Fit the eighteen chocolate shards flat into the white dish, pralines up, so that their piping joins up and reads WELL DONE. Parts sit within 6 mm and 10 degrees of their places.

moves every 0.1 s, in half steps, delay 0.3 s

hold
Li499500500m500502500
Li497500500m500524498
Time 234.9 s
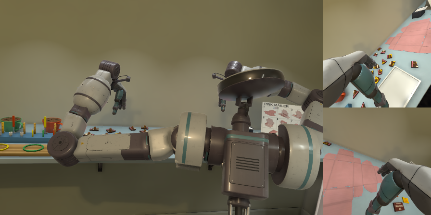C512 R596571632500600500517500599119t521486652i530630654m506630655e697545567 L446580605500600501482501402119t521514652i530370654m506370654e408603504

Li494500500m500554482
Li493500499m502567454
Lm503548448
Lm502521463
hold
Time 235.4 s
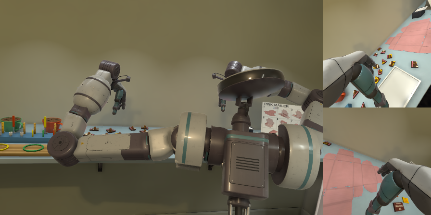C512 R596571632500600500517500599119t521486652i530630654m506630655e697545567 L446580605500600501482501402102t521514652i525371653m505411645e408603504

Lm500502492
Lm500500494
Ri499500500m500498500
Ri497500500m500476498
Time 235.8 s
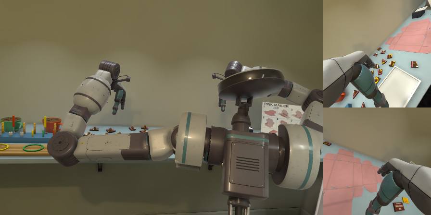C512 R596571632500600500517500599119t521486652i530630654m506630655e697545567 L446580605500600501482501402084t521514652i522374654m508446598e408603504

Ri494500500m501446482
Ri493500499m502433454
Rm502452448
Rm502479463
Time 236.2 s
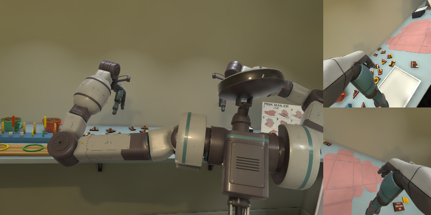C512 R596571632500600500517500599119t521486652i529630654m506624654e697545567 L446580605500600501482501402084t521514652i522374654m508445593e408603504

hold
Rm501498492
Ri499499500m500500494 Li499501500
Rt500503501i499496500 L499502504t500497501i499504501
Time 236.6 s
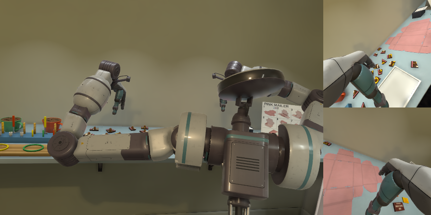C512 R596571632500600500517500599084t521486652i522626654m508556602e697545567 L446580605500600501482501402084t521514652i522374654m508445593e408603504

Rt500507501i500493500 L497506511t500493501i500507500
Rt500510501i500493499 L494512521t500490501i500507499
Rt500511501i500493499 L492518528t500489501i500508499
Rt500510500i500493499 L489522537t500490500i500508499
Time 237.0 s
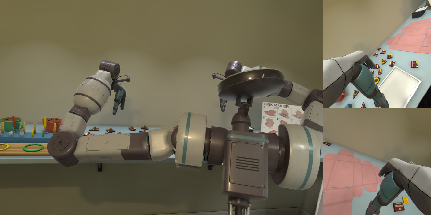C512 R596571632500600500517500599081t521487652i521621655m508555593e697545567 L446580606500600501482501402081t521513652i521378655m508445593e408603504

Rt500510500i500492500 L487526544t500490500i500509500
Rt500511500i500490496 L484532555t500489500i500510496
Rt500509498i501489490 L483538564500500500500t500490499i501510490
Rt500510493i502490485 L481544571t500490493i502510485
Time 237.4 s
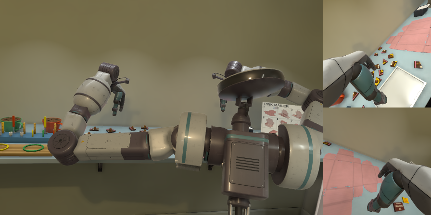C512 R596571632500600500517500599061t522501653i522610655m508555593e697545567 L444584612500600501482500402061t522499653i521390654m508445593e408602505

Rt502510487i503491485 L479544574t502490486i503509485
Rt502511482i502492490 L478544574t502490483i502509491
Ri502491496 L478544574t502494487i502509496
Rt500507492i501490499 L478544574t500493492i501510499
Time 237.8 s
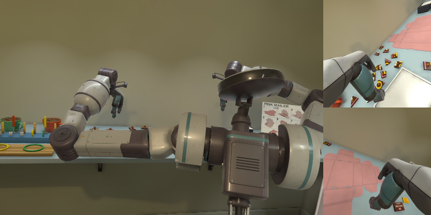C512 R596571632500600500517500599040t522515649i523595642m508555593e697545567 L441592625500600499482499402039t522485650i523405642m508445593e408598508

Rt500508498i500495500 L480544576t500492497i501506500
Rt500510500i500496500 L480544576t500490499i500504500
L478544576t500492500
Rt500502500 L478544574t500498500
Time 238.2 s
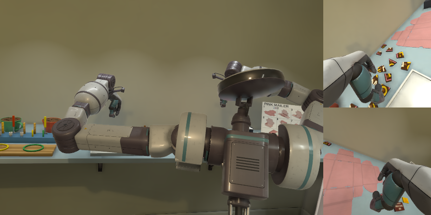C512 R596571632500600500517500599025t524524634i525585635m508555593e697545567 L437599639500600499482499402026t524476634i525415635m508445593e408592513

Rt500501499 L478542576t500499500
L480544576
Ri501497499m500500499 L480544576t500499499i500502499m500500499
Ri500499500m500499500 L479544574t500499500i500500499m501500500
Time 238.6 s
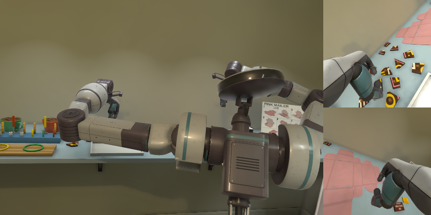C512 R596571632500600500517500599014t524534634i526582635m508555593e697545567 L432608654500600499482499402014t524466633i526419635m508445593e409583521

Rt500501500i500501500 L479542574t500499500i500499500e524462564
Rm500500501 L479542574i500499500m500500501e528472569
Ri500501500 L480544576t500499500
L480540569
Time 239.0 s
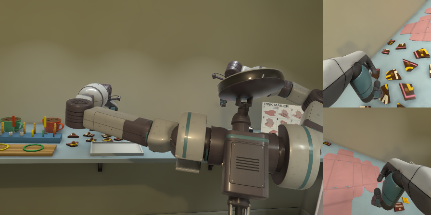C512 R596571632500600500517500599013t524534633i526580635m508554593e697545567 L428618671500600499482499402013t524466633i526419635m509445592e413572532

L483538560
L487532546
L490528535
L493522523
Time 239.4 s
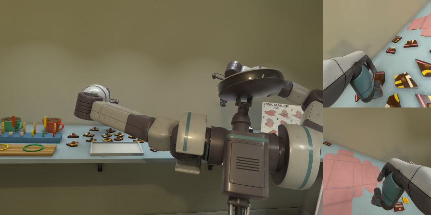C512 R596571632500600500517500599013t524535633i526582635m508554593e697545567 L424627686500600499482499402013t524465633i526419635m508445593e419567546

L497518516
L499512509
L499506504500500500500
hold
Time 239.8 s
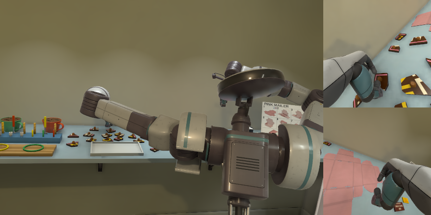C512 R596571632500600500517500599013t524535633i526582635m508554593e697545567 L422632692500600500482500402013t524465633i526419635m508445593e424566555

L500500500
hold
hold
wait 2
L503504503
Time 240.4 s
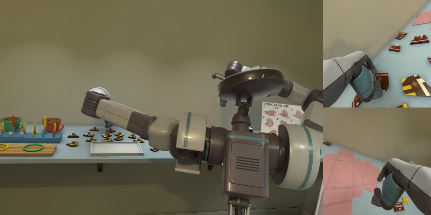C512 R596571632500600500517500599013t524535633i526582635m508554593e697545567 L422634693500600500482500402013t524465633i526419635m508445593e425567556

L506508505
L506512505
L503512501
L500512500
L497512499
L497512499
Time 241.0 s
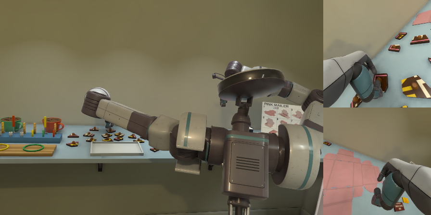C512 R596571632500600500517500599013t524535633i526582635m508554593e697545567 L422635694500600500482500402013t524465633i526419635m508445593e426567557

L500512500
L500510500
L500508500
L500508500
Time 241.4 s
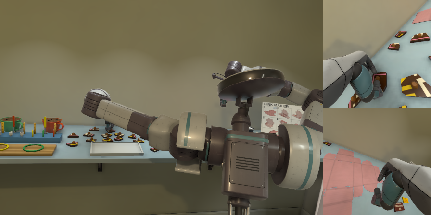C512 R596571632500600500517500599013t524535633i526582635m508554593e697545567 L422637694500600500482500402013t524465633i526419635m508445593e426568557

L500508500
L500508500i500500501
L500500500
hold
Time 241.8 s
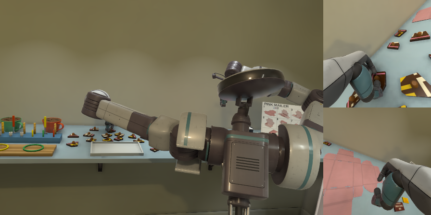C512 R596571632500600500517500599013t524535633i526582635m508554593e697545567 L422639694500600500482500402013t524465633i526419634m508445593e426568557

hold
hold
Li499499501
hold
Lt500497500i500503501
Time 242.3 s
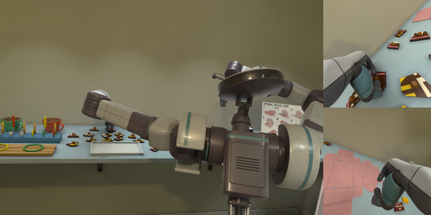C512 R596571632500600500517500599013t524535633i526582635m508554593e697545567 L422639694500600500482500402012t524465633i526419635m508445593e426568557

L499500498t500495500i501505500
hold
L499502498t500502500i501505500
L500504500i500505500
Li500505500
Li500505500
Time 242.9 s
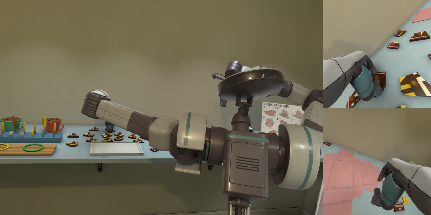C512 R596571632500600500517500599013t524535633i526582635m508554593e697545567 L422639693500600500482500402006t524461633i527423635m508445593e425568557

Li500504501
Li500504501
Li500504501
L500502500t500497499i500500499m500500499
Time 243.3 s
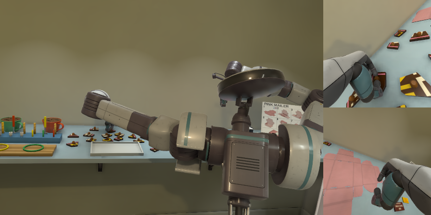C512 R596571632500600500517500599013t524535633i526582635m508554593e697545567 L422639693500600500482500402007t524465633i527429635m508445593e425568557

L500500500t500494498i500502498m500500497
L499492498t501492497i501504497m500501496
L501480497m500500496
L508462491500502500500t501493498i501507497m500500496
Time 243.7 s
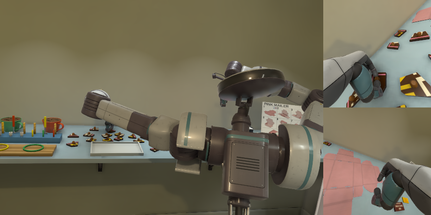C512 R596571632500600500517500599013t524535633i526582635m508554593e697545567 L422639693500600500482500402005t524464633i527432635m508445593e425568557

L518446477500506500500t501493498i501508497m500500496
L533446454500514500500m500500496
L550460427500522500500m500500496
L564478406500528500500
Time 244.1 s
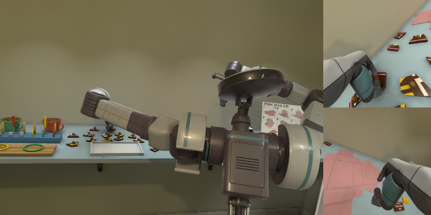C512 R596571632500600499517500599013t524535633i526582635m508554593e697545567 L423634692500600500481500402003t524462633i527432635m509445587e425567556

L573490395497530499500m500500496
L579496391497532499500
L579498391497532499500
L579500391497532497500m500499498
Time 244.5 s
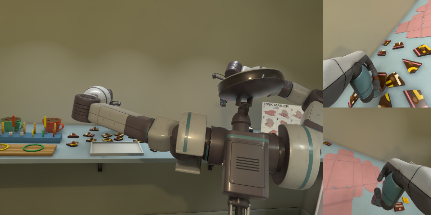C512 R596571632500600499517501599013t524535633i526582635m508554593e697545567 L434627677499600501466501406003t524462633i527433635m509446583e417568543

L578502389497532497500
L578504389497532497500
L578506389497532497500
L573512399497530497500e492544448
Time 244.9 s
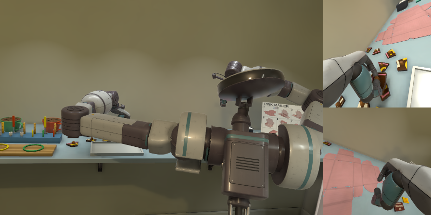C512 R596571632500600499517501599013t524535633i526582635m508554593e697545567 L450626655499600501447500415003t524462633i527433635m509445580e411579526

L561522414497526499500
L543528438497520499500
L523528467
L509524489
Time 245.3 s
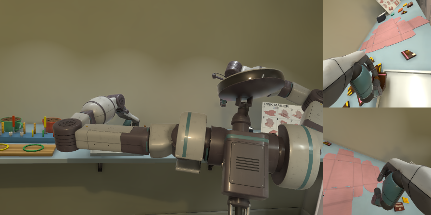C512 R596571632500600499517500599013t524535633i526582635m508554593e697545567 L465628634499600501430500428003t524462633i527433635m509444579e408591513

L501514497
L501506497497502499500
hold
L500500500
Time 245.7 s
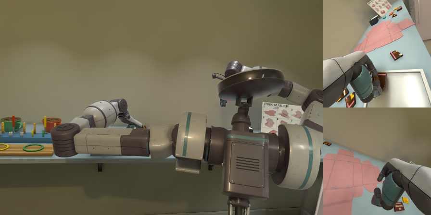C512 R596571632500600500517500599013t524535633i526582635m508554593e697545567 L469633627499600501426500433003t524462633i527433635m509444579e408595509

hold
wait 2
L501500502503496497500
L499500504505494494500
L499502504505494494500
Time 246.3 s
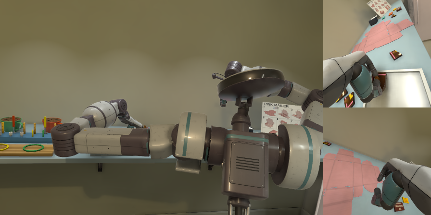C512 R596571632500600500517500599013t524535633i526582635m508554593e697545567 L469633627500600500425500434003t524462633i527433635m509444579e408595509

L499502504505494494500
L501506502
L501510502
L500512500
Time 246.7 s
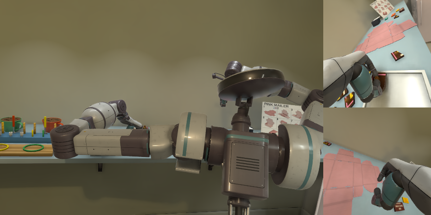C512 R596571632500600500517500599013t524535633i526582635m508554593e697545567 L469634628503600502427503431003t524462633i527433635m509444579e408596507

L500512500
L501508502
L504506505
L504504507
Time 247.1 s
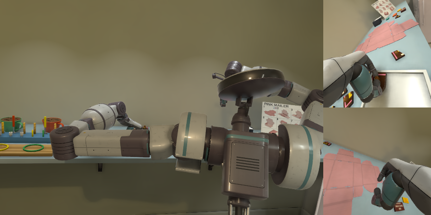C512 R596571632500600500517500599013t524535633i526582635m508554593e697545567 L469636628504600503429505430003t524462633i527433635m509444579e408598506

L504502505
hold
L501500502
hold
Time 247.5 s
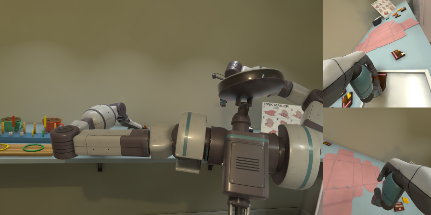C512 R596571632500600500517500599013t524535633i526582635m508554593e697545567 L470637629504600503429505430003t524462633i527433635m509444579e408597507

L500500500
hold
hold
Lt501496499i501504498
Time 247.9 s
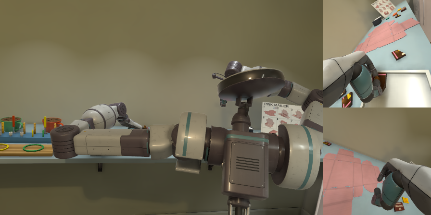C512 R596571632500600500517500599013t524535633i526582635m508554593e697545567 L470637630504600503429505430003t524462633i527433635m509444579e408597507

L500498500t500499500i500501500
Lt500501500i500499500
hold
Lt500501499i500499499
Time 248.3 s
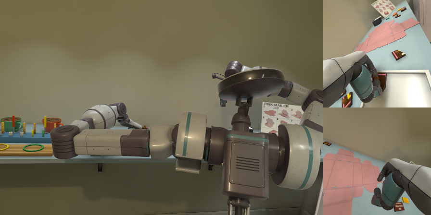C512 R596571632500600500517500599013t524535633i526582635m508554593e697545567 L470637630504600503429505430004t524462633i527432636m509444579e408597507

Lt500501499
Lt500505499i499495499m500500501
L500496500t500508500i498487499m500501506
L497488503t500505501m500500507
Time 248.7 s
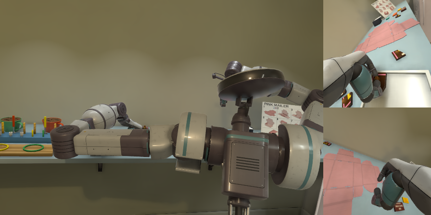C512 R596571632500600500517500599013t524535633i526582635m508554593e697545567 L470637630504600503429505430006t524464633i527431636m509444579e408597507

L490478509500504500500t500500501i499493501m500500507
L469470529500512500500t501497500m500500507
L445468551499520503500t500496500m500501506
L419478576499526504500t500497500m500501505
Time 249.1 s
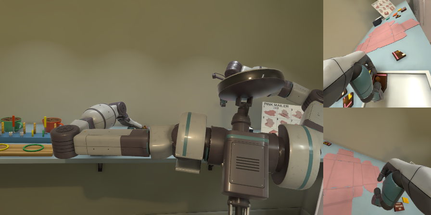C512 R596571632500600500517500599013t524535633i526582635m508554593e697545567 L470636630504600503429505430018t524471633i526420635m509445584e408597508

L405492589499532504500t500497500
L408504586499530504500m500500501
L423512573499526504500
L448518548497518505500
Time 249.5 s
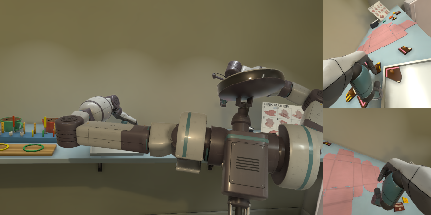C512 R596571632500600500517500599013t524535633i526582635m508554593e697545567 L457630641503600503419504442014t524467633i526418636m509446592e408588517

L472518526497510505500
L490514507
L496508501
hold
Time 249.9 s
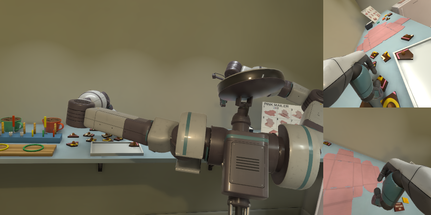C512 R596571632500600500517500599013t524535633i526582635m508554593e697545567 L443632654502600500410502456013t524465633i526418636m509446593e414573534

hold
hold
L500512500t500498500i501504500
L500522500t500496500i501506500
L499528498
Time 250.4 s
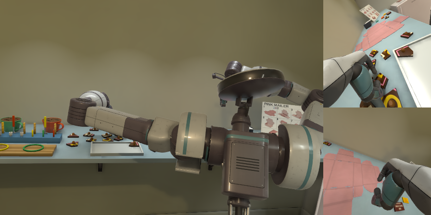C512 R596571632500600500517500599013t524535633i526582635m508554593e697545567 L442634655500600500410500457013t524465633i526418636m509446593e415572536

L500522500t500497500i501506500
L500516500i501506500
Lt500498500i501506500
L500504500t500502500i500502500
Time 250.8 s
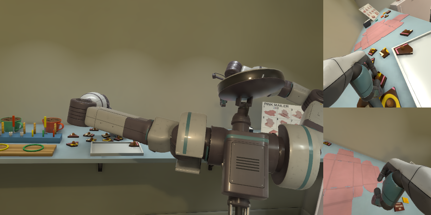C512 R596571632500600500517500599013t524535633i526582635m508554593e697545567 L442638655500600500410500457007t524462633i527424636m509446593e415572537

Lt500499499i500501499m500500499
Lt500496498i500503498m500500497
L499502498t501493497i501505497m500501496
L499500498m500500496
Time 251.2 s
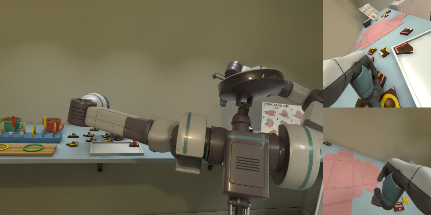C512 R596571632500600500517500599013t524535633i526582635m508554593e697545567 L443639655500600500410500457004t524462633i527429636m509446593e415572537

L500496500t501493498i501506498m500500496
L500486500m500500496e498506501
L499472496m500500496
L495454483500496500500i501507497m500500496
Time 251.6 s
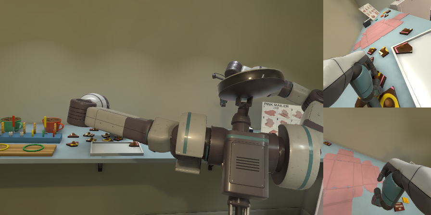C512 R596571632500600500517500599013t524535633i526582635m508554593e697545567 L442639655500600500410500457002t524460632i528429634m509446589e414573537

L489442466500490500500
L476450432500480500500m500500496
L467468403500472500500
L460486387500468500500
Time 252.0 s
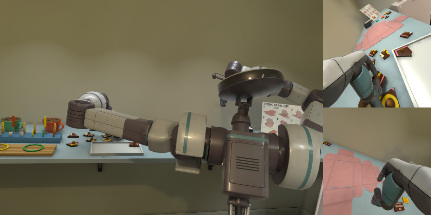C512 R596571632500600499517501599013t524535633i526582635m508554593e697545567 L442632653500600500411500455001t524459633i527430635m509446583e414574535

L458492381500466500500m500498498e490624377
L457498377497466499500e502616375
L458500375497464499500e512602381
L458504375498464501500e522594384
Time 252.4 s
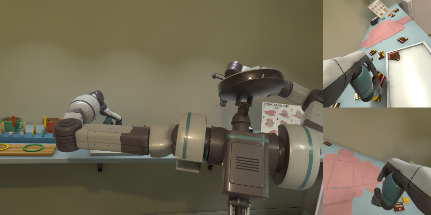C512 R596571631500600500517500599013t524535633i526582635m508554593e697545567 L435626633500600501421500439001t524459633i527430635m509446580e408591514

L456508375498464501500e529584386
L460516389497468499500e531568400
L470526411496476499500
L481528447496486501500
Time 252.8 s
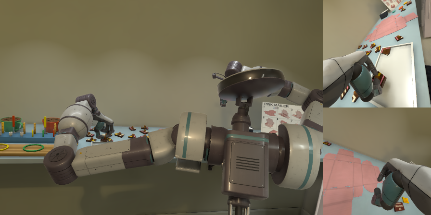C512 R596571632500600499517500599013t524535633i526582635m508554593e697545567 L426627608500600502439501420002t524459633i527430635m509444578e410614489

L492526475498494501500
L498518492
hold
L498502501498500501500
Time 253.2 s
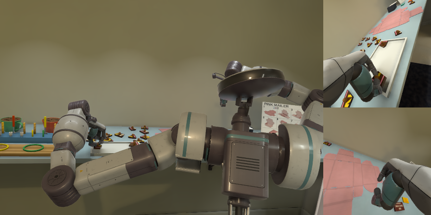C512 R596571631500600500517500599013t524535633i526582635m508554593e697545567 L421631592500600501452501412002t524459633i527430635m509444578e416626472

L500500500
hold
hold
hold
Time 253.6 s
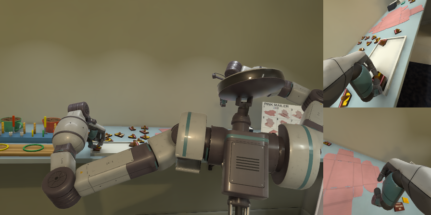C512 R596571632500600500517500599013t524535633i526582635m508554593e697545567 L420633592500600500453500412002t524459633i527430635m509444578e417627470

L497502499505502496500
L496506499511504494500
L497510499509504495500
L500512500
L500512500
L500512500
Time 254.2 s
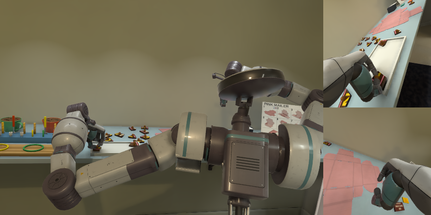C512 R596571632500600500517500599013t524535633i526582635m508554593e697545567 L420634592502600503452504413002t524459633i527430635m509444578e418629469

L499508498
L497506497
L496504495
L496502495
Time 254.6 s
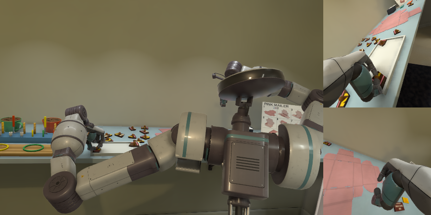C512 R596571632500600500517500599013t524535633i526582635m508554593e697545567 L420636592503600505451505413002t524459633i527430635m509444578e419631468

hold
L499500498
hold
hold
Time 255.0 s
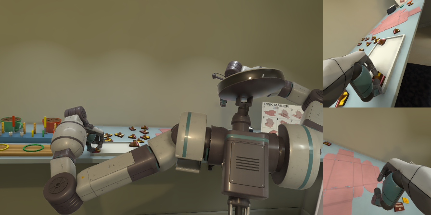C512 R596571632500600500517500599013t524535633i526582635m508554593e697545567 L419637591502600505451505413002t524459633i527430635m509444578e419631468

hold
Lt500497499i500503499
L500498500t500501500i500501500
Li500499500
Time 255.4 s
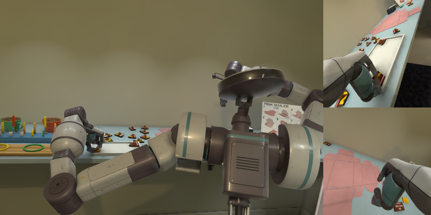C512 R596571632500600500517500599013t524535633i526582635m508554593e697545567 L419637591502600505451505413002t524459633i527430635m509444578e420631467

hold
Lt500500499i500499499
Lt500501500i500499500
Lt500505500i499495499m500500501
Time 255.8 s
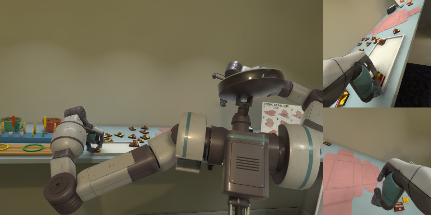C512 R596571632500600500517500599013t524535633i526582635m508554593e697545567 L419637591502600505451505413004t524461633i527429636m509444578e419631467

L500496500t501508500i499489499m500501506
L499488503500498500500t500505500i499491500m500500507
L494480506500496500500t500501500i499495500m500500507
L480470523498484501500t500498500m500500507
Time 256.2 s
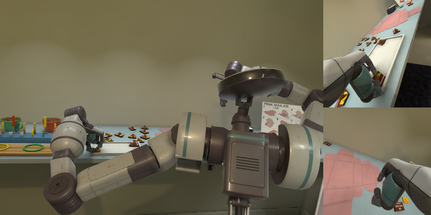C512 R596571632500600500517500599013t524535633i526582635m508554593e697545567 L419637591502600505451505413009t524464633i527425635m509444579e419631467

L464466545496470501500t500498500i500501500m500501506
L447472570496454501500m500501505
L434484584496444501500
L426492591496438501500
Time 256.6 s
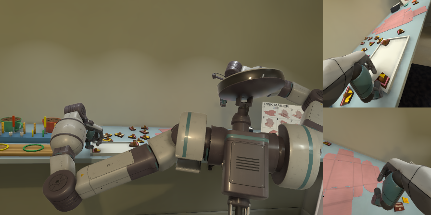C512 R596571631500600500517500599013t524535633i526582635m508554593e697545567 L417632594502600504458505410015t524466633i526418635m509445589e418629469

L425496593497436503500m500500501e475444558
L425498593497436505500e476440558
L425500595499436504500e479436566
L423502596499436504500
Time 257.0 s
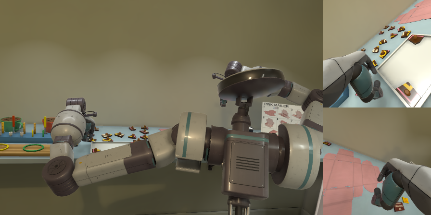C512 R596571632500600500517500599013t524535633i526582635m508554593e697545567 L403629610502600501495501400013t524466633i526419635m509446592e413621480

L423504594501436504500
L425506593502436506500
L425510589502436506500
L435512579501444504500
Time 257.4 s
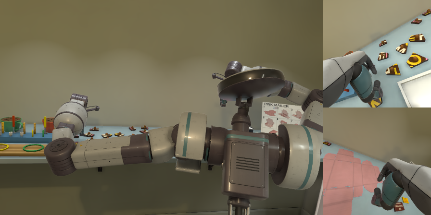C512 R596571632500600500517500599013t524535633i526582635m508554593e697545567 L388629629501600499538498408013t524465633i526419635m509446593e409607494

L445516566501454504500
L463518543501470504500
L479520521501484504500
L492516507
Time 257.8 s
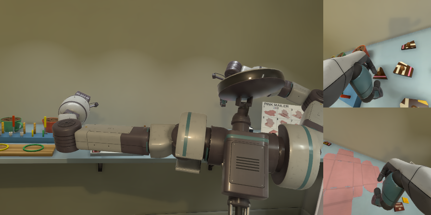C512 R596571632500600500517500599013t524535633i526582635m508554593e697545567 L374631646501600499572498431013t524465633i526419635m509446593e408592512

hold
L500502500501498502500
L500502500
hold
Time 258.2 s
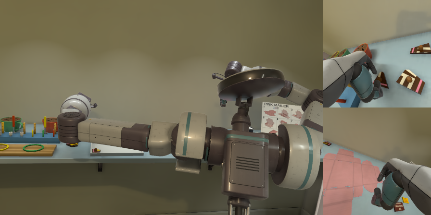C512 R596571632500600500517500599013t524535633i526582635m508554593e697545567 L370634651500600500579500439013t524465633i526419635m509446593e409585520

hold
hold
L501510502t500497500i500503500
L501520502t500495500i501505500
L499524503
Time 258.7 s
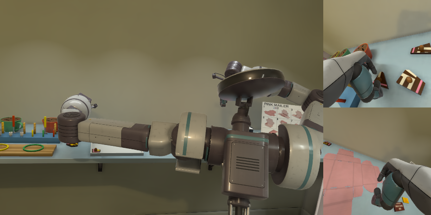C512 R596571632500600500517500599013t524535633i526582635m508554593e697545567 L370634651500600500580500439013t524465633i526419635m509446593e409585520

L498520501i501505500
L500514500i500505500
Lt500499500
L500502500t500498500i500505500
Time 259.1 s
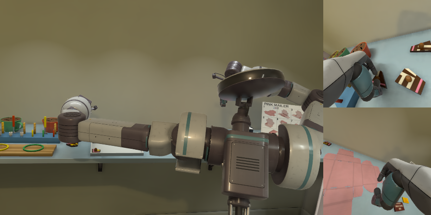C512 R596571632500600500517500599013t524535633i526582635m508554593e697545567 L370637651499600500580500439006t524461633i527423635m509446593e409585520

L500502500t500501500i500501500
Lt500498499i500502499m500500498
L500502500t501495497i501504497m500501496
L500500500t501494497i501505497
L500496500t500493498i501506498m500500496
L500484500m500500496
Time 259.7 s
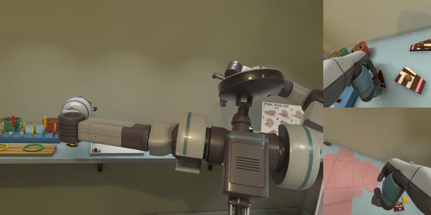C512 R596571632500600500517500599013t524535633i526582635m508554593e697545567 L370639651499600500580500439004t524461633i527428635m509446593e409585520

L502472499500504500500i501506498m500500496
L510454499500510500500t501494498m500500496
L520442496500520500500m500500496
L535450491500536500500
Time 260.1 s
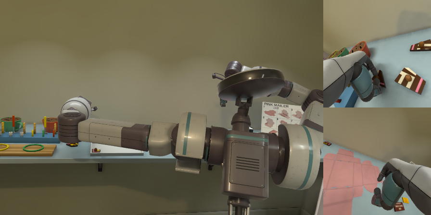C512 R596571632500600500517500599013t524535633i526582635m508554593e697545567 L370638651500600500580500439001t524459632i527429635m509446587e409585520

L548470487499550498500m500500496
L556486484499558498500
L558490484499562498500e496526468
L560490483501564497500m500498499e497522472
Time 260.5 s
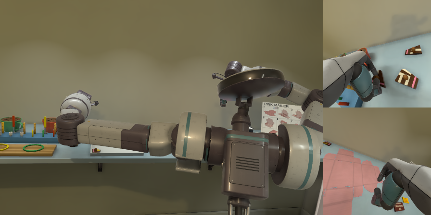C512 R596571632500600499517500599013t524535633i526582635m508554593e697545567 L373629651499600500573501432001t524459633i527429635m509446583e408587517

L562492482501564497500e498516480
L562490484501566497500
L562494484499566498500
L562494484499564496500
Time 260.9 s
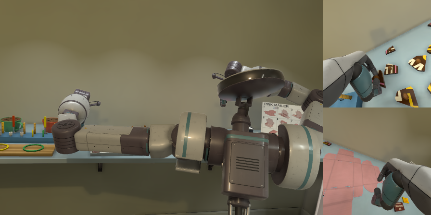C512 R596571632500600499517500599013t524535633i526582635m508554593e697545567 L386625647499600500535500406001t524459633i527429635m509446579e408593511

L562496484499564496500
L560496483499564496500
L560496483499566498500
L562498484499566498500
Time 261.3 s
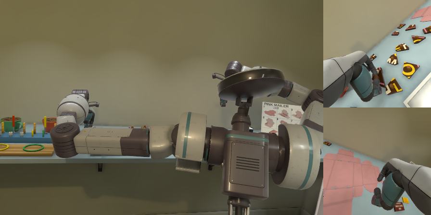C512 R596571632500600500517500599013t524535633i526582635m508554593e697545567 L398624644499600501490500401002t524459633i527429635m509444579e408595509

L562500484497564499500
L562502484497564497500
L562502484497564497500
L562502482497564499500
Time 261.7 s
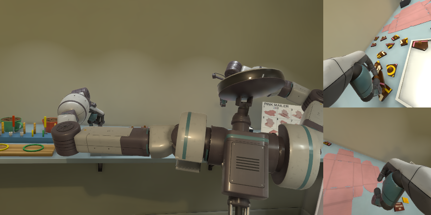C512 R596571632500600500517500599013t524535633i526582635m508554593e697545567 L409623641499600501452500412002t524459633i527429635m509444579e408594511

L562504482497564499500
L562504482499564498500
L560506485497564499500
L562508484497566499500
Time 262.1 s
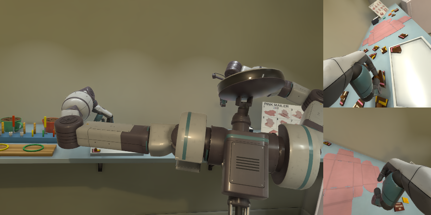C512 R596571632500600500517500599013t524535633i526582635m508554593e697545567 L423623637499600501416500446002t524459633i527429635m509444579e409588517

L562508484497566499500
L562510484497564499500e514462552
L562510482497564499500
L562512482497564499500
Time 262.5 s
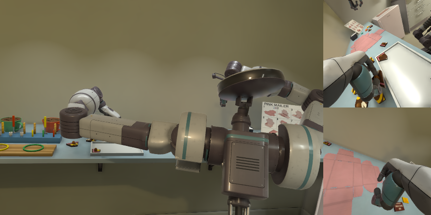C512 R596571632500600500517500599013t524535633i526582635m508554593e697545567 L434624634499600501401500483002t524459633i527429635m509444579e410580525

L560512485497562499500
L553520487498554501500
L543526489498542501500
L525528492498526501500
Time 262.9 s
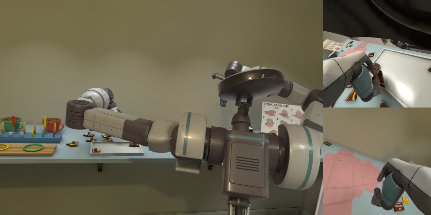C512 R596571632500600499517500599013t524535633i526582635m508554593e697545567 L448626630500600501406500534002t524459633i527429635m509444579e413573534

L510524497499512498500
L502518499
hold
L500502500
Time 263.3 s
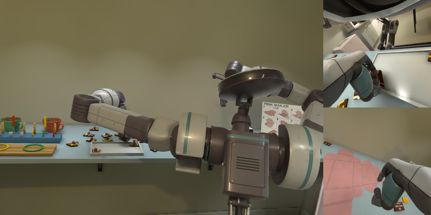C512 R596571632500600499517500599013t524535633i526582635m508554593e697545567 L457630628500600500420500560002t524459633i527429635m509444579e417568541

hold
hold
L500500500
hold
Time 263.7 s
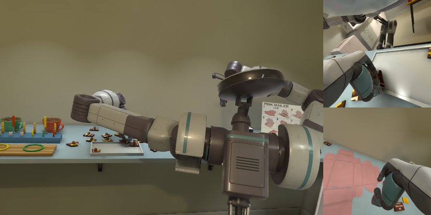C512 R596571632500600500517500599013t524535633i526582635m508554593e697545567 L457633628501600500422500562002t524459633i527429635m509444579e417568542

hold
L502502499498502501500
L502504499
L502508499
L500510500
L500512500
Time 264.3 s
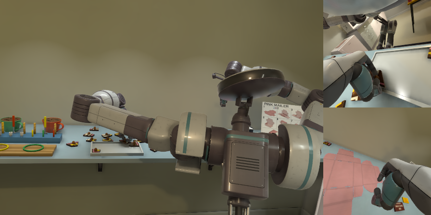C512 R596571632500600500517500599013t524535633i526582635m508554593e697545567 L457634628500600500422501562002t524459633i527429635m509444579e417568542

L500510500
L503508501
L505506503
L506504505
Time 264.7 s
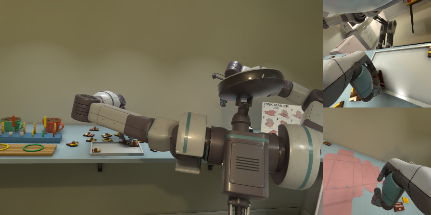C512 R596571632500600500517500599013t524535633i526582635m508554593e697545567 L458635628500600499422501563002t524459633i527429635m509444579e417568542

L506504505
L503502503
hold
hold
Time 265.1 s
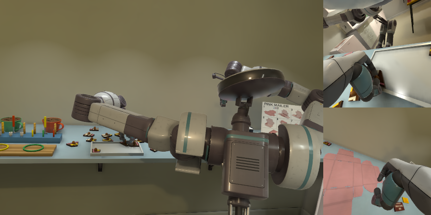C512 R596571632500600500517500599013t524535633i526582635m508554593e697545567 L459637628500600499422501563002t524459633i527429635m509444579e418568543

L500498500t501497499i501503498
Lt501500500i500501500
Lt500501500i500499500
hold
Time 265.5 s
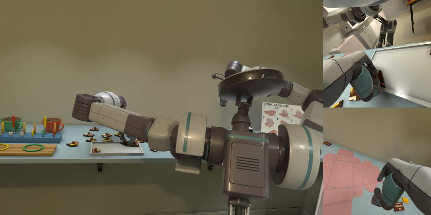C512 R596571632500600500517500599013t524535633i526582635m508554593e697545567 L459637629500600499422501563002t524459633i527429635m509444579e418568544

Lt500501500i500499500
Li500499500
L500498500t500505500i499495499m500500501
L501496502t500507500i499490499m500501506
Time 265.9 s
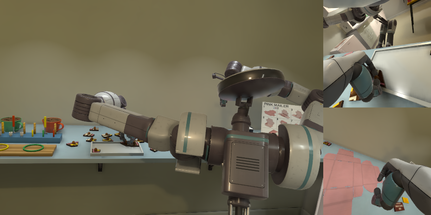C512 R596571632500600500517500599013t524535633i526582635m508554593e697545567 L459637629500600499422501563005t524460633i527427636m509444579e418568544

L499488504500498500500t500505500i499493500m500502509
L499478509500494500500t500501500m500502509
L500468532500482500500m500500507
L501466556500468500500m500499505
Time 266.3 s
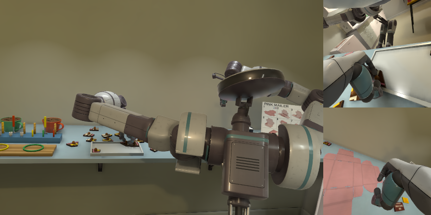C512 R596571632500600500517500599013t524535633i526582635m508554593e697545567 L459636629500600499422501563013t524466633i526420635m509445583e418568544

L502474585500452500500t500499500
L501486602501440502500
L498492612501434502500
L499494614503434501500
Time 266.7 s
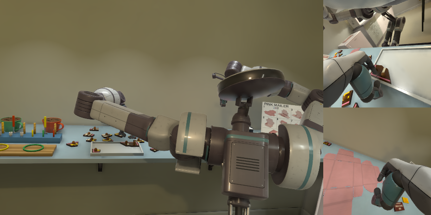C512 R596571631500600500517500599013t524535633i526582635m508554593e697545567 L459630637501600499413501549013t524466633i526418635m509446592e420565546

L499496614503434501500
L500498613503434501500
L500500613503432503500
L499504614505432503500
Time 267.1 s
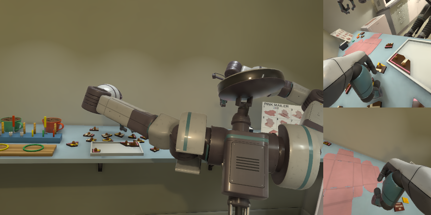C512 R596571632500600500517500599013t524535633i526582635m508554593e697545567 L459628659500600498400501507013t524465633i526418635m509445592e426561556

L499504614504434501500
L499508614504434501500
L499508614503434503500e538510547
L500512611503434503500
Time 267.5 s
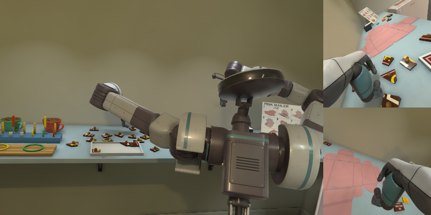C512 R596571632500600500517500599013t524535633i526582635m508554593e697545567 L459628682500600498408500461013t524465633i526418635m509445592e433559566

L499514601503440501500
L500516584504450501500
L499518555505468503500
L498520528503482503500
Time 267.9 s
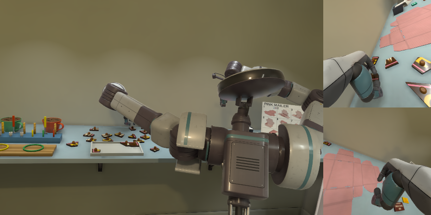C512 R596571632500600500517500599013t524535633i526582635m508554593e697545567 L459630705501600498435499424013t524465633i526418635m509445592e442560576

L499514511
L499508504
hold
L500502500
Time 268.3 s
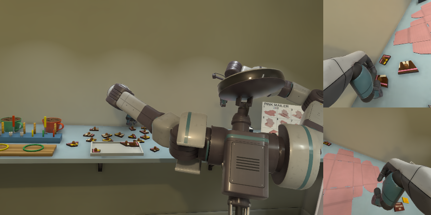C512 R596571632500600500517500599013t524535633i526582635m508554593e697545567 L459633715501600499451499413013t524465633i526418635m509445592e450560583

hold
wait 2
L502510499t500497500i500504500
L504520499t500496500i501505500
L501526497i501505500
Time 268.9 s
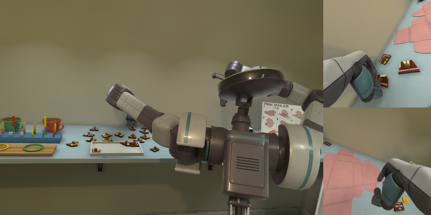C512 R596571632500600500517500599013t524535633i526582635m508554593e697545567 L459634715500600500452500412013t524465633i526418635m509445592e450561584

L500524500i501505500
L500516500t500498500i500505500
Li500505500
Lt500497500i500505500
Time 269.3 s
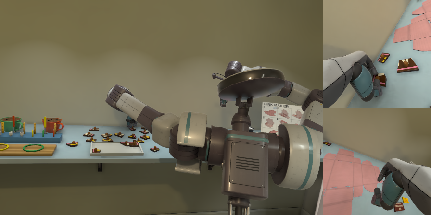C512 R596571632500600500517500599013t524535633i526582635m508554593e697545567 L459637715500600500452500412007t524462633i527423635m509445592e450562584

Lt500500499i500501499
Lt500497498i500502498m500500498
Lt501495497i501505497m500501496
L500498500t501494497
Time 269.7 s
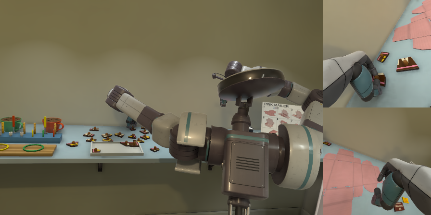C512 R596571632500600500517500599013t524535633i526582635m508554593e697545567 L459639715500600500452500412003t524460633i527428636m509445592e450563584

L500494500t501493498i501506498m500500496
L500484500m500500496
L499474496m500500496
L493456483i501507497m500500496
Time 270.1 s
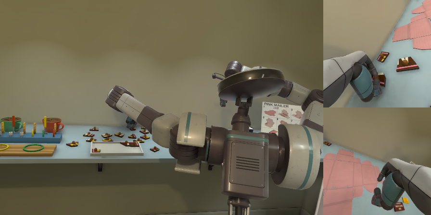C512 R596571632500600500517500599013t524535633i526582635m508554593e697545567 L459639715500600500452500412002t524459632i527429635m509446589e450563584

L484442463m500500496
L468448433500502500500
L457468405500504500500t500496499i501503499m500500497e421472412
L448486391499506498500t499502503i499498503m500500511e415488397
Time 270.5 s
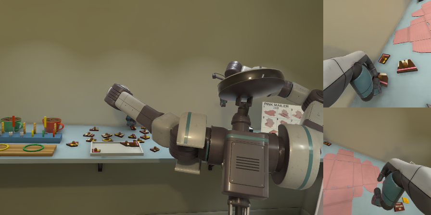C512 R596571632500600499517501599013t524535633i526582635m508554593e697545567 L459634714500600500452500412000t525457632i527430635m509446584e448560582

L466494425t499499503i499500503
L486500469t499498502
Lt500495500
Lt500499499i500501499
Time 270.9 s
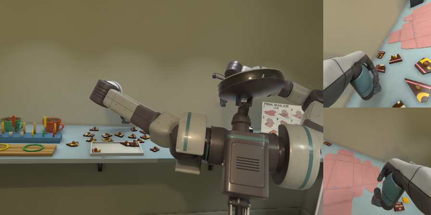C512 R596571631500600500517500599013t524535633i526582635m508554593e697545567 L450626694500600501449501414000t525454632i528434634m509447587e434554565

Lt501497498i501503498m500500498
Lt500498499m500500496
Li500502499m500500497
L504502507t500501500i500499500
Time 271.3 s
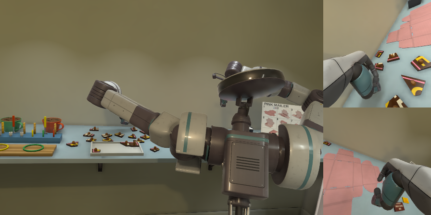C512 R596571632500600499517501599013t524535633i526582635m508554593e697545567 L450626693500600500449500414000t524452634i528434636m509446593e431555561

L512504519t500507501i499492501m500500501
L527510538500498500500t500512500i498486500m500500503
L539514557t500512500i498486500
L545520570501498502500
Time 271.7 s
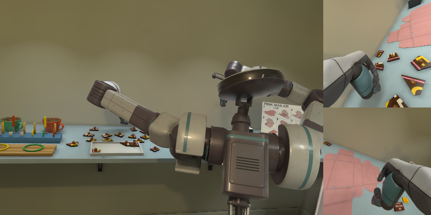C512 R596571631500600500517500599013t524535633i526582635m508554593e697545567 L450626694501600500449500414000t524452633i528434635m509446589e431555562

L546524571501498502500t500503500
L537526556
L520524531502498499500
L506514511
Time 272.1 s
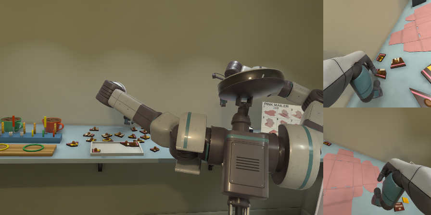C512 R596571632500600500517500599013t524535633i526582635m508554593e697545567 L457629705500600500450500413012t524465633i526419635m509446592e440555572

L501506502
hold
L503502501
hold
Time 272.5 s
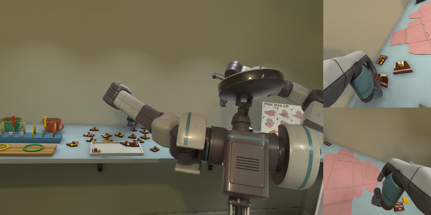C512 R596571632500600499517500599013t524535633i526582635m508554593e697545567 L461633711500600500451500413012t524465633i526419635m509446592e446558580

hold
hold
L502510499t500499500i500501500
L504520501t500496500i500504500
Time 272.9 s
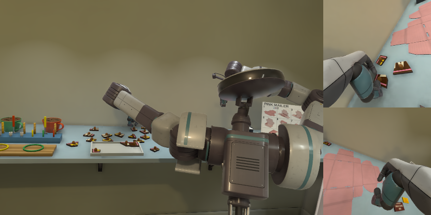C512 R596571632500600500517500599013t524535633i526582635m508554593e697545567 L462634711500600500451500413012t524465633i526419635m509446592e446559580

L503526503t500495500i500505500
L501522504i500505500
L500516500i501505500
Lt500498500i501505500
Lt500498500i501505500
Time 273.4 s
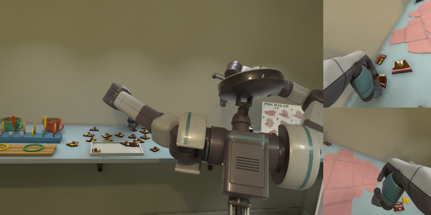C512 R596571632500600500517500599013t524535633i526582635m508554593e697545567 L462637712500600500451500413007t524462633i526422635m509446592e447560580

Lt500501499i500501499
Lt500498498i500502498m500500499
Lt501495497i501504497m500501496
L500498500t501494498i501505498
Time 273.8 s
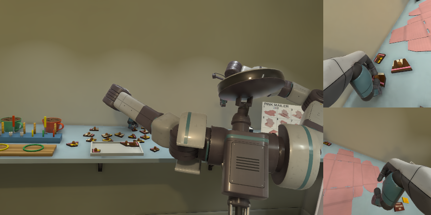C512 R596571632500600500517500599013t524535633i526582635m508554593e697545567 L462639712501600500451500413003t524459633i527427636m509446592e447561581

L500494500t501494498i501506498m500500496
L500484500t501494498m500500496
L499474496m500500496
L493456483i501506497m500500496
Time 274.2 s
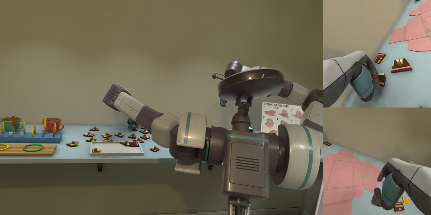C512 R596571632500600500517500599013t524535633i526582635m508554593e697545567 L462639712501600500451500413001t524459632i527428635m509447589e447561581

L483444466t501493498m500500496
L467448437e449464439
L452468410498502501500m500500497
L444484392
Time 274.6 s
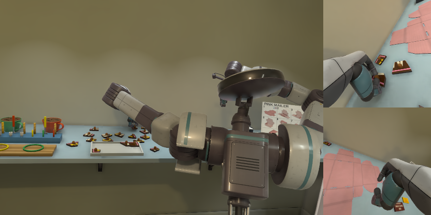C512 R596571632500600499517500599013t524535633i526582635m508554593e697545567 L462634710500600500451500413001t524458632i527428635m509446584e445558579

L442492384m500499498
L439496381500502500500
L441496380498504501500
L442496384497504499500m500499499
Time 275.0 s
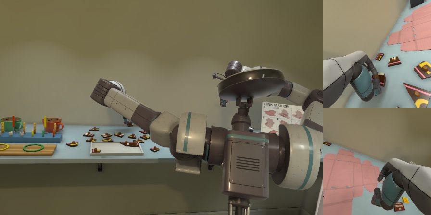C512 R596571632500600499517500599013t524535633i526582635m508554593e697545567 L455626697500600500450500413000t524458633i527428635m509446581e432553562

L445498387
L447502393497502499500
L449506399497504499500
L448506397e485652421
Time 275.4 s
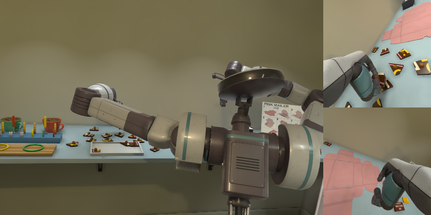C512 R596571632500600500517500599013t524535633i526582635m508554593e697545567 L442625671499600501449501414001t524458633i527428635m509445579e416563537

L444506390496504501500e498642427
L440506383e509632428
L439508381e514612431
L444514390496502499500
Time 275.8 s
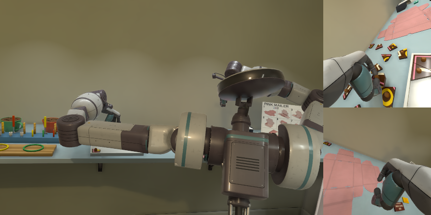C512 R596571632500600500517500599013t524535633i526582635m508554593e697545567 L431625650500600502447502415001t524458633i527428635m509445579e409593518

L451520406
L464522434496502501500
L480524462496502501500
L491518484
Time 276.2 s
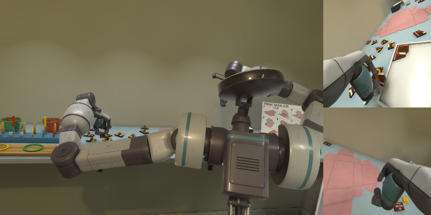C512 R596571632500600499517500599013t524535633i526582635m508554593e697545567 L420627626500600502446501416001t524458633i527428635m509445579e412617503

L496512495
hold
hold
hold
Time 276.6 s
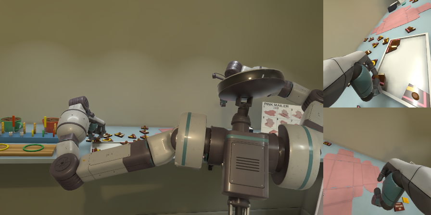C512 R596571632500600500517500599013t524535633i526582635m508554593e697545567 L415632617500600501445501416001t524458633i527428635m509445579e414625498

hold
L497508499504502499500
L495514497507504496500
L495516497
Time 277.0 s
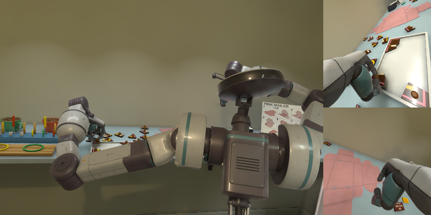C512 R596571632500600500517500599013t524535633i526582635m508554593e697545567 L415632617500600500445500416001t524458633i527428635m509445579e414625497

L496512499
L500512500
L500512500
L499510503
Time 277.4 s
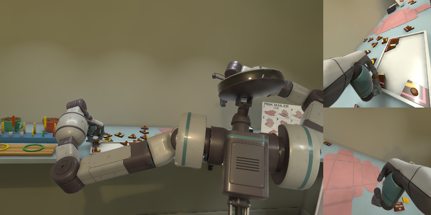C512 R596571632500600500517500599013t524535633i526582635m508554593e697545567 L414635617502600503444504417001t524458633i527428635m509445579e415628496

L495506504
L495504504
L495502504
hold
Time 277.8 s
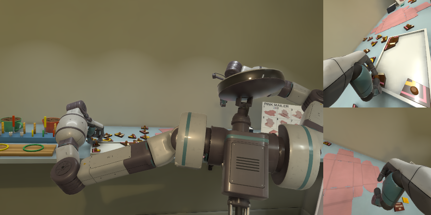C512 R596571632500600500517500599013t524535633i526582635m508554593e697545567 L414637617502600503444503417001t524458633i527428635m509445579e415628496

hold
hold
hold
Lt501496498i501505498
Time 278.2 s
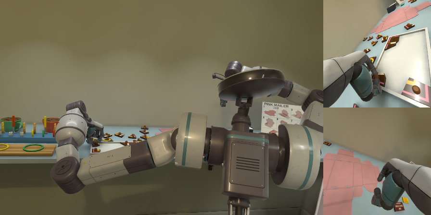C512 R596571632500600500517500599013t524535633i526582635m508554593e697545567 L413637618502600503444503417001t524458633i527428635m509445579e415628496

L498500501t500499499i500502499
Lt500501500i500499500
hold
Lt500501500i500499500
Lt500501500i500499500
L500498500t500503500i500497500
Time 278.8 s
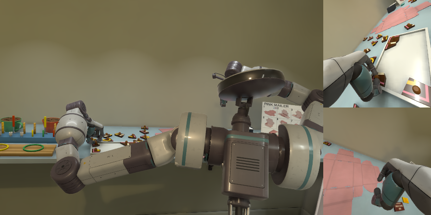C512 R596571632500600500517500599013t524535633i526582635m508554593e697545567 L413637618502600503444503417003t524459633i527428635m509445579e415628496

L500496500t500506500i499492499m500501504
L498488501500498500500m500501508
L498482507500496500500t500503500i499495500m500502509
L495470525500486500500m500500508
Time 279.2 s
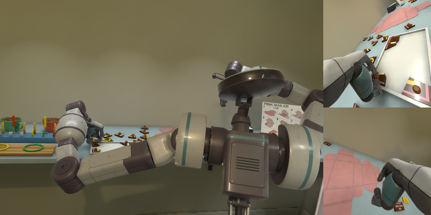C512 R596571632500600500517500599013t524535633i526582635m508554593e697545567 L413637618502600503444503417005t524460633i527425635m509445579e415628497

L489466545498472501500i500500501m500500506
L485470570496456501500
L480482588498446501500m500500502
L477492600499440503500
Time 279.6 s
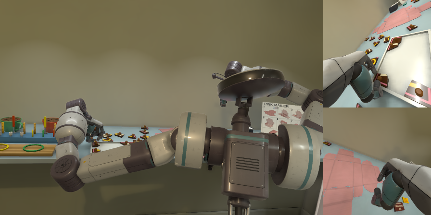C512 R596571632500600500517500599013t524535633i526582635m508554593e697545567 L412634619502600503446503416012t524465633i526418635m509446587e414626498

L476494602499438503500m500500501
L478496602499436503500e486406549
L477496600501436504500e490390554
L478500597501440504500
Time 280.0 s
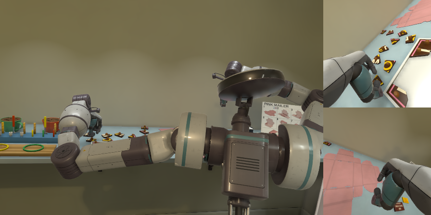C512 R596571632500600500517500599013t524535633i526582635m508554593e697545567 L408629636501600500480500402012t524465633i526419635m509446592e411614506

L478500595503442503500
L477504591503444503500
L477504587503444503500
L477506587501444504500e555382613
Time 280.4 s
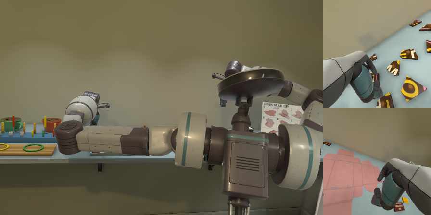C512 R596571632500600500517500599013t524535633i526582635m508554593e697545567 L404628653501600499518499402012t524465633i526419635m509446593e409591518

L477508591501442504500
L479510591501444502500
L482514581503450501500
L488518562503462503500
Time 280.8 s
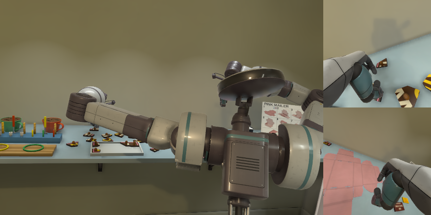C512 R596571632500600500517500599013t524535633i526582635m508554593e697545567 L399629672501600499554499416012t524465633i526419635m509446593e416563538

L493518536501478504500
L497514516501490504500
L497510505501496502500
hold
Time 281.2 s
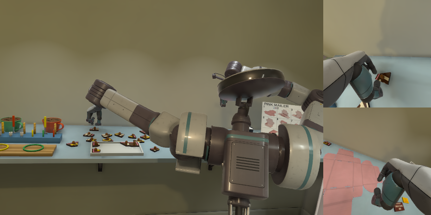C512 R596571632500600500517500599013t524535633i526582635m508554593e697545567 L396632690501600499582499443012t524465633i526419635m509446593e432554562

hold
L500502500
hold
hold
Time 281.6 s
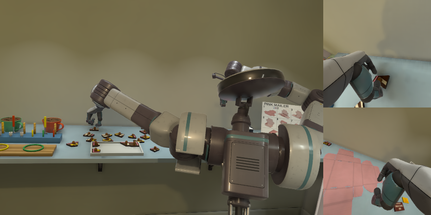C512 R596571631500600500517500599013t524535633i526582635m508554593e697545567 L395634692500600500585500447012t524465633i526419635m509446593e435555566

hold
L500510500t500497501i500503500
L500520500t500496501i500505500
L500526500t500496500i501505500
L500524500t500497500i501505500
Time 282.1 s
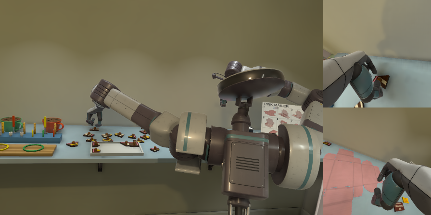C512 R596571632500600500517500599013t524535633i526582635m508554593e697545567 L395634692500600500585500447012t524465633i526419635m509446593e435555566

L500516500i501505500
Li500505500
L500502500t500502500i500505500
Lt500500499i500500499
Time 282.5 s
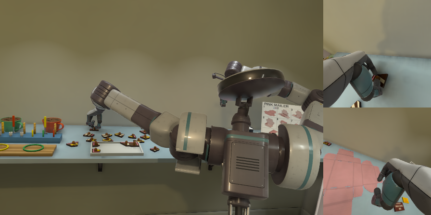C512 R596571632500600500517500599013t524535633i526582635m508554593e697545567 L395638692500600499585500447006t524461633i527424635m509446593e435556567

Lt500496498i500502498m500500498
Lt501493497i501503498m500501496
L500498500t501493498i501505498
L500494500t501493498i501506498m500500496
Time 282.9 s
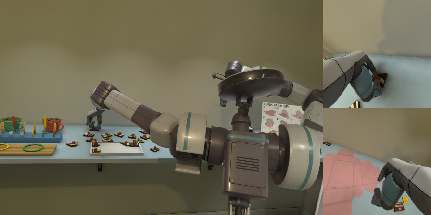C512 R596571632500600500517500599013t524535633i526582635m508554593e697545567 L395639692500600500585500447004t524462633i527429635m509446593e435557567

L500486500m500500496
L503476497m500500496
L511458488500506500500i501506497m500500496
L519446475500514500500m500500496
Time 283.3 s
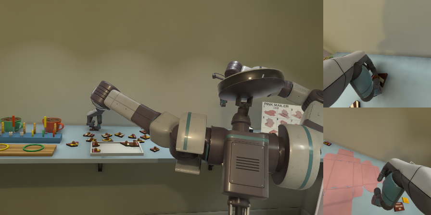C512 R596571632500600500517500599013t524535633i526582635m508554593e697545567 L395639692500600500585500447000t524459632i527429635m509447588e435556567

L537450451499528498500e437510409
L553468424499540498500i501507498m500499497e416540382
L565484408499548498500
L574490403499554498500
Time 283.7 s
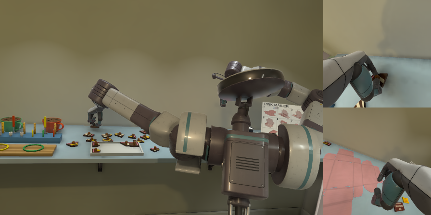C512 R596571632500600499517501599013t524535633i526582635m508554593e697545567 L397631690499600500582500443000t524458633i527429635m509447583e432553562

L579496399499556496500i501506497m500499498
L581500399499558496500
L579502399499558496500
L577504398497558497500e488644418
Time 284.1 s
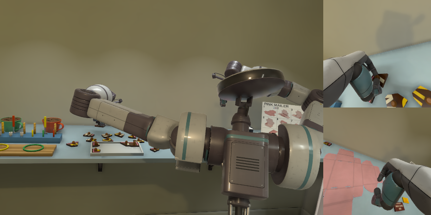C512 R596571631500600500517500599013t524535633i526582635m508554593e697545567 L409626673499600500561501421001t524459633i527430636m509446580e415565536

L577504398497556497500e500626429
L577506398497556497500e507606437
L577506400497556497500
L573512401497556499500
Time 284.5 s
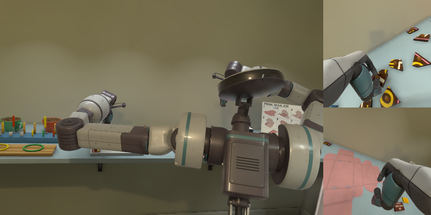C512 R596571632500600499517500599013t524535633i526582635m508554593e697545567 L425626653499600501525501403001t524459633i527430635m509445579e409595516

L563520415497548499500e519578460
L548530434495536497500e517562469
L530530461495522497500
L514526483
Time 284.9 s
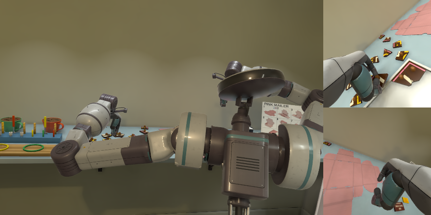C512 R596571632500600499517500599013t524535633i526582635m508554593e697545567 L441627632499600502487502401001t524459633i527430635m509445579e411616504

L503518495497504499500
L499510498
L500504500
hold
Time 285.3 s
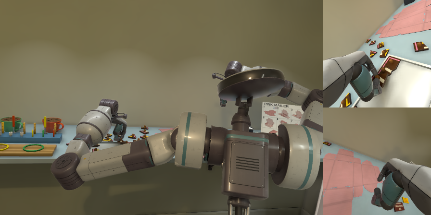C512 R596571632500600500517500599013t524535633i526582635m508554593e697545567 L447632623499600501470500405001t524459633i527430635m509445579e414625499

L500500500499500498500
hold
hold
L497502499506498498500
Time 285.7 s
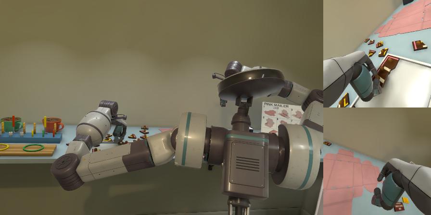C512 R596571632500600500517500599013t524535633i526582635m508554593e697545567 L447633623500600500469500405001t524459633i527430635m509445579e414625499

L495502497511496496500
L495506497
L497508499504500499500
L501512502
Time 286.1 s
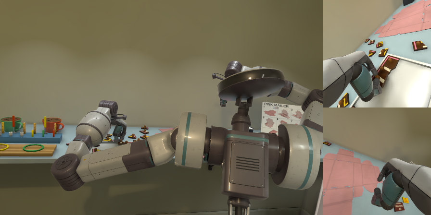C512 R596571632500600500517500599013t524535633i526582635m508554593e697545567 L447633623500600500469500405001t524459633i527430635m509445579e414626498

L501512502
L501510502
L501506504
L502504506
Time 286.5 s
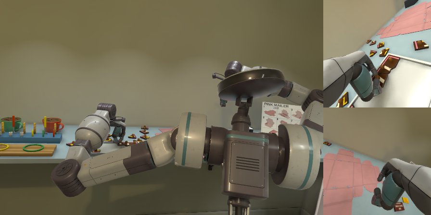C512 R596571632500600500517500599013t524535633i526582635m508554593e697545567 L447635623502600505470506405001t524459633i527430635m509445579e416630496

L502502506
hold
Li501507496m500499500
hold
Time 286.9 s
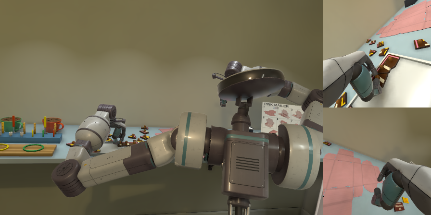C512 R596571632500600500517500599013t524535633i526582635m508554593e697545567 L447637624502600505470506405001t524459633i527430635m509445579e416631496

hold
R509510503500502500500 Lt500497499i500503498
R519522507500506500500 L500498500t500499500i500500501m500501500
R538546513500512500500 Lt500501500i500499500
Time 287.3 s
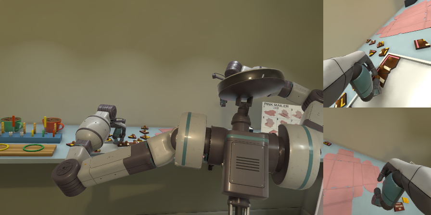C512 R596571632500600500517500599013t524535633i526582635m508554593e697545567 L447637624502600505470506405002t524459633i527430635m509444579e416630496

R556564518500518500500
R575584524500524500500e541544483 Lt500501499i500499499
R584596526500528500500e545544477 Lt500501500
R589602528500530500500e545552477 Lt500505500i499495499m500500501
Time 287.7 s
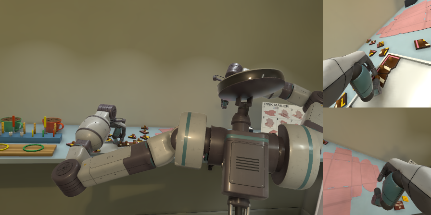C512 R599575633500600500521500598013t524535633i526582635m508554593e699548566 L447636624502600505470506405003t524460633i527428636m509445579e416630496

R589604528500530500500e541554478 L500496500t501508501i499490500m500501507
R589604528502530499500e538554480 L501486502t500505500i499492500m500502509e501500502
R589604528502528499500e533552479 L501474502t500501500m500501509e495484506
R589602528502528499500e529550480 L501452502496500501500t500498500m499500507e486462517
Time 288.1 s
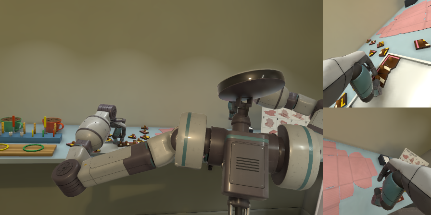C512 R616594638500600499539501592013t524535633i526582635m508554593e708558562 L447636624502600505470506405006t524462633i527426635m509445579e416631496

R586604527500528500500e526548481 L500436500494500502500
R575592524500526500500 L501438502492500502500m500499503
R561580520501520497500 L501456502492500502500
R537558511501512497500 L501480502
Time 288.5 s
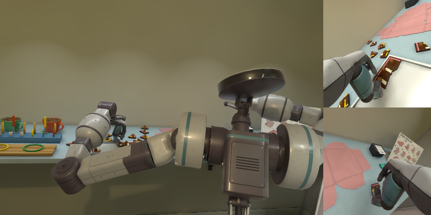C512 R634615644500600500557501582013t524535633i526582635m508554593e715568558 L447631624502600505470505405013t524466633i526419635m509447590e415627498

R516536505 L500494500m500500501
R504516501502502499500
R500508500
hold
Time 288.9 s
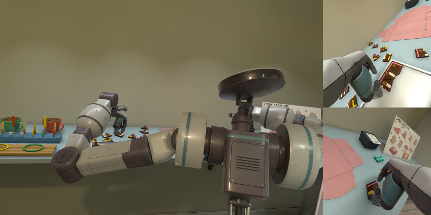C512 R647632648500600500568500573013t524535633i526582635m508554593e718577555 L447622624500600500470501405013t524465633i526418635m509446592e412620503

hold
R500500500
hold
hold
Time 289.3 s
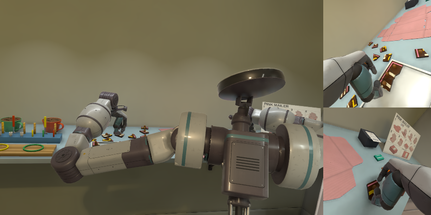C512 R647634648500600500569500573013t524535633i526582635m508554593e719578555 L447622624501600500470500405013t524465633i526418635m509446593e412620503

R500502500
R499506503
R499512503
R499512503
R498512501
R500512500e497498503
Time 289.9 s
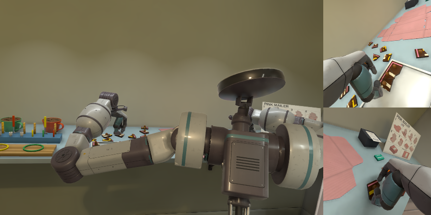C512 R647635649500600500569500573013t524535633i526582635m508554593e719579555 L447622624500600500470500405013t524465633i526418635m509446593e412620503

R500512500
R500512500
R500512500
R500512500
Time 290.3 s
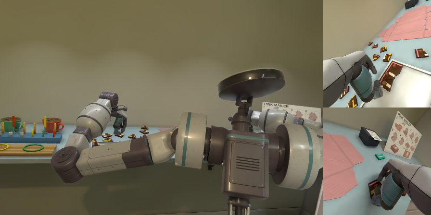C512 R647638649500600500569500573013t524535633i526582635m508554593e718579556 L447622624500600500470500405013t524465633i526418635m509446593e412620503

R500508500
R500506500
R500506500
R500506500
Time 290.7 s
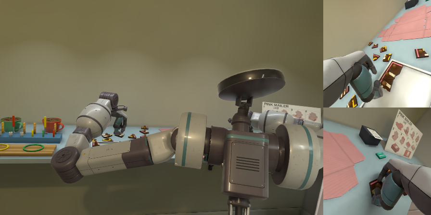C512 R647640649500600500569500573013t524535633i526582635m508554593e718580556 L447622624501600500470500405013t524465633i526418635m509446593e412620503

R500500500
hold
Ri499500501
hold
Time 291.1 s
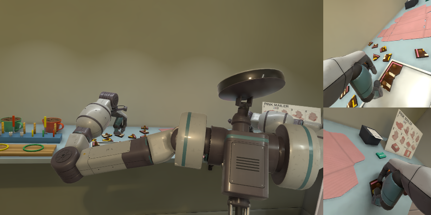C512 R647640649500600501569499573012t524535633i526581634m508554593e718581556 L447622624501600500470501405013t524465633i526418635m509446593e412620503

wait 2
R500500500498502501500t500501500i500499500
R499500498t500504500i500495500
hold
R500502500t500504500i500495500
R500504500i500495500
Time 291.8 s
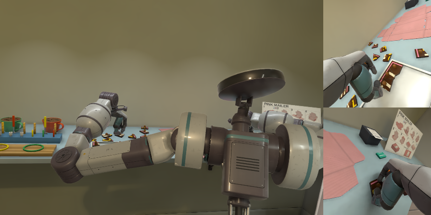C512 R647640649500600500569500572012t524535633i526581635m508554593e718581556 L447622624501600500470500405013t524465633i526418635m509446593e412620503

Ri500495500
Rt500496500i500495500
R500502500t500496500i500496500
Rt500502499i500499499m500500499
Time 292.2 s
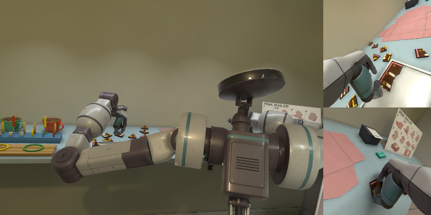C512 R647640649500600500569500572005t524539633i527575635m508554593e718581556 L447622624501600500470500405013t524465633i526418635m509446593e412620503

Rt501507498i501498498m500500496
R500500500t501509498i501496498
R500494500t501506498m500500496
R500484500t501506498i501494498m500500496
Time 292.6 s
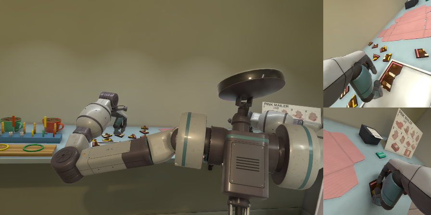C512 R647640649500600500569500572005t524537633i527570635m508554593e718581556 L447622624501600500470500405013t524465633i526418635m509446593e412620503

R500470500t501506498m500500496
R500444500m500500496
R500418500i501494497m500500496e499460498
R500390500e496442499
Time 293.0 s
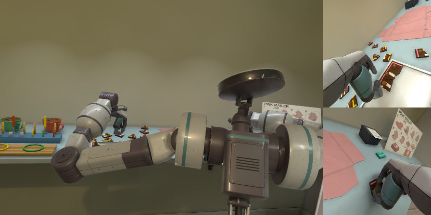C512 R647639649500600500569500572002t524541632i528571635m508555588e718580556 L447622624501600500470500405013t524465633i526418635m509446593e412620503

R500376500m500500496e494442500
R500382500e492446501
R500402500m500501497e492454501
R500434500
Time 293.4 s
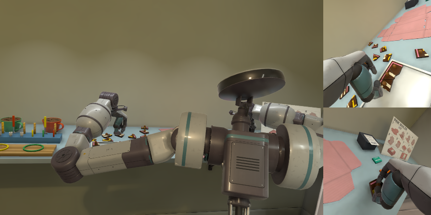C512 R647624649500600500569500572002t524541633i528571635m509555583e718573555 L447622624500600500470500405013t524465633i526418635m509446593e412620503

R501458502
R501482502
hold
R500498500
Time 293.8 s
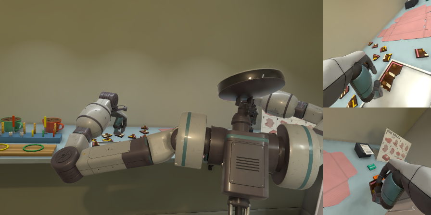C512 R647603649500600500569500572002t524541633i528571635m509555579e717564555 L447622624501600500470500405013t524465633i526418635m509446593e412620503

hold
hold
R500492500
R500480500
R500462500500498500500
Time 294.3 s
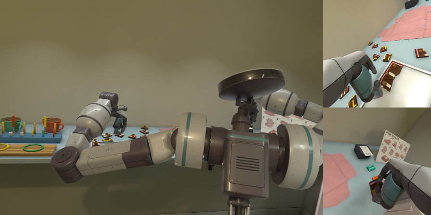C512 R647601649500600500569500572002t524541633i528571635m509556579e716563556 L447622624501600500470500405013t524465633i526418635m509446593e412620503

R500446500e492472501
R500436500e493466498
R499438498e493468498
R500452500
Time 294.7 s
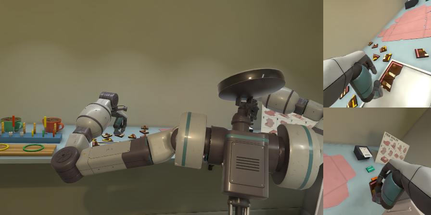C512 R647597649500600500569500572002t524541633i528571635m509556579e716562556 L447622624500600500470500405013t524465633i526418635m509446593e412620503

R500474500
R499486503
R500496500
hold
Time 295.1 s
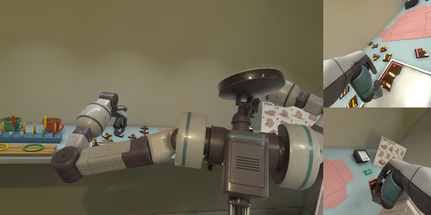C512 R647585649500600500569500573002t524541633i528571635m509556579e714556555 L447622624501600500470500405013t524465633i526418635m509446593e412620503

hold
hold
B501499505
B502498515
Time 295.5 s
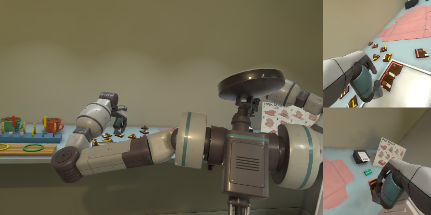C512 R647584649500600500569500573002t524541633i528571635m509556579e714555556 L447622624501600500470500405013t524465633i526418635m509446593e412620503

B503497527
B505495538
B507494548
B508493557
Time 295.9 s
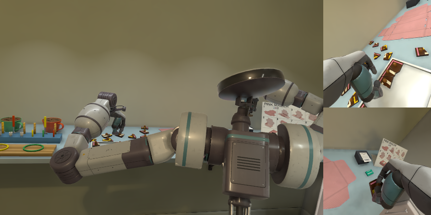C512 R643584651500600500567500574002t524541633i528571635m509556579e713555558 L444622621500600500473500404013t524465633i526418635m509446593e412620501

B509492565
B510491572
B510490577
B511490581
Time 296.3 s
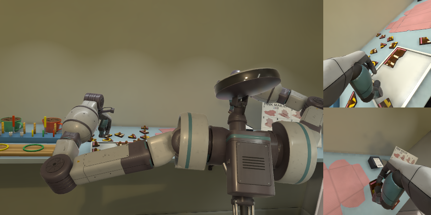C512 R618584661500600499556500583002t524541633i528571635m509556579e702555577 L425622604500600500486500401013t524465633i526418635m509446593e411620482

B511490584
B512490586
B512490585
B512490582
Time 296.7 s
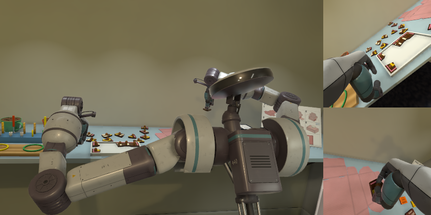C512 R583584669500600499539501592002t524541633i528571635m509556579e679555605 L405622576501600501506501400013t524465633i526418635m509446593e415620450

B511490578
B510491573
B509492567
B508493559
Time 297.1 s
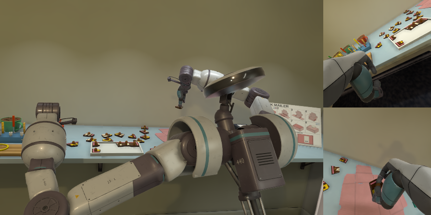C512 R532584669500600499513500599002t524541633i528571635m509556579e645555630 L385622532500600501532501405013t524465633i526418635m509446593e426620417

B506494550
B505495540
B504496530
B502497518
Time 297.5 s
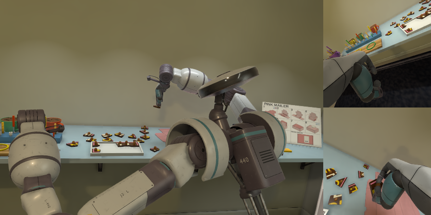C512 R499584660501600500495500600002t524541633i528571635m509556579e615555644 L379622499500600501549501413013t524465633i526418635m509446593e441620392

B501499508
hold
hold
hold
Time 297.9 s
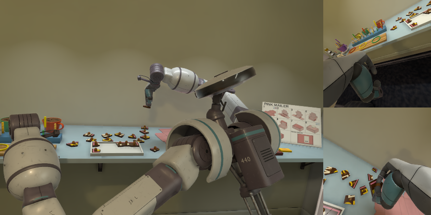C512 R485584655501600500487500599002t524541633i528571635m509556579e600555649 L378622485500600501555501417013t524465633i526418635m509446593e450620382

hold
R492504494500498500500
R483512486500494500500
R464524472500490500500
R447534460500484500500
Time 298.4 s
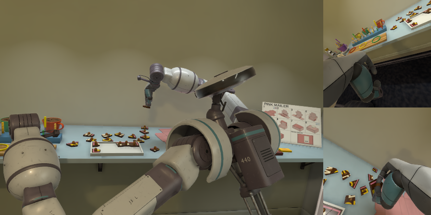C512 R485584655500600500487500599002t524541633i528571635m509556579e600555649 L378622485500600501555500417013t524465633i526418635m509446593e450620381

R428546445500478500500e446516496
R419554436500476500500e439518494
R410558430501474502500e430522491
R409558430501472502500e429522489
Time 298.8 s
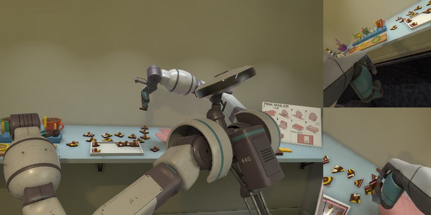C512 R479588650500600500480500598002t524541633i528571635m509556579e595557649 L378622485500600501555500417013t524465633i526418635m509446593e450620381

R410560430500472500500e431524486
R410558430501472502500e427526483
R410558430499472503500e424530480
R410560430499472503500e426532478
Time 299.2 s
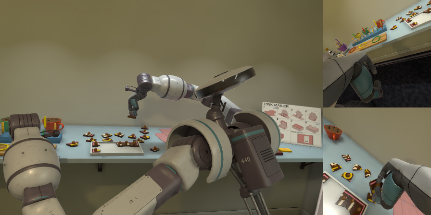C512 R464598639500600500465500594002t524541633i528571635m509556579e581561647 L378622485500600500555500417013t524465633i526418635m509446593e450620381

R409558430501472502500e424534474
R410560430501474502500e428530471
R412562429501474502500e429532468
R414560433499474503500e433532467
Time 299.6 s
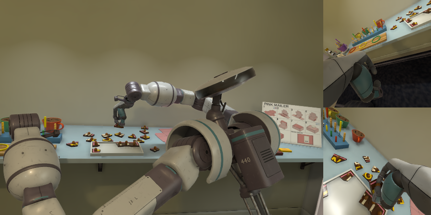C512 R446610624501600500448501585002t524541633i528571635m509556579e565566643 L378622485500600500555500417013t524465633i526418635m509446593e450620382

R430562445499478503500e443542472
R448560462501484502500e460540479
R472546479501490502500e480528490
R489528493
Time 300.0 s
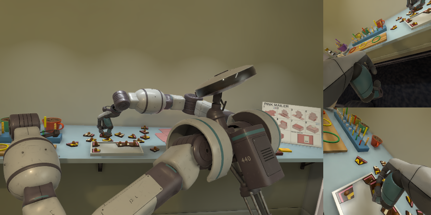C512 R425623608501600500431500572002t524541633i528571635m509556579e550572636 L378622485500600500555500417013t524465633i526418635m509446593e450619381

R500514500
R500508500
hold
hold
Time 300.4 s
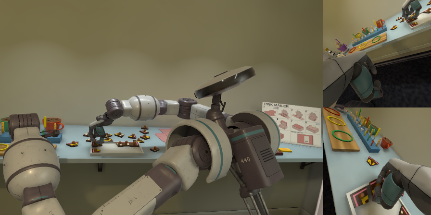C512 R418633603501600500425500567002t524541633i528571635m509556579e544578633 L378622485500600501555500417013t524465633i526418635m509446593e450620382

hold
hold
hold
R504500499501500502500
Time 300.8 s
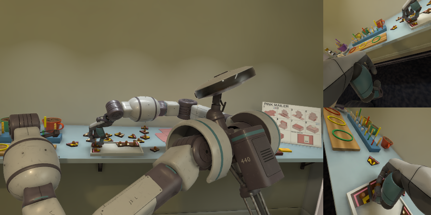C512 R418634603500600500425500567002t524541633i528571635m509556579e544579633 L378622485500600501555500417013t524465633i526418635m509446593e450620381

R506500498503500503500
R509502495505500503500
R509502495505500503500
R509502495505498503500
R507504496505498503500
R504506499
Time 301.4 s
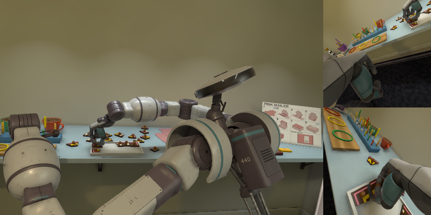C512 R419634602498600502426497567002t524541633i528571635m509556579e545579634 L378622485500600501555500417013t524465633i526418635m509446593e450620381

R502510499
R500512500
R500512500
R498508501
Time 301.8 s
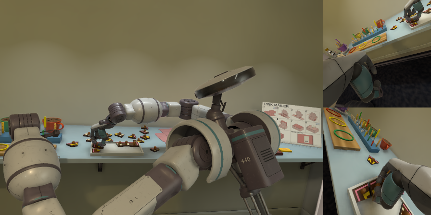C512 R420635602497600505425494566002t524541633i528571635m509556579e546579634 L378622485500600501555500417013t524465633i526418635m509446593e450620381

R494506502
R494504502
R494504502
hold
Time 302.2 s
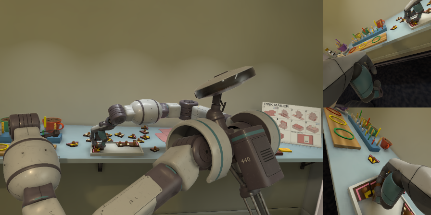C512 R420637602497600505425494566002t524541633i528571635m509556579e546581634 L378622485500600501555500417013t524465633i526418635m509446593e450620381

hold
hold
R500498500t500503499i500496498
Rt501500500i500499500
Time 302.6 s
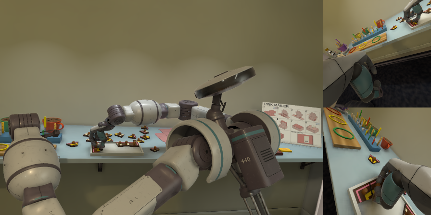C512 R419638602497600505425494566002t524541633i528571635m509556579e546581634 L378622485500600501555500417013t524465633i526418635m509446593e450620381

Rt500499500i500501500
hold
Rt500499500i500501500
Ri500501500
R500498500t500495500i500506500m500500501
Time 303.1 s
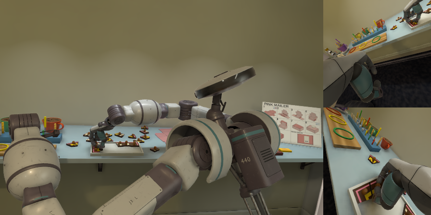C512 R419638602497600505425494566004t524539633i527572635m509556579e546581634 L378622485500600501555500417013t524465633i526418635m509446593e450620381

R500496500t500493500i499510499m500499506
R501488502t500495500i499508500m500500507e503488501
R502480508t500499500i499504500m500500507e508482504
R512466525503496501500t500502500m500500507e523480514
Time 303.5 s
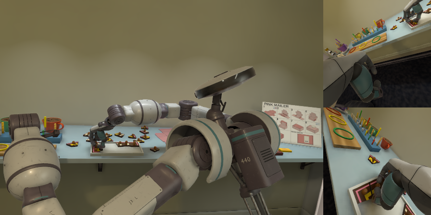C512 R419638602497600505425494566009t524536633i527576635m509556580e546581634 L378622485500600501555500417013t524465633i526418635m509446593e450620381

R526460548503490501500m500499506e546476525
R543468581504484499500
R554480603504480499500m500500502
R560492615504478499500e596504545
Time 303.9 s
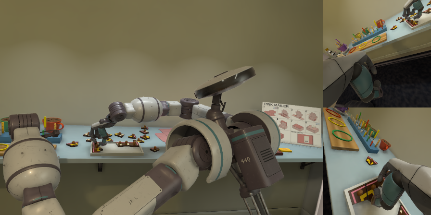C512 R421633605496600506424493564014t524534633i526582635m509555590e547578635 L378622485500600501555500417013t524465633i526418635m509446593e450620381

R559492620504478499500e599498540
R561494619503478497500e597498534
R560492617503478497500e591502528
R560496617504478499500e585506523
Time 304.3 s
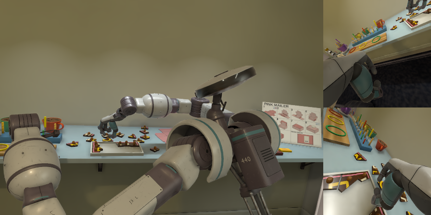C512 R430629623496600508417492555013t524535633i526582635m508554592e564577643 L378622485500600501555501417013t524465633i526418635m509446593e450620381

R559496618506478498500e581504518
R560500617505478496500e574508514
R560498617505478496500e566506510
R560502617503480497500e555510508
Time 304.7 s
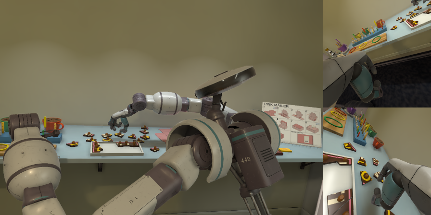C512 R443627650496599511408492538013t524535633i526582635m508555592e582577649 L378622485500600501555501417013t524465633i526418635m509446593e450620381

R559502618504480499500e548512506
R560506617505478496500e539516504
R560506617505478496500e530516503
R558508616505478496500e517518501
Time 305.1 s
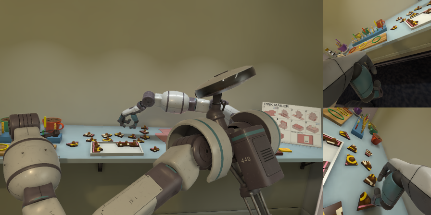C512 R454627671496599514404493526013t524535633i526582635m508555592e596578651 L378622485500600501555501417013t524465633i526418635m509446593e450620381

R559508618505478496500e508518499
R560510615505478496500e494518502
R559512611505478496500e485518500
R551514599505482496500e477512499
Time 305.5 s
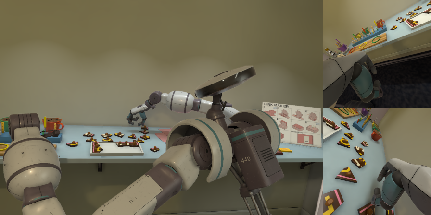C512 R467628698496599516401494508013t524535633i526582635m508555592e602581652 L378622485500600501555501417013t524465633i526418635m509446593e450620381

R541518581503486497500
R527520550501490497500
R512520524501494497500
R502512508
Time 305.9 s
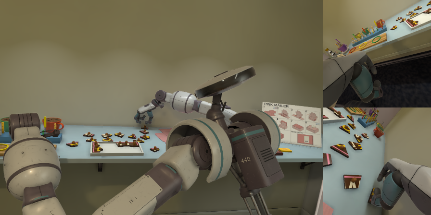C512 R477630718495598518400496495013t524535633i526582635m508555592e600585652 L378622485500600501555501417013t524465633i526418635m509446593e450620381

R501506504
hold
hold
hold
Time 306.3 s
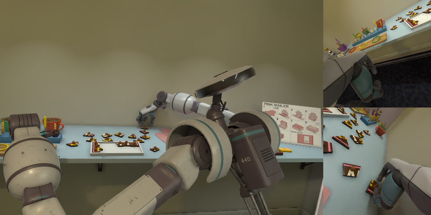C512 R481634725495598518401497490013t524535633i526582635m509555592e596587651 L378622485500600501555500417013t524465633i526418635m509446593e450620381

R499510503t500503500i500497500
R497520505t500504500i500496500
R497526505t500504500i500495500
R497522503i500495500
R500516500t500502500i501495500
R499508498i501495500
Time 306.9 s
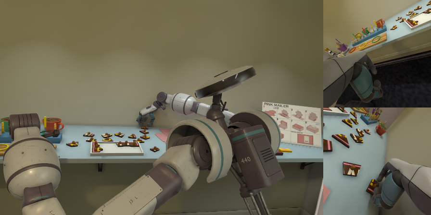C512 R481636726496598519400497490010t524537633i526579635m509555592e595588651 L378622485500600501555500417013t524465633i526418635m509446593e450620381

Rt500503500i501496500
Rt500499500i500501500
Rt500502499i500499499m500500499
Rt500504498i500496498m500499496
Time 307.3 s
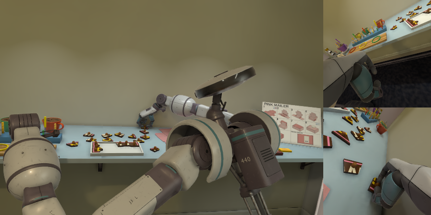C512 R481639726496598519400497491004t524540633i527573635m509555592e595590651 L378622485500600501555500417013t524465633i526418635m509446593e450620381

R500498500t501506497i501494498
R500496500i501495498m500500496
R500484500t501507498i501494498m500500496
R499472496500502500500t500504499i500496499m500500496
R498450482499508498500t500502500i500498500m500500496
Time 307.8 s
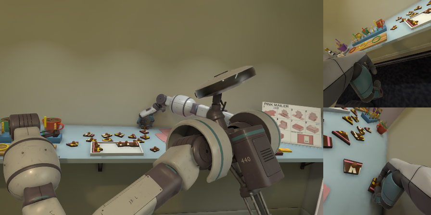C512 R481639726496598519400497490001t524541632i527571634m509554589e595590651 L378622485500600501555500417013t524465633i526418635m509446593e450620381

R498440461497514497500m500500496e531460505
R496446428495526497500t501503499e556456505
R497466398496536499500t501504498i501496498m500501497e576462503
R495484378496542501500t501505498e574468502
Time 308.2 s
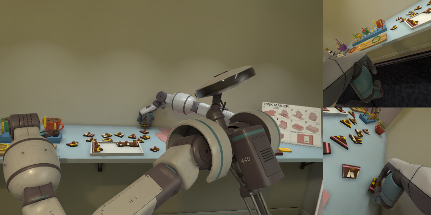C512 R480633724497598518400498494002t524541633i527572635m509554584e596587651 L378622485500600501555500417013t524465633i526418635m509446593e450620381

R495488372496544501500t501506498i501495497m500501498e559470500
R494494368494546500500i501494497m500501498e537472499
R490492365496548499500e518474498
R490490365496550501500t500507497i501493497e499474498
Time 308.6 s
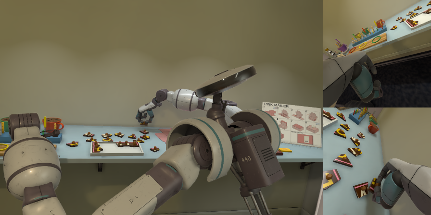C512 R480626703502599516402499519002t524541633i527572635m509555580e609579652 L378622485500600501555500417013t524465633i526418635m509446593e450619381

R494498361497550499500e477480499
R492496364497548499500e460474498
R492502362499548496500e441476498
R490502365499548496500e423476495
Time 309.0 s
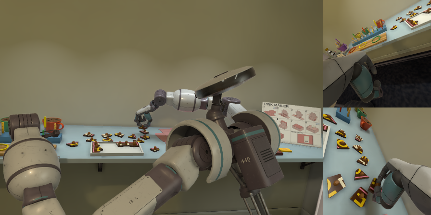C512 R479625675507599513414499551002t524541633i527571635m509556579e614574652 L378622485500600501555500417013t524465633i526418635m509446593e450620381

R490504363499550496500e407478492
R492506364501550496500
R492508362500548494500
R492510362502548493500e371464470
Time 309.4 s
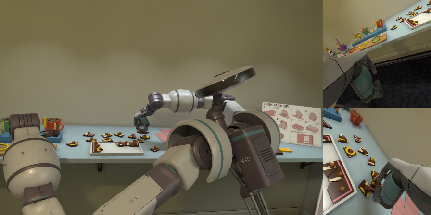C512 R478625648511599509436500576002t524542633i527571635m509556579e604569652 L378622485500600500555500417013t524465633i526418635m509446593e450620381

R490512365502548493500e365418451
R491516379503542495500e376394439
R493520399503534495500e393400435
R499526437501522497500e427428448
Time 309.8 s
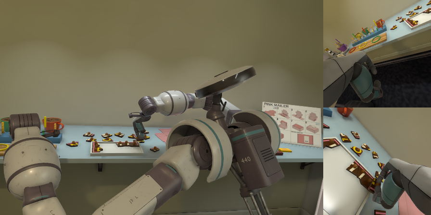C512 R477627623515599506461500592002t524542633i527571635m509556579e583566648 L378622485500600500555500417013t524465633i526418635m509446593e450619381

R499526471499512498500e459462469
R500520494e482482485
R499510498t502504499i501495498e493482490
Rt501503500i500497499e495484491
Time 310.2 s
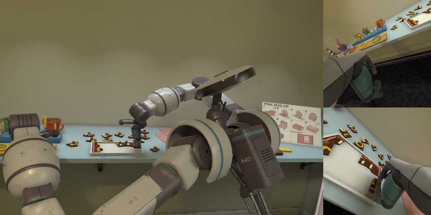C512 R477631603518598506484497599002t524542633i527571635m509556579e562547637 L378622485500600501555500417013t524465633i526418635m509446593e450619381

Rm500500501
Rm500499502
Rt501504498
hold
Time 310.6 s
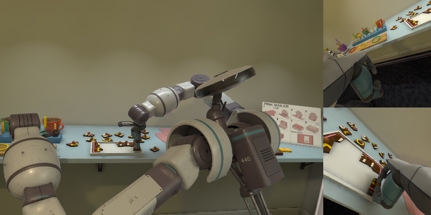C512 R477633602518598505486498599003t524541634i527572635m509556579e560543634 L378622485500600501555500417013t524465633i526418635m509446593e450620381

hold
R503502501498494501500
R504506501496490501500
R504510501
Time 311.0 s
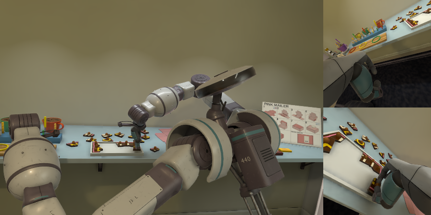C512 R477633602519598505486498599002t525541634i527572635m509555581e560543634 L378622485500600501555500417013t524465633i526418635m509446593e450620381

R503512501499496503500
R500512500
R500512500500500500500
R501510497
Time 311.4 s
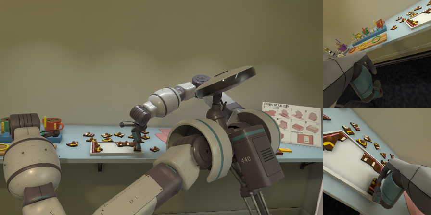C512 R477635602518598504482499598002t525541633i527572635m509555581e562544635 L378622485500600501555500417013t524465633i526418635m509446593e450620381

R503508497
R505504496
R508502498
hold
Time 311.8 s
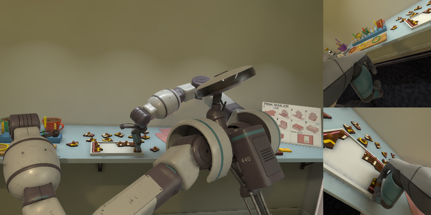C512 R477637602517598504481499598002t525541633i527572635m509555581e562545636 L378622485500600501555500417013t524465633i526418635m509446593e450620381

R502500499
hold
hold
R500498500t500502499i500498499
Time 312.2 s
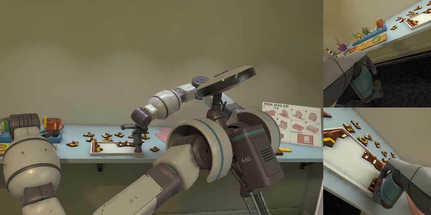C512 R479638602517598504481499598002t525541634i527572635m509555581e562546636 L378622485500600501555500417013t524465633i526418635m509446593e450619381

Rt499500500i500499500
R500498500t500499500i500501500
hold
Rt501499500i500501500
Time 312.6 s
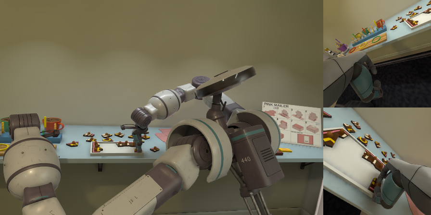C512 R478637601517598504481499598002t525541634i527572635m509555581e562546636 L378622485500600501555500417013t524465633i526418635m509446593e450619381

Ri500502500
R500498500t500495500i499506499m500500501
R500496500t500493500i499509500m500499506
R500490500t499496500i499506500m500500507
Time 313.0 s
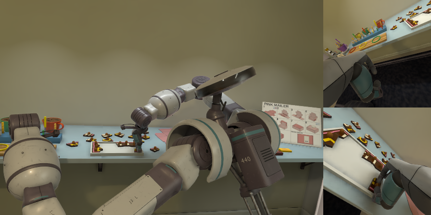C512 R478637601517598504481499598005t525539634i527573636m509555581e562546636 L378622485500600501555500417013t524465633i526418635m509446593e450619381

R501478502m500500508
R502454508499500504500t499501500m500500506e523472499
R504434518499500509500m500500505e541466504
R506436538497498511500e564474515
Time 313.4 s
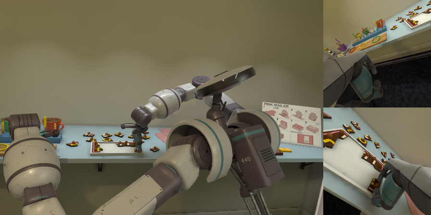C512 R478636601517598504481499598014t525534634i526581636m509554587e562545636 L378622485500600501555500417013t524465633i526418635m509446593e450619381

R509454562495498512500e574490522
R512482591496500514500e588506531
R514504611498500513500
R517518625497500511500
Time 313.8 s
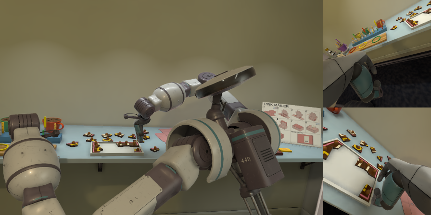C512 R479625605512599503481499598013t524534634i526581635m509554592e570540637 L378622485500600501555501417013t524465633i526418635m509446593e450620381

R516520629497498511500e587538529
R514518630499498509500e576532522
R514518628e557528515
R511518627e548524512
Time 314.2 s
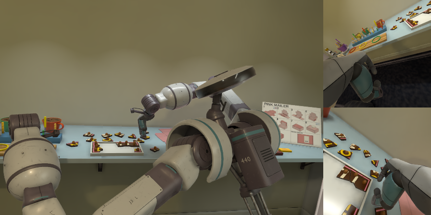C512 R481625629503600500480500598013t524534634i526581636m509554593e587544644 L378622485500600501555501417013t524465633i526418635m509446593e450620381

R512520624e539526511
R511524608e526526509
R508528585503498501500e517524507
R504528551e506518505
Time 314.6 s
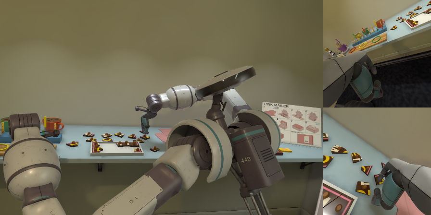C512 R483628655501600499479501598013t524534634i526581636m509554593e600549647 L378622485500600501555501417013t524465633i526418635m509446593e450620381

R502522525
R500516506
hold
R500504500
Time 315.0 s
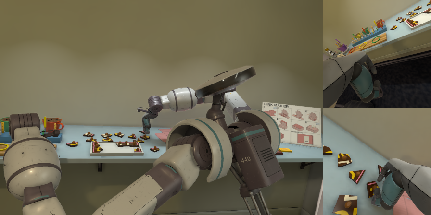C512 R485633670500600500478501598013t524534634i526581636m509554593e605554649 L378622485500600501555500417013t524465633i526418635m509446593e450620381

hold
hold
hold
R499510498t500502500i500498500
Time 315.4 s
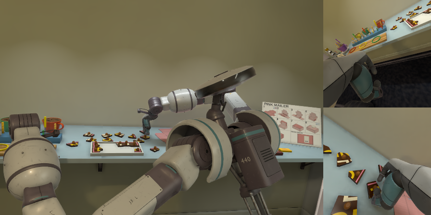C512 R485635671500600500479500598013t524534634i526581636m509554593e605555649 L378622485500600501555500417013t524465633i526418635m509446593e450620381

R501520496t500505500i500495500
R501526496
R500522500i501495500
R500516500i501495500
R500508500t500501500i501495500
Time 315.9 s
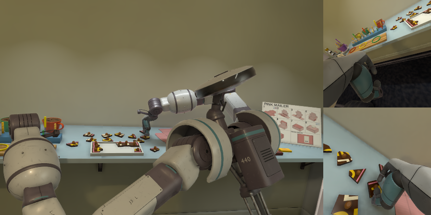C512 R485637670500600500479500598010t524536634i526579636m509554593e604556649 L378622485500600501555500417013t524465633i526418635m509446593e450620381

R500504500t500503499i500495500
R500504500t500500499i499500500
Rt500502498i500498499m500500499
R500502500t501505497i501496497m500499496
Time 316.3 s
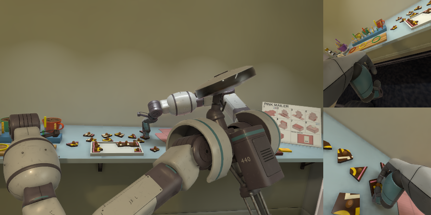C512 R485640670500600500479500598004t524539634i527573635m509554593e604558650 L378622485500600501555500417013t524465633i526418635m509446593e450620381

Rt501507497i501495497
R500496500t501506498i501495498m500500496
R499486498t501507498i501494498m500500496
R499472498500498500500t501506498m500500496e505482496
R498452492500494500500m500500496e511472494
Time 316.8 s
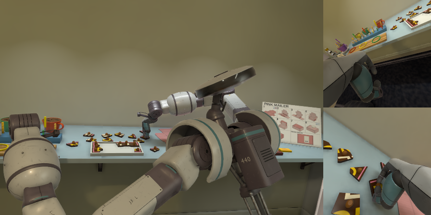C512 R485640670500600500479500598001t524541632i527571634m509554589e604558650 L378622485500600501555500417013t524465633i526418635m509446593e450620381

R495438485500486500500t501506498m500500496e513472494
R490442468500470500500e522478495
R487464454500456500500t501505498m500500496e528488497
R484478444500446500500t500503499i500497499m500501497e531494499
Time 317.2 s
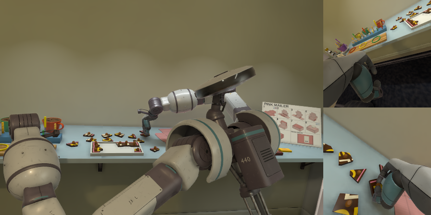C512 R485635670500600500477500597001t524541633i527571635m509554585e605555649 L378622485500600501555500417013t524465633i526418635m509446593e450620381

R482488438498440501500t500504499i500496499e532502500
R479490435498438501500i501495498m500502498e523506501
R479492435498438501500t501506498i501494497m500501499e521508502
R481494435498436501500i501494497e515510501
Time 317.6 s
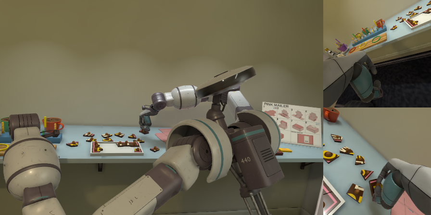C512 R482626660500600501447500585002t524541633i527571635m509555580e610552648 L378622485500600501555500417013t524465633i526418635m509446593e450620381

R481494435498436501500t501507497i501494497e513510502
R481496435498436501500e503514503
R479500433498436501500e495514504
R479500435498438501500e489514504
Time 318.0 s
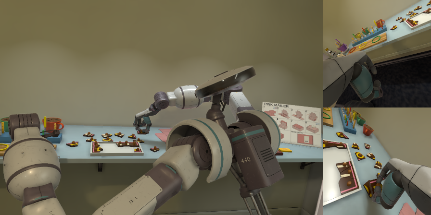C512 R478625646500600501416500554002t524541633i527571635m509556579e614553649 L378622485500600501555500417013t524465633i526418635m509446593e450620381

R479502435498438501500e480518504
R479504433498436501500
R479506433497436499500
R479506435497436499500
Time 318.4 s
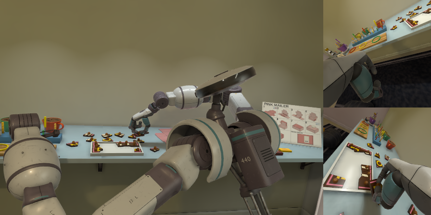C512 R474624633500600501401500513002t524541633i527571635m509556579e613555649 L378622485500600501555500417013t524465633i526418635m509446593e450619381

R479506435497438499500e451538505
R481508433498438501500e444540503
R479510433498436501500e439536500
R481512435497436499500
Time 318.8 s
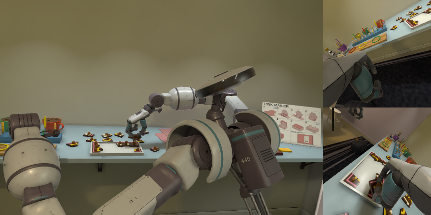C512 R470625620500600501405501468002t524541633i527571635m509556579e606561650 L378622485500600501555500417013t524465633i526418635m509446593e450620381

R480512437497440499500
R483524447499450498500
R487534458499460498500
R493536477499476498500e469522495
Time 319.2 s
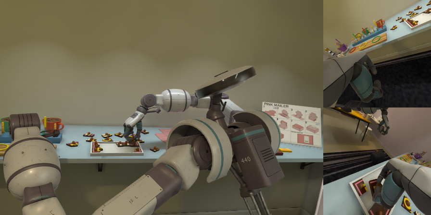C512 R467626608500600501424500435002t524541633i527571635m509556579e595568650 L378622485500600501555500417013t524465633i526418635m509446593e450619381

R497528490
R499516498t501505498
R501508497t501503499i501496498
R500502500t501502499i501497498m500500501
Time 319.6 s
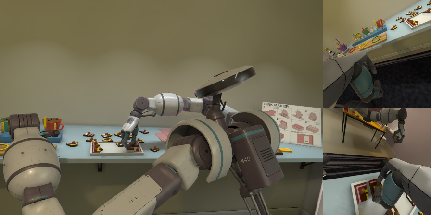C512 R464633599500600500447500415002t524541633i527571635m509556579e584575649 L378622485500600501555500417013t524465633i526418635m509446593e450619381

Rm500499502
hold
Rm500500502
hold
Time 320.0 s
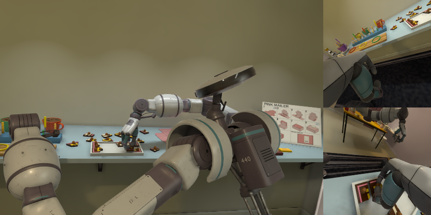C512 R464634599501600500446500416003t524540633i527571635m509556579e583576649 L378622485500600501555500417013t524465633i526418635m509446593e450619381

hold
R500502500497498505500
R501502502494498506500
R503506501494500506500
R501510502
R500514500
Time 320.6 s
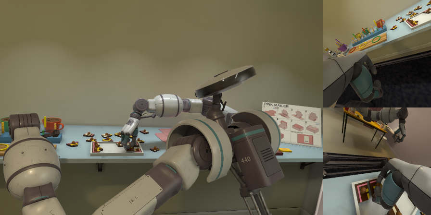C512 R464634599499600500447499415003t524540633i528571635m509556581e584576649 L378622485500600501555500417013t524465633i526418635m509446593e450619381

R500512500
R502510499
R506506498
R507504496
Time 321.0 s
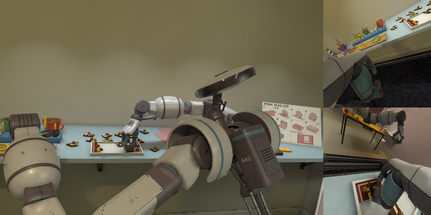C512 R464636599497600497447496415003t524540633i528571635m509556581e585580650 L378622485500600501555500417013t524465633i526418635m509446593e450619381

R505502496
R503502497
hold
hold
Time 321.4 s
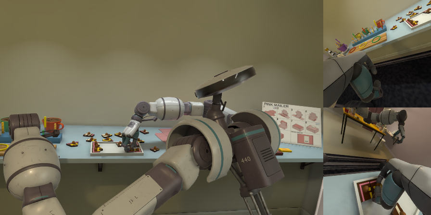C512 R464638599497600497447496415003t524540633i528571635m509556581e586580650 L378622485500600501555500417013t524465633i526418635m509446593e450619381

hold
R500498500t500501500i500498499
Rt500500501i500499500
Rt500499500i500501500
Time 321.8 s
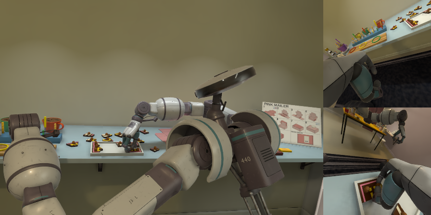C512 R465638598497600497447496415003t524540633i528571635m509556581e586580650 L378622485500600501555500417013t524465633i526418635m509446593e450619381

hold
Rt500499499i500501499
Rt500499500i500501500
R500498500t500495500i499506500m500500501
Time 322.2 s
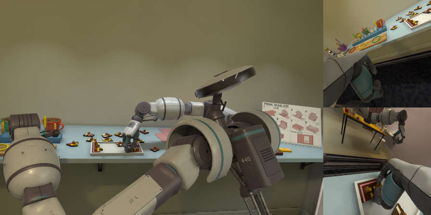C512 R465638598497600497447496415005t524539634i527572635m509556581e586580650 L378622485500600501555500417013t524465633i526418635m509446593e450619381

R500496500t500494500i499509500m500499505
R502488499t500496500i499507500m500499508
R507476502500498500500t501500500m500499508e504482501
R523456514502494499500t500502500m500500506e518472503
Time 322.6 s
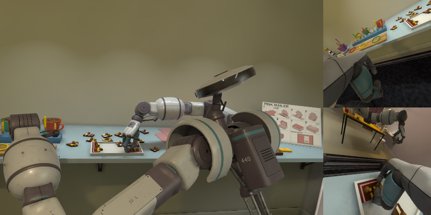C512 R465638598497600497447496415007t524537633i527574635m509556582e586580650 L378622485500600501555500417013t524465633i526418635m509446593e450619381

R543442524501492497500e537468505
R568444537501488497500m500500502
R586460546501486497500
R601494554503482497500e580506508
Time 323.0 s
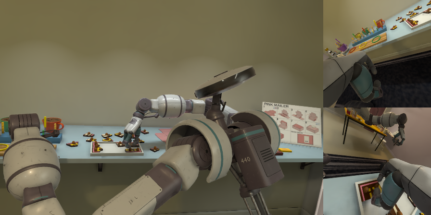C512 R468631600497600498449496414013t524535633i526581635m509554591e588577650 L378622485500600501555500417013t524465633i526418635m509446593e450620381

R604522555503482497500e588510506
R596538551501482496500e576518503
R580542542501486496500e559520500
R550538526501490496500
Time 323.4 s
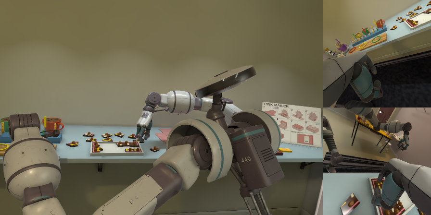C512 R486626609498600499458498409012t524535633i526581635m509554593e602575652 L378622485500600501555501417013t524465633i526418635m509446593e450620381

R525528513
R508518504501498497500
R503510501
R500504500
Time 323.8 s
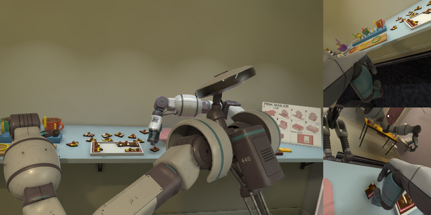C512 R500633617499600499466499406012t524535633i526581635m509554593e616579652 L378622485500600501555501417013t524465633i526418635m509446593e450620381

hold
hold
R498512501t500503500i500497500
R498522501t500504500i500496500
R500528500t500504500i500495500
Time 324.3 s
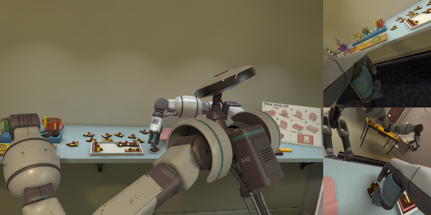C512 R500635617500600500467500406012t524535633i526581635m509554593e616580652 L378622485500600501555500417013t524465633i526418635m509446593e450620381

R500524500i500495500
R500518500t500502500i500495500
Rt500502500i500495500
Rt500498500i500496501
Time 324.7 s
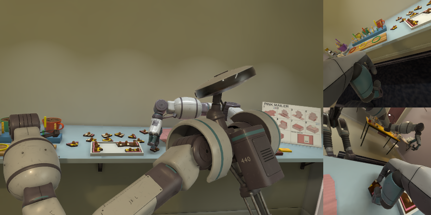C512 R500638617500600500466500406007t524538633i526577635m509554593e616582652 L378622485500600501555500417013t524465633i526418635m509446593e450620381

Rt500500499i500501500
Rt500503498i500499499m500500498
Rt501507497i501497498m500499496
R501502502
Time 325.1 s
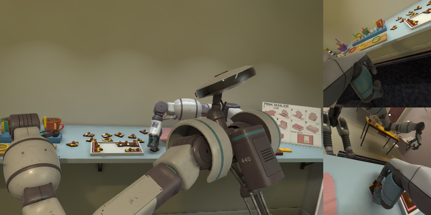C512 R500640617500600500466500406003t524539633i527572635m509554593e616583652 L378622485500600501555501417013t524465633i526418635m509446593e450620381

R501498502t501507498i501495499m500500496
R500486500m500500496e500488500
R500472500m500500496e500482500
R496450499501508502500i501494497m500500496e508474499
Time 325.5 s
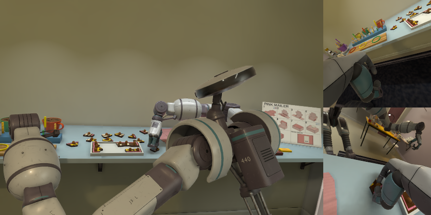C512 R500640617500600500466500406002t524541632i527572634m509553589e616583652 L378622485500600501555500417013t524465633i526418635m509446593e450620381

R493436498500518500500t500504499i500496498m500500496e510470499
R485442499500534500500t500502500i500497499m500500496e520468498
R479464498500546500500m500501498e522472497
R474482498500558500500t501503499
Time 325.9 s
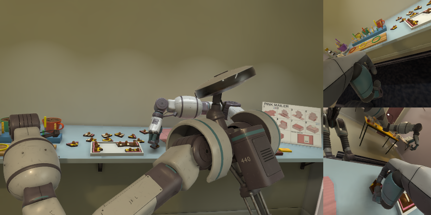C512 R500635617500600500465500406001t524541632i527572635m509554584e616580652 L378622485500600501555500417013t524465633i526418635m509446593e450620381

R472488498501564502500t501504498i501496498m500501499
R470490499499566503500t501505498e528474495
R472494496499566503500t501506498i501495498m500501498e517468495
R470494497501566502500i501494498e509460495
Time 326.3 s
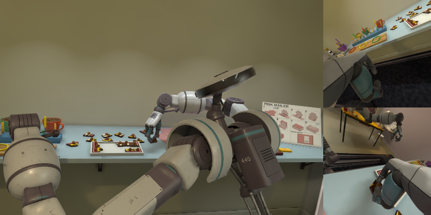C512 R495626617501600500434501425002t524541633i527572635m509555581e620574652 L378622485500600501555500417013t524465633i526418635m509446593e450620381

R470496497501566502500t501507498i501493497e503460495
R470498497501566504500e496460495
R472500496501566504500
R472504496501566502500
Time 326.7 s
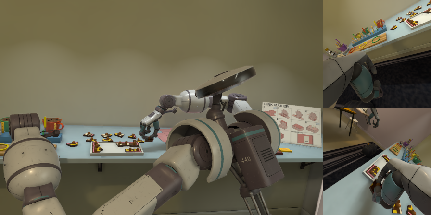C512 R490625616501600500410501457002t524541633i527572635m509556579e623568651 L378622485500600501555500417013t524465633i526418635m509446593e450620381

R470504497501566502500
R468506498503566501500e445478499
R468508498503566501500e436474497
R470508497502566499500e423478495
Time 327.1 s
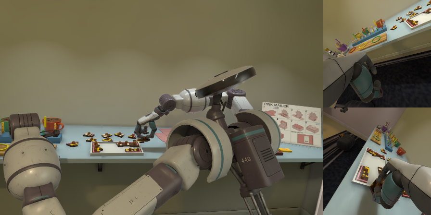C512 R484625616500600499400500507002t524541633i527571635m509556579e620561650 L378622485500600501555500417013t524465633i526418635m509446593e450620381

R472512496502566499500e418482495
R474522498503556501500
R479534498503544501500
R487536500502528499500
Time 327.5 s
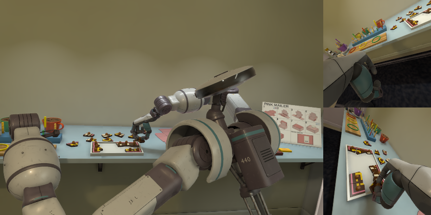C512 R478626615500600499414501551002t524541633i527571635m509556579e608556649 L378622485500600501555500417013t524465633i526418635m509446593e450620381

R496532499
R500520500
hold
R500502500
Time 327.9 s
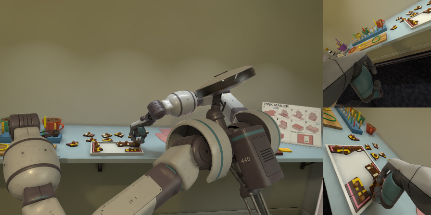C512 R474632615500600500430500572002t524541633i527571635m509556579e595557649 L378622485500600500555500417013t524465633i526418635m509446593e450620381

hold
hold
R501502497503498503500
R503504497509496508500e506496500
R503504497506496506500
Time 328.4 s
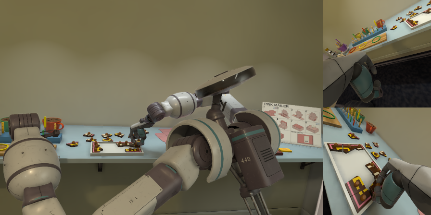C512 R474634615500600500431500572002t524541633i527571635m509556579e594559649 L378622485500600501555500417013t524465633i526418635m509446593e450620381

R502502499
R500506500
R500508500
R500510500
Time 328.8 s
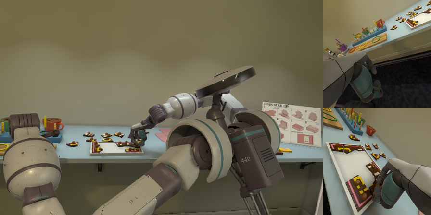C512 R474635615496600504430495571002t524541633i527571635m509556579e595558649 L378622485500600501555501417013t524465633i526418635m509446593e450620381

R500510500
R503508501
R503506501
R503504503
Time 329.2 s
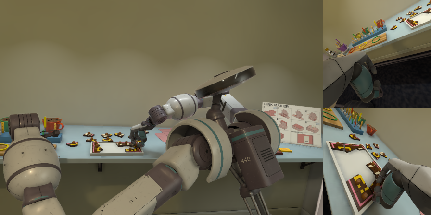C512 R474637615496600504430495571002t524541633i527571635m509556579e595559649 L378622485500600501555500417013t524465633i526418635m509446593e450620381

hold
hold
R500500500
hold
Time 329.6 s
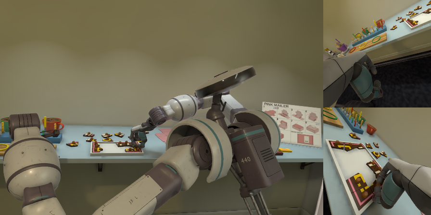C512 R475638615496600504430495571002t524541633i527571635m509556579e595560649 L378622485500600501555500417013t524465633i526418635m509446593e450620381

hold
Rt500503499i500497498
R500498500t500499500i500499500
Ri500501500
hold
Rt500499500i500501500
Ri500501500
Rt500495500i499505499m500500501
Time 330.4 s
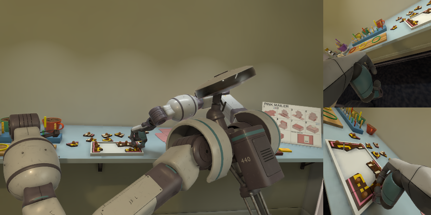C512 R475638615496600504430495571003t524540634i527572635m509556579e596560649 L378622485500600501555500417013t524465633i526418635m509446593e450620381

R500496500t500493500i499510499m500499506
R501488502t500495500i499507500m500498509
R502478508500496500500t500499500m500498509
R503468530499484498500m500500507
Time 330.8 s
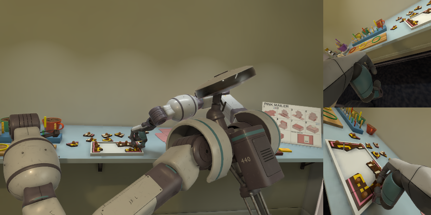C512 R475638615496600504430495571007t524538634i527574635m509556579e596560649 L378622485500600501555500417013t524465633i526418635m509446593e450620381

R504460558499472498500m500501505
R508468590499458496500t500501500e583492503
R510482610499448496500e582498501
R509492615497446497500m500500501e569498499
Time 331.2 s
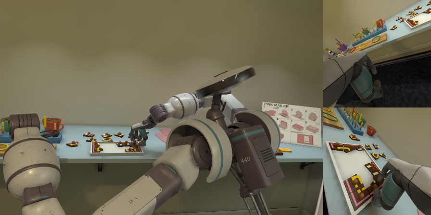C512 R475634617497600504427495568013t524534634i526581635m509553589e599559650 L378622485500600501555500417013t524465633i526418635m509446593e450620381

R509496608497450499500e550504499
R507496601497452499500
R508498598497454499500
R508498596497454499500e505552509 Le500498500
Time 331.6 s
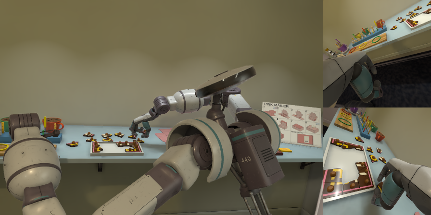C512 R477629637499600502408498540013t524535634i526581635m509554592e613558650 L378622485500600501555501417013t524465633i526418635m509446593e450620381

R509502600499454498500e495584512
R508504604500450500500e475602512
R509508608500448500500e459604509
R511508612500446500500e434574504
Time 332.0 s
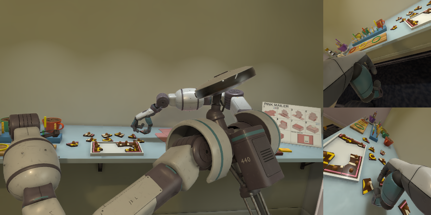C512 R478628657500600500400500508013t524535634i526581635m509554593e618563651 L378622485500600501555501417013t524465633i526418635m509446593e450620381

R511514614501444497500
R507512607502446499500
R506522591501454497500
R502524560501468497500
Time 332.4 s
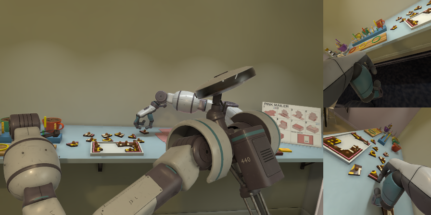C512 R480629679500600499404499473013t524535634i526581635m509554593e610582652 L378622485500600500555500417013t524465633i526418635m509446593e450620381

R501522531503484497500
R501516510
R501506504503498497500
hold
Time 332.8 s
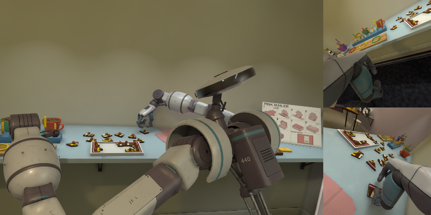C512 R481633697499600498417498444013t524535634i526581635m509554593e590586651 L378622485500600500555500417013t524465633i526418635m509446593e450620381

hold
hold
R500500500
hold
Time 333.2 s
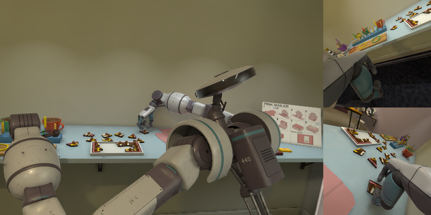C512 R482635699500600500419500442013t524535634i526581635m509554593e587587650 L378622485500600501555500417013t524465633i526418635m509446593e450620381

hold
R499510498i500499500
R497520499t500504500i500495500
R498524501
R498520501t500504500i501495500
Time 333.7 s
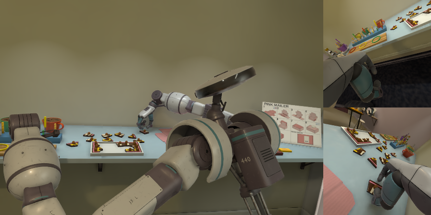C512 R481635699500600500419500442013t524535634i526581635m509554593e587587650 L378622485500600501555500417013t524465633i526418635m509446593e450620381

R500514500i501495500
Ri501495500
Rt500503500i500495500
R500502500t500504500i500495500
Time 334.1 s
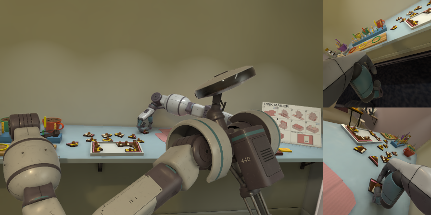C512 R481639699500600500419500442006t524539634i527576635m509554593e587589650 L378622485500600501555500417013t524465633i526418635m509446593e450620381

Rt500501499i500499499
Rt501503498i501497498m500500497
R501500502t501506496i501495496m500499496
R500496500e504492499
R500484500t501507497i501493497m500500496e504488499
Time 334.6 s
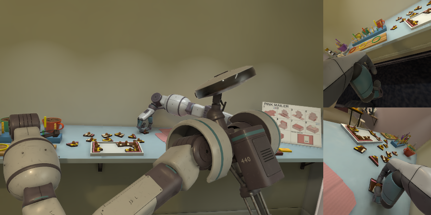C512 R481639699500600500419500442002t524540634i527572636m509554593e587589650 L378622485500600501555501417013t524465633i526418635m509446593e450620381

R499470496501502502500m500500496e506482505
R492450488501510502500m500500496
R481438474500520500500m500500496
R468446453500534500500
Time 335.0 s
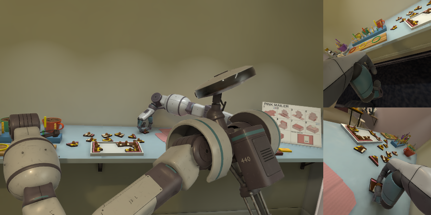C512 R481639699500600500419500442001t524541632i527571635m509554588e587588650 L378622485500600501555500417013t524465633i526418635m509446593e450619381

R453466433500548500500m500500496e554480506
R445484419501560502500e557474507
R441488414501564502500m500501497e541466504
R443494413499564503500e523460501
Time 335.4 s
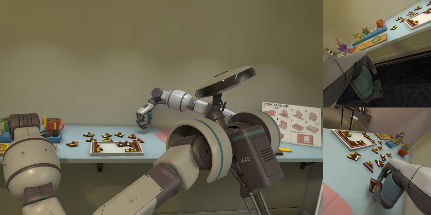C512 R478628694500600500412500453001t524541633i527571635m509554583e593584651 L378622485500600501555500417013t524465633i526418635m509446593e450620381

R442490416499562504500
R445496421501560504500
R446498423501558502500
R445498421501558502500e454480494
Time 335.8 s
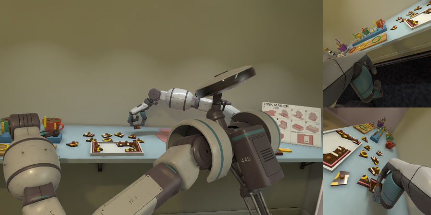C512 R468626679501600500401501489001t524541633i527571635m509555580e600577652 L378622485500600501555500417013t524465633i526418635m509446593e450619381

R442500416501562502500t500506498m500501499e436492491
R439500413501564502500e415488485
R436500411500566500500e398476476
R438504411502566499500e385474467
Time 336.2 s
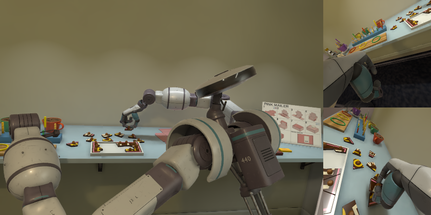C512 R456625661500600500406500535001t524541633i527571635m509555580e595570651 L378622485500600500555500417013t524465633i526418635m509446593e450619381

R438508411502566499500e375476458
R440510412502566499500e366486448
R439508413501566497500e362488437
R445518419501560497500e370502434
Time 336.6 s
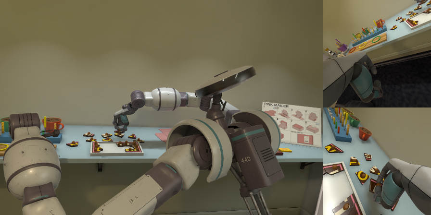C512 R443625644500600499432500573002t524541633i527571635m509556579e577566647 L378622485500600500555500417013t524465633i526418635m509446593e450619381

R453528431501552497500e390512438
R468538453499536498500e423522455
R484530476500518500500e456516474
R498524492e482512491
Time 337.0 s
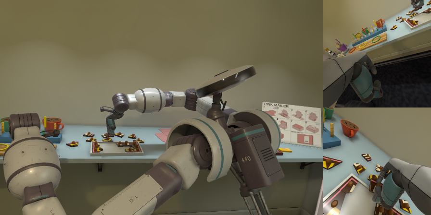C512 R431627626499600500470500595002t524541633i527571635m509556579e551564635 L378622485500600500555500417013t524465633i526418635m509446593e450619381

R502514499502502499500
hold
hold
hold
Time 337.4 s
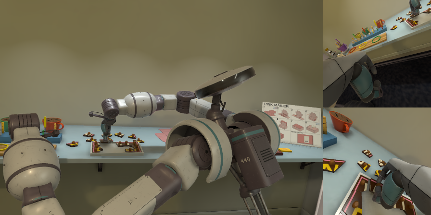C512 R427634620500600500486500599002t524541633i527571635m509556579e541568629 L378622485500600501555500417013t524465633i526418635m509446593e450620381

hold
hold
R497500497504500501500
R496502495510502499500
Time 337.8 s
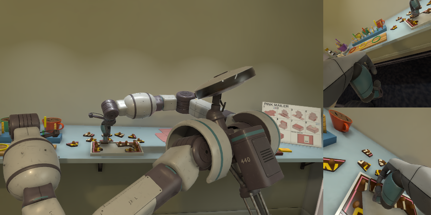C512 R427635620500600501487499599002t524541633i527571635m509556579e540568629 L378622485500600501555500417013t524465633i526418635m509446593e450620381

R496506495510502499500
R499510498
R501512502
R501510502
R498508501
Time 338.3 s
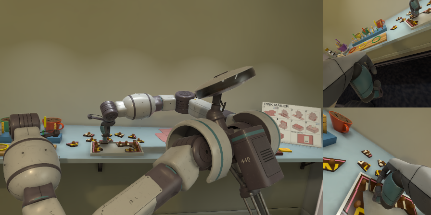C512 R427635619500600506488494599002t524541633i527571635m509556579e538568628 L378622485500600501555500417013t524465633i526418635m509446593e450620381

R494506502
R492504502
R495502504
hold
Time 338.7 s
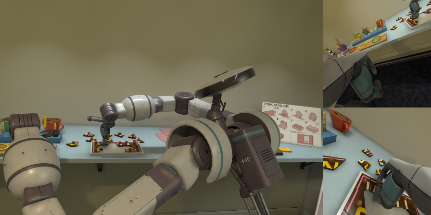C512 R427637620500600506488494599002t524541633i527571635m509556579e538569628 L378622485500600501555500417013t524465633i526418635m509446593e450620382

R498500501
hold
hold
Rt501504499i501495497
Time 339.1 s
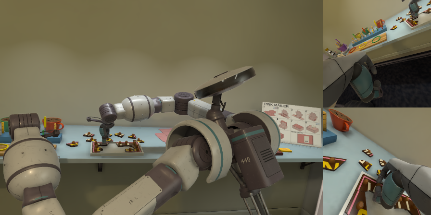C512 R426638620500600506488494599002t524541633i527571635m509556579e537570627 L378622485500600501555500417013t524465633i526418635m509446593e450620381

R500498500t500501500i500498499
Rt500499500i500501500
hold
Rt500499500i500501500
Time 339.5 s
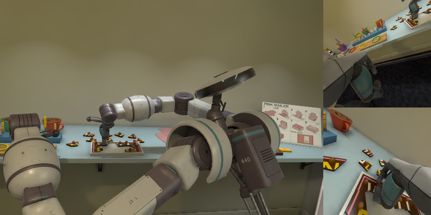C512 R426638620500600506488494599002t524541633i527571635m509556579e537570627 L378622485500600501555500417013t524465633i526418635m509446593e450620381

Ri500501500
R500498500t500497500i499503500
R500496500t501493500i499509500m500499504
R498490501t501494500i499508500m500500507
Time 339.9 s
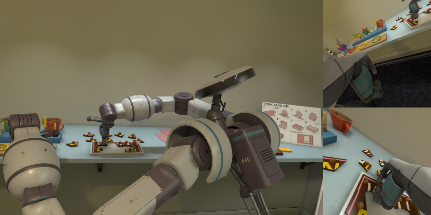C512 R426638620500600506488494599005t523540633i527573636m509556579e537570627 L378622485500600501555500417013t524465633i526418635m509446593e450620381

R495482506500498500500t500498500m500500507
R483470520498490501500t500501500i500501500m500500508e504482501
R471464541496480499500m500499506e509478503
R452470568495468497500m500499506e512486505
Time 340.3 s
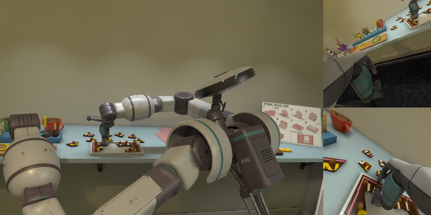C512 R425636620500600506488494599014t524534633i526581636m509555584e537569627 L378622485500600501555500417013t524465633i526418635m509446593e450620381

R438484587495458497500e506506505
R429496598496452499500e499520503
R425502601496450501500e493528498
R425502601497448503500e478536490
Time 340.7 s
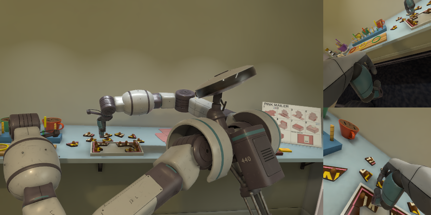C512 R418630630501600503471497596012t524535633i526581636m509554592e538566627 L378622485500600501555501417013t524465633i526418635m509446593e450619381

R428506596497450503500e466538477
R437516585499458503500
R450522566501466504500
R469526541501480504500
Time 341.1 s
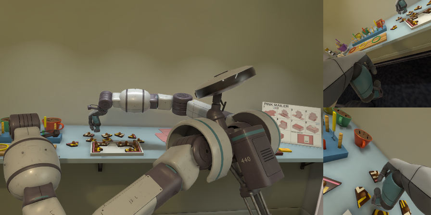C512 R403630649502600500440501580012t524535633i526581636m509554593e535571626 L378622485500600500555500417013t524465633i526418635m509446593e450620381

R486522521501490504500
R496514508
R499508503
hold
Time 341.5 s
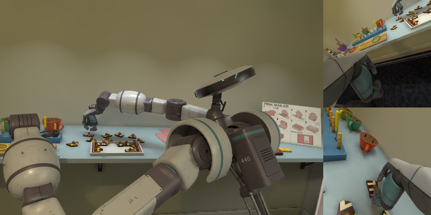C512 R394633661501600499426501567012t524535633i526581636m509554593e526578619 L378622485500600500555500417013t524465633i526418635m509446593e450619381

hold
hold
hold
R498510501t500501500i500498500
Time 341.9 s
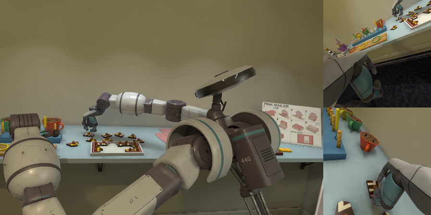C512 R394635662500600500425500566012t524535633i526581636m509554593e526580618 L378622485500600501555500417013t524465633i526418635m509446593e450619381

R497520499t500504500i500495500
R497528497
R499524498t500504500i501495500
R500516500i501495500
Ri501495500
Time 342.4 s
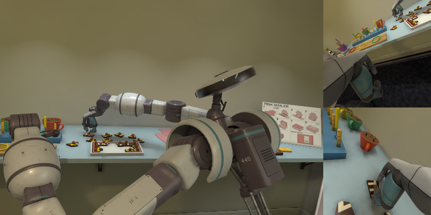C512 R393636662500600500425500566012t524535633i526580636m509554593e526581618 L378622485500600501555501417013t524465633i526418635m509446593e450619381

R500504500t500496500i500495500
Rt500496500i500495500
Rt500502499i500499499
R500502500t501508498i501499499m500500496
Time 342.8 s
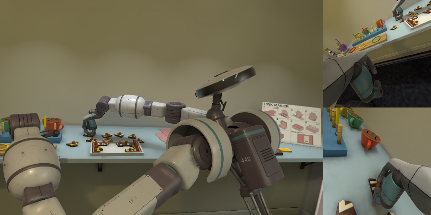C512 R393640661500600500425500566004t524539633i527573635m509554593e526582618 L378622485500600501555501417013t524465633i526418635m509446593e450619381

R500500500t501510497i501497498
R500496500m500500496
R500488500t501507498i501494498m500500496
R501474497500498500500m500500496
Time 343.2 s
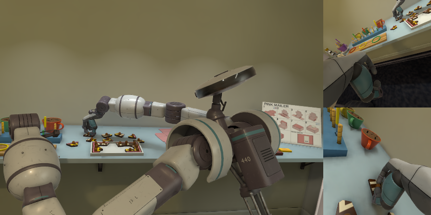C512 R393640661500600500425500566003t524539633i527570634m509554592e526583618 L378622485500600501555500417013t524465633i526418635m509446593e450619381

R505452494500492500500t501507498m500500496
R513438488500484500500m500500496e522464522
R524446478500470500500
R536464468500458500500m500500496
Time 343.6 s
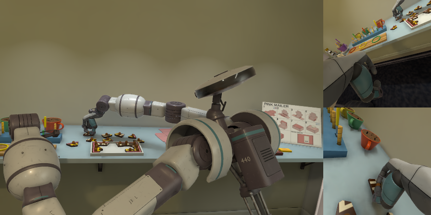C512 R393639661500600500425500566001t524541633i528571635m509554587e526581618 L378622485500600501555500417013t524465633i526418635m509446593e450620381

R544482461497448499500
R549488455497440499500
R549492451497438499500m500501498e557520541
R549494451498438501500e555520535
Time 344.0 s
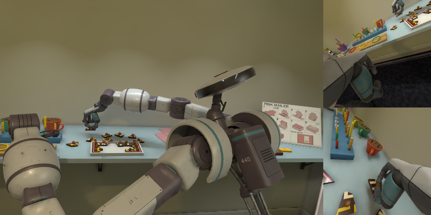C512 R398627657500600501413500550001t524541633i528571635m509555582e534576625 L378622485500600501555501417013t524465633i526418635m509446593e450620381

R549496451498436501500
R552500452497436499500
R550500453497438497500
R549502451497438497500
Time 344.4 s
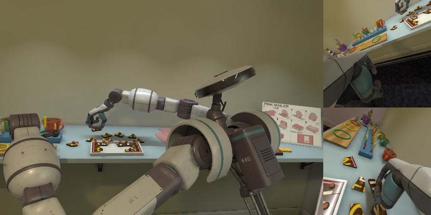C512 R407625647500600501401500511002t524541633i528571635m509555579e546580634 L378622485500600501555501417013t524465633i526418635m509446593e450620381

R549504449497436499500e510524505
R551506448497436499500e509520503
R551508450497438497500e502520499
R549508451497438497500e494520495
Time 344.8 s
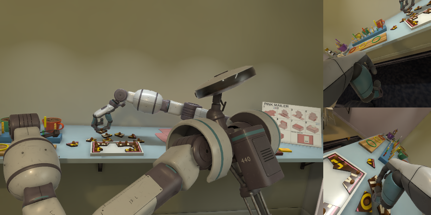C512 R416625639500600501404500473002t524541633i528571635m509556579e553586638 L378622485500600501555501417013t524465633i526418635m509446593e450620381

R547510451497438497500e489518493
R546512454499440498500e487516494
R542524459499448498500e487520494
R532534469499460498500e492522494
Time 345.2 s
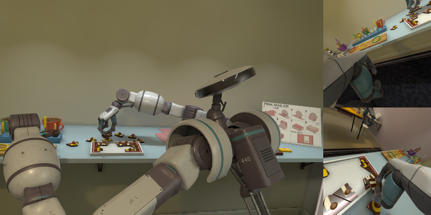C512 R427626629499600501424500434002t524541633i528571635m509556579e554590638 L378622485500600501555500417013t524465633i526418635m509446593e450620381

R519536481497476497500e492518494
R508530491499488496500
R501516497
R499508498
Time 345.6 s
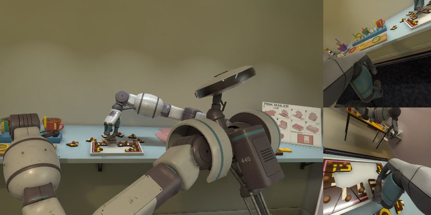C512 R436630620499600501457500410002t524541633i528571635m509556579e553594638 L378622485500600501555500417013t524465633i526418635m509446593e450620381

hold
R500502500
hold
hold
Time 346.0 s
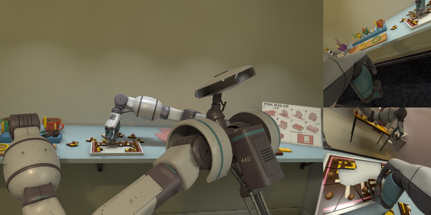C512 R437634619500600500462500407002t524541633i528571635m509556579e553595637 L378622485500600501555500417013t524465633i526418635m509446593e450620381

hold
R500500500494500502500
R503500501489500504500
R503506503490500503500
R501510502
R500512500498500501500
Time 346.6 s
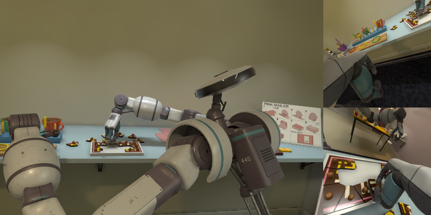C512 R437634618499600498462498407002t524541633i528571635m509556579e553596637 L378622485500600501555500417013t524465633i526418635m509446593e450620381

R500510500
R501508502
R501506504500502500500
R502506506
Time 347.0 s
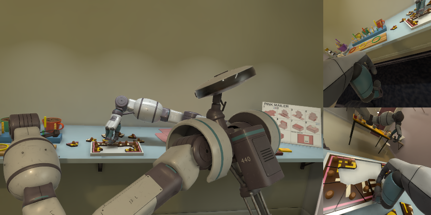C512 R437636619498600494462494408002t524541633i528571635m509556579e553599637 L378622485500600501555500417013t524465633i526418635m509446593e450620381

R502504506500502500500
R501502504
R501500502
hold
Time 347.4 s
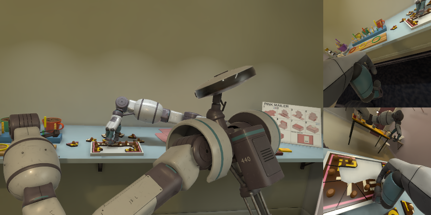C512 R438638619498600494461494408002t524541633i528571635m509556579e554599637 L378622485500600501555500417013t524465633i526418635m509446593e450620381

hold
Rt501503499i500496498
R500498500t500499500i500499500
Ri500501500
hold
Rt500499500i500501500
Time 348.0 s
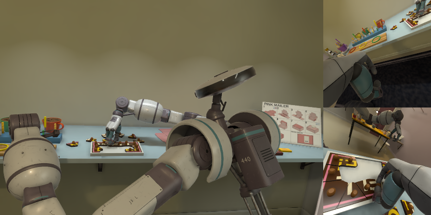C512 R438638620498600494461494408002t524541633i528571635m509556579e554600637 L378622485500600501555500417013t524465633i526418635m509446593e450620381

Ri500501500
R500498500t500495500i499505499m500500501
R500496500t500493500i498510499m500499506
R499486503500502500500t500495500m500498509
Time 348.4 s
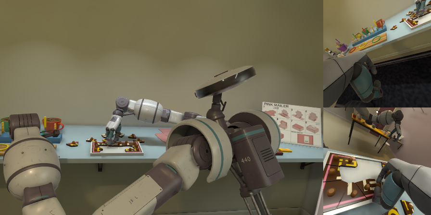C512 R438637620498600494461494408005t524539633i528573636m509556579e554600637 L378622485500600501555500417013t524465633i526418635m509446593e450620381

R493478504500506500500t500499500i499504500m500498509
R473466513502518499500m500500507
R450464522503534497500m500501505e479464494
R427472534503550497500t500501500e471462488
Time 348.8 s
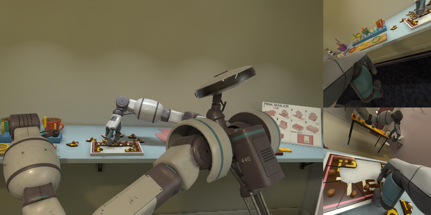C512 R438636620498600494460494408014t524533633i526582635m509554586e554599637 L378622485500600501555500417013t524465633i526418635m509446593e450620381

R410488541503562497500m500500502e465468482
R401496546504568499500e459474477
R403504546506568498500e456476474
R412510541506560500500e458480474
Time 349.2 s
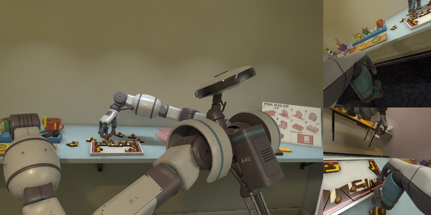C512 R427630625499600496438497422013t524535633i526582635m509554592e550593636 L378622485500600501555500417013t524465633i526418635m509446593e450620381

R427516534507550502500e465486476
R453520523505534503500e479496486
R476522512503518503500
R492518507
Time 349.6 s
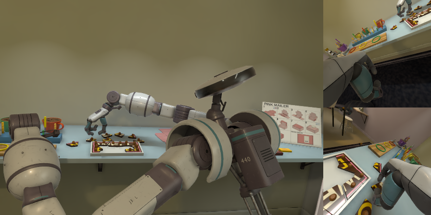C512 R408631634501600498410500456012t524535633i526582635m509554592e540588630 L378622485500600500555500417013t524465633i526418635m509446593e450620381

R496508501501502502500
R498502501
hold
hold
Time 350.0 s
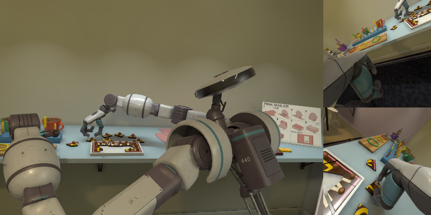C512 R403634637500600500406500467012t524535633i526582635m509554592e537588627 L378622485500600501555500417013t524465633i526418635m509446593e450620381

hold
hold
R499510498t500503500i500497500
R499520498t500504500i500495500
R499528498
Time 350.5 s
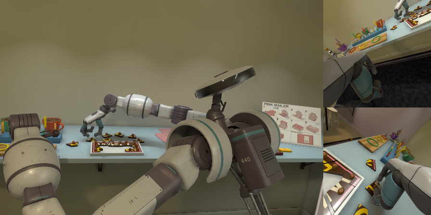C512 R403635636500600500406500467012t524535633i526582635m509554592e537588627 L378622485500600501555500417013t524465633i526418635m509446593e450620381

R500524500t500503500i500495500
R500516500i500495500
R500506500i500495500
R500502500t500498500i500495501
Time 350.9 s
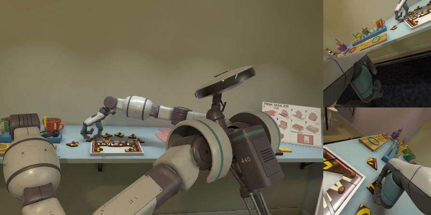C512 R403639636500600500406500467007t524538633i526577635m509554592e537590627 L378622485500600501555500417013t524465633i526418635m509446593e450620381

Ri500498500
Rt500502499i500499499
Rt501507498i501498498m500500497
R500500500t501509497i501496498m500499496
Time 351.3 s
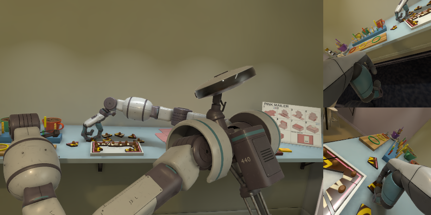C512 R403640636500600500406500467004t524538634i527571636m509554592e537591627 L378622485500600501555500417013t524465633i526418635m509446593e450620381

R500496500t501507497i501496498
R500486500t501507498i501494498m500500496
R502474499500502500500m500500496
R510454497500508500500m500500496e515472514
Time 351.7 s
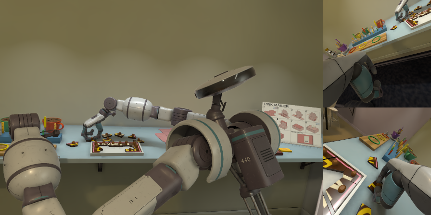C512 R403640636500600500406500467001t524541633i527571635m509553589e537591627 L378622485500600501555500417013t524465633i526418635m509446593e450620381

R522442491502514499500t500504498i500495498m500500496e534462527
R543444484502528499500t500502499i500497499m500500496e567456546
R564462476500540500500t500503499i500496498e592460557
R579480471498550501500t501504499i501496498m500501497e602458558
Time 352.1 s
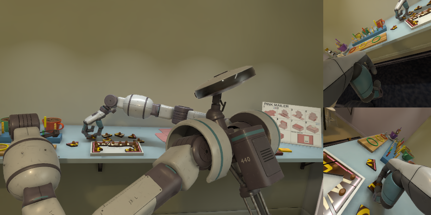C512 R404634636500600500404500471000t524542633i527571635m509553585e538589628 L378622485500600501555500417013t524465633i526418635m509446593e450620381

R586490466498556501500t501505498i501495497
R589492463498560501500t501506497i501494497
R590494461498560501500t501507497m500502499
R590498461498560501500
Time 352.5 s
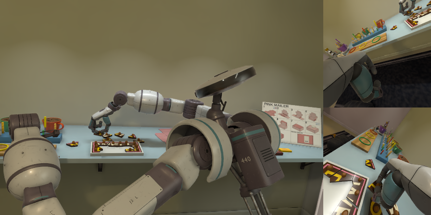C512 R415627632500600501400500494001t524541633i527571635m509554581e554580639 L378622485500600501555501417013t524465633i526418635m509446593e450620381

R591500463499560498500m500501499e549466514
R591502463499562498500e534468508
R589502463499562498500e527476506
R589506463499560496500e513484502
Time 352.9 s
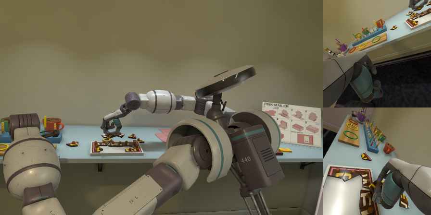C512 R436626623499600500409499541002t524541633i527571635m509556579e571573645 L378622485500600501555501417013t524465633i526418635m509446593e450620381

R587510464499558496500e506486500
R574522468499550496500e497496499
R555532476499538496500
R534538487499524496500
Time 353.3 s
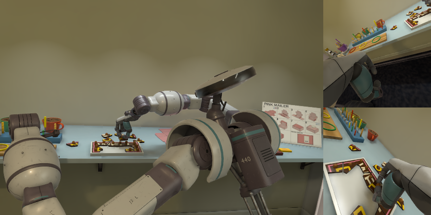C512 R455627616499600500434499575002t524541633i527571635m509556579e578568647 L378622485500600501555500417013t524465633i526418635m509446593e450619381

R513530496
R501518497t501505498
R499510498501502496500t501503499i501496498
Rt501502500i501497499m500500501
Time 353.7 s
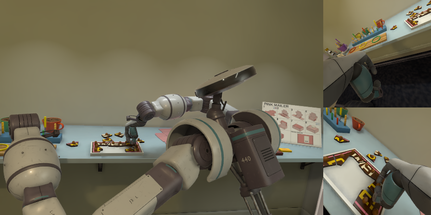C512 R465632612499600500452499588002t524541633i527571635m509556579e578570647 L378622485500600501555500417013t524465633i526418635m509446593e451619381

R500502500499500498500m500499502
hold
Rt501503499
hold
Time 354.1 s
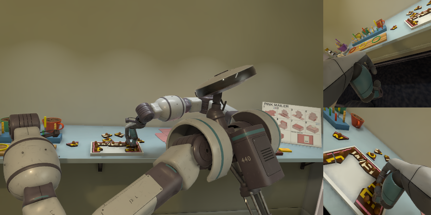C512 R465635612500600500454500589002t524541633i527571635m509556579e577571647 L378622485500600501555500417013t524465633i526418635m509446593e451619381

hold
R499500498505502503500
R499502498508502504500
hold
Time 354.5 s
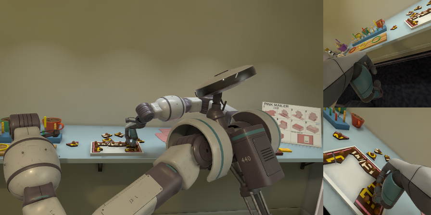C512 R465635612501600500454500589002t524541634i528571635m509555581e577571647 L378622485500600501555500417013t524465633i526418635m509446593e451619381

R500504500
R501506502
R501508502
R500508500
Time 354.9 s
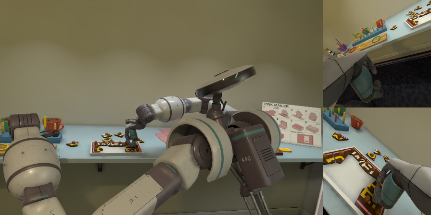C512 R465635612499600503454497589002t524541634i528571635m509555581e577571647 L378622485500600501555500417013t524465633i526418635m509446593e451619381

R500510500
R500508500
R503506501e500498500
R503504501e500496500
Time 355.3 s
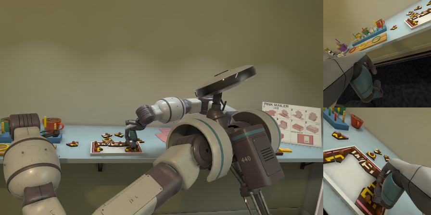C512 R465637612499600503454497589002t524541634i528571635m509555581e577572647 L378622485500600501555500417013t524465633i526418635m509446593e451619381

Re500498500
hold
hold
hold
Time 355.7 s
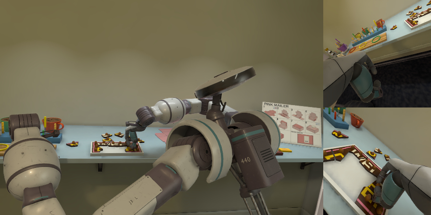C512 R466638612499600503454497589002t524541633i528571635m509555581e577572647 L378622485500600501555500417013t524465633i526418635m509446593e450620381

Rt500502499i500498499
R500498500t500501500i500499500
Rt500499500i500501500
Rt500499500
Rt500499500i500501500
Rt500498500i500502500
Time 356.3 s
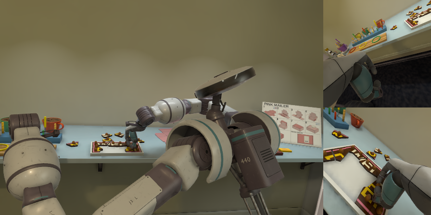C512 R466638612499600503454497589003t524540634i527572636m509555581e577572647 L378622485500600501555500417013t524465633i526418635m509446593e450620381

Rt500494500i499506499m500500501
R500496500t500494500i499509499m500499506
R500490500t500497500i499507500m500500507
R495480506502498499500i499503500m500500508
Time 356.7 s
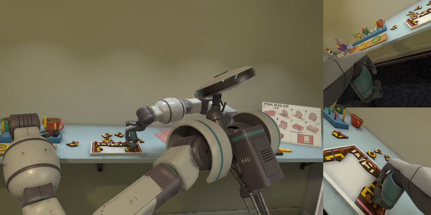C512 R466638612499600503454497589006t524538634i527574636m509555581e577572647 L378622485500600501555500417013t524465633i526418635m509446593e450620381

R481468521500488500500t500501499m500500506
R465460541499474498500m500500505e518482503
R445468566497458499500t500501500e525488505
R429480586497448499500e523500505
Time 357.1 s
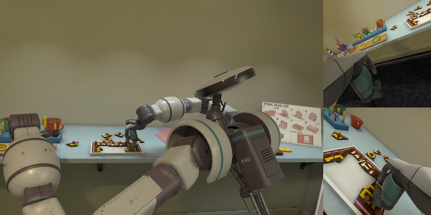C512 R465636613499600504454496589013t524534634i526581635m509554588e577571647 L378622485500600501555500417013t524465633i526418635m509446593e450620381

R420492599497442499500e516512505
R416496600497438499500e501518502
R418502598496438501500e483530499
R417502596497440503500e468520493
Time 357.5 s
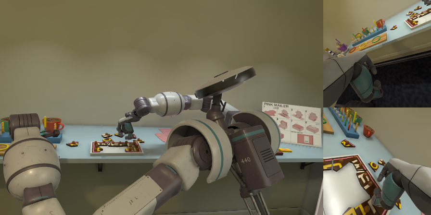C512 R453629626501600502429499571012t524535633i526581635m509554593e580569648 L378621485500600501555501417013t524465633i526418635m509446593e450620381

R424506591499444503500e452522488
R427504586499446504500e442530483
R434512578499452503500e428544477
R439518572501456502500e423546470
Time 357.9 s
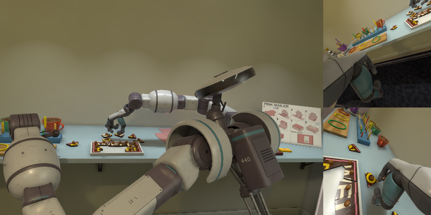C512 R436629646502600500406501535012t524535633i526581635m509554593e577572647 L378622485500600501555500417013t524465633i526418635m509446593e450620381

R454524553501466502500e434538471
R474524531501482502500
R489516512501494502500
R499510504503498501500
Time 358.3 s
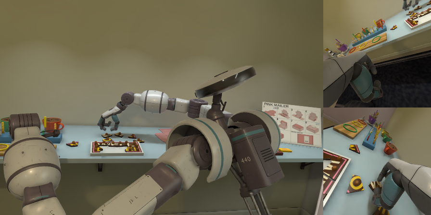C512 R423631661501600500400501502012t524535633i526581635m509554593e562579642 L378622485500600500555500417013t524465633i526418635m509446593e450619381

hold
hold
hold
hold
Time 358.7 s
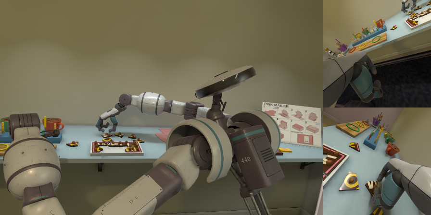C512 R421635664500600500400500497012t524535633i526581635m509554593e556583640 L378622485500600501555500417013t524465633i526418635m509446593e450620381

hold
R498510501t500503500i500497500
R498520501t500504500i500495500
R497528499
R500524500t500503500i500495500
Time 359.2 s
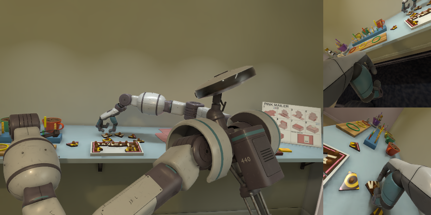C512 R421635663500600500400500497012t524535633i526581635m509554593e556583640 L378622485500600501555500417013t524465633i526418635m509446593e450620381

R500514500i501495500
R500506500i501495500
Rt500503500i500495501
Rt500500499i500499500
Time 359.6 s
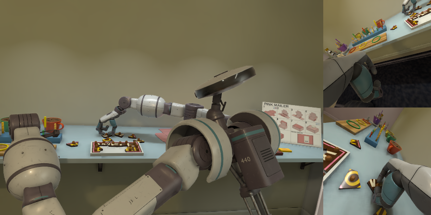C512 R420639663500600500400500497006t524539634i526576635m509554593e556586640 L378622485500600501555500417013t524465633i526418635m509446593e450620381

Rt500503498i500498499m500500498
Rt501506497i501496497m500499496
R500500500
R500496500t501508497i501494497m500500496
R500486500i501494498m500500496
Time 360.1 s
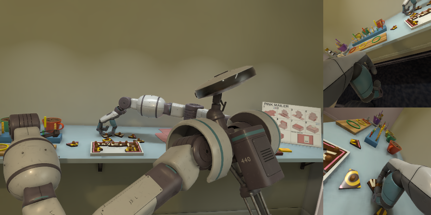C512 R420640663500600500400500497003t524540633i527572635m509554592e556586640 L378622485500600501555500417013t524465633i526418635m509446593e450620381

R501472497500502500500m500500496
R501450491500508500500t501506498m500500496
R503436482500516500500m500500496e517454507
R505444469500532500500e526444510
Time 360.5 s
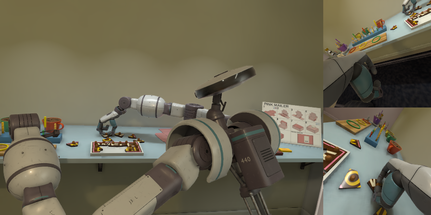C512 R420639663500600500400500497001t524542633i527572635m509554587e556586640 L378622485500600501555500417013t524465633i526418635m509446593e450620381

R507464456500546500500m500500497e526442510
R507482443500556500500e521444506
R508488441500560500500m500501498e513448500
R508492439500562500500e498450492
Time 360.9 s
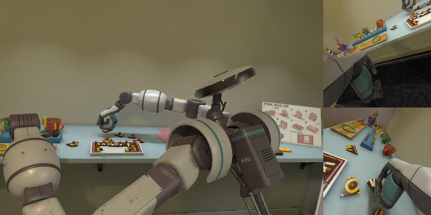C512 R421630661500600500400500505001t524542633i527572635m509554582e559578641 L378622485500600501555500417013t524465633i526418635m509446593e450620381

R507492437500562500500m500502498e485454486
R507494435500564500500e468458479
R508496434500564500500e460466475
R507498435500564500500e449472470
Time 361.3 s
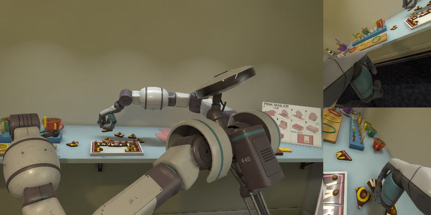C512 R423626649500600500412500548001t524542633i527572635m509555580e562567641 L378622485500600501555500417013t524465633i526418635m509446593e450619381

R507498437500566500500e442476464
R508504434499566498500e434482458
R508504434499564498500e429486454
R508508434499564496500e428496452
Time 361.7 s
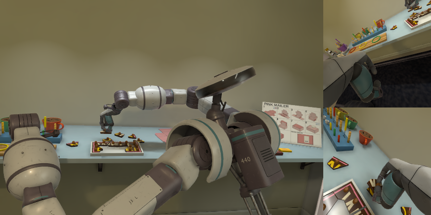C512 R425625636499600500441499581002t524542633i527572635m509556578e555560637 L378622485500600501555500417013t524465633i526418635m509446593e450619381

R509508436499564496500e427504450
R508508434499564496500e429508447
R508512434499564498500e431512448
R505520444499556498500e438506450
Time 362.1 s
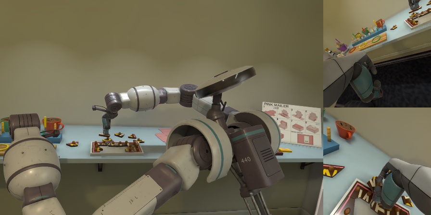C512 R427626624498600500477499597002t524542633i527572635m509556578e543558629 L378622485500600500555500417013t524465633i526418635m509446593e450619381

R505534456499544496500e451502457
R504536473499526496500e467502470
R502530487499512498500e482506485
R501518497e495510497
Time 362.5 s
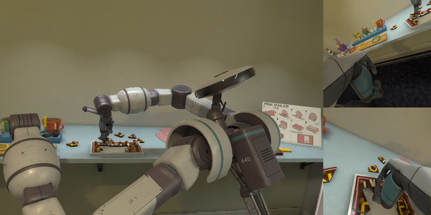C512 R429628611498600501525500597002t524542633i527572635m509556578e531559620 L378622485500600500555500417013t524465633i526418635m509446593e450620381

R499508498e497504499
Re500502500
R499500498
hold
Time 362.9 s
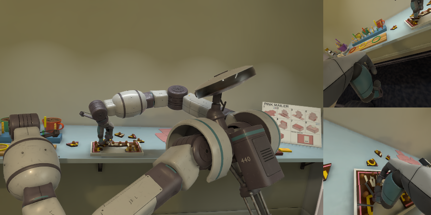C512 R429634607500600501537499593002t524542633i527572635m509556578e526560616 L378622485500600501555500417013t524465633i526418635m509446593e450619381

hold
hold
R499502498503502497500
R500502494507502496500
hold
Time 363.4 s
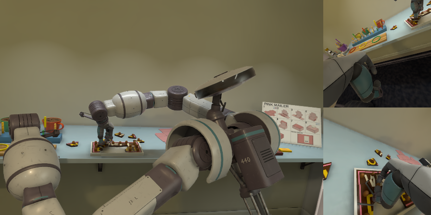C512 R429634607500600501537500593002t524542633i527572635m509556578e526560616 L378622485500600501555500417013t524465633i526418635m509446593e450620381

R499502498
R500504500
R500508500
R500510500
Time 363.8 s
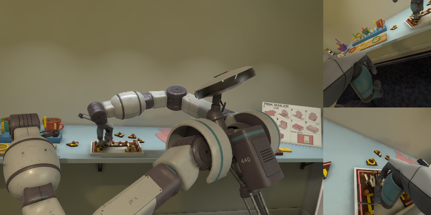C512 R429635606502600504538496593002t524542633i527572635m509556578e525560614 L378622485500600501555500417013t524465633i526418635m509446593e450620381

R500512500
R498510501
R495506504500498500500
R493502504i501493496
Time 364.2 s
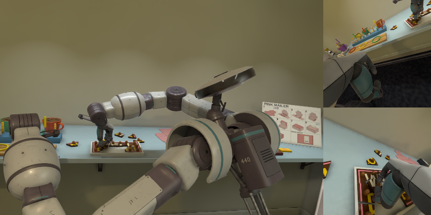C512 R429636606502600504538496592002t524542633i527572635m509556578e524561614 L378622485500600501555500417013t524465633i526418635m509446593e450620381

R494502502500498500500
R496502501
hold
hold
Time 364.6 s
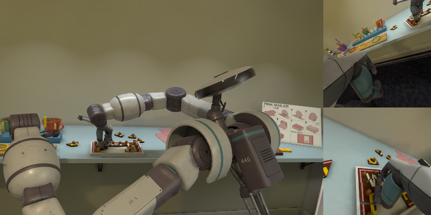C512 R428638607502600504537496593002t524542633i527571635m509556578e524562614 L378622485500600501555500417013t524465633i526418635m509446593e450620381

hold
R500498500t501503499i501497498
Rt500501500i500499500
R500498500t500499500i500501500
hold
Rt500499499i500501499
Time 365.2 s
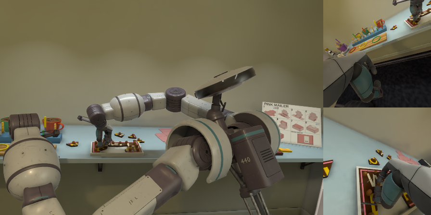C512 R428638607502600504537496593002t524541633i527571635m509556578e524563614 L378622485500600501555500417013t524465633i526418635m509446593e450620381

Rt500499500
R500498500t500495500i499505499m500500501
R500496500t500493500i499509500m500499506
R501490502t500495500i499507501m500499507
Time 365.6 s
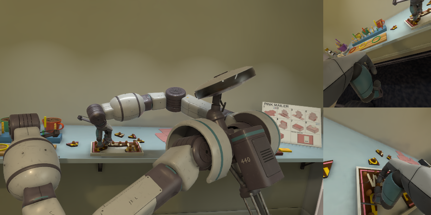C512 R428638607502600504537496593004t524540633i527573635m509556578e524562614 L378622485500600501555500417013t524465633i526418635m509446593e450620381

R502482506500498500500t500499500m500500507
R506468525500494500500m500500507
R512462551498490501500m499500506e538470528
R521468586496484501500m499499505e556472545
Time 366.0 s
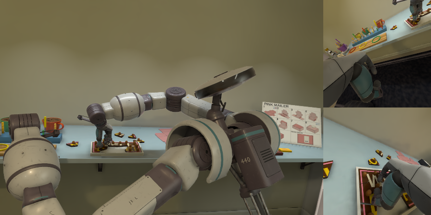C512 R428637607502600504537496593013t524535633i526580635m509555582e524562614 L378622485500600501555500417013t524465633i526418635m509446593e450620381

R526482609496478501500m500499503e566482555
R529494623496476501500e576492560
R527496626496474501500m500500501e572494555
R527498626498474501500
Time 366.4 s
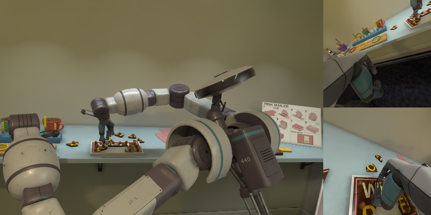C512 R429631614501600503532497595013t524535633i526581635m508555590e530557619 L378622485500600501555501417013t524465633i526418635m509446593e450620381

R527500624499474503500
R527504624499474503500e571510545
R528508621501476502500e562508537
R525516605501480502500e551512530
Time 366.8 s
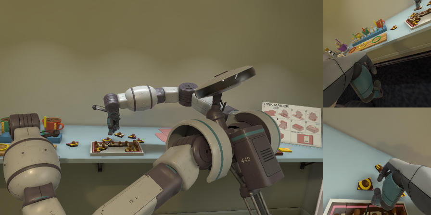C512 R435629639501600500515500599013t524535633i526581635m509554592e545556630 L378622485500600501555501417013t524465633i526418635m509446593e450620381

R518522582501482502500
R510524551
R505522523
R500514506503498501500
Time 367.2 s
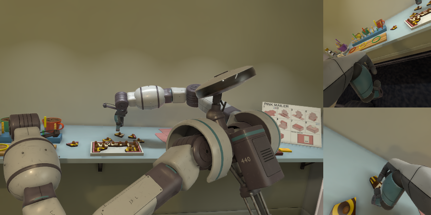C512 R441631665501600499496501600013t524535633i526581635m508554593e557558637 L378622485500600501555501417013t524465633i526418635m509446593e450620381

R501506502
R500502500
hold
hold
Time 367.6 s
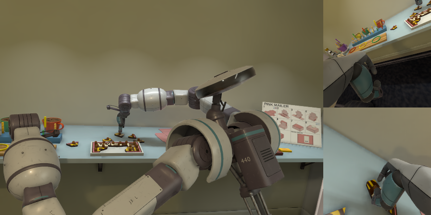C512 R442635673500600500491500600013t524535633i526581635m508554593e560562639 L378622485500600501555500417013t524465633i526418635m509446593e450620381

hold
R500512500t500503500i500496500
R500522500t500505500i500495500
R500528500i500495500
R500524500i500495500
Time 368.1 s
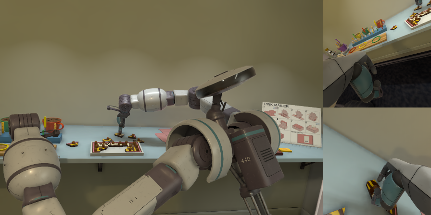C512 R442635673500600500490500600013t524535633i526581635m508554593e560562639 L378622485500600501555500417013t524465633i526418635m509446593e450620381

R500516500i500495500
Rt500501500i501495500
R500504500t500497500i500495500
Rt500499500i500499500
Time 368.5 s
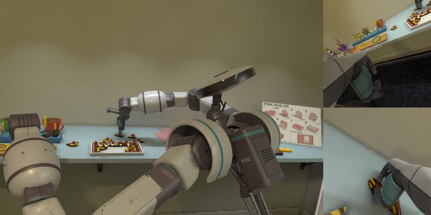C512 R442640673500600500490500600005t524539633i526576636m508554593e559564640 L378622485500600501555500417013t524465633i526418635m509446593e450620381

Rt500503499i500499499m500500499
Rt501507498i501497498m500499496
R500500500t501508497i501496498
R500496500m500500496
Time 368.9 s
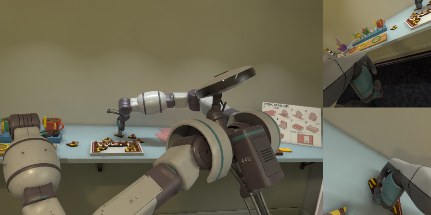C512 R442640673500600500490500600005t524538633i527571635m508554593e559565640 L378622485500600501555500417013t524465633i526418635m509446593e450620381

R500486500t501507498i501494498m500500496e499488498
R501474497500498500500m500500496e499480498
R502452493500494500500m500500496e513472500
R503438484500486500500m500500496e518468503
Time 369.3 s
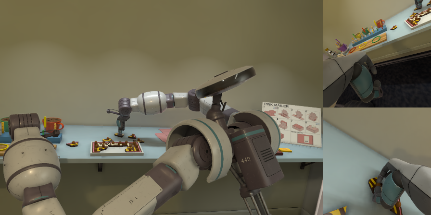C512 R442640673500600500490500600001t524541633i527571634m508553589e559565640 L378622485500600501555500417013t524465633i526418635m509446593e450620381

R505444469500470500500e537468509
R507462456499456498500m501500496e551478515
R510480444497446499500e559486519
R510488438498442501500
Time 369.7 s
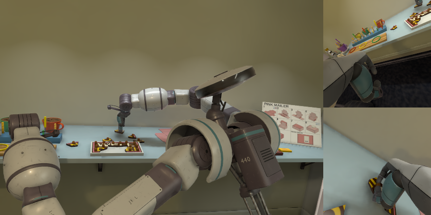C512 R442634672500600500488500599001t524541633i528571635m508554584e562560640 L378622485500600501555500417013t524465633i526418635m509446593e450620381

R509490436498438501500m500502499
R511492436498438501500
R511496436498436501500e554508517
R511496436498436501500e546504513
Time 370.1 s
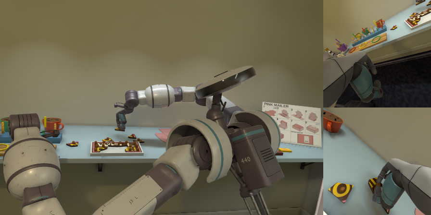C512 R444626661501600500453500588001t524541633i528571635m509554580e572556643 L378622485500600501555501417013t524465633i526418635m509446593e450620381

R508498434498438501500
R508500434498438501500
R508502434497436499500
R511502436497436499500e519520507
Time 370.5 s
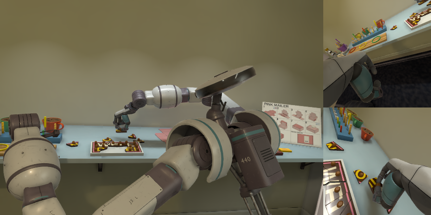C512 R446625648501600501420500559002t524541633i528571635m509556579e582557646 L378622485500600501555501417013t524465633i526418635m509446593e450620381

R510504434496438501500
R511506436496438501500
R509510436497438499500
R509510436497436499500
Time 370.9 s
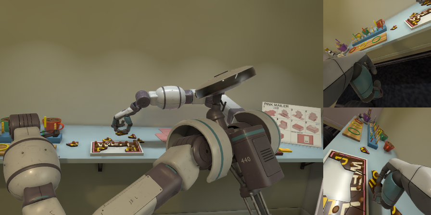C512 R448625636501600501403500525002t524541633i528571635m509556579e587561648 L378622485500600501555500417013t524465633i526418635m509446593e450620381

R508510434497436499500e484536501
R510512438497440499500
R506522446497450499500
R506534458497460499500
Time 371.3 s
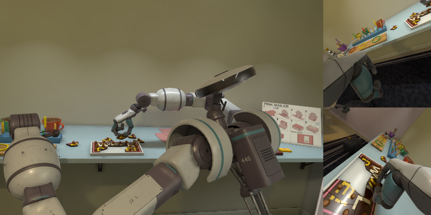C512 R450626621500600501403500476002t524541633i528571635m509556579e587568649 L378622485500600501555500417013t524465633i526418635m509446593e450619381

R503536476498476501500
R501528491500490500500
R501516497
hold
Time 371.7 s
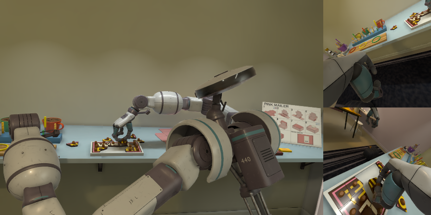C512 R452630610500600501418500443002t524541633i528571635m509556579e582576649 L378622485500600501555500417013t524465633i526418635m509446593e450620381

R500502500497500499500
hold
hold
R500500500
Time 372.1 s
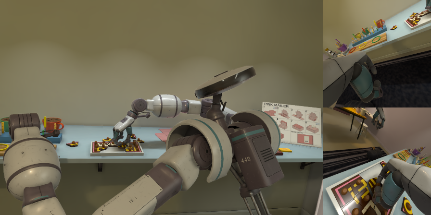C512 R452634609500600501420500440002t524541633i528571635m509556579e582579649 L378622485500600501555500417013t524465633i526418635m509446593e450620381

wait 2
R500502500497502505500
R501502502496502508500
R501506504495502506500
R500508500e504502501
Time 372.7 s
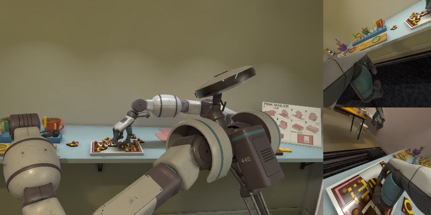C512 R452634609500600500420500439002t524541633i528571635m509556579e582579649 L378622485500600501555500417013t524465633i526418635m509446593e450620381

R499514498
R499512498
R503512503
R504506507
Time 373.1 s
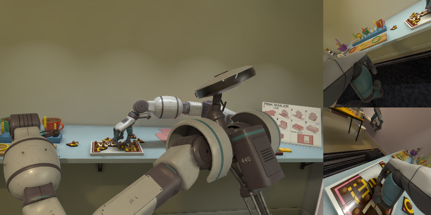C512 R452636609497600497420496441002t524541633i528571635m509556579e584581649 L378622485500600501555500417013t524465633i526418635m509446593e450620381

R505502509
R504500507
hold
hold
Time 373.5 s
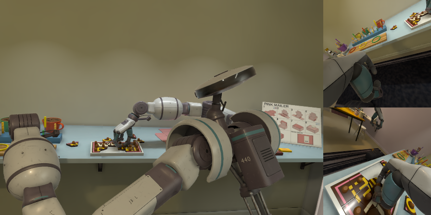C512 R453638609497600497420496441002t524541633i528571635m509556579e584582650 L378622485500600501555500417013t524465633i526418635m509446593e450619381

R500500500
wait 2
Rt501503499i500497499
R500498500t501500500i500499500
Rt500499500i500501500
hold
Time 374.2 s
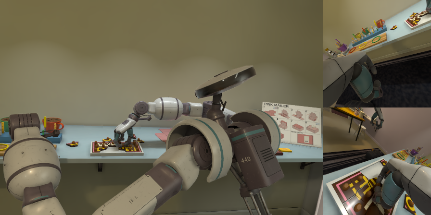C512 R453638610497600497420496441002t524541633i528571635m509556579e585582650 L378622485500600501555500417013t524465633i526418635m509446593e450619381

Rt500499499i500501499
Ri500501500
Rt500495500i500505499m500500501
R500496500t500493501i499509500m500499506
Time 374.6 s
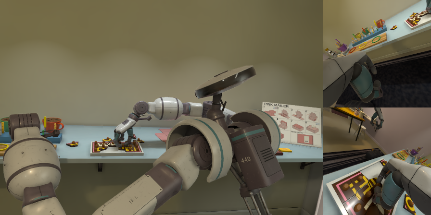C512 R453638610497600497420496441004t524539633i527573636m509556579e585582650 L378622485500600501555500417013t524465633i526418635m509446593e450619381

R501488502t500495501m500498509
R501478508t500499500i499504500m499498509
R506468532500498500500t500502500m499500507
R511464562502496499500m500501505e511484503
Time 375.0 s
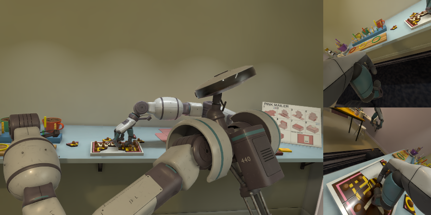C512 R453637610497600497420496441011t524535633i527577635m509555581e585582650 L378622485500600501555500417013t524465633i526418635m509446593e450619381

R516472596503496497500m500501503e511490503
R519484618503496497500e513500502
R520494630501494497500e509508501
R524500633501494497500e498506501
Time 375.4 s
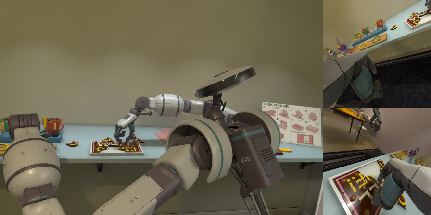C512 R454632616497600498421496439013t524535633i526581635m508554591e586580650 L378622485500600501555501417013t524465633i526418635m509446593e450620381

R521504632503494497500e491506499
R520506628503494497500e484504497
R519514613503494497500
R515518592
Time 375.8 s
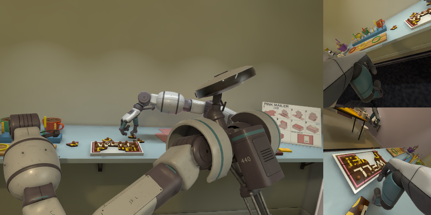C512 R459629645498600499423498436012t524535633i526581635m508555592e588581650 L378622485500600501555501417013t524465633i526418635m509446593e450620381

R508522558502498499500
R505522528502498499500
R501516508
R499508503
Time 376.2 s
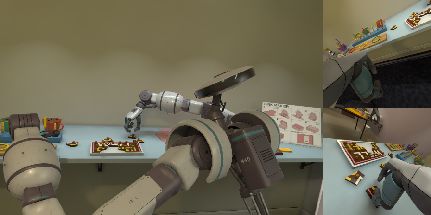C512 R462632665499600499425499434012t524535633i526581635m508555592e584583650 L378622485500600501555500417013t524465633i526418635m509446593e450620381

hold
hold
hold
R500510500t500501500i500499501
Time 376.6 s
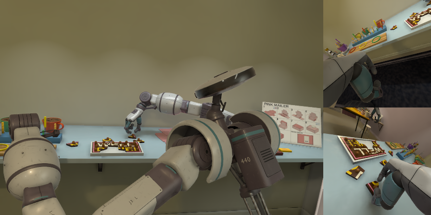C512 R463635669499600500426499433012t524535633i526581635m508555592e583585649 L378622485500600501555500417013t524465633i526418635m509446593e450620381

R500522500t500504500i500496501
R498528501i500495500
R498524501t500504500i500494500e496506499
R500516500i501494500e502500499
R500508500i501495500
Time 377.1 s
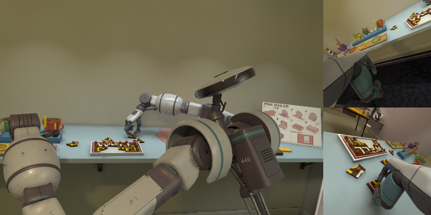C512 R463638669500600500426500433009t524537634i526579636m508555592e583586649 L378622485500600501555500417013t524465633i526418635m509446593e450620381

Rt500496500i500495500
Rt500499499i499500500
Rt500503498i500499499m500500499
Rt501507498i501497498m500499496
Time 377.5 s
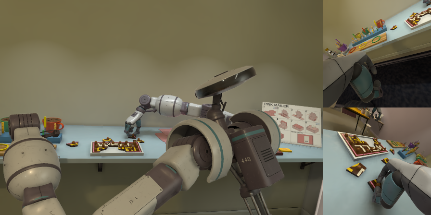C512 R462640669499600500426500433004t524540634i527573635m508555592e583587649 L378622485500600501555500417013t524465633i526418635m509446593e450620381

R503502501t501507498i501495498
R500498500m500500496
R500488500t501506498i501494498m500500496
R499474496m500500496
R496452489500506500500t501507498i501494498m500500496
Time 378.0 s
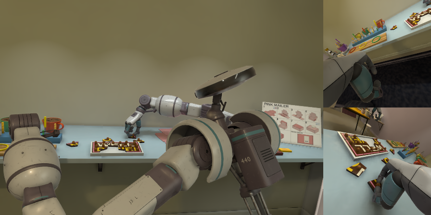C512 R462640669500600500426500433002t524540633i527571634m508554589e583587649 L378622485500600501555500417013t524465633i526418635m509446593e450620381

R491440478500514500500m500500496
R484444455500528500500e527462506
R476462430500542500500i501493497m500500496e536460507
R468478414500552500500e542460506
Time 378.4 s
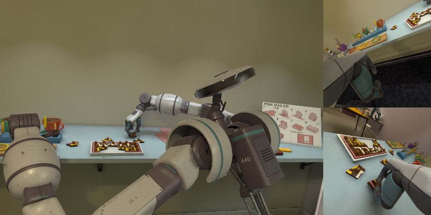C512 R462635668500600500425500434002t524540633i528571635m509554585e583585649 L378622485500600501555500417013t524465633i526418635m509446593e450620381

R465488402501558502500e528456504
R465492402501558502500m500502499e516446499
R465492404501556502500e498442494
R466494406499554503500e484440490
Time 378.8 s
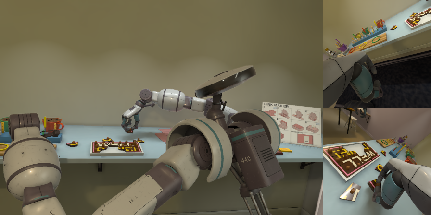C512 R459627658501600500413501452001t524541633i527571635m509554581e589577650 L378622485500600501555500417013t524465633i526418635m509446593e450619381

R466500408499554503500e471448488
R466500408501556502500e457472489
R463500403501558502500e438484484
R461502399501560502500e419480476
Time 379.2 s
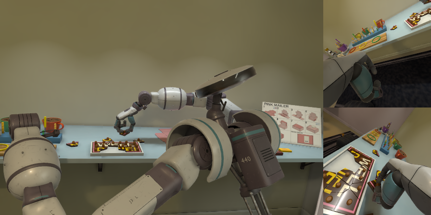C512 R451626637501600500400501494002t524541633i527570635m509556579e590566649 L378622485500600501555500417013t524465633i526418635m509446593e450619381

R459502398500562500500e405466465
R461506397500562500500e392472457
R461508399500562500500e385478449
R467518410500554500500e391488447
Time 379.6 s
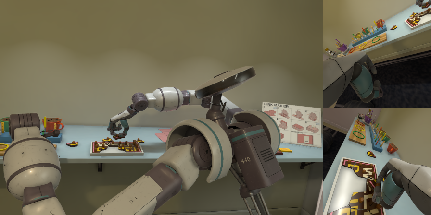C512 R444626617500600500406500534002t524541633i527570635m509556579e578560646 L378622485500600500555500417013t524465633i526418635m509446593e450620381

R472532427502544499500e405500451
R482534451502530499500e432506463
R492532475499516498500e462512481
R498522494e485508492
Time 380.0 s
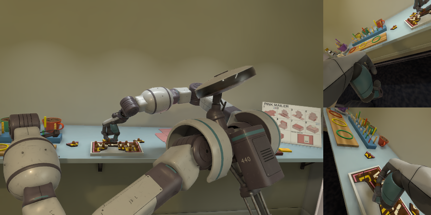C512 R437627599500600499425500566002t524541633i527570635m509556579e556556637 L378622485500600500555500417013t524465633i526418635m509446593e450619381

R500512500e496508499
R500504500502500499500e495502497
hold
hold
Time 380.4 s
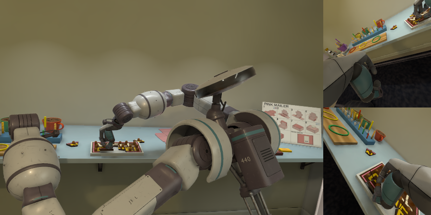C512 R434634591500600499439501579002t524541633i527570635m509556579e547557632 L378622485500600501555500417013t524465633i526418635m509446593e450620381

hold
hold
hold
hold
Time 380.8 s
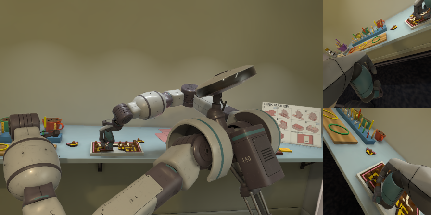C512 R434635591501600500439500579002t524541633i527570635m509556579e546558631 L378622485500600501555500417013t524465633i526418635m509446593e451619381

R500500500501498504500
R501502502504496505500
R503506501504496505500
R502510499
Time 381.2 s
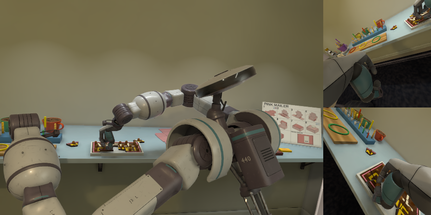C512 R434635591501600500439500579002t524541633i527570635m509556579e547558631 L378622485500600501555500417013t524465633i526418635m509446593e450619381

R500512500
R498512501
R497510497
R494508495
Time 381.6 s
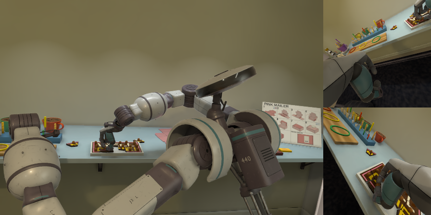C512 R434636591497600502437497577002t524541633i527570635m509556579e548558632 L378622485500600501555500417013t524465633i526418635m509446593e450619381

R492504494
R492502496
hold
hold
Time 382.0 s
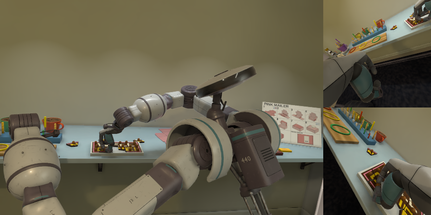C512 R433638591498600502437497578002t524541633i527570635m509556579e547560632 L378622485500600501555500417013t524465633i526418635m509446593e450619381

R500500500
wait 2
R500498500t500503499i500496498
Rt499500500i500499500
Rt500499500i500501500
hold
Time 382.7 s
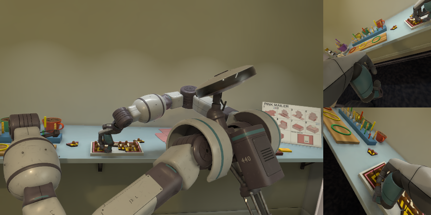C512 R433638590498600502437497577002t524541633i527570635m509556579e546560631 L378622485500600501555500417013t524465633i526418635m509446593e450619381

Rt501499500i500501500
R500498500i500501500
Rt500495500i499505499m500500501
R500496500t500493499i499510499m500499506
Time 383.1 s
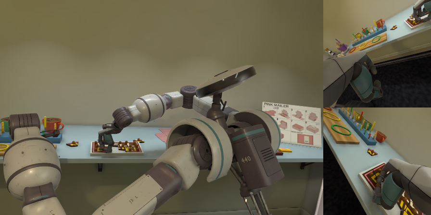C512 R433638590497600502437497577005t524539634i527572636m509556579e546560631 L378622485500600501555500417013t524465633i526418635m509446593e450619381

R498490501t500495500i499508500m500500507
R493480504500498500500t500499500m500500507e504486499
R475468512499490498500t500502500m500500507e501480496
R451462524499480498500m500499506e496488495
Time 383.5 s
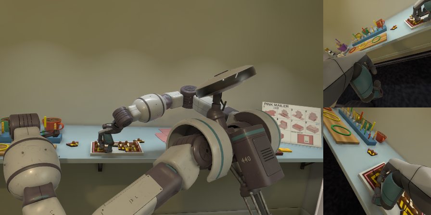C512 R433637590497600502437497577011t524535633i526577635m509556581e546560631 L378622485500600501555500417013t524465633i526418635m509446593e450619381

R420468540499468498500m500499505e489500493
R399484551499458498500t500501500e478520490
R386496557499452498500e465532484
R382500559497450499500e457542478
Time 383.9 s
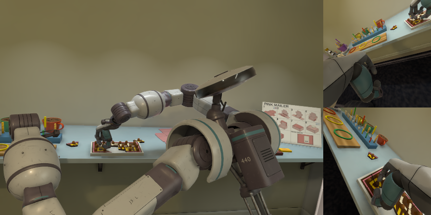C512 R428632593498600502432498573014t524534633i526581635m509555590e546557631 L378622485500600501555501417013t524465633i526418635m509446593e450619381

R383502560498452501500e446550469
R386506557499454503500e437562459
R401516551499458503500e437562453
R419522541499466503500
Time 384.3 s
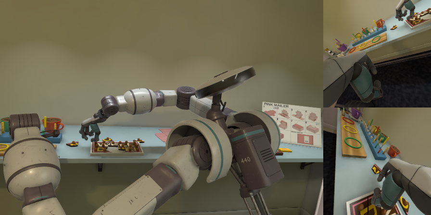C512 R406629603501600501412501548013t524535633i526581635m509554593e539562627 L378622485500600501555500417013t524465633i526418635m509446593e450619381

R449524525501480504500
R476524512501490504500
R491514505
hold
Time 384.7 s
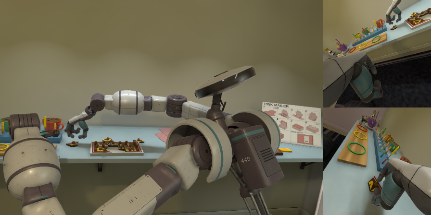C512 R386631613502600499402502521013t524535633i526582635m509554593e525574617 L378622485500600500555500417013t524465633i526418635m509446593e450619381

R497504499
hold
R500502500
hold
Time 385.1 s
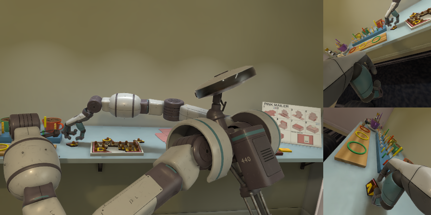C512 R382634615500600500401500516013t524535633i526582635m509554593e522578614 L378622485500600501555500417013t524465633i526418635m509446593e450619381

hold
R500510500t500503500i500496500
R501522497t500504500i501495500
R501528497t500504500i501495500
R500522500i501495500
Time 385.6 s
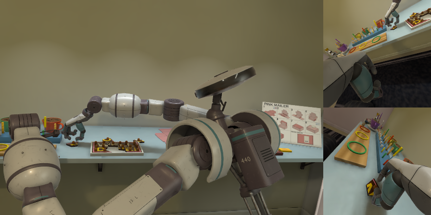C512 R382635615500600500401500517013t524535633i526582635m509554593e522578615 L378622485500600501555500417013t524465633i526418635m509446593e450619381

R500514500t500502500i500495500
R500508500i500495500
Rt500503500i500495500
Rt500500499i500499499
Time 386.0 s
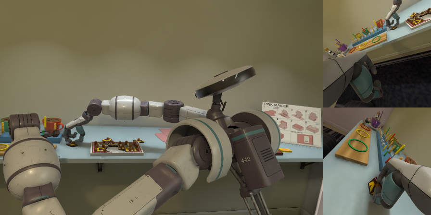C512 R382639615500600500401500517006t524539633i527576635m509554593e523580615 L378622485500600501555500417013t524465633i526418635m509446593e450620381

Rt500503498i500498498m500500498
Rt501505497i501496497m500499496
R500500500t501506498i501495498
R500496500t501506498i501494498m500500496
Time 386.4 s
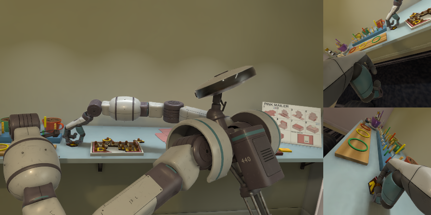C512 R382640615500600500401500517003t524540634i527572636m509554593e523581615 L378622485500600501555501417013t524465633i526418635m509446593e450619381

R500486500m500500496
R502474499500498500500t500506498i501494498m500500496
R508452498500492500500m500500496e506472506
R513438496500484500500t501507498m500500496
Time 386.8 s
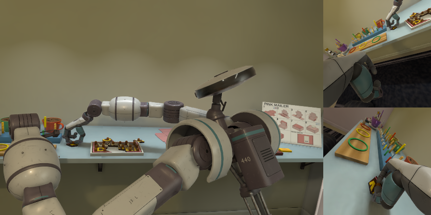C512 R382640615500600500401500517001t524541632i527571635m509554589e523581615 L378622485500600501555500417013t524465633i526418635m509446593e450619381

R527442491500470500500
R543464489500458500500i501494497m500500496
R553482487500446500500
R556490486499440498500e533522530
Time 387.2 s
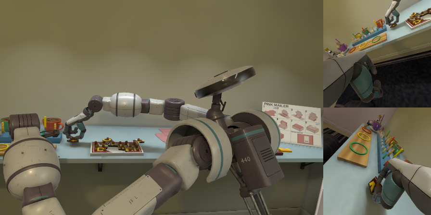C512 R383631614500600500401500511001t524541633i527571635m509554583e524576616 L378622485500600501555500417013t524465633i526418635m509446593e450619381

R559494481499438498500m500502499e524526524
R559492481497438499500e521524519
R561494481497436499500
R560494483497436499500
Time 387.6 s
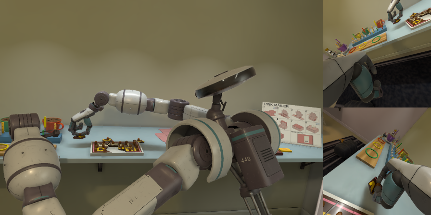C512 R392626612499600501402500482001t524542633i527571635m509554580e531579623 L378622485500600501555501417013t524465633i526418635m509446593e450620381

R560496483499438496500
R558500484499438496500
R557498482499438496500e494506494
R559500481499436496500e491504492
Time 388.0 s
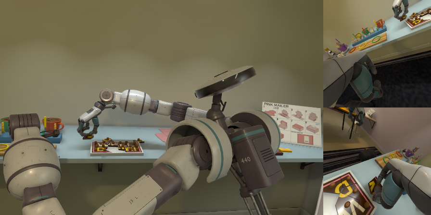C512 R405624608499600501422499437002t524542633i527571635m509556579e535584626 L378622485500600501555501417013t524465633i526418635m509446593e450620381

R560502483499436496500e493504492
R559506481499436496500e491506490
R559504481499438496500e491502492
R559504481501438497500e492502494
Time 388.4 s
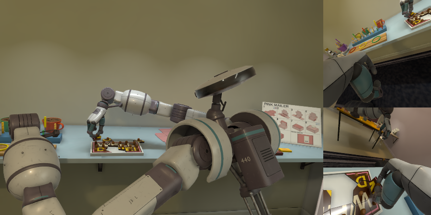C512 R417624604499600501456500410002t524542633i527571635m509556579e535586626 L378622485500600501555500417013t524465633i526418635m509446593e450619381

R559506481501438497500e492504494
R559508481501436496500e494498494
R559508481499436496500e497476499
R557510482501438496500e503450503
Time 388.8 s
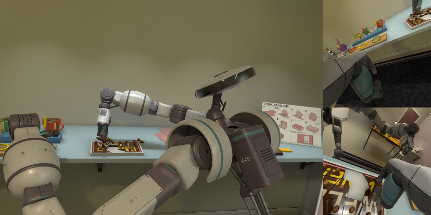C512 R429624601498600500498500400002t524542633i527571635m509556579e535587626 L378622485500600501555500417013t524465633i526418635m509446593e450620381

R560508483501438497500e511438507
R558512484501440497500e510444505
R550522486499448498500e505458503
R536534488499460496500e502484499
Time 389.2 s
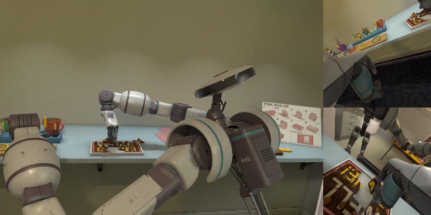C512 R439626597499600500536500407002t524542633i527571635m509556579e535583626 L378622485500600501555500417013t524465633i526418635m509446593e450619381

R521534493499476496500e502502499
R510528497
R502518499
hold
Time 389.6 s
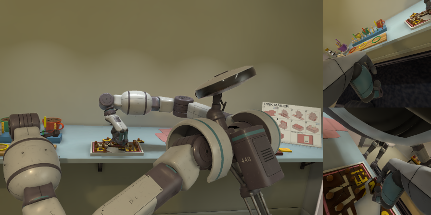C512 R451630594499600500571501429002t524542633i527571635m509556579e537575628 L378622485500600501555501417013t524465633i526418635m509446593e450619381

R500502500
hold
hold
R500502500497498497500
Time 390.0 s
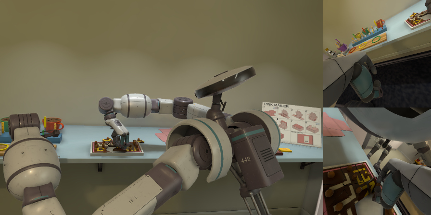C512 R452634594500600500573500432002t524542633i527571635m509556579e537576627 L378622485500600501555500417013t524465633i526418635m509446593e450620381

R499502503494498494500
R498504501
R498504501
R500504500
R503506501
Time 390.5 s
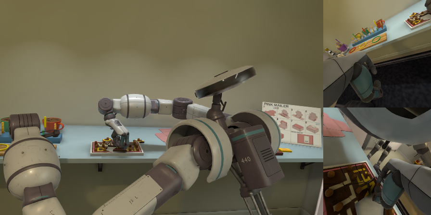C512 R452634594502600497574497433002t524542633i527571635m509556579e536577627 L378622485500600501555500417013t524465633i526418635m509446593e450619381

R500508500
R500512500
R500510500
R504506499
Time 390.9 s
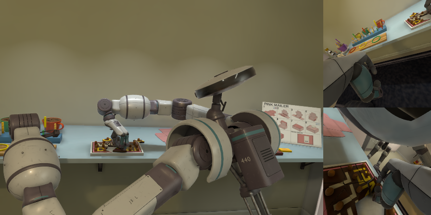C512 R452635594503600497574496433002t524542633i527571635m509556579e536578627 L378622485500600501555500417013t524465633i526418635m509446593e450619381

R503502497
R503502497
hold
R500500500499500498500
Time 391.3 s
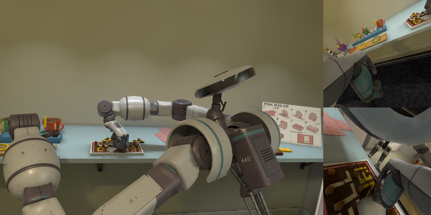C512 R452637594503600497574496433002t524542633i527571635m509556579e536580627 L378622485500600501555500417013t524465633i526418635m509446593e450619381

hold
R500500500
hold
hold
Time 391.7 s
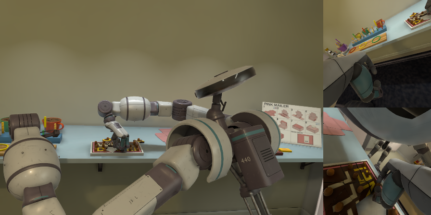C512 R453638594503600497574495433002t524542633i527571635m509556579e536580627 L378622485500600501555500417013t524465633i526418635m509446593e450619381

R500498500t501503499i501496498
Rt499500500i500499500
R500498500t500499500i500501500
hold
Rt501499500i500501500
Ri500501500
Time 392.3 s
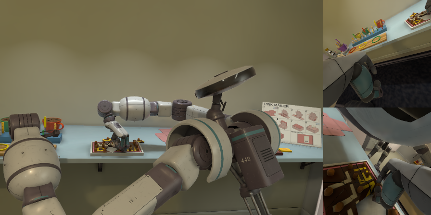C512 R453637594504600497574495433003t524541633i527571635m509556579e536580627 L378622485500600501555500417013t524465633i526418635m509446593e450619381

R500498500t500495500i499505499m500500501
R500496500t500493500i499510499m500499506
R500488500500502500500t500495500i499507500m500498509
R501480504500504500500t500499500m500498509e508486504
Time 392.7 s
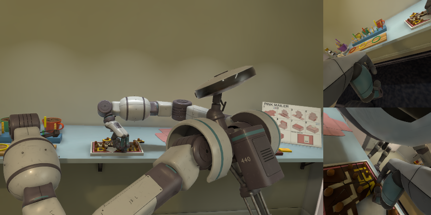C512 R453637594504600497574495433005t524539633i527573636m509556579e536580627 L378622485500600501555500417013t524465633i526418635m509446593e450619381

R506468513501516502500m500500507e519478515
R510462524503530501500m500500505e535476524
R517470539503546501500e554486537
R520482548503556501500m500500502e566490544
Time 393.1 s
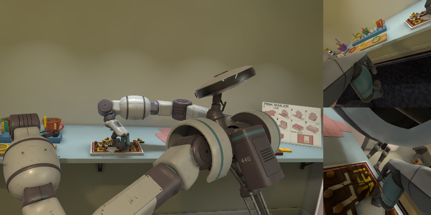C512 R453635594504600497573495432014t524534633i526582635m509554587e536579627 L378622485500600501555500417013t524465633i526418635m509446593e450620381

R521490554503562501500e580494548
R521490554503564501500e584496547
R523494552503564503500e588498545
R521494552503564503500e589496541
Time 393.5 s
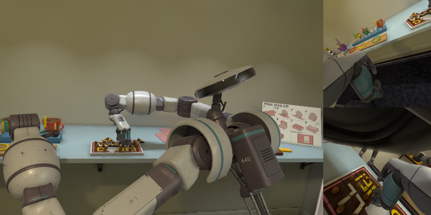C512 R456629600502600498551497414013t524535633i526581635m509554592e546575634 L378622485500600501555501417013t524465633i526418635m509446593e450620381

R521496554501564502500e591490536
R521496554499564503500
R521498554499564503500
R521500554501564502500e588492525
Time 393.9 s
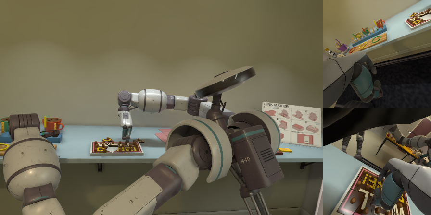C512 R460628611501600501508501400013t524535633i526581635m509554593e563574642 L378622485500600501555501417013t524465633i526418635m509446593e450620381

R521502554501564502500e588484520
R521502554501564502500e587484516
R521504554499564503500e580484512
R521504554499564503500
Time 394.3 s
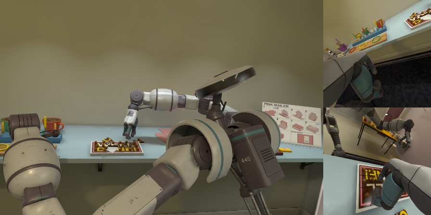C512 R464627622501600500463501407013t524535633i526581635m509554593e580572648 L378622485500600501555501417013t524465633i526418635m509446593e450620381

R521506552501564502500
R523512552500562500500e566474502
R521508552501562502500
R520510550501562502500
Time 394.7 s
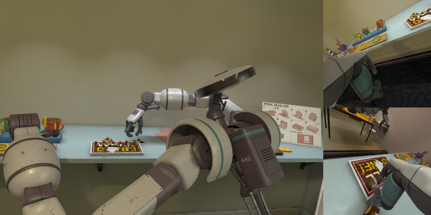C512 R468627633500600500426500432013t524535633i526581635m509554593e596568651 L378622485500600501555501417013t524465633i526418635m509446593e450619381

R518516545503556501500
R514520538502544499500e525468494
R510524524502528499500
R503522510500514500500
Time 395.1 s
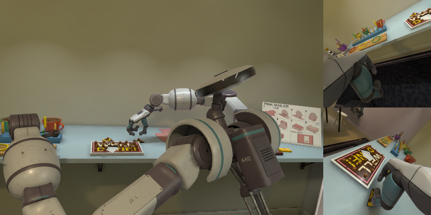C512 R472629642500600499406500466013t524535633i526581635m509554593e608563651 L378622485500600501555501417013t524465633i526418635m509446593e450619381

R501516502
R501508502
R501504502
R500502500502500499500
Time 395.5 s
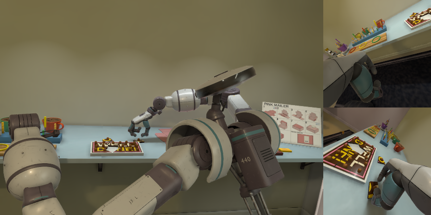C512 R474634649500600499400500493013t524535633i526581635m509554593e612559650 L378622485500600501555500417013t524465633i526418635m509446593e450620381

hold
hold
hold
R500510500t500501500i500498500
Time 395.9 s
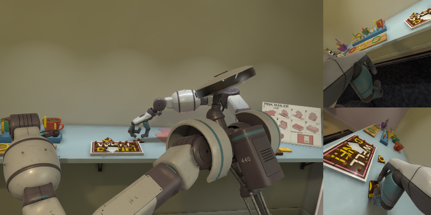C512 R474635649500600500400500494013t524535633i526581635m509554593e612560650 L378622485500600501555500417013t524465633i526418635m509446593e450620381

R500518500t500505500i501495500
R500524500i501495500
R500520500i501495500
R500514500i500495500
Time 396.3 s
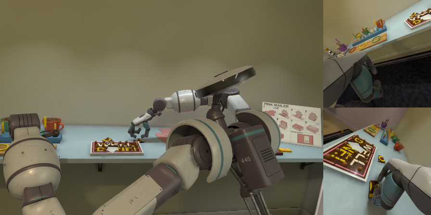C512 R474636649501600500400501494012t524535633i526580635m509554593e612559650 L378622485500600501555500417013t524465633i526418635m509446593e450619381

R500508500t500501500i500495500
Rt500502500i500495500
Rt499500500i500499500
Rt500501499i500498499m500500499
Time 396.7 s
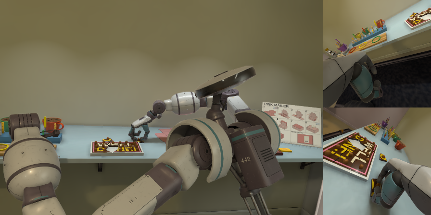C512 R474640649501600500400501494004t524540633i527574636m509554593e611561650 L378622485500600501555500417013t524465633i526418635m509446593e450620381

Rt501504498i501496498m500500496
R500498500t501506497i501494497
R500496500m500500496
R500484500t501507498i501493497m500500496
R499472496500502500500m500500496e503484497
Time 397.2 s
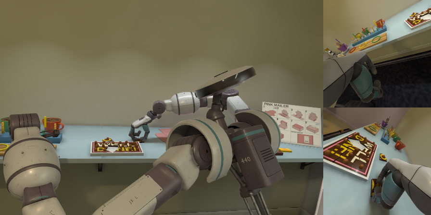C512 R474640649501600500400501494003t524540633i527572635m509554592e611562651 L378622485500600501555500417013t524465633i526418635m509446593e450620381

R489450487501506502500m500500496e496464493
R476440470500510500500m500500496
R453446444500520500500
R435468420500528500500m500500496e429436481
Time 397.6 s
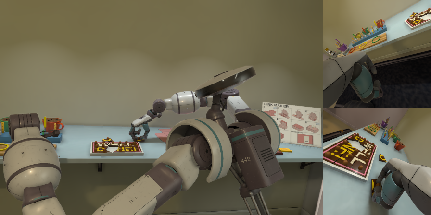C512 R474637649501600500400501494001t524541633i527571635m509554586e611560650 L378622485500600501555500417013t524465633i526418635m509446593e450620381

R419484404500536500500e407428473
R415494397500538500500e393434467
R413502393501540502500m500501498
R417506396501538502500
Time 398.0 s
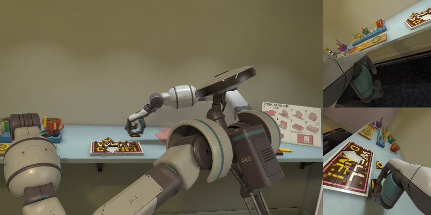C512 R468628641500600500400500504001t524541633i527571635m509554582e604550648 L378622485500600500555500417013t524465633i526418635m509446593e450619381

R428518412503532501500e392482463
R442530430503526501500e407492467
R466534458501516502500e439504480
R486528481
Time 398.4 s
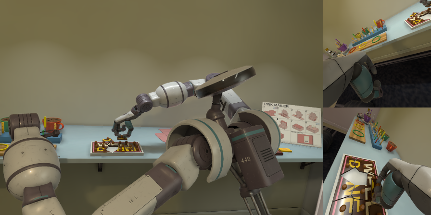C512 R449627618500600499406501534002t524541633i527571636m509555579e581540641 L378622485500600500555500417013t524465633i526418635m509446593e450619381

R499518498500502500500
R503510501
hold
hold
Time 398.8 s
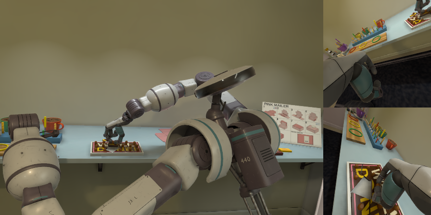C512 R441633608500600500411500545002t524541633i527571636m509555578e567540636 L378622485500600501555500417013t524465633i526418635m509446593e450619381

hold
hold
R500500500
hold
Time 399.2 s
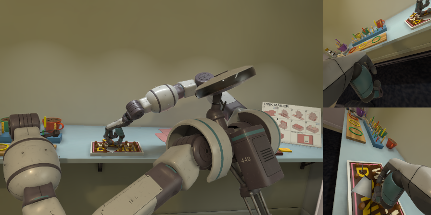C512 R441634608500600500411500545002t524541633i527571636m509555578e567540636 L378622485500600501555500417013t524465633i526418635m509446593e450619381

R500500500501500502500
R500500500502500506500
R502502499502500508500
R502504499
R500506500
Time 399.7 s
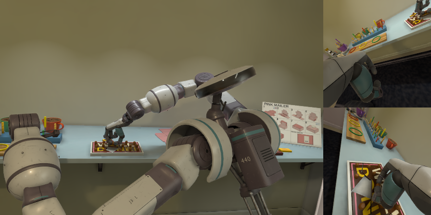C512 R441634608499600500411499545002t524541633i527571636m509555578e567540636 L378622485500600501555500417013t524465633i526418635m509446593e450619381

R498506501
R500508500
R500510500
R502510499
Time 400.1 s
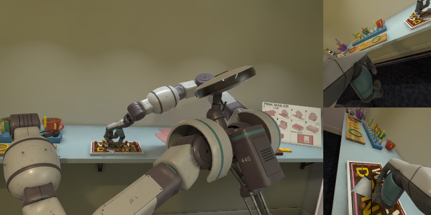C512 R441635608496600501411496545002t524541633i527571636m509555578e568541637 L378622485500600501555500417013t524465633i526418635m509446593e450619381

R501508502
R501506502
R501504504
hold
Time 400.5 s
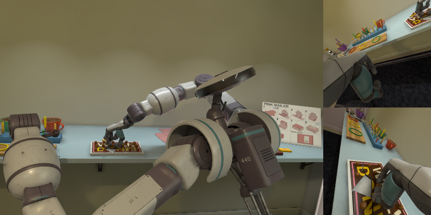C512 R441637608496600501411496545002t524541633i527571636m509555578e567543637 L378622485500600501555500417013t524465633i526418635m509446593e450619381

hold
hold
hold
Rt501503499i501496498
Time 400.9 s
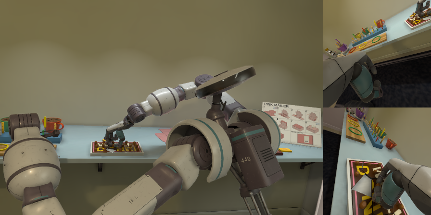C512 R441638609496600501411496545002t524541633i527571636m509555578e568543638 L378622485500600501555500417013t524465633i526418635m509446593e450619381

R500498500t499500500i500499500
Rt500499500i500501500
hold
Rt501499500i500501500
Ri500501500
Rt500495500i499505499m500500501
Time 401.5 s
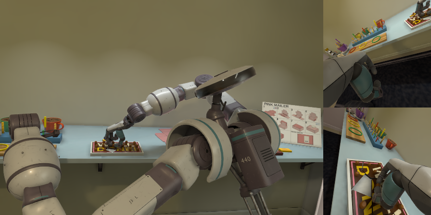C512 R441637609496600501411496545003t524540633i527572636m509555578e568543638 L378622485500600501555500417013t524465633i526418635m509446593e450619381

R500496500t500493500i499510499m500499507e499492496
R499486503500498500500t500495500i499508500m500498509e503484495
R495476510500496500500t500499500m500498509
R484466536499484498500t500502500m500500507
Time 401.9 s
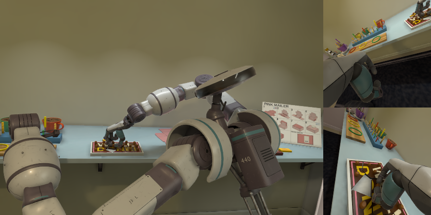C512 R441637609496600501411496545005t525539633i527573636m509555578e568543638 L378622485500600501555500417013t524465633i526418635m509446593e450619381

R473464565499474498500m500501505
R465474587499466498500
R461492594499462498500m500501502e500540515
R460502597499462498500
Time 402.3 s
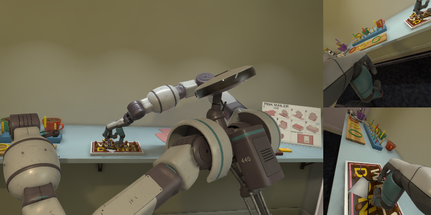C512 R440633611497600501409497541013t524534633i526582636m509553589e569541637 L378622485500600501555501417013t524465633i526418635m509446593e450619381

R459510595499462498500
R464518585499464498500
R476526558500476500500
R488522529502488499500
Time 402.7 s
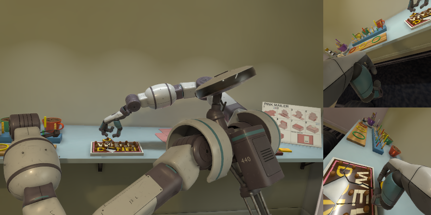C512 R432630630499600500401499517012t524535633i526582636m509555593e569548640 L378622485500600501555500417013t524465633i526418635m509446593e450620381

R496512508
R500504500e497498499
Re502494499
hold
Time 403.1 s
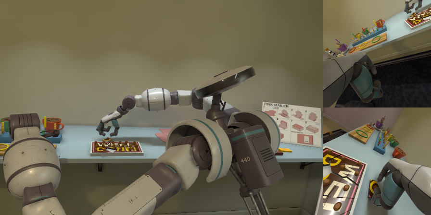C512 R427634642500600499400500500012t524535633i526582636m509555593e565562642 L378622485500600500555500417013t524465633i526418635m509446593e450620381

hold
R498500501
hold
R500500500
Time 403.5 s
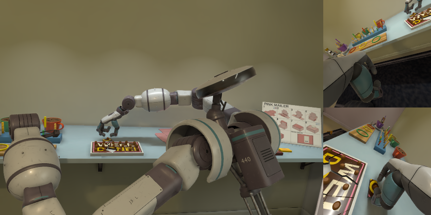C512 R427635642500600500400500499012t524535633i526582636m509555593e565562642 L378622485500600501555500417013t524465633i526418635m509446593e450620381

R500502500t500501500i501497500
R500512500t500504500i501495500
R500522500i501495500
R500524500i500495500
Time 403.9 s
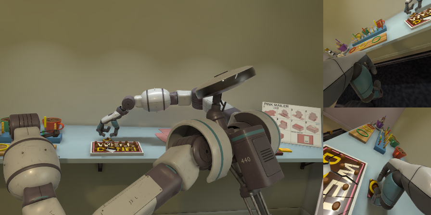C512 R427635642500600500400500499012t524535633i526582636m509555593e565562642 L378622485500600501555500417013t524465633i526418635m509446593e450620381

R500520500i500495500
R500512500t499501500i500495500
R500506500t500503500i501495500
Rt500499500i500499500
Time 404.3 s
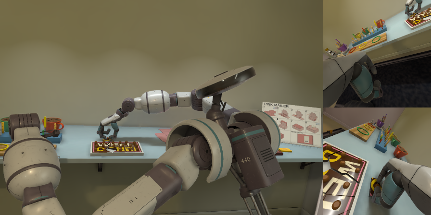C512 R427639642500600500400500499005t525539633i527575636m509555593e565564642 L378622485500600501555500417013t524465633i526418635m509446593e450620381

Rt500502499i500498498m500500499
Rt501504498i501496497m500499496
R500500500t501507497i501494497
R500498500m500500496
R500492500t501507498i501493498m500500496
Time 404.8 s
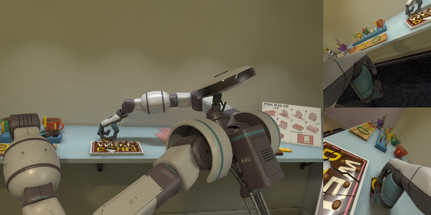C512 R427640642500600500400500499004t524539633i527572636m509555593e565565642 L378622485500600501555500417013t524465633i526418635m509446593e450620381

R500482500m500500496e501484497
R503466495500502500500i501493497m500500496
R504446480500510500500t500505498i501495497m500500496
R511438463500522500500t500503499i501497498m500500496
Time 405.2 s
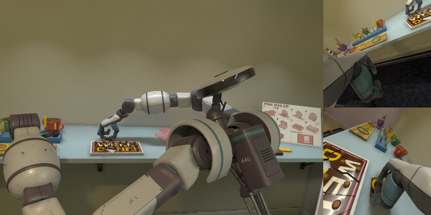C512 R427640642500600500400500499001t524541632i527571635m509554588e565565642 L378622485500600501555500417013t524465633i526418635m509446593e450620381

R517452442500534500500m500501497e510406480
R522472426500542500500i501496498m500501498e507412477
R523488415500548500500t501505498i501495498m500501498e501446483
R525496412500552500500e496484493
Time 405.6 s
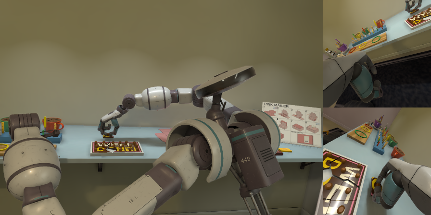C512 R428630639500600500400500506001t524541633i527571636m509554582e566556641 L378622485500600501555500417013t524465633i526418635m509446593e450620381

R526500410498556501500t501506497i501494497e484508497
R529502400498560501500t501507497i501493496e467506488
R530508396499562498500i501493497e447490473
R524520404501554497500e438484465
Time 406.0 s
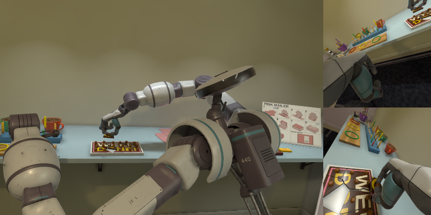C512 R433627623500600500407500538002t524541633i528571636m509555580e567544638 L378622485500600501555501417013t524465633i526418635m509446593e450619381

R519532427501542497500m500500499e444492470
R512538458499524498500e460506481
R505530484499510498500e478506490
R503520497499504498500t501506498i501494497e489510497
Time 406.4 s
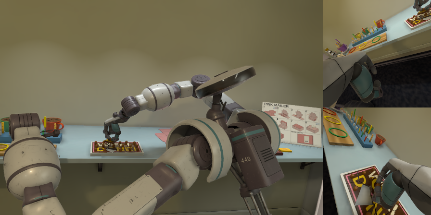C512 R439628603499600500430499571002t524541633i528571636m509555579e559543634 L378622485500600501555500417013t524465633i526418635m509446593e450619381

Rt501504499i500496498e496504499
R499502498t501503499i500497498m500500501
Rm500500502
hold
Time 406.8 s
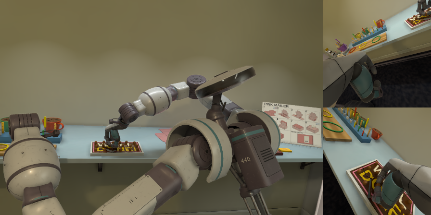C512 R440634598499600500439500579002t524541633i528571636m509555578e554545631 L378622485500600501555500417013t524465633i526418635m509446593e450620381

Rm500500502
hold
hold
R498500501500496500500
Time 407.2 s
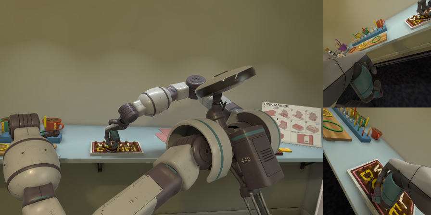C512 R440635598500600500439500579002t525541633i527571636m509555580e553545631 L378622485500600501555500417013t524465633i526418635m509446593e450619381

R498500501502492499500
R499502503500492500500
R500504500500496500500
R500506500
R500506500
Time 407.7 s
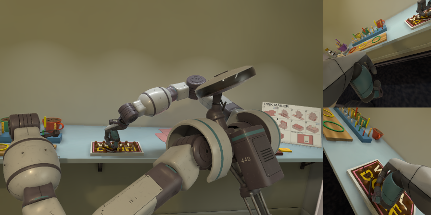C512 R440635598500600500437500578002t525541633i527571636m509555581e554545632 L378622485500600501555500417013t524465633i526418635m509446593e450619381

R500508500
R500510500
R500510500
R500508500
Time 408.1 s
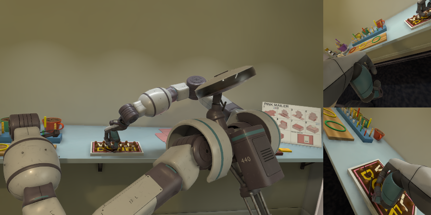C512 R440636598500600500436500576002t525541633i527571636m509555581e554546632 L378622485500600501555500417013t524465633i526418635m509446593e450619381

R502504499500498500500
R501502497
hold
R500500500
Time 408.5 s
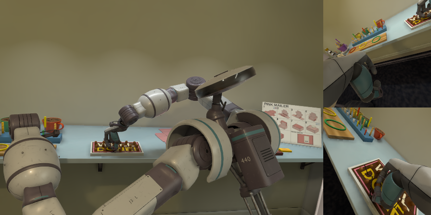C512 R440637598500600500436500576002t525541633i527571636m509555581e553547632 L378622485500600501555500417013t524465633i526418635m509446593e450619381

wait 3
Rt500502499i500498499
R500498500t500501500i500499500
Rt500499500i500501500
Rt500499500
Rt500499500i500501500
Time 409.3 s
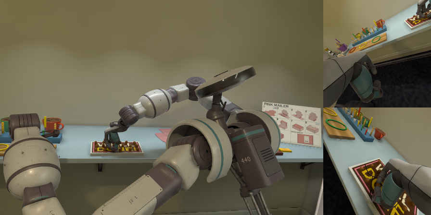C512 R440638598500600500435500576002t525541633i527571636m509555581e554547633 L378622485500600501555500417013t524465633i526418635m509446593e450619381

Rt500499500i500501500
Rt500495500i499506500m500500501
R500496500t500493500i499509499m500499506
R502490499t500495500i499507499m500499508
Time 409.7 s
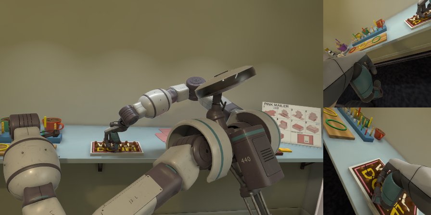C512 R440638598500600500435500576004t525539633i527573636m509555581e554547632 L378622485500600501555500417013t524465633i526418635m509446593e450619381

R504480499t500499500m500499508e508482498
R516462497t500502500m500500506e516470497
R532442496e535462504
R560430491e556458511
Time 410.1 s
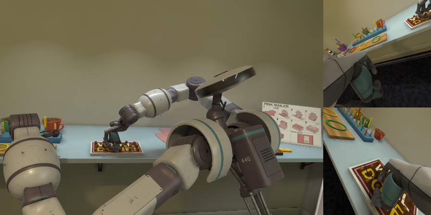C512 R440637598500600501435500576014t524533633i526581635m509554586e554547633 L378622485500600501555500417013t524465633i526418635m509446593e450619381

R584430488e574452514
R599430487e587452516
R603434486497500499500e592478525
R605438486e591500530
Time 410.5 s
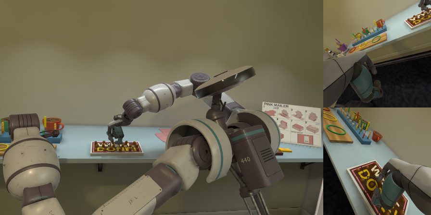C512 R447627597500600501435499576012t524535633i526581635m509554592e561540633 L378622485500600501555500417013t524465633i526418635m509446593e450620381

R603446486e586518531
R591452488e574522527
R574462489e558512517
R550474492
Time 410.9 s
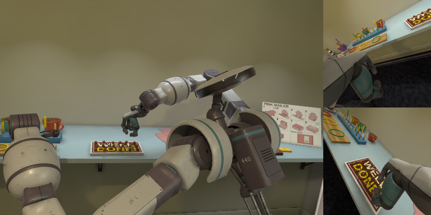C512 R467613594499600500435499576012t524535633i526581635m509554592e579535638 L378622485500600501555501417013t524465633i526418635m509446593e450620381

R528484495
R512494498
R504498501
hold
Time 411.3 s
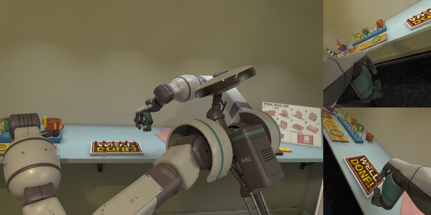C512 R483605592499600500435499576012t524535633i526581635m509554592e592537642 L378622485500600501555501417013t524465633i526418635m509446593e450619381

hold
hold
hold
hold
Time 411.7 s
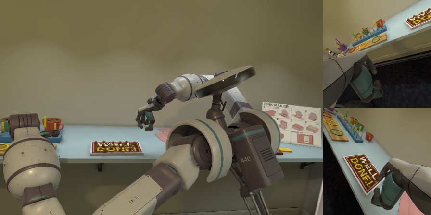C512 R484604592500600500435500576012t524535633i526581635m509554592e594536642 L378622485500600501555500417013t524465633i526418635m509446593e450619381

R500500500
hold
hold
hold
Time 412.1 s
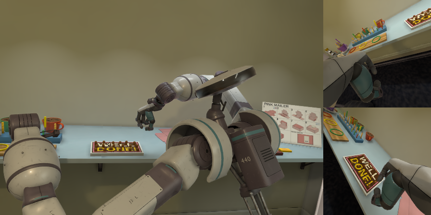C512 R484604592500600500435500576012t524535633i526581635m509554592e594536642 L378622485500600501555500417013t524465633i526418635m509446593e450619381

hold
hold
hold
hold
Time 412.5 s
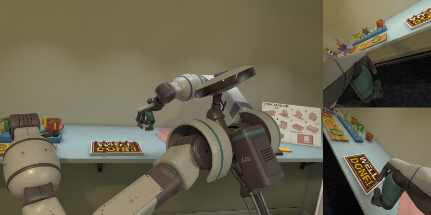C512 R484604592500600500435500576012t524535633i526581635m509554592e594536642 L378622485500600501555500417013t524465633i526418635m509446593e450619381

done
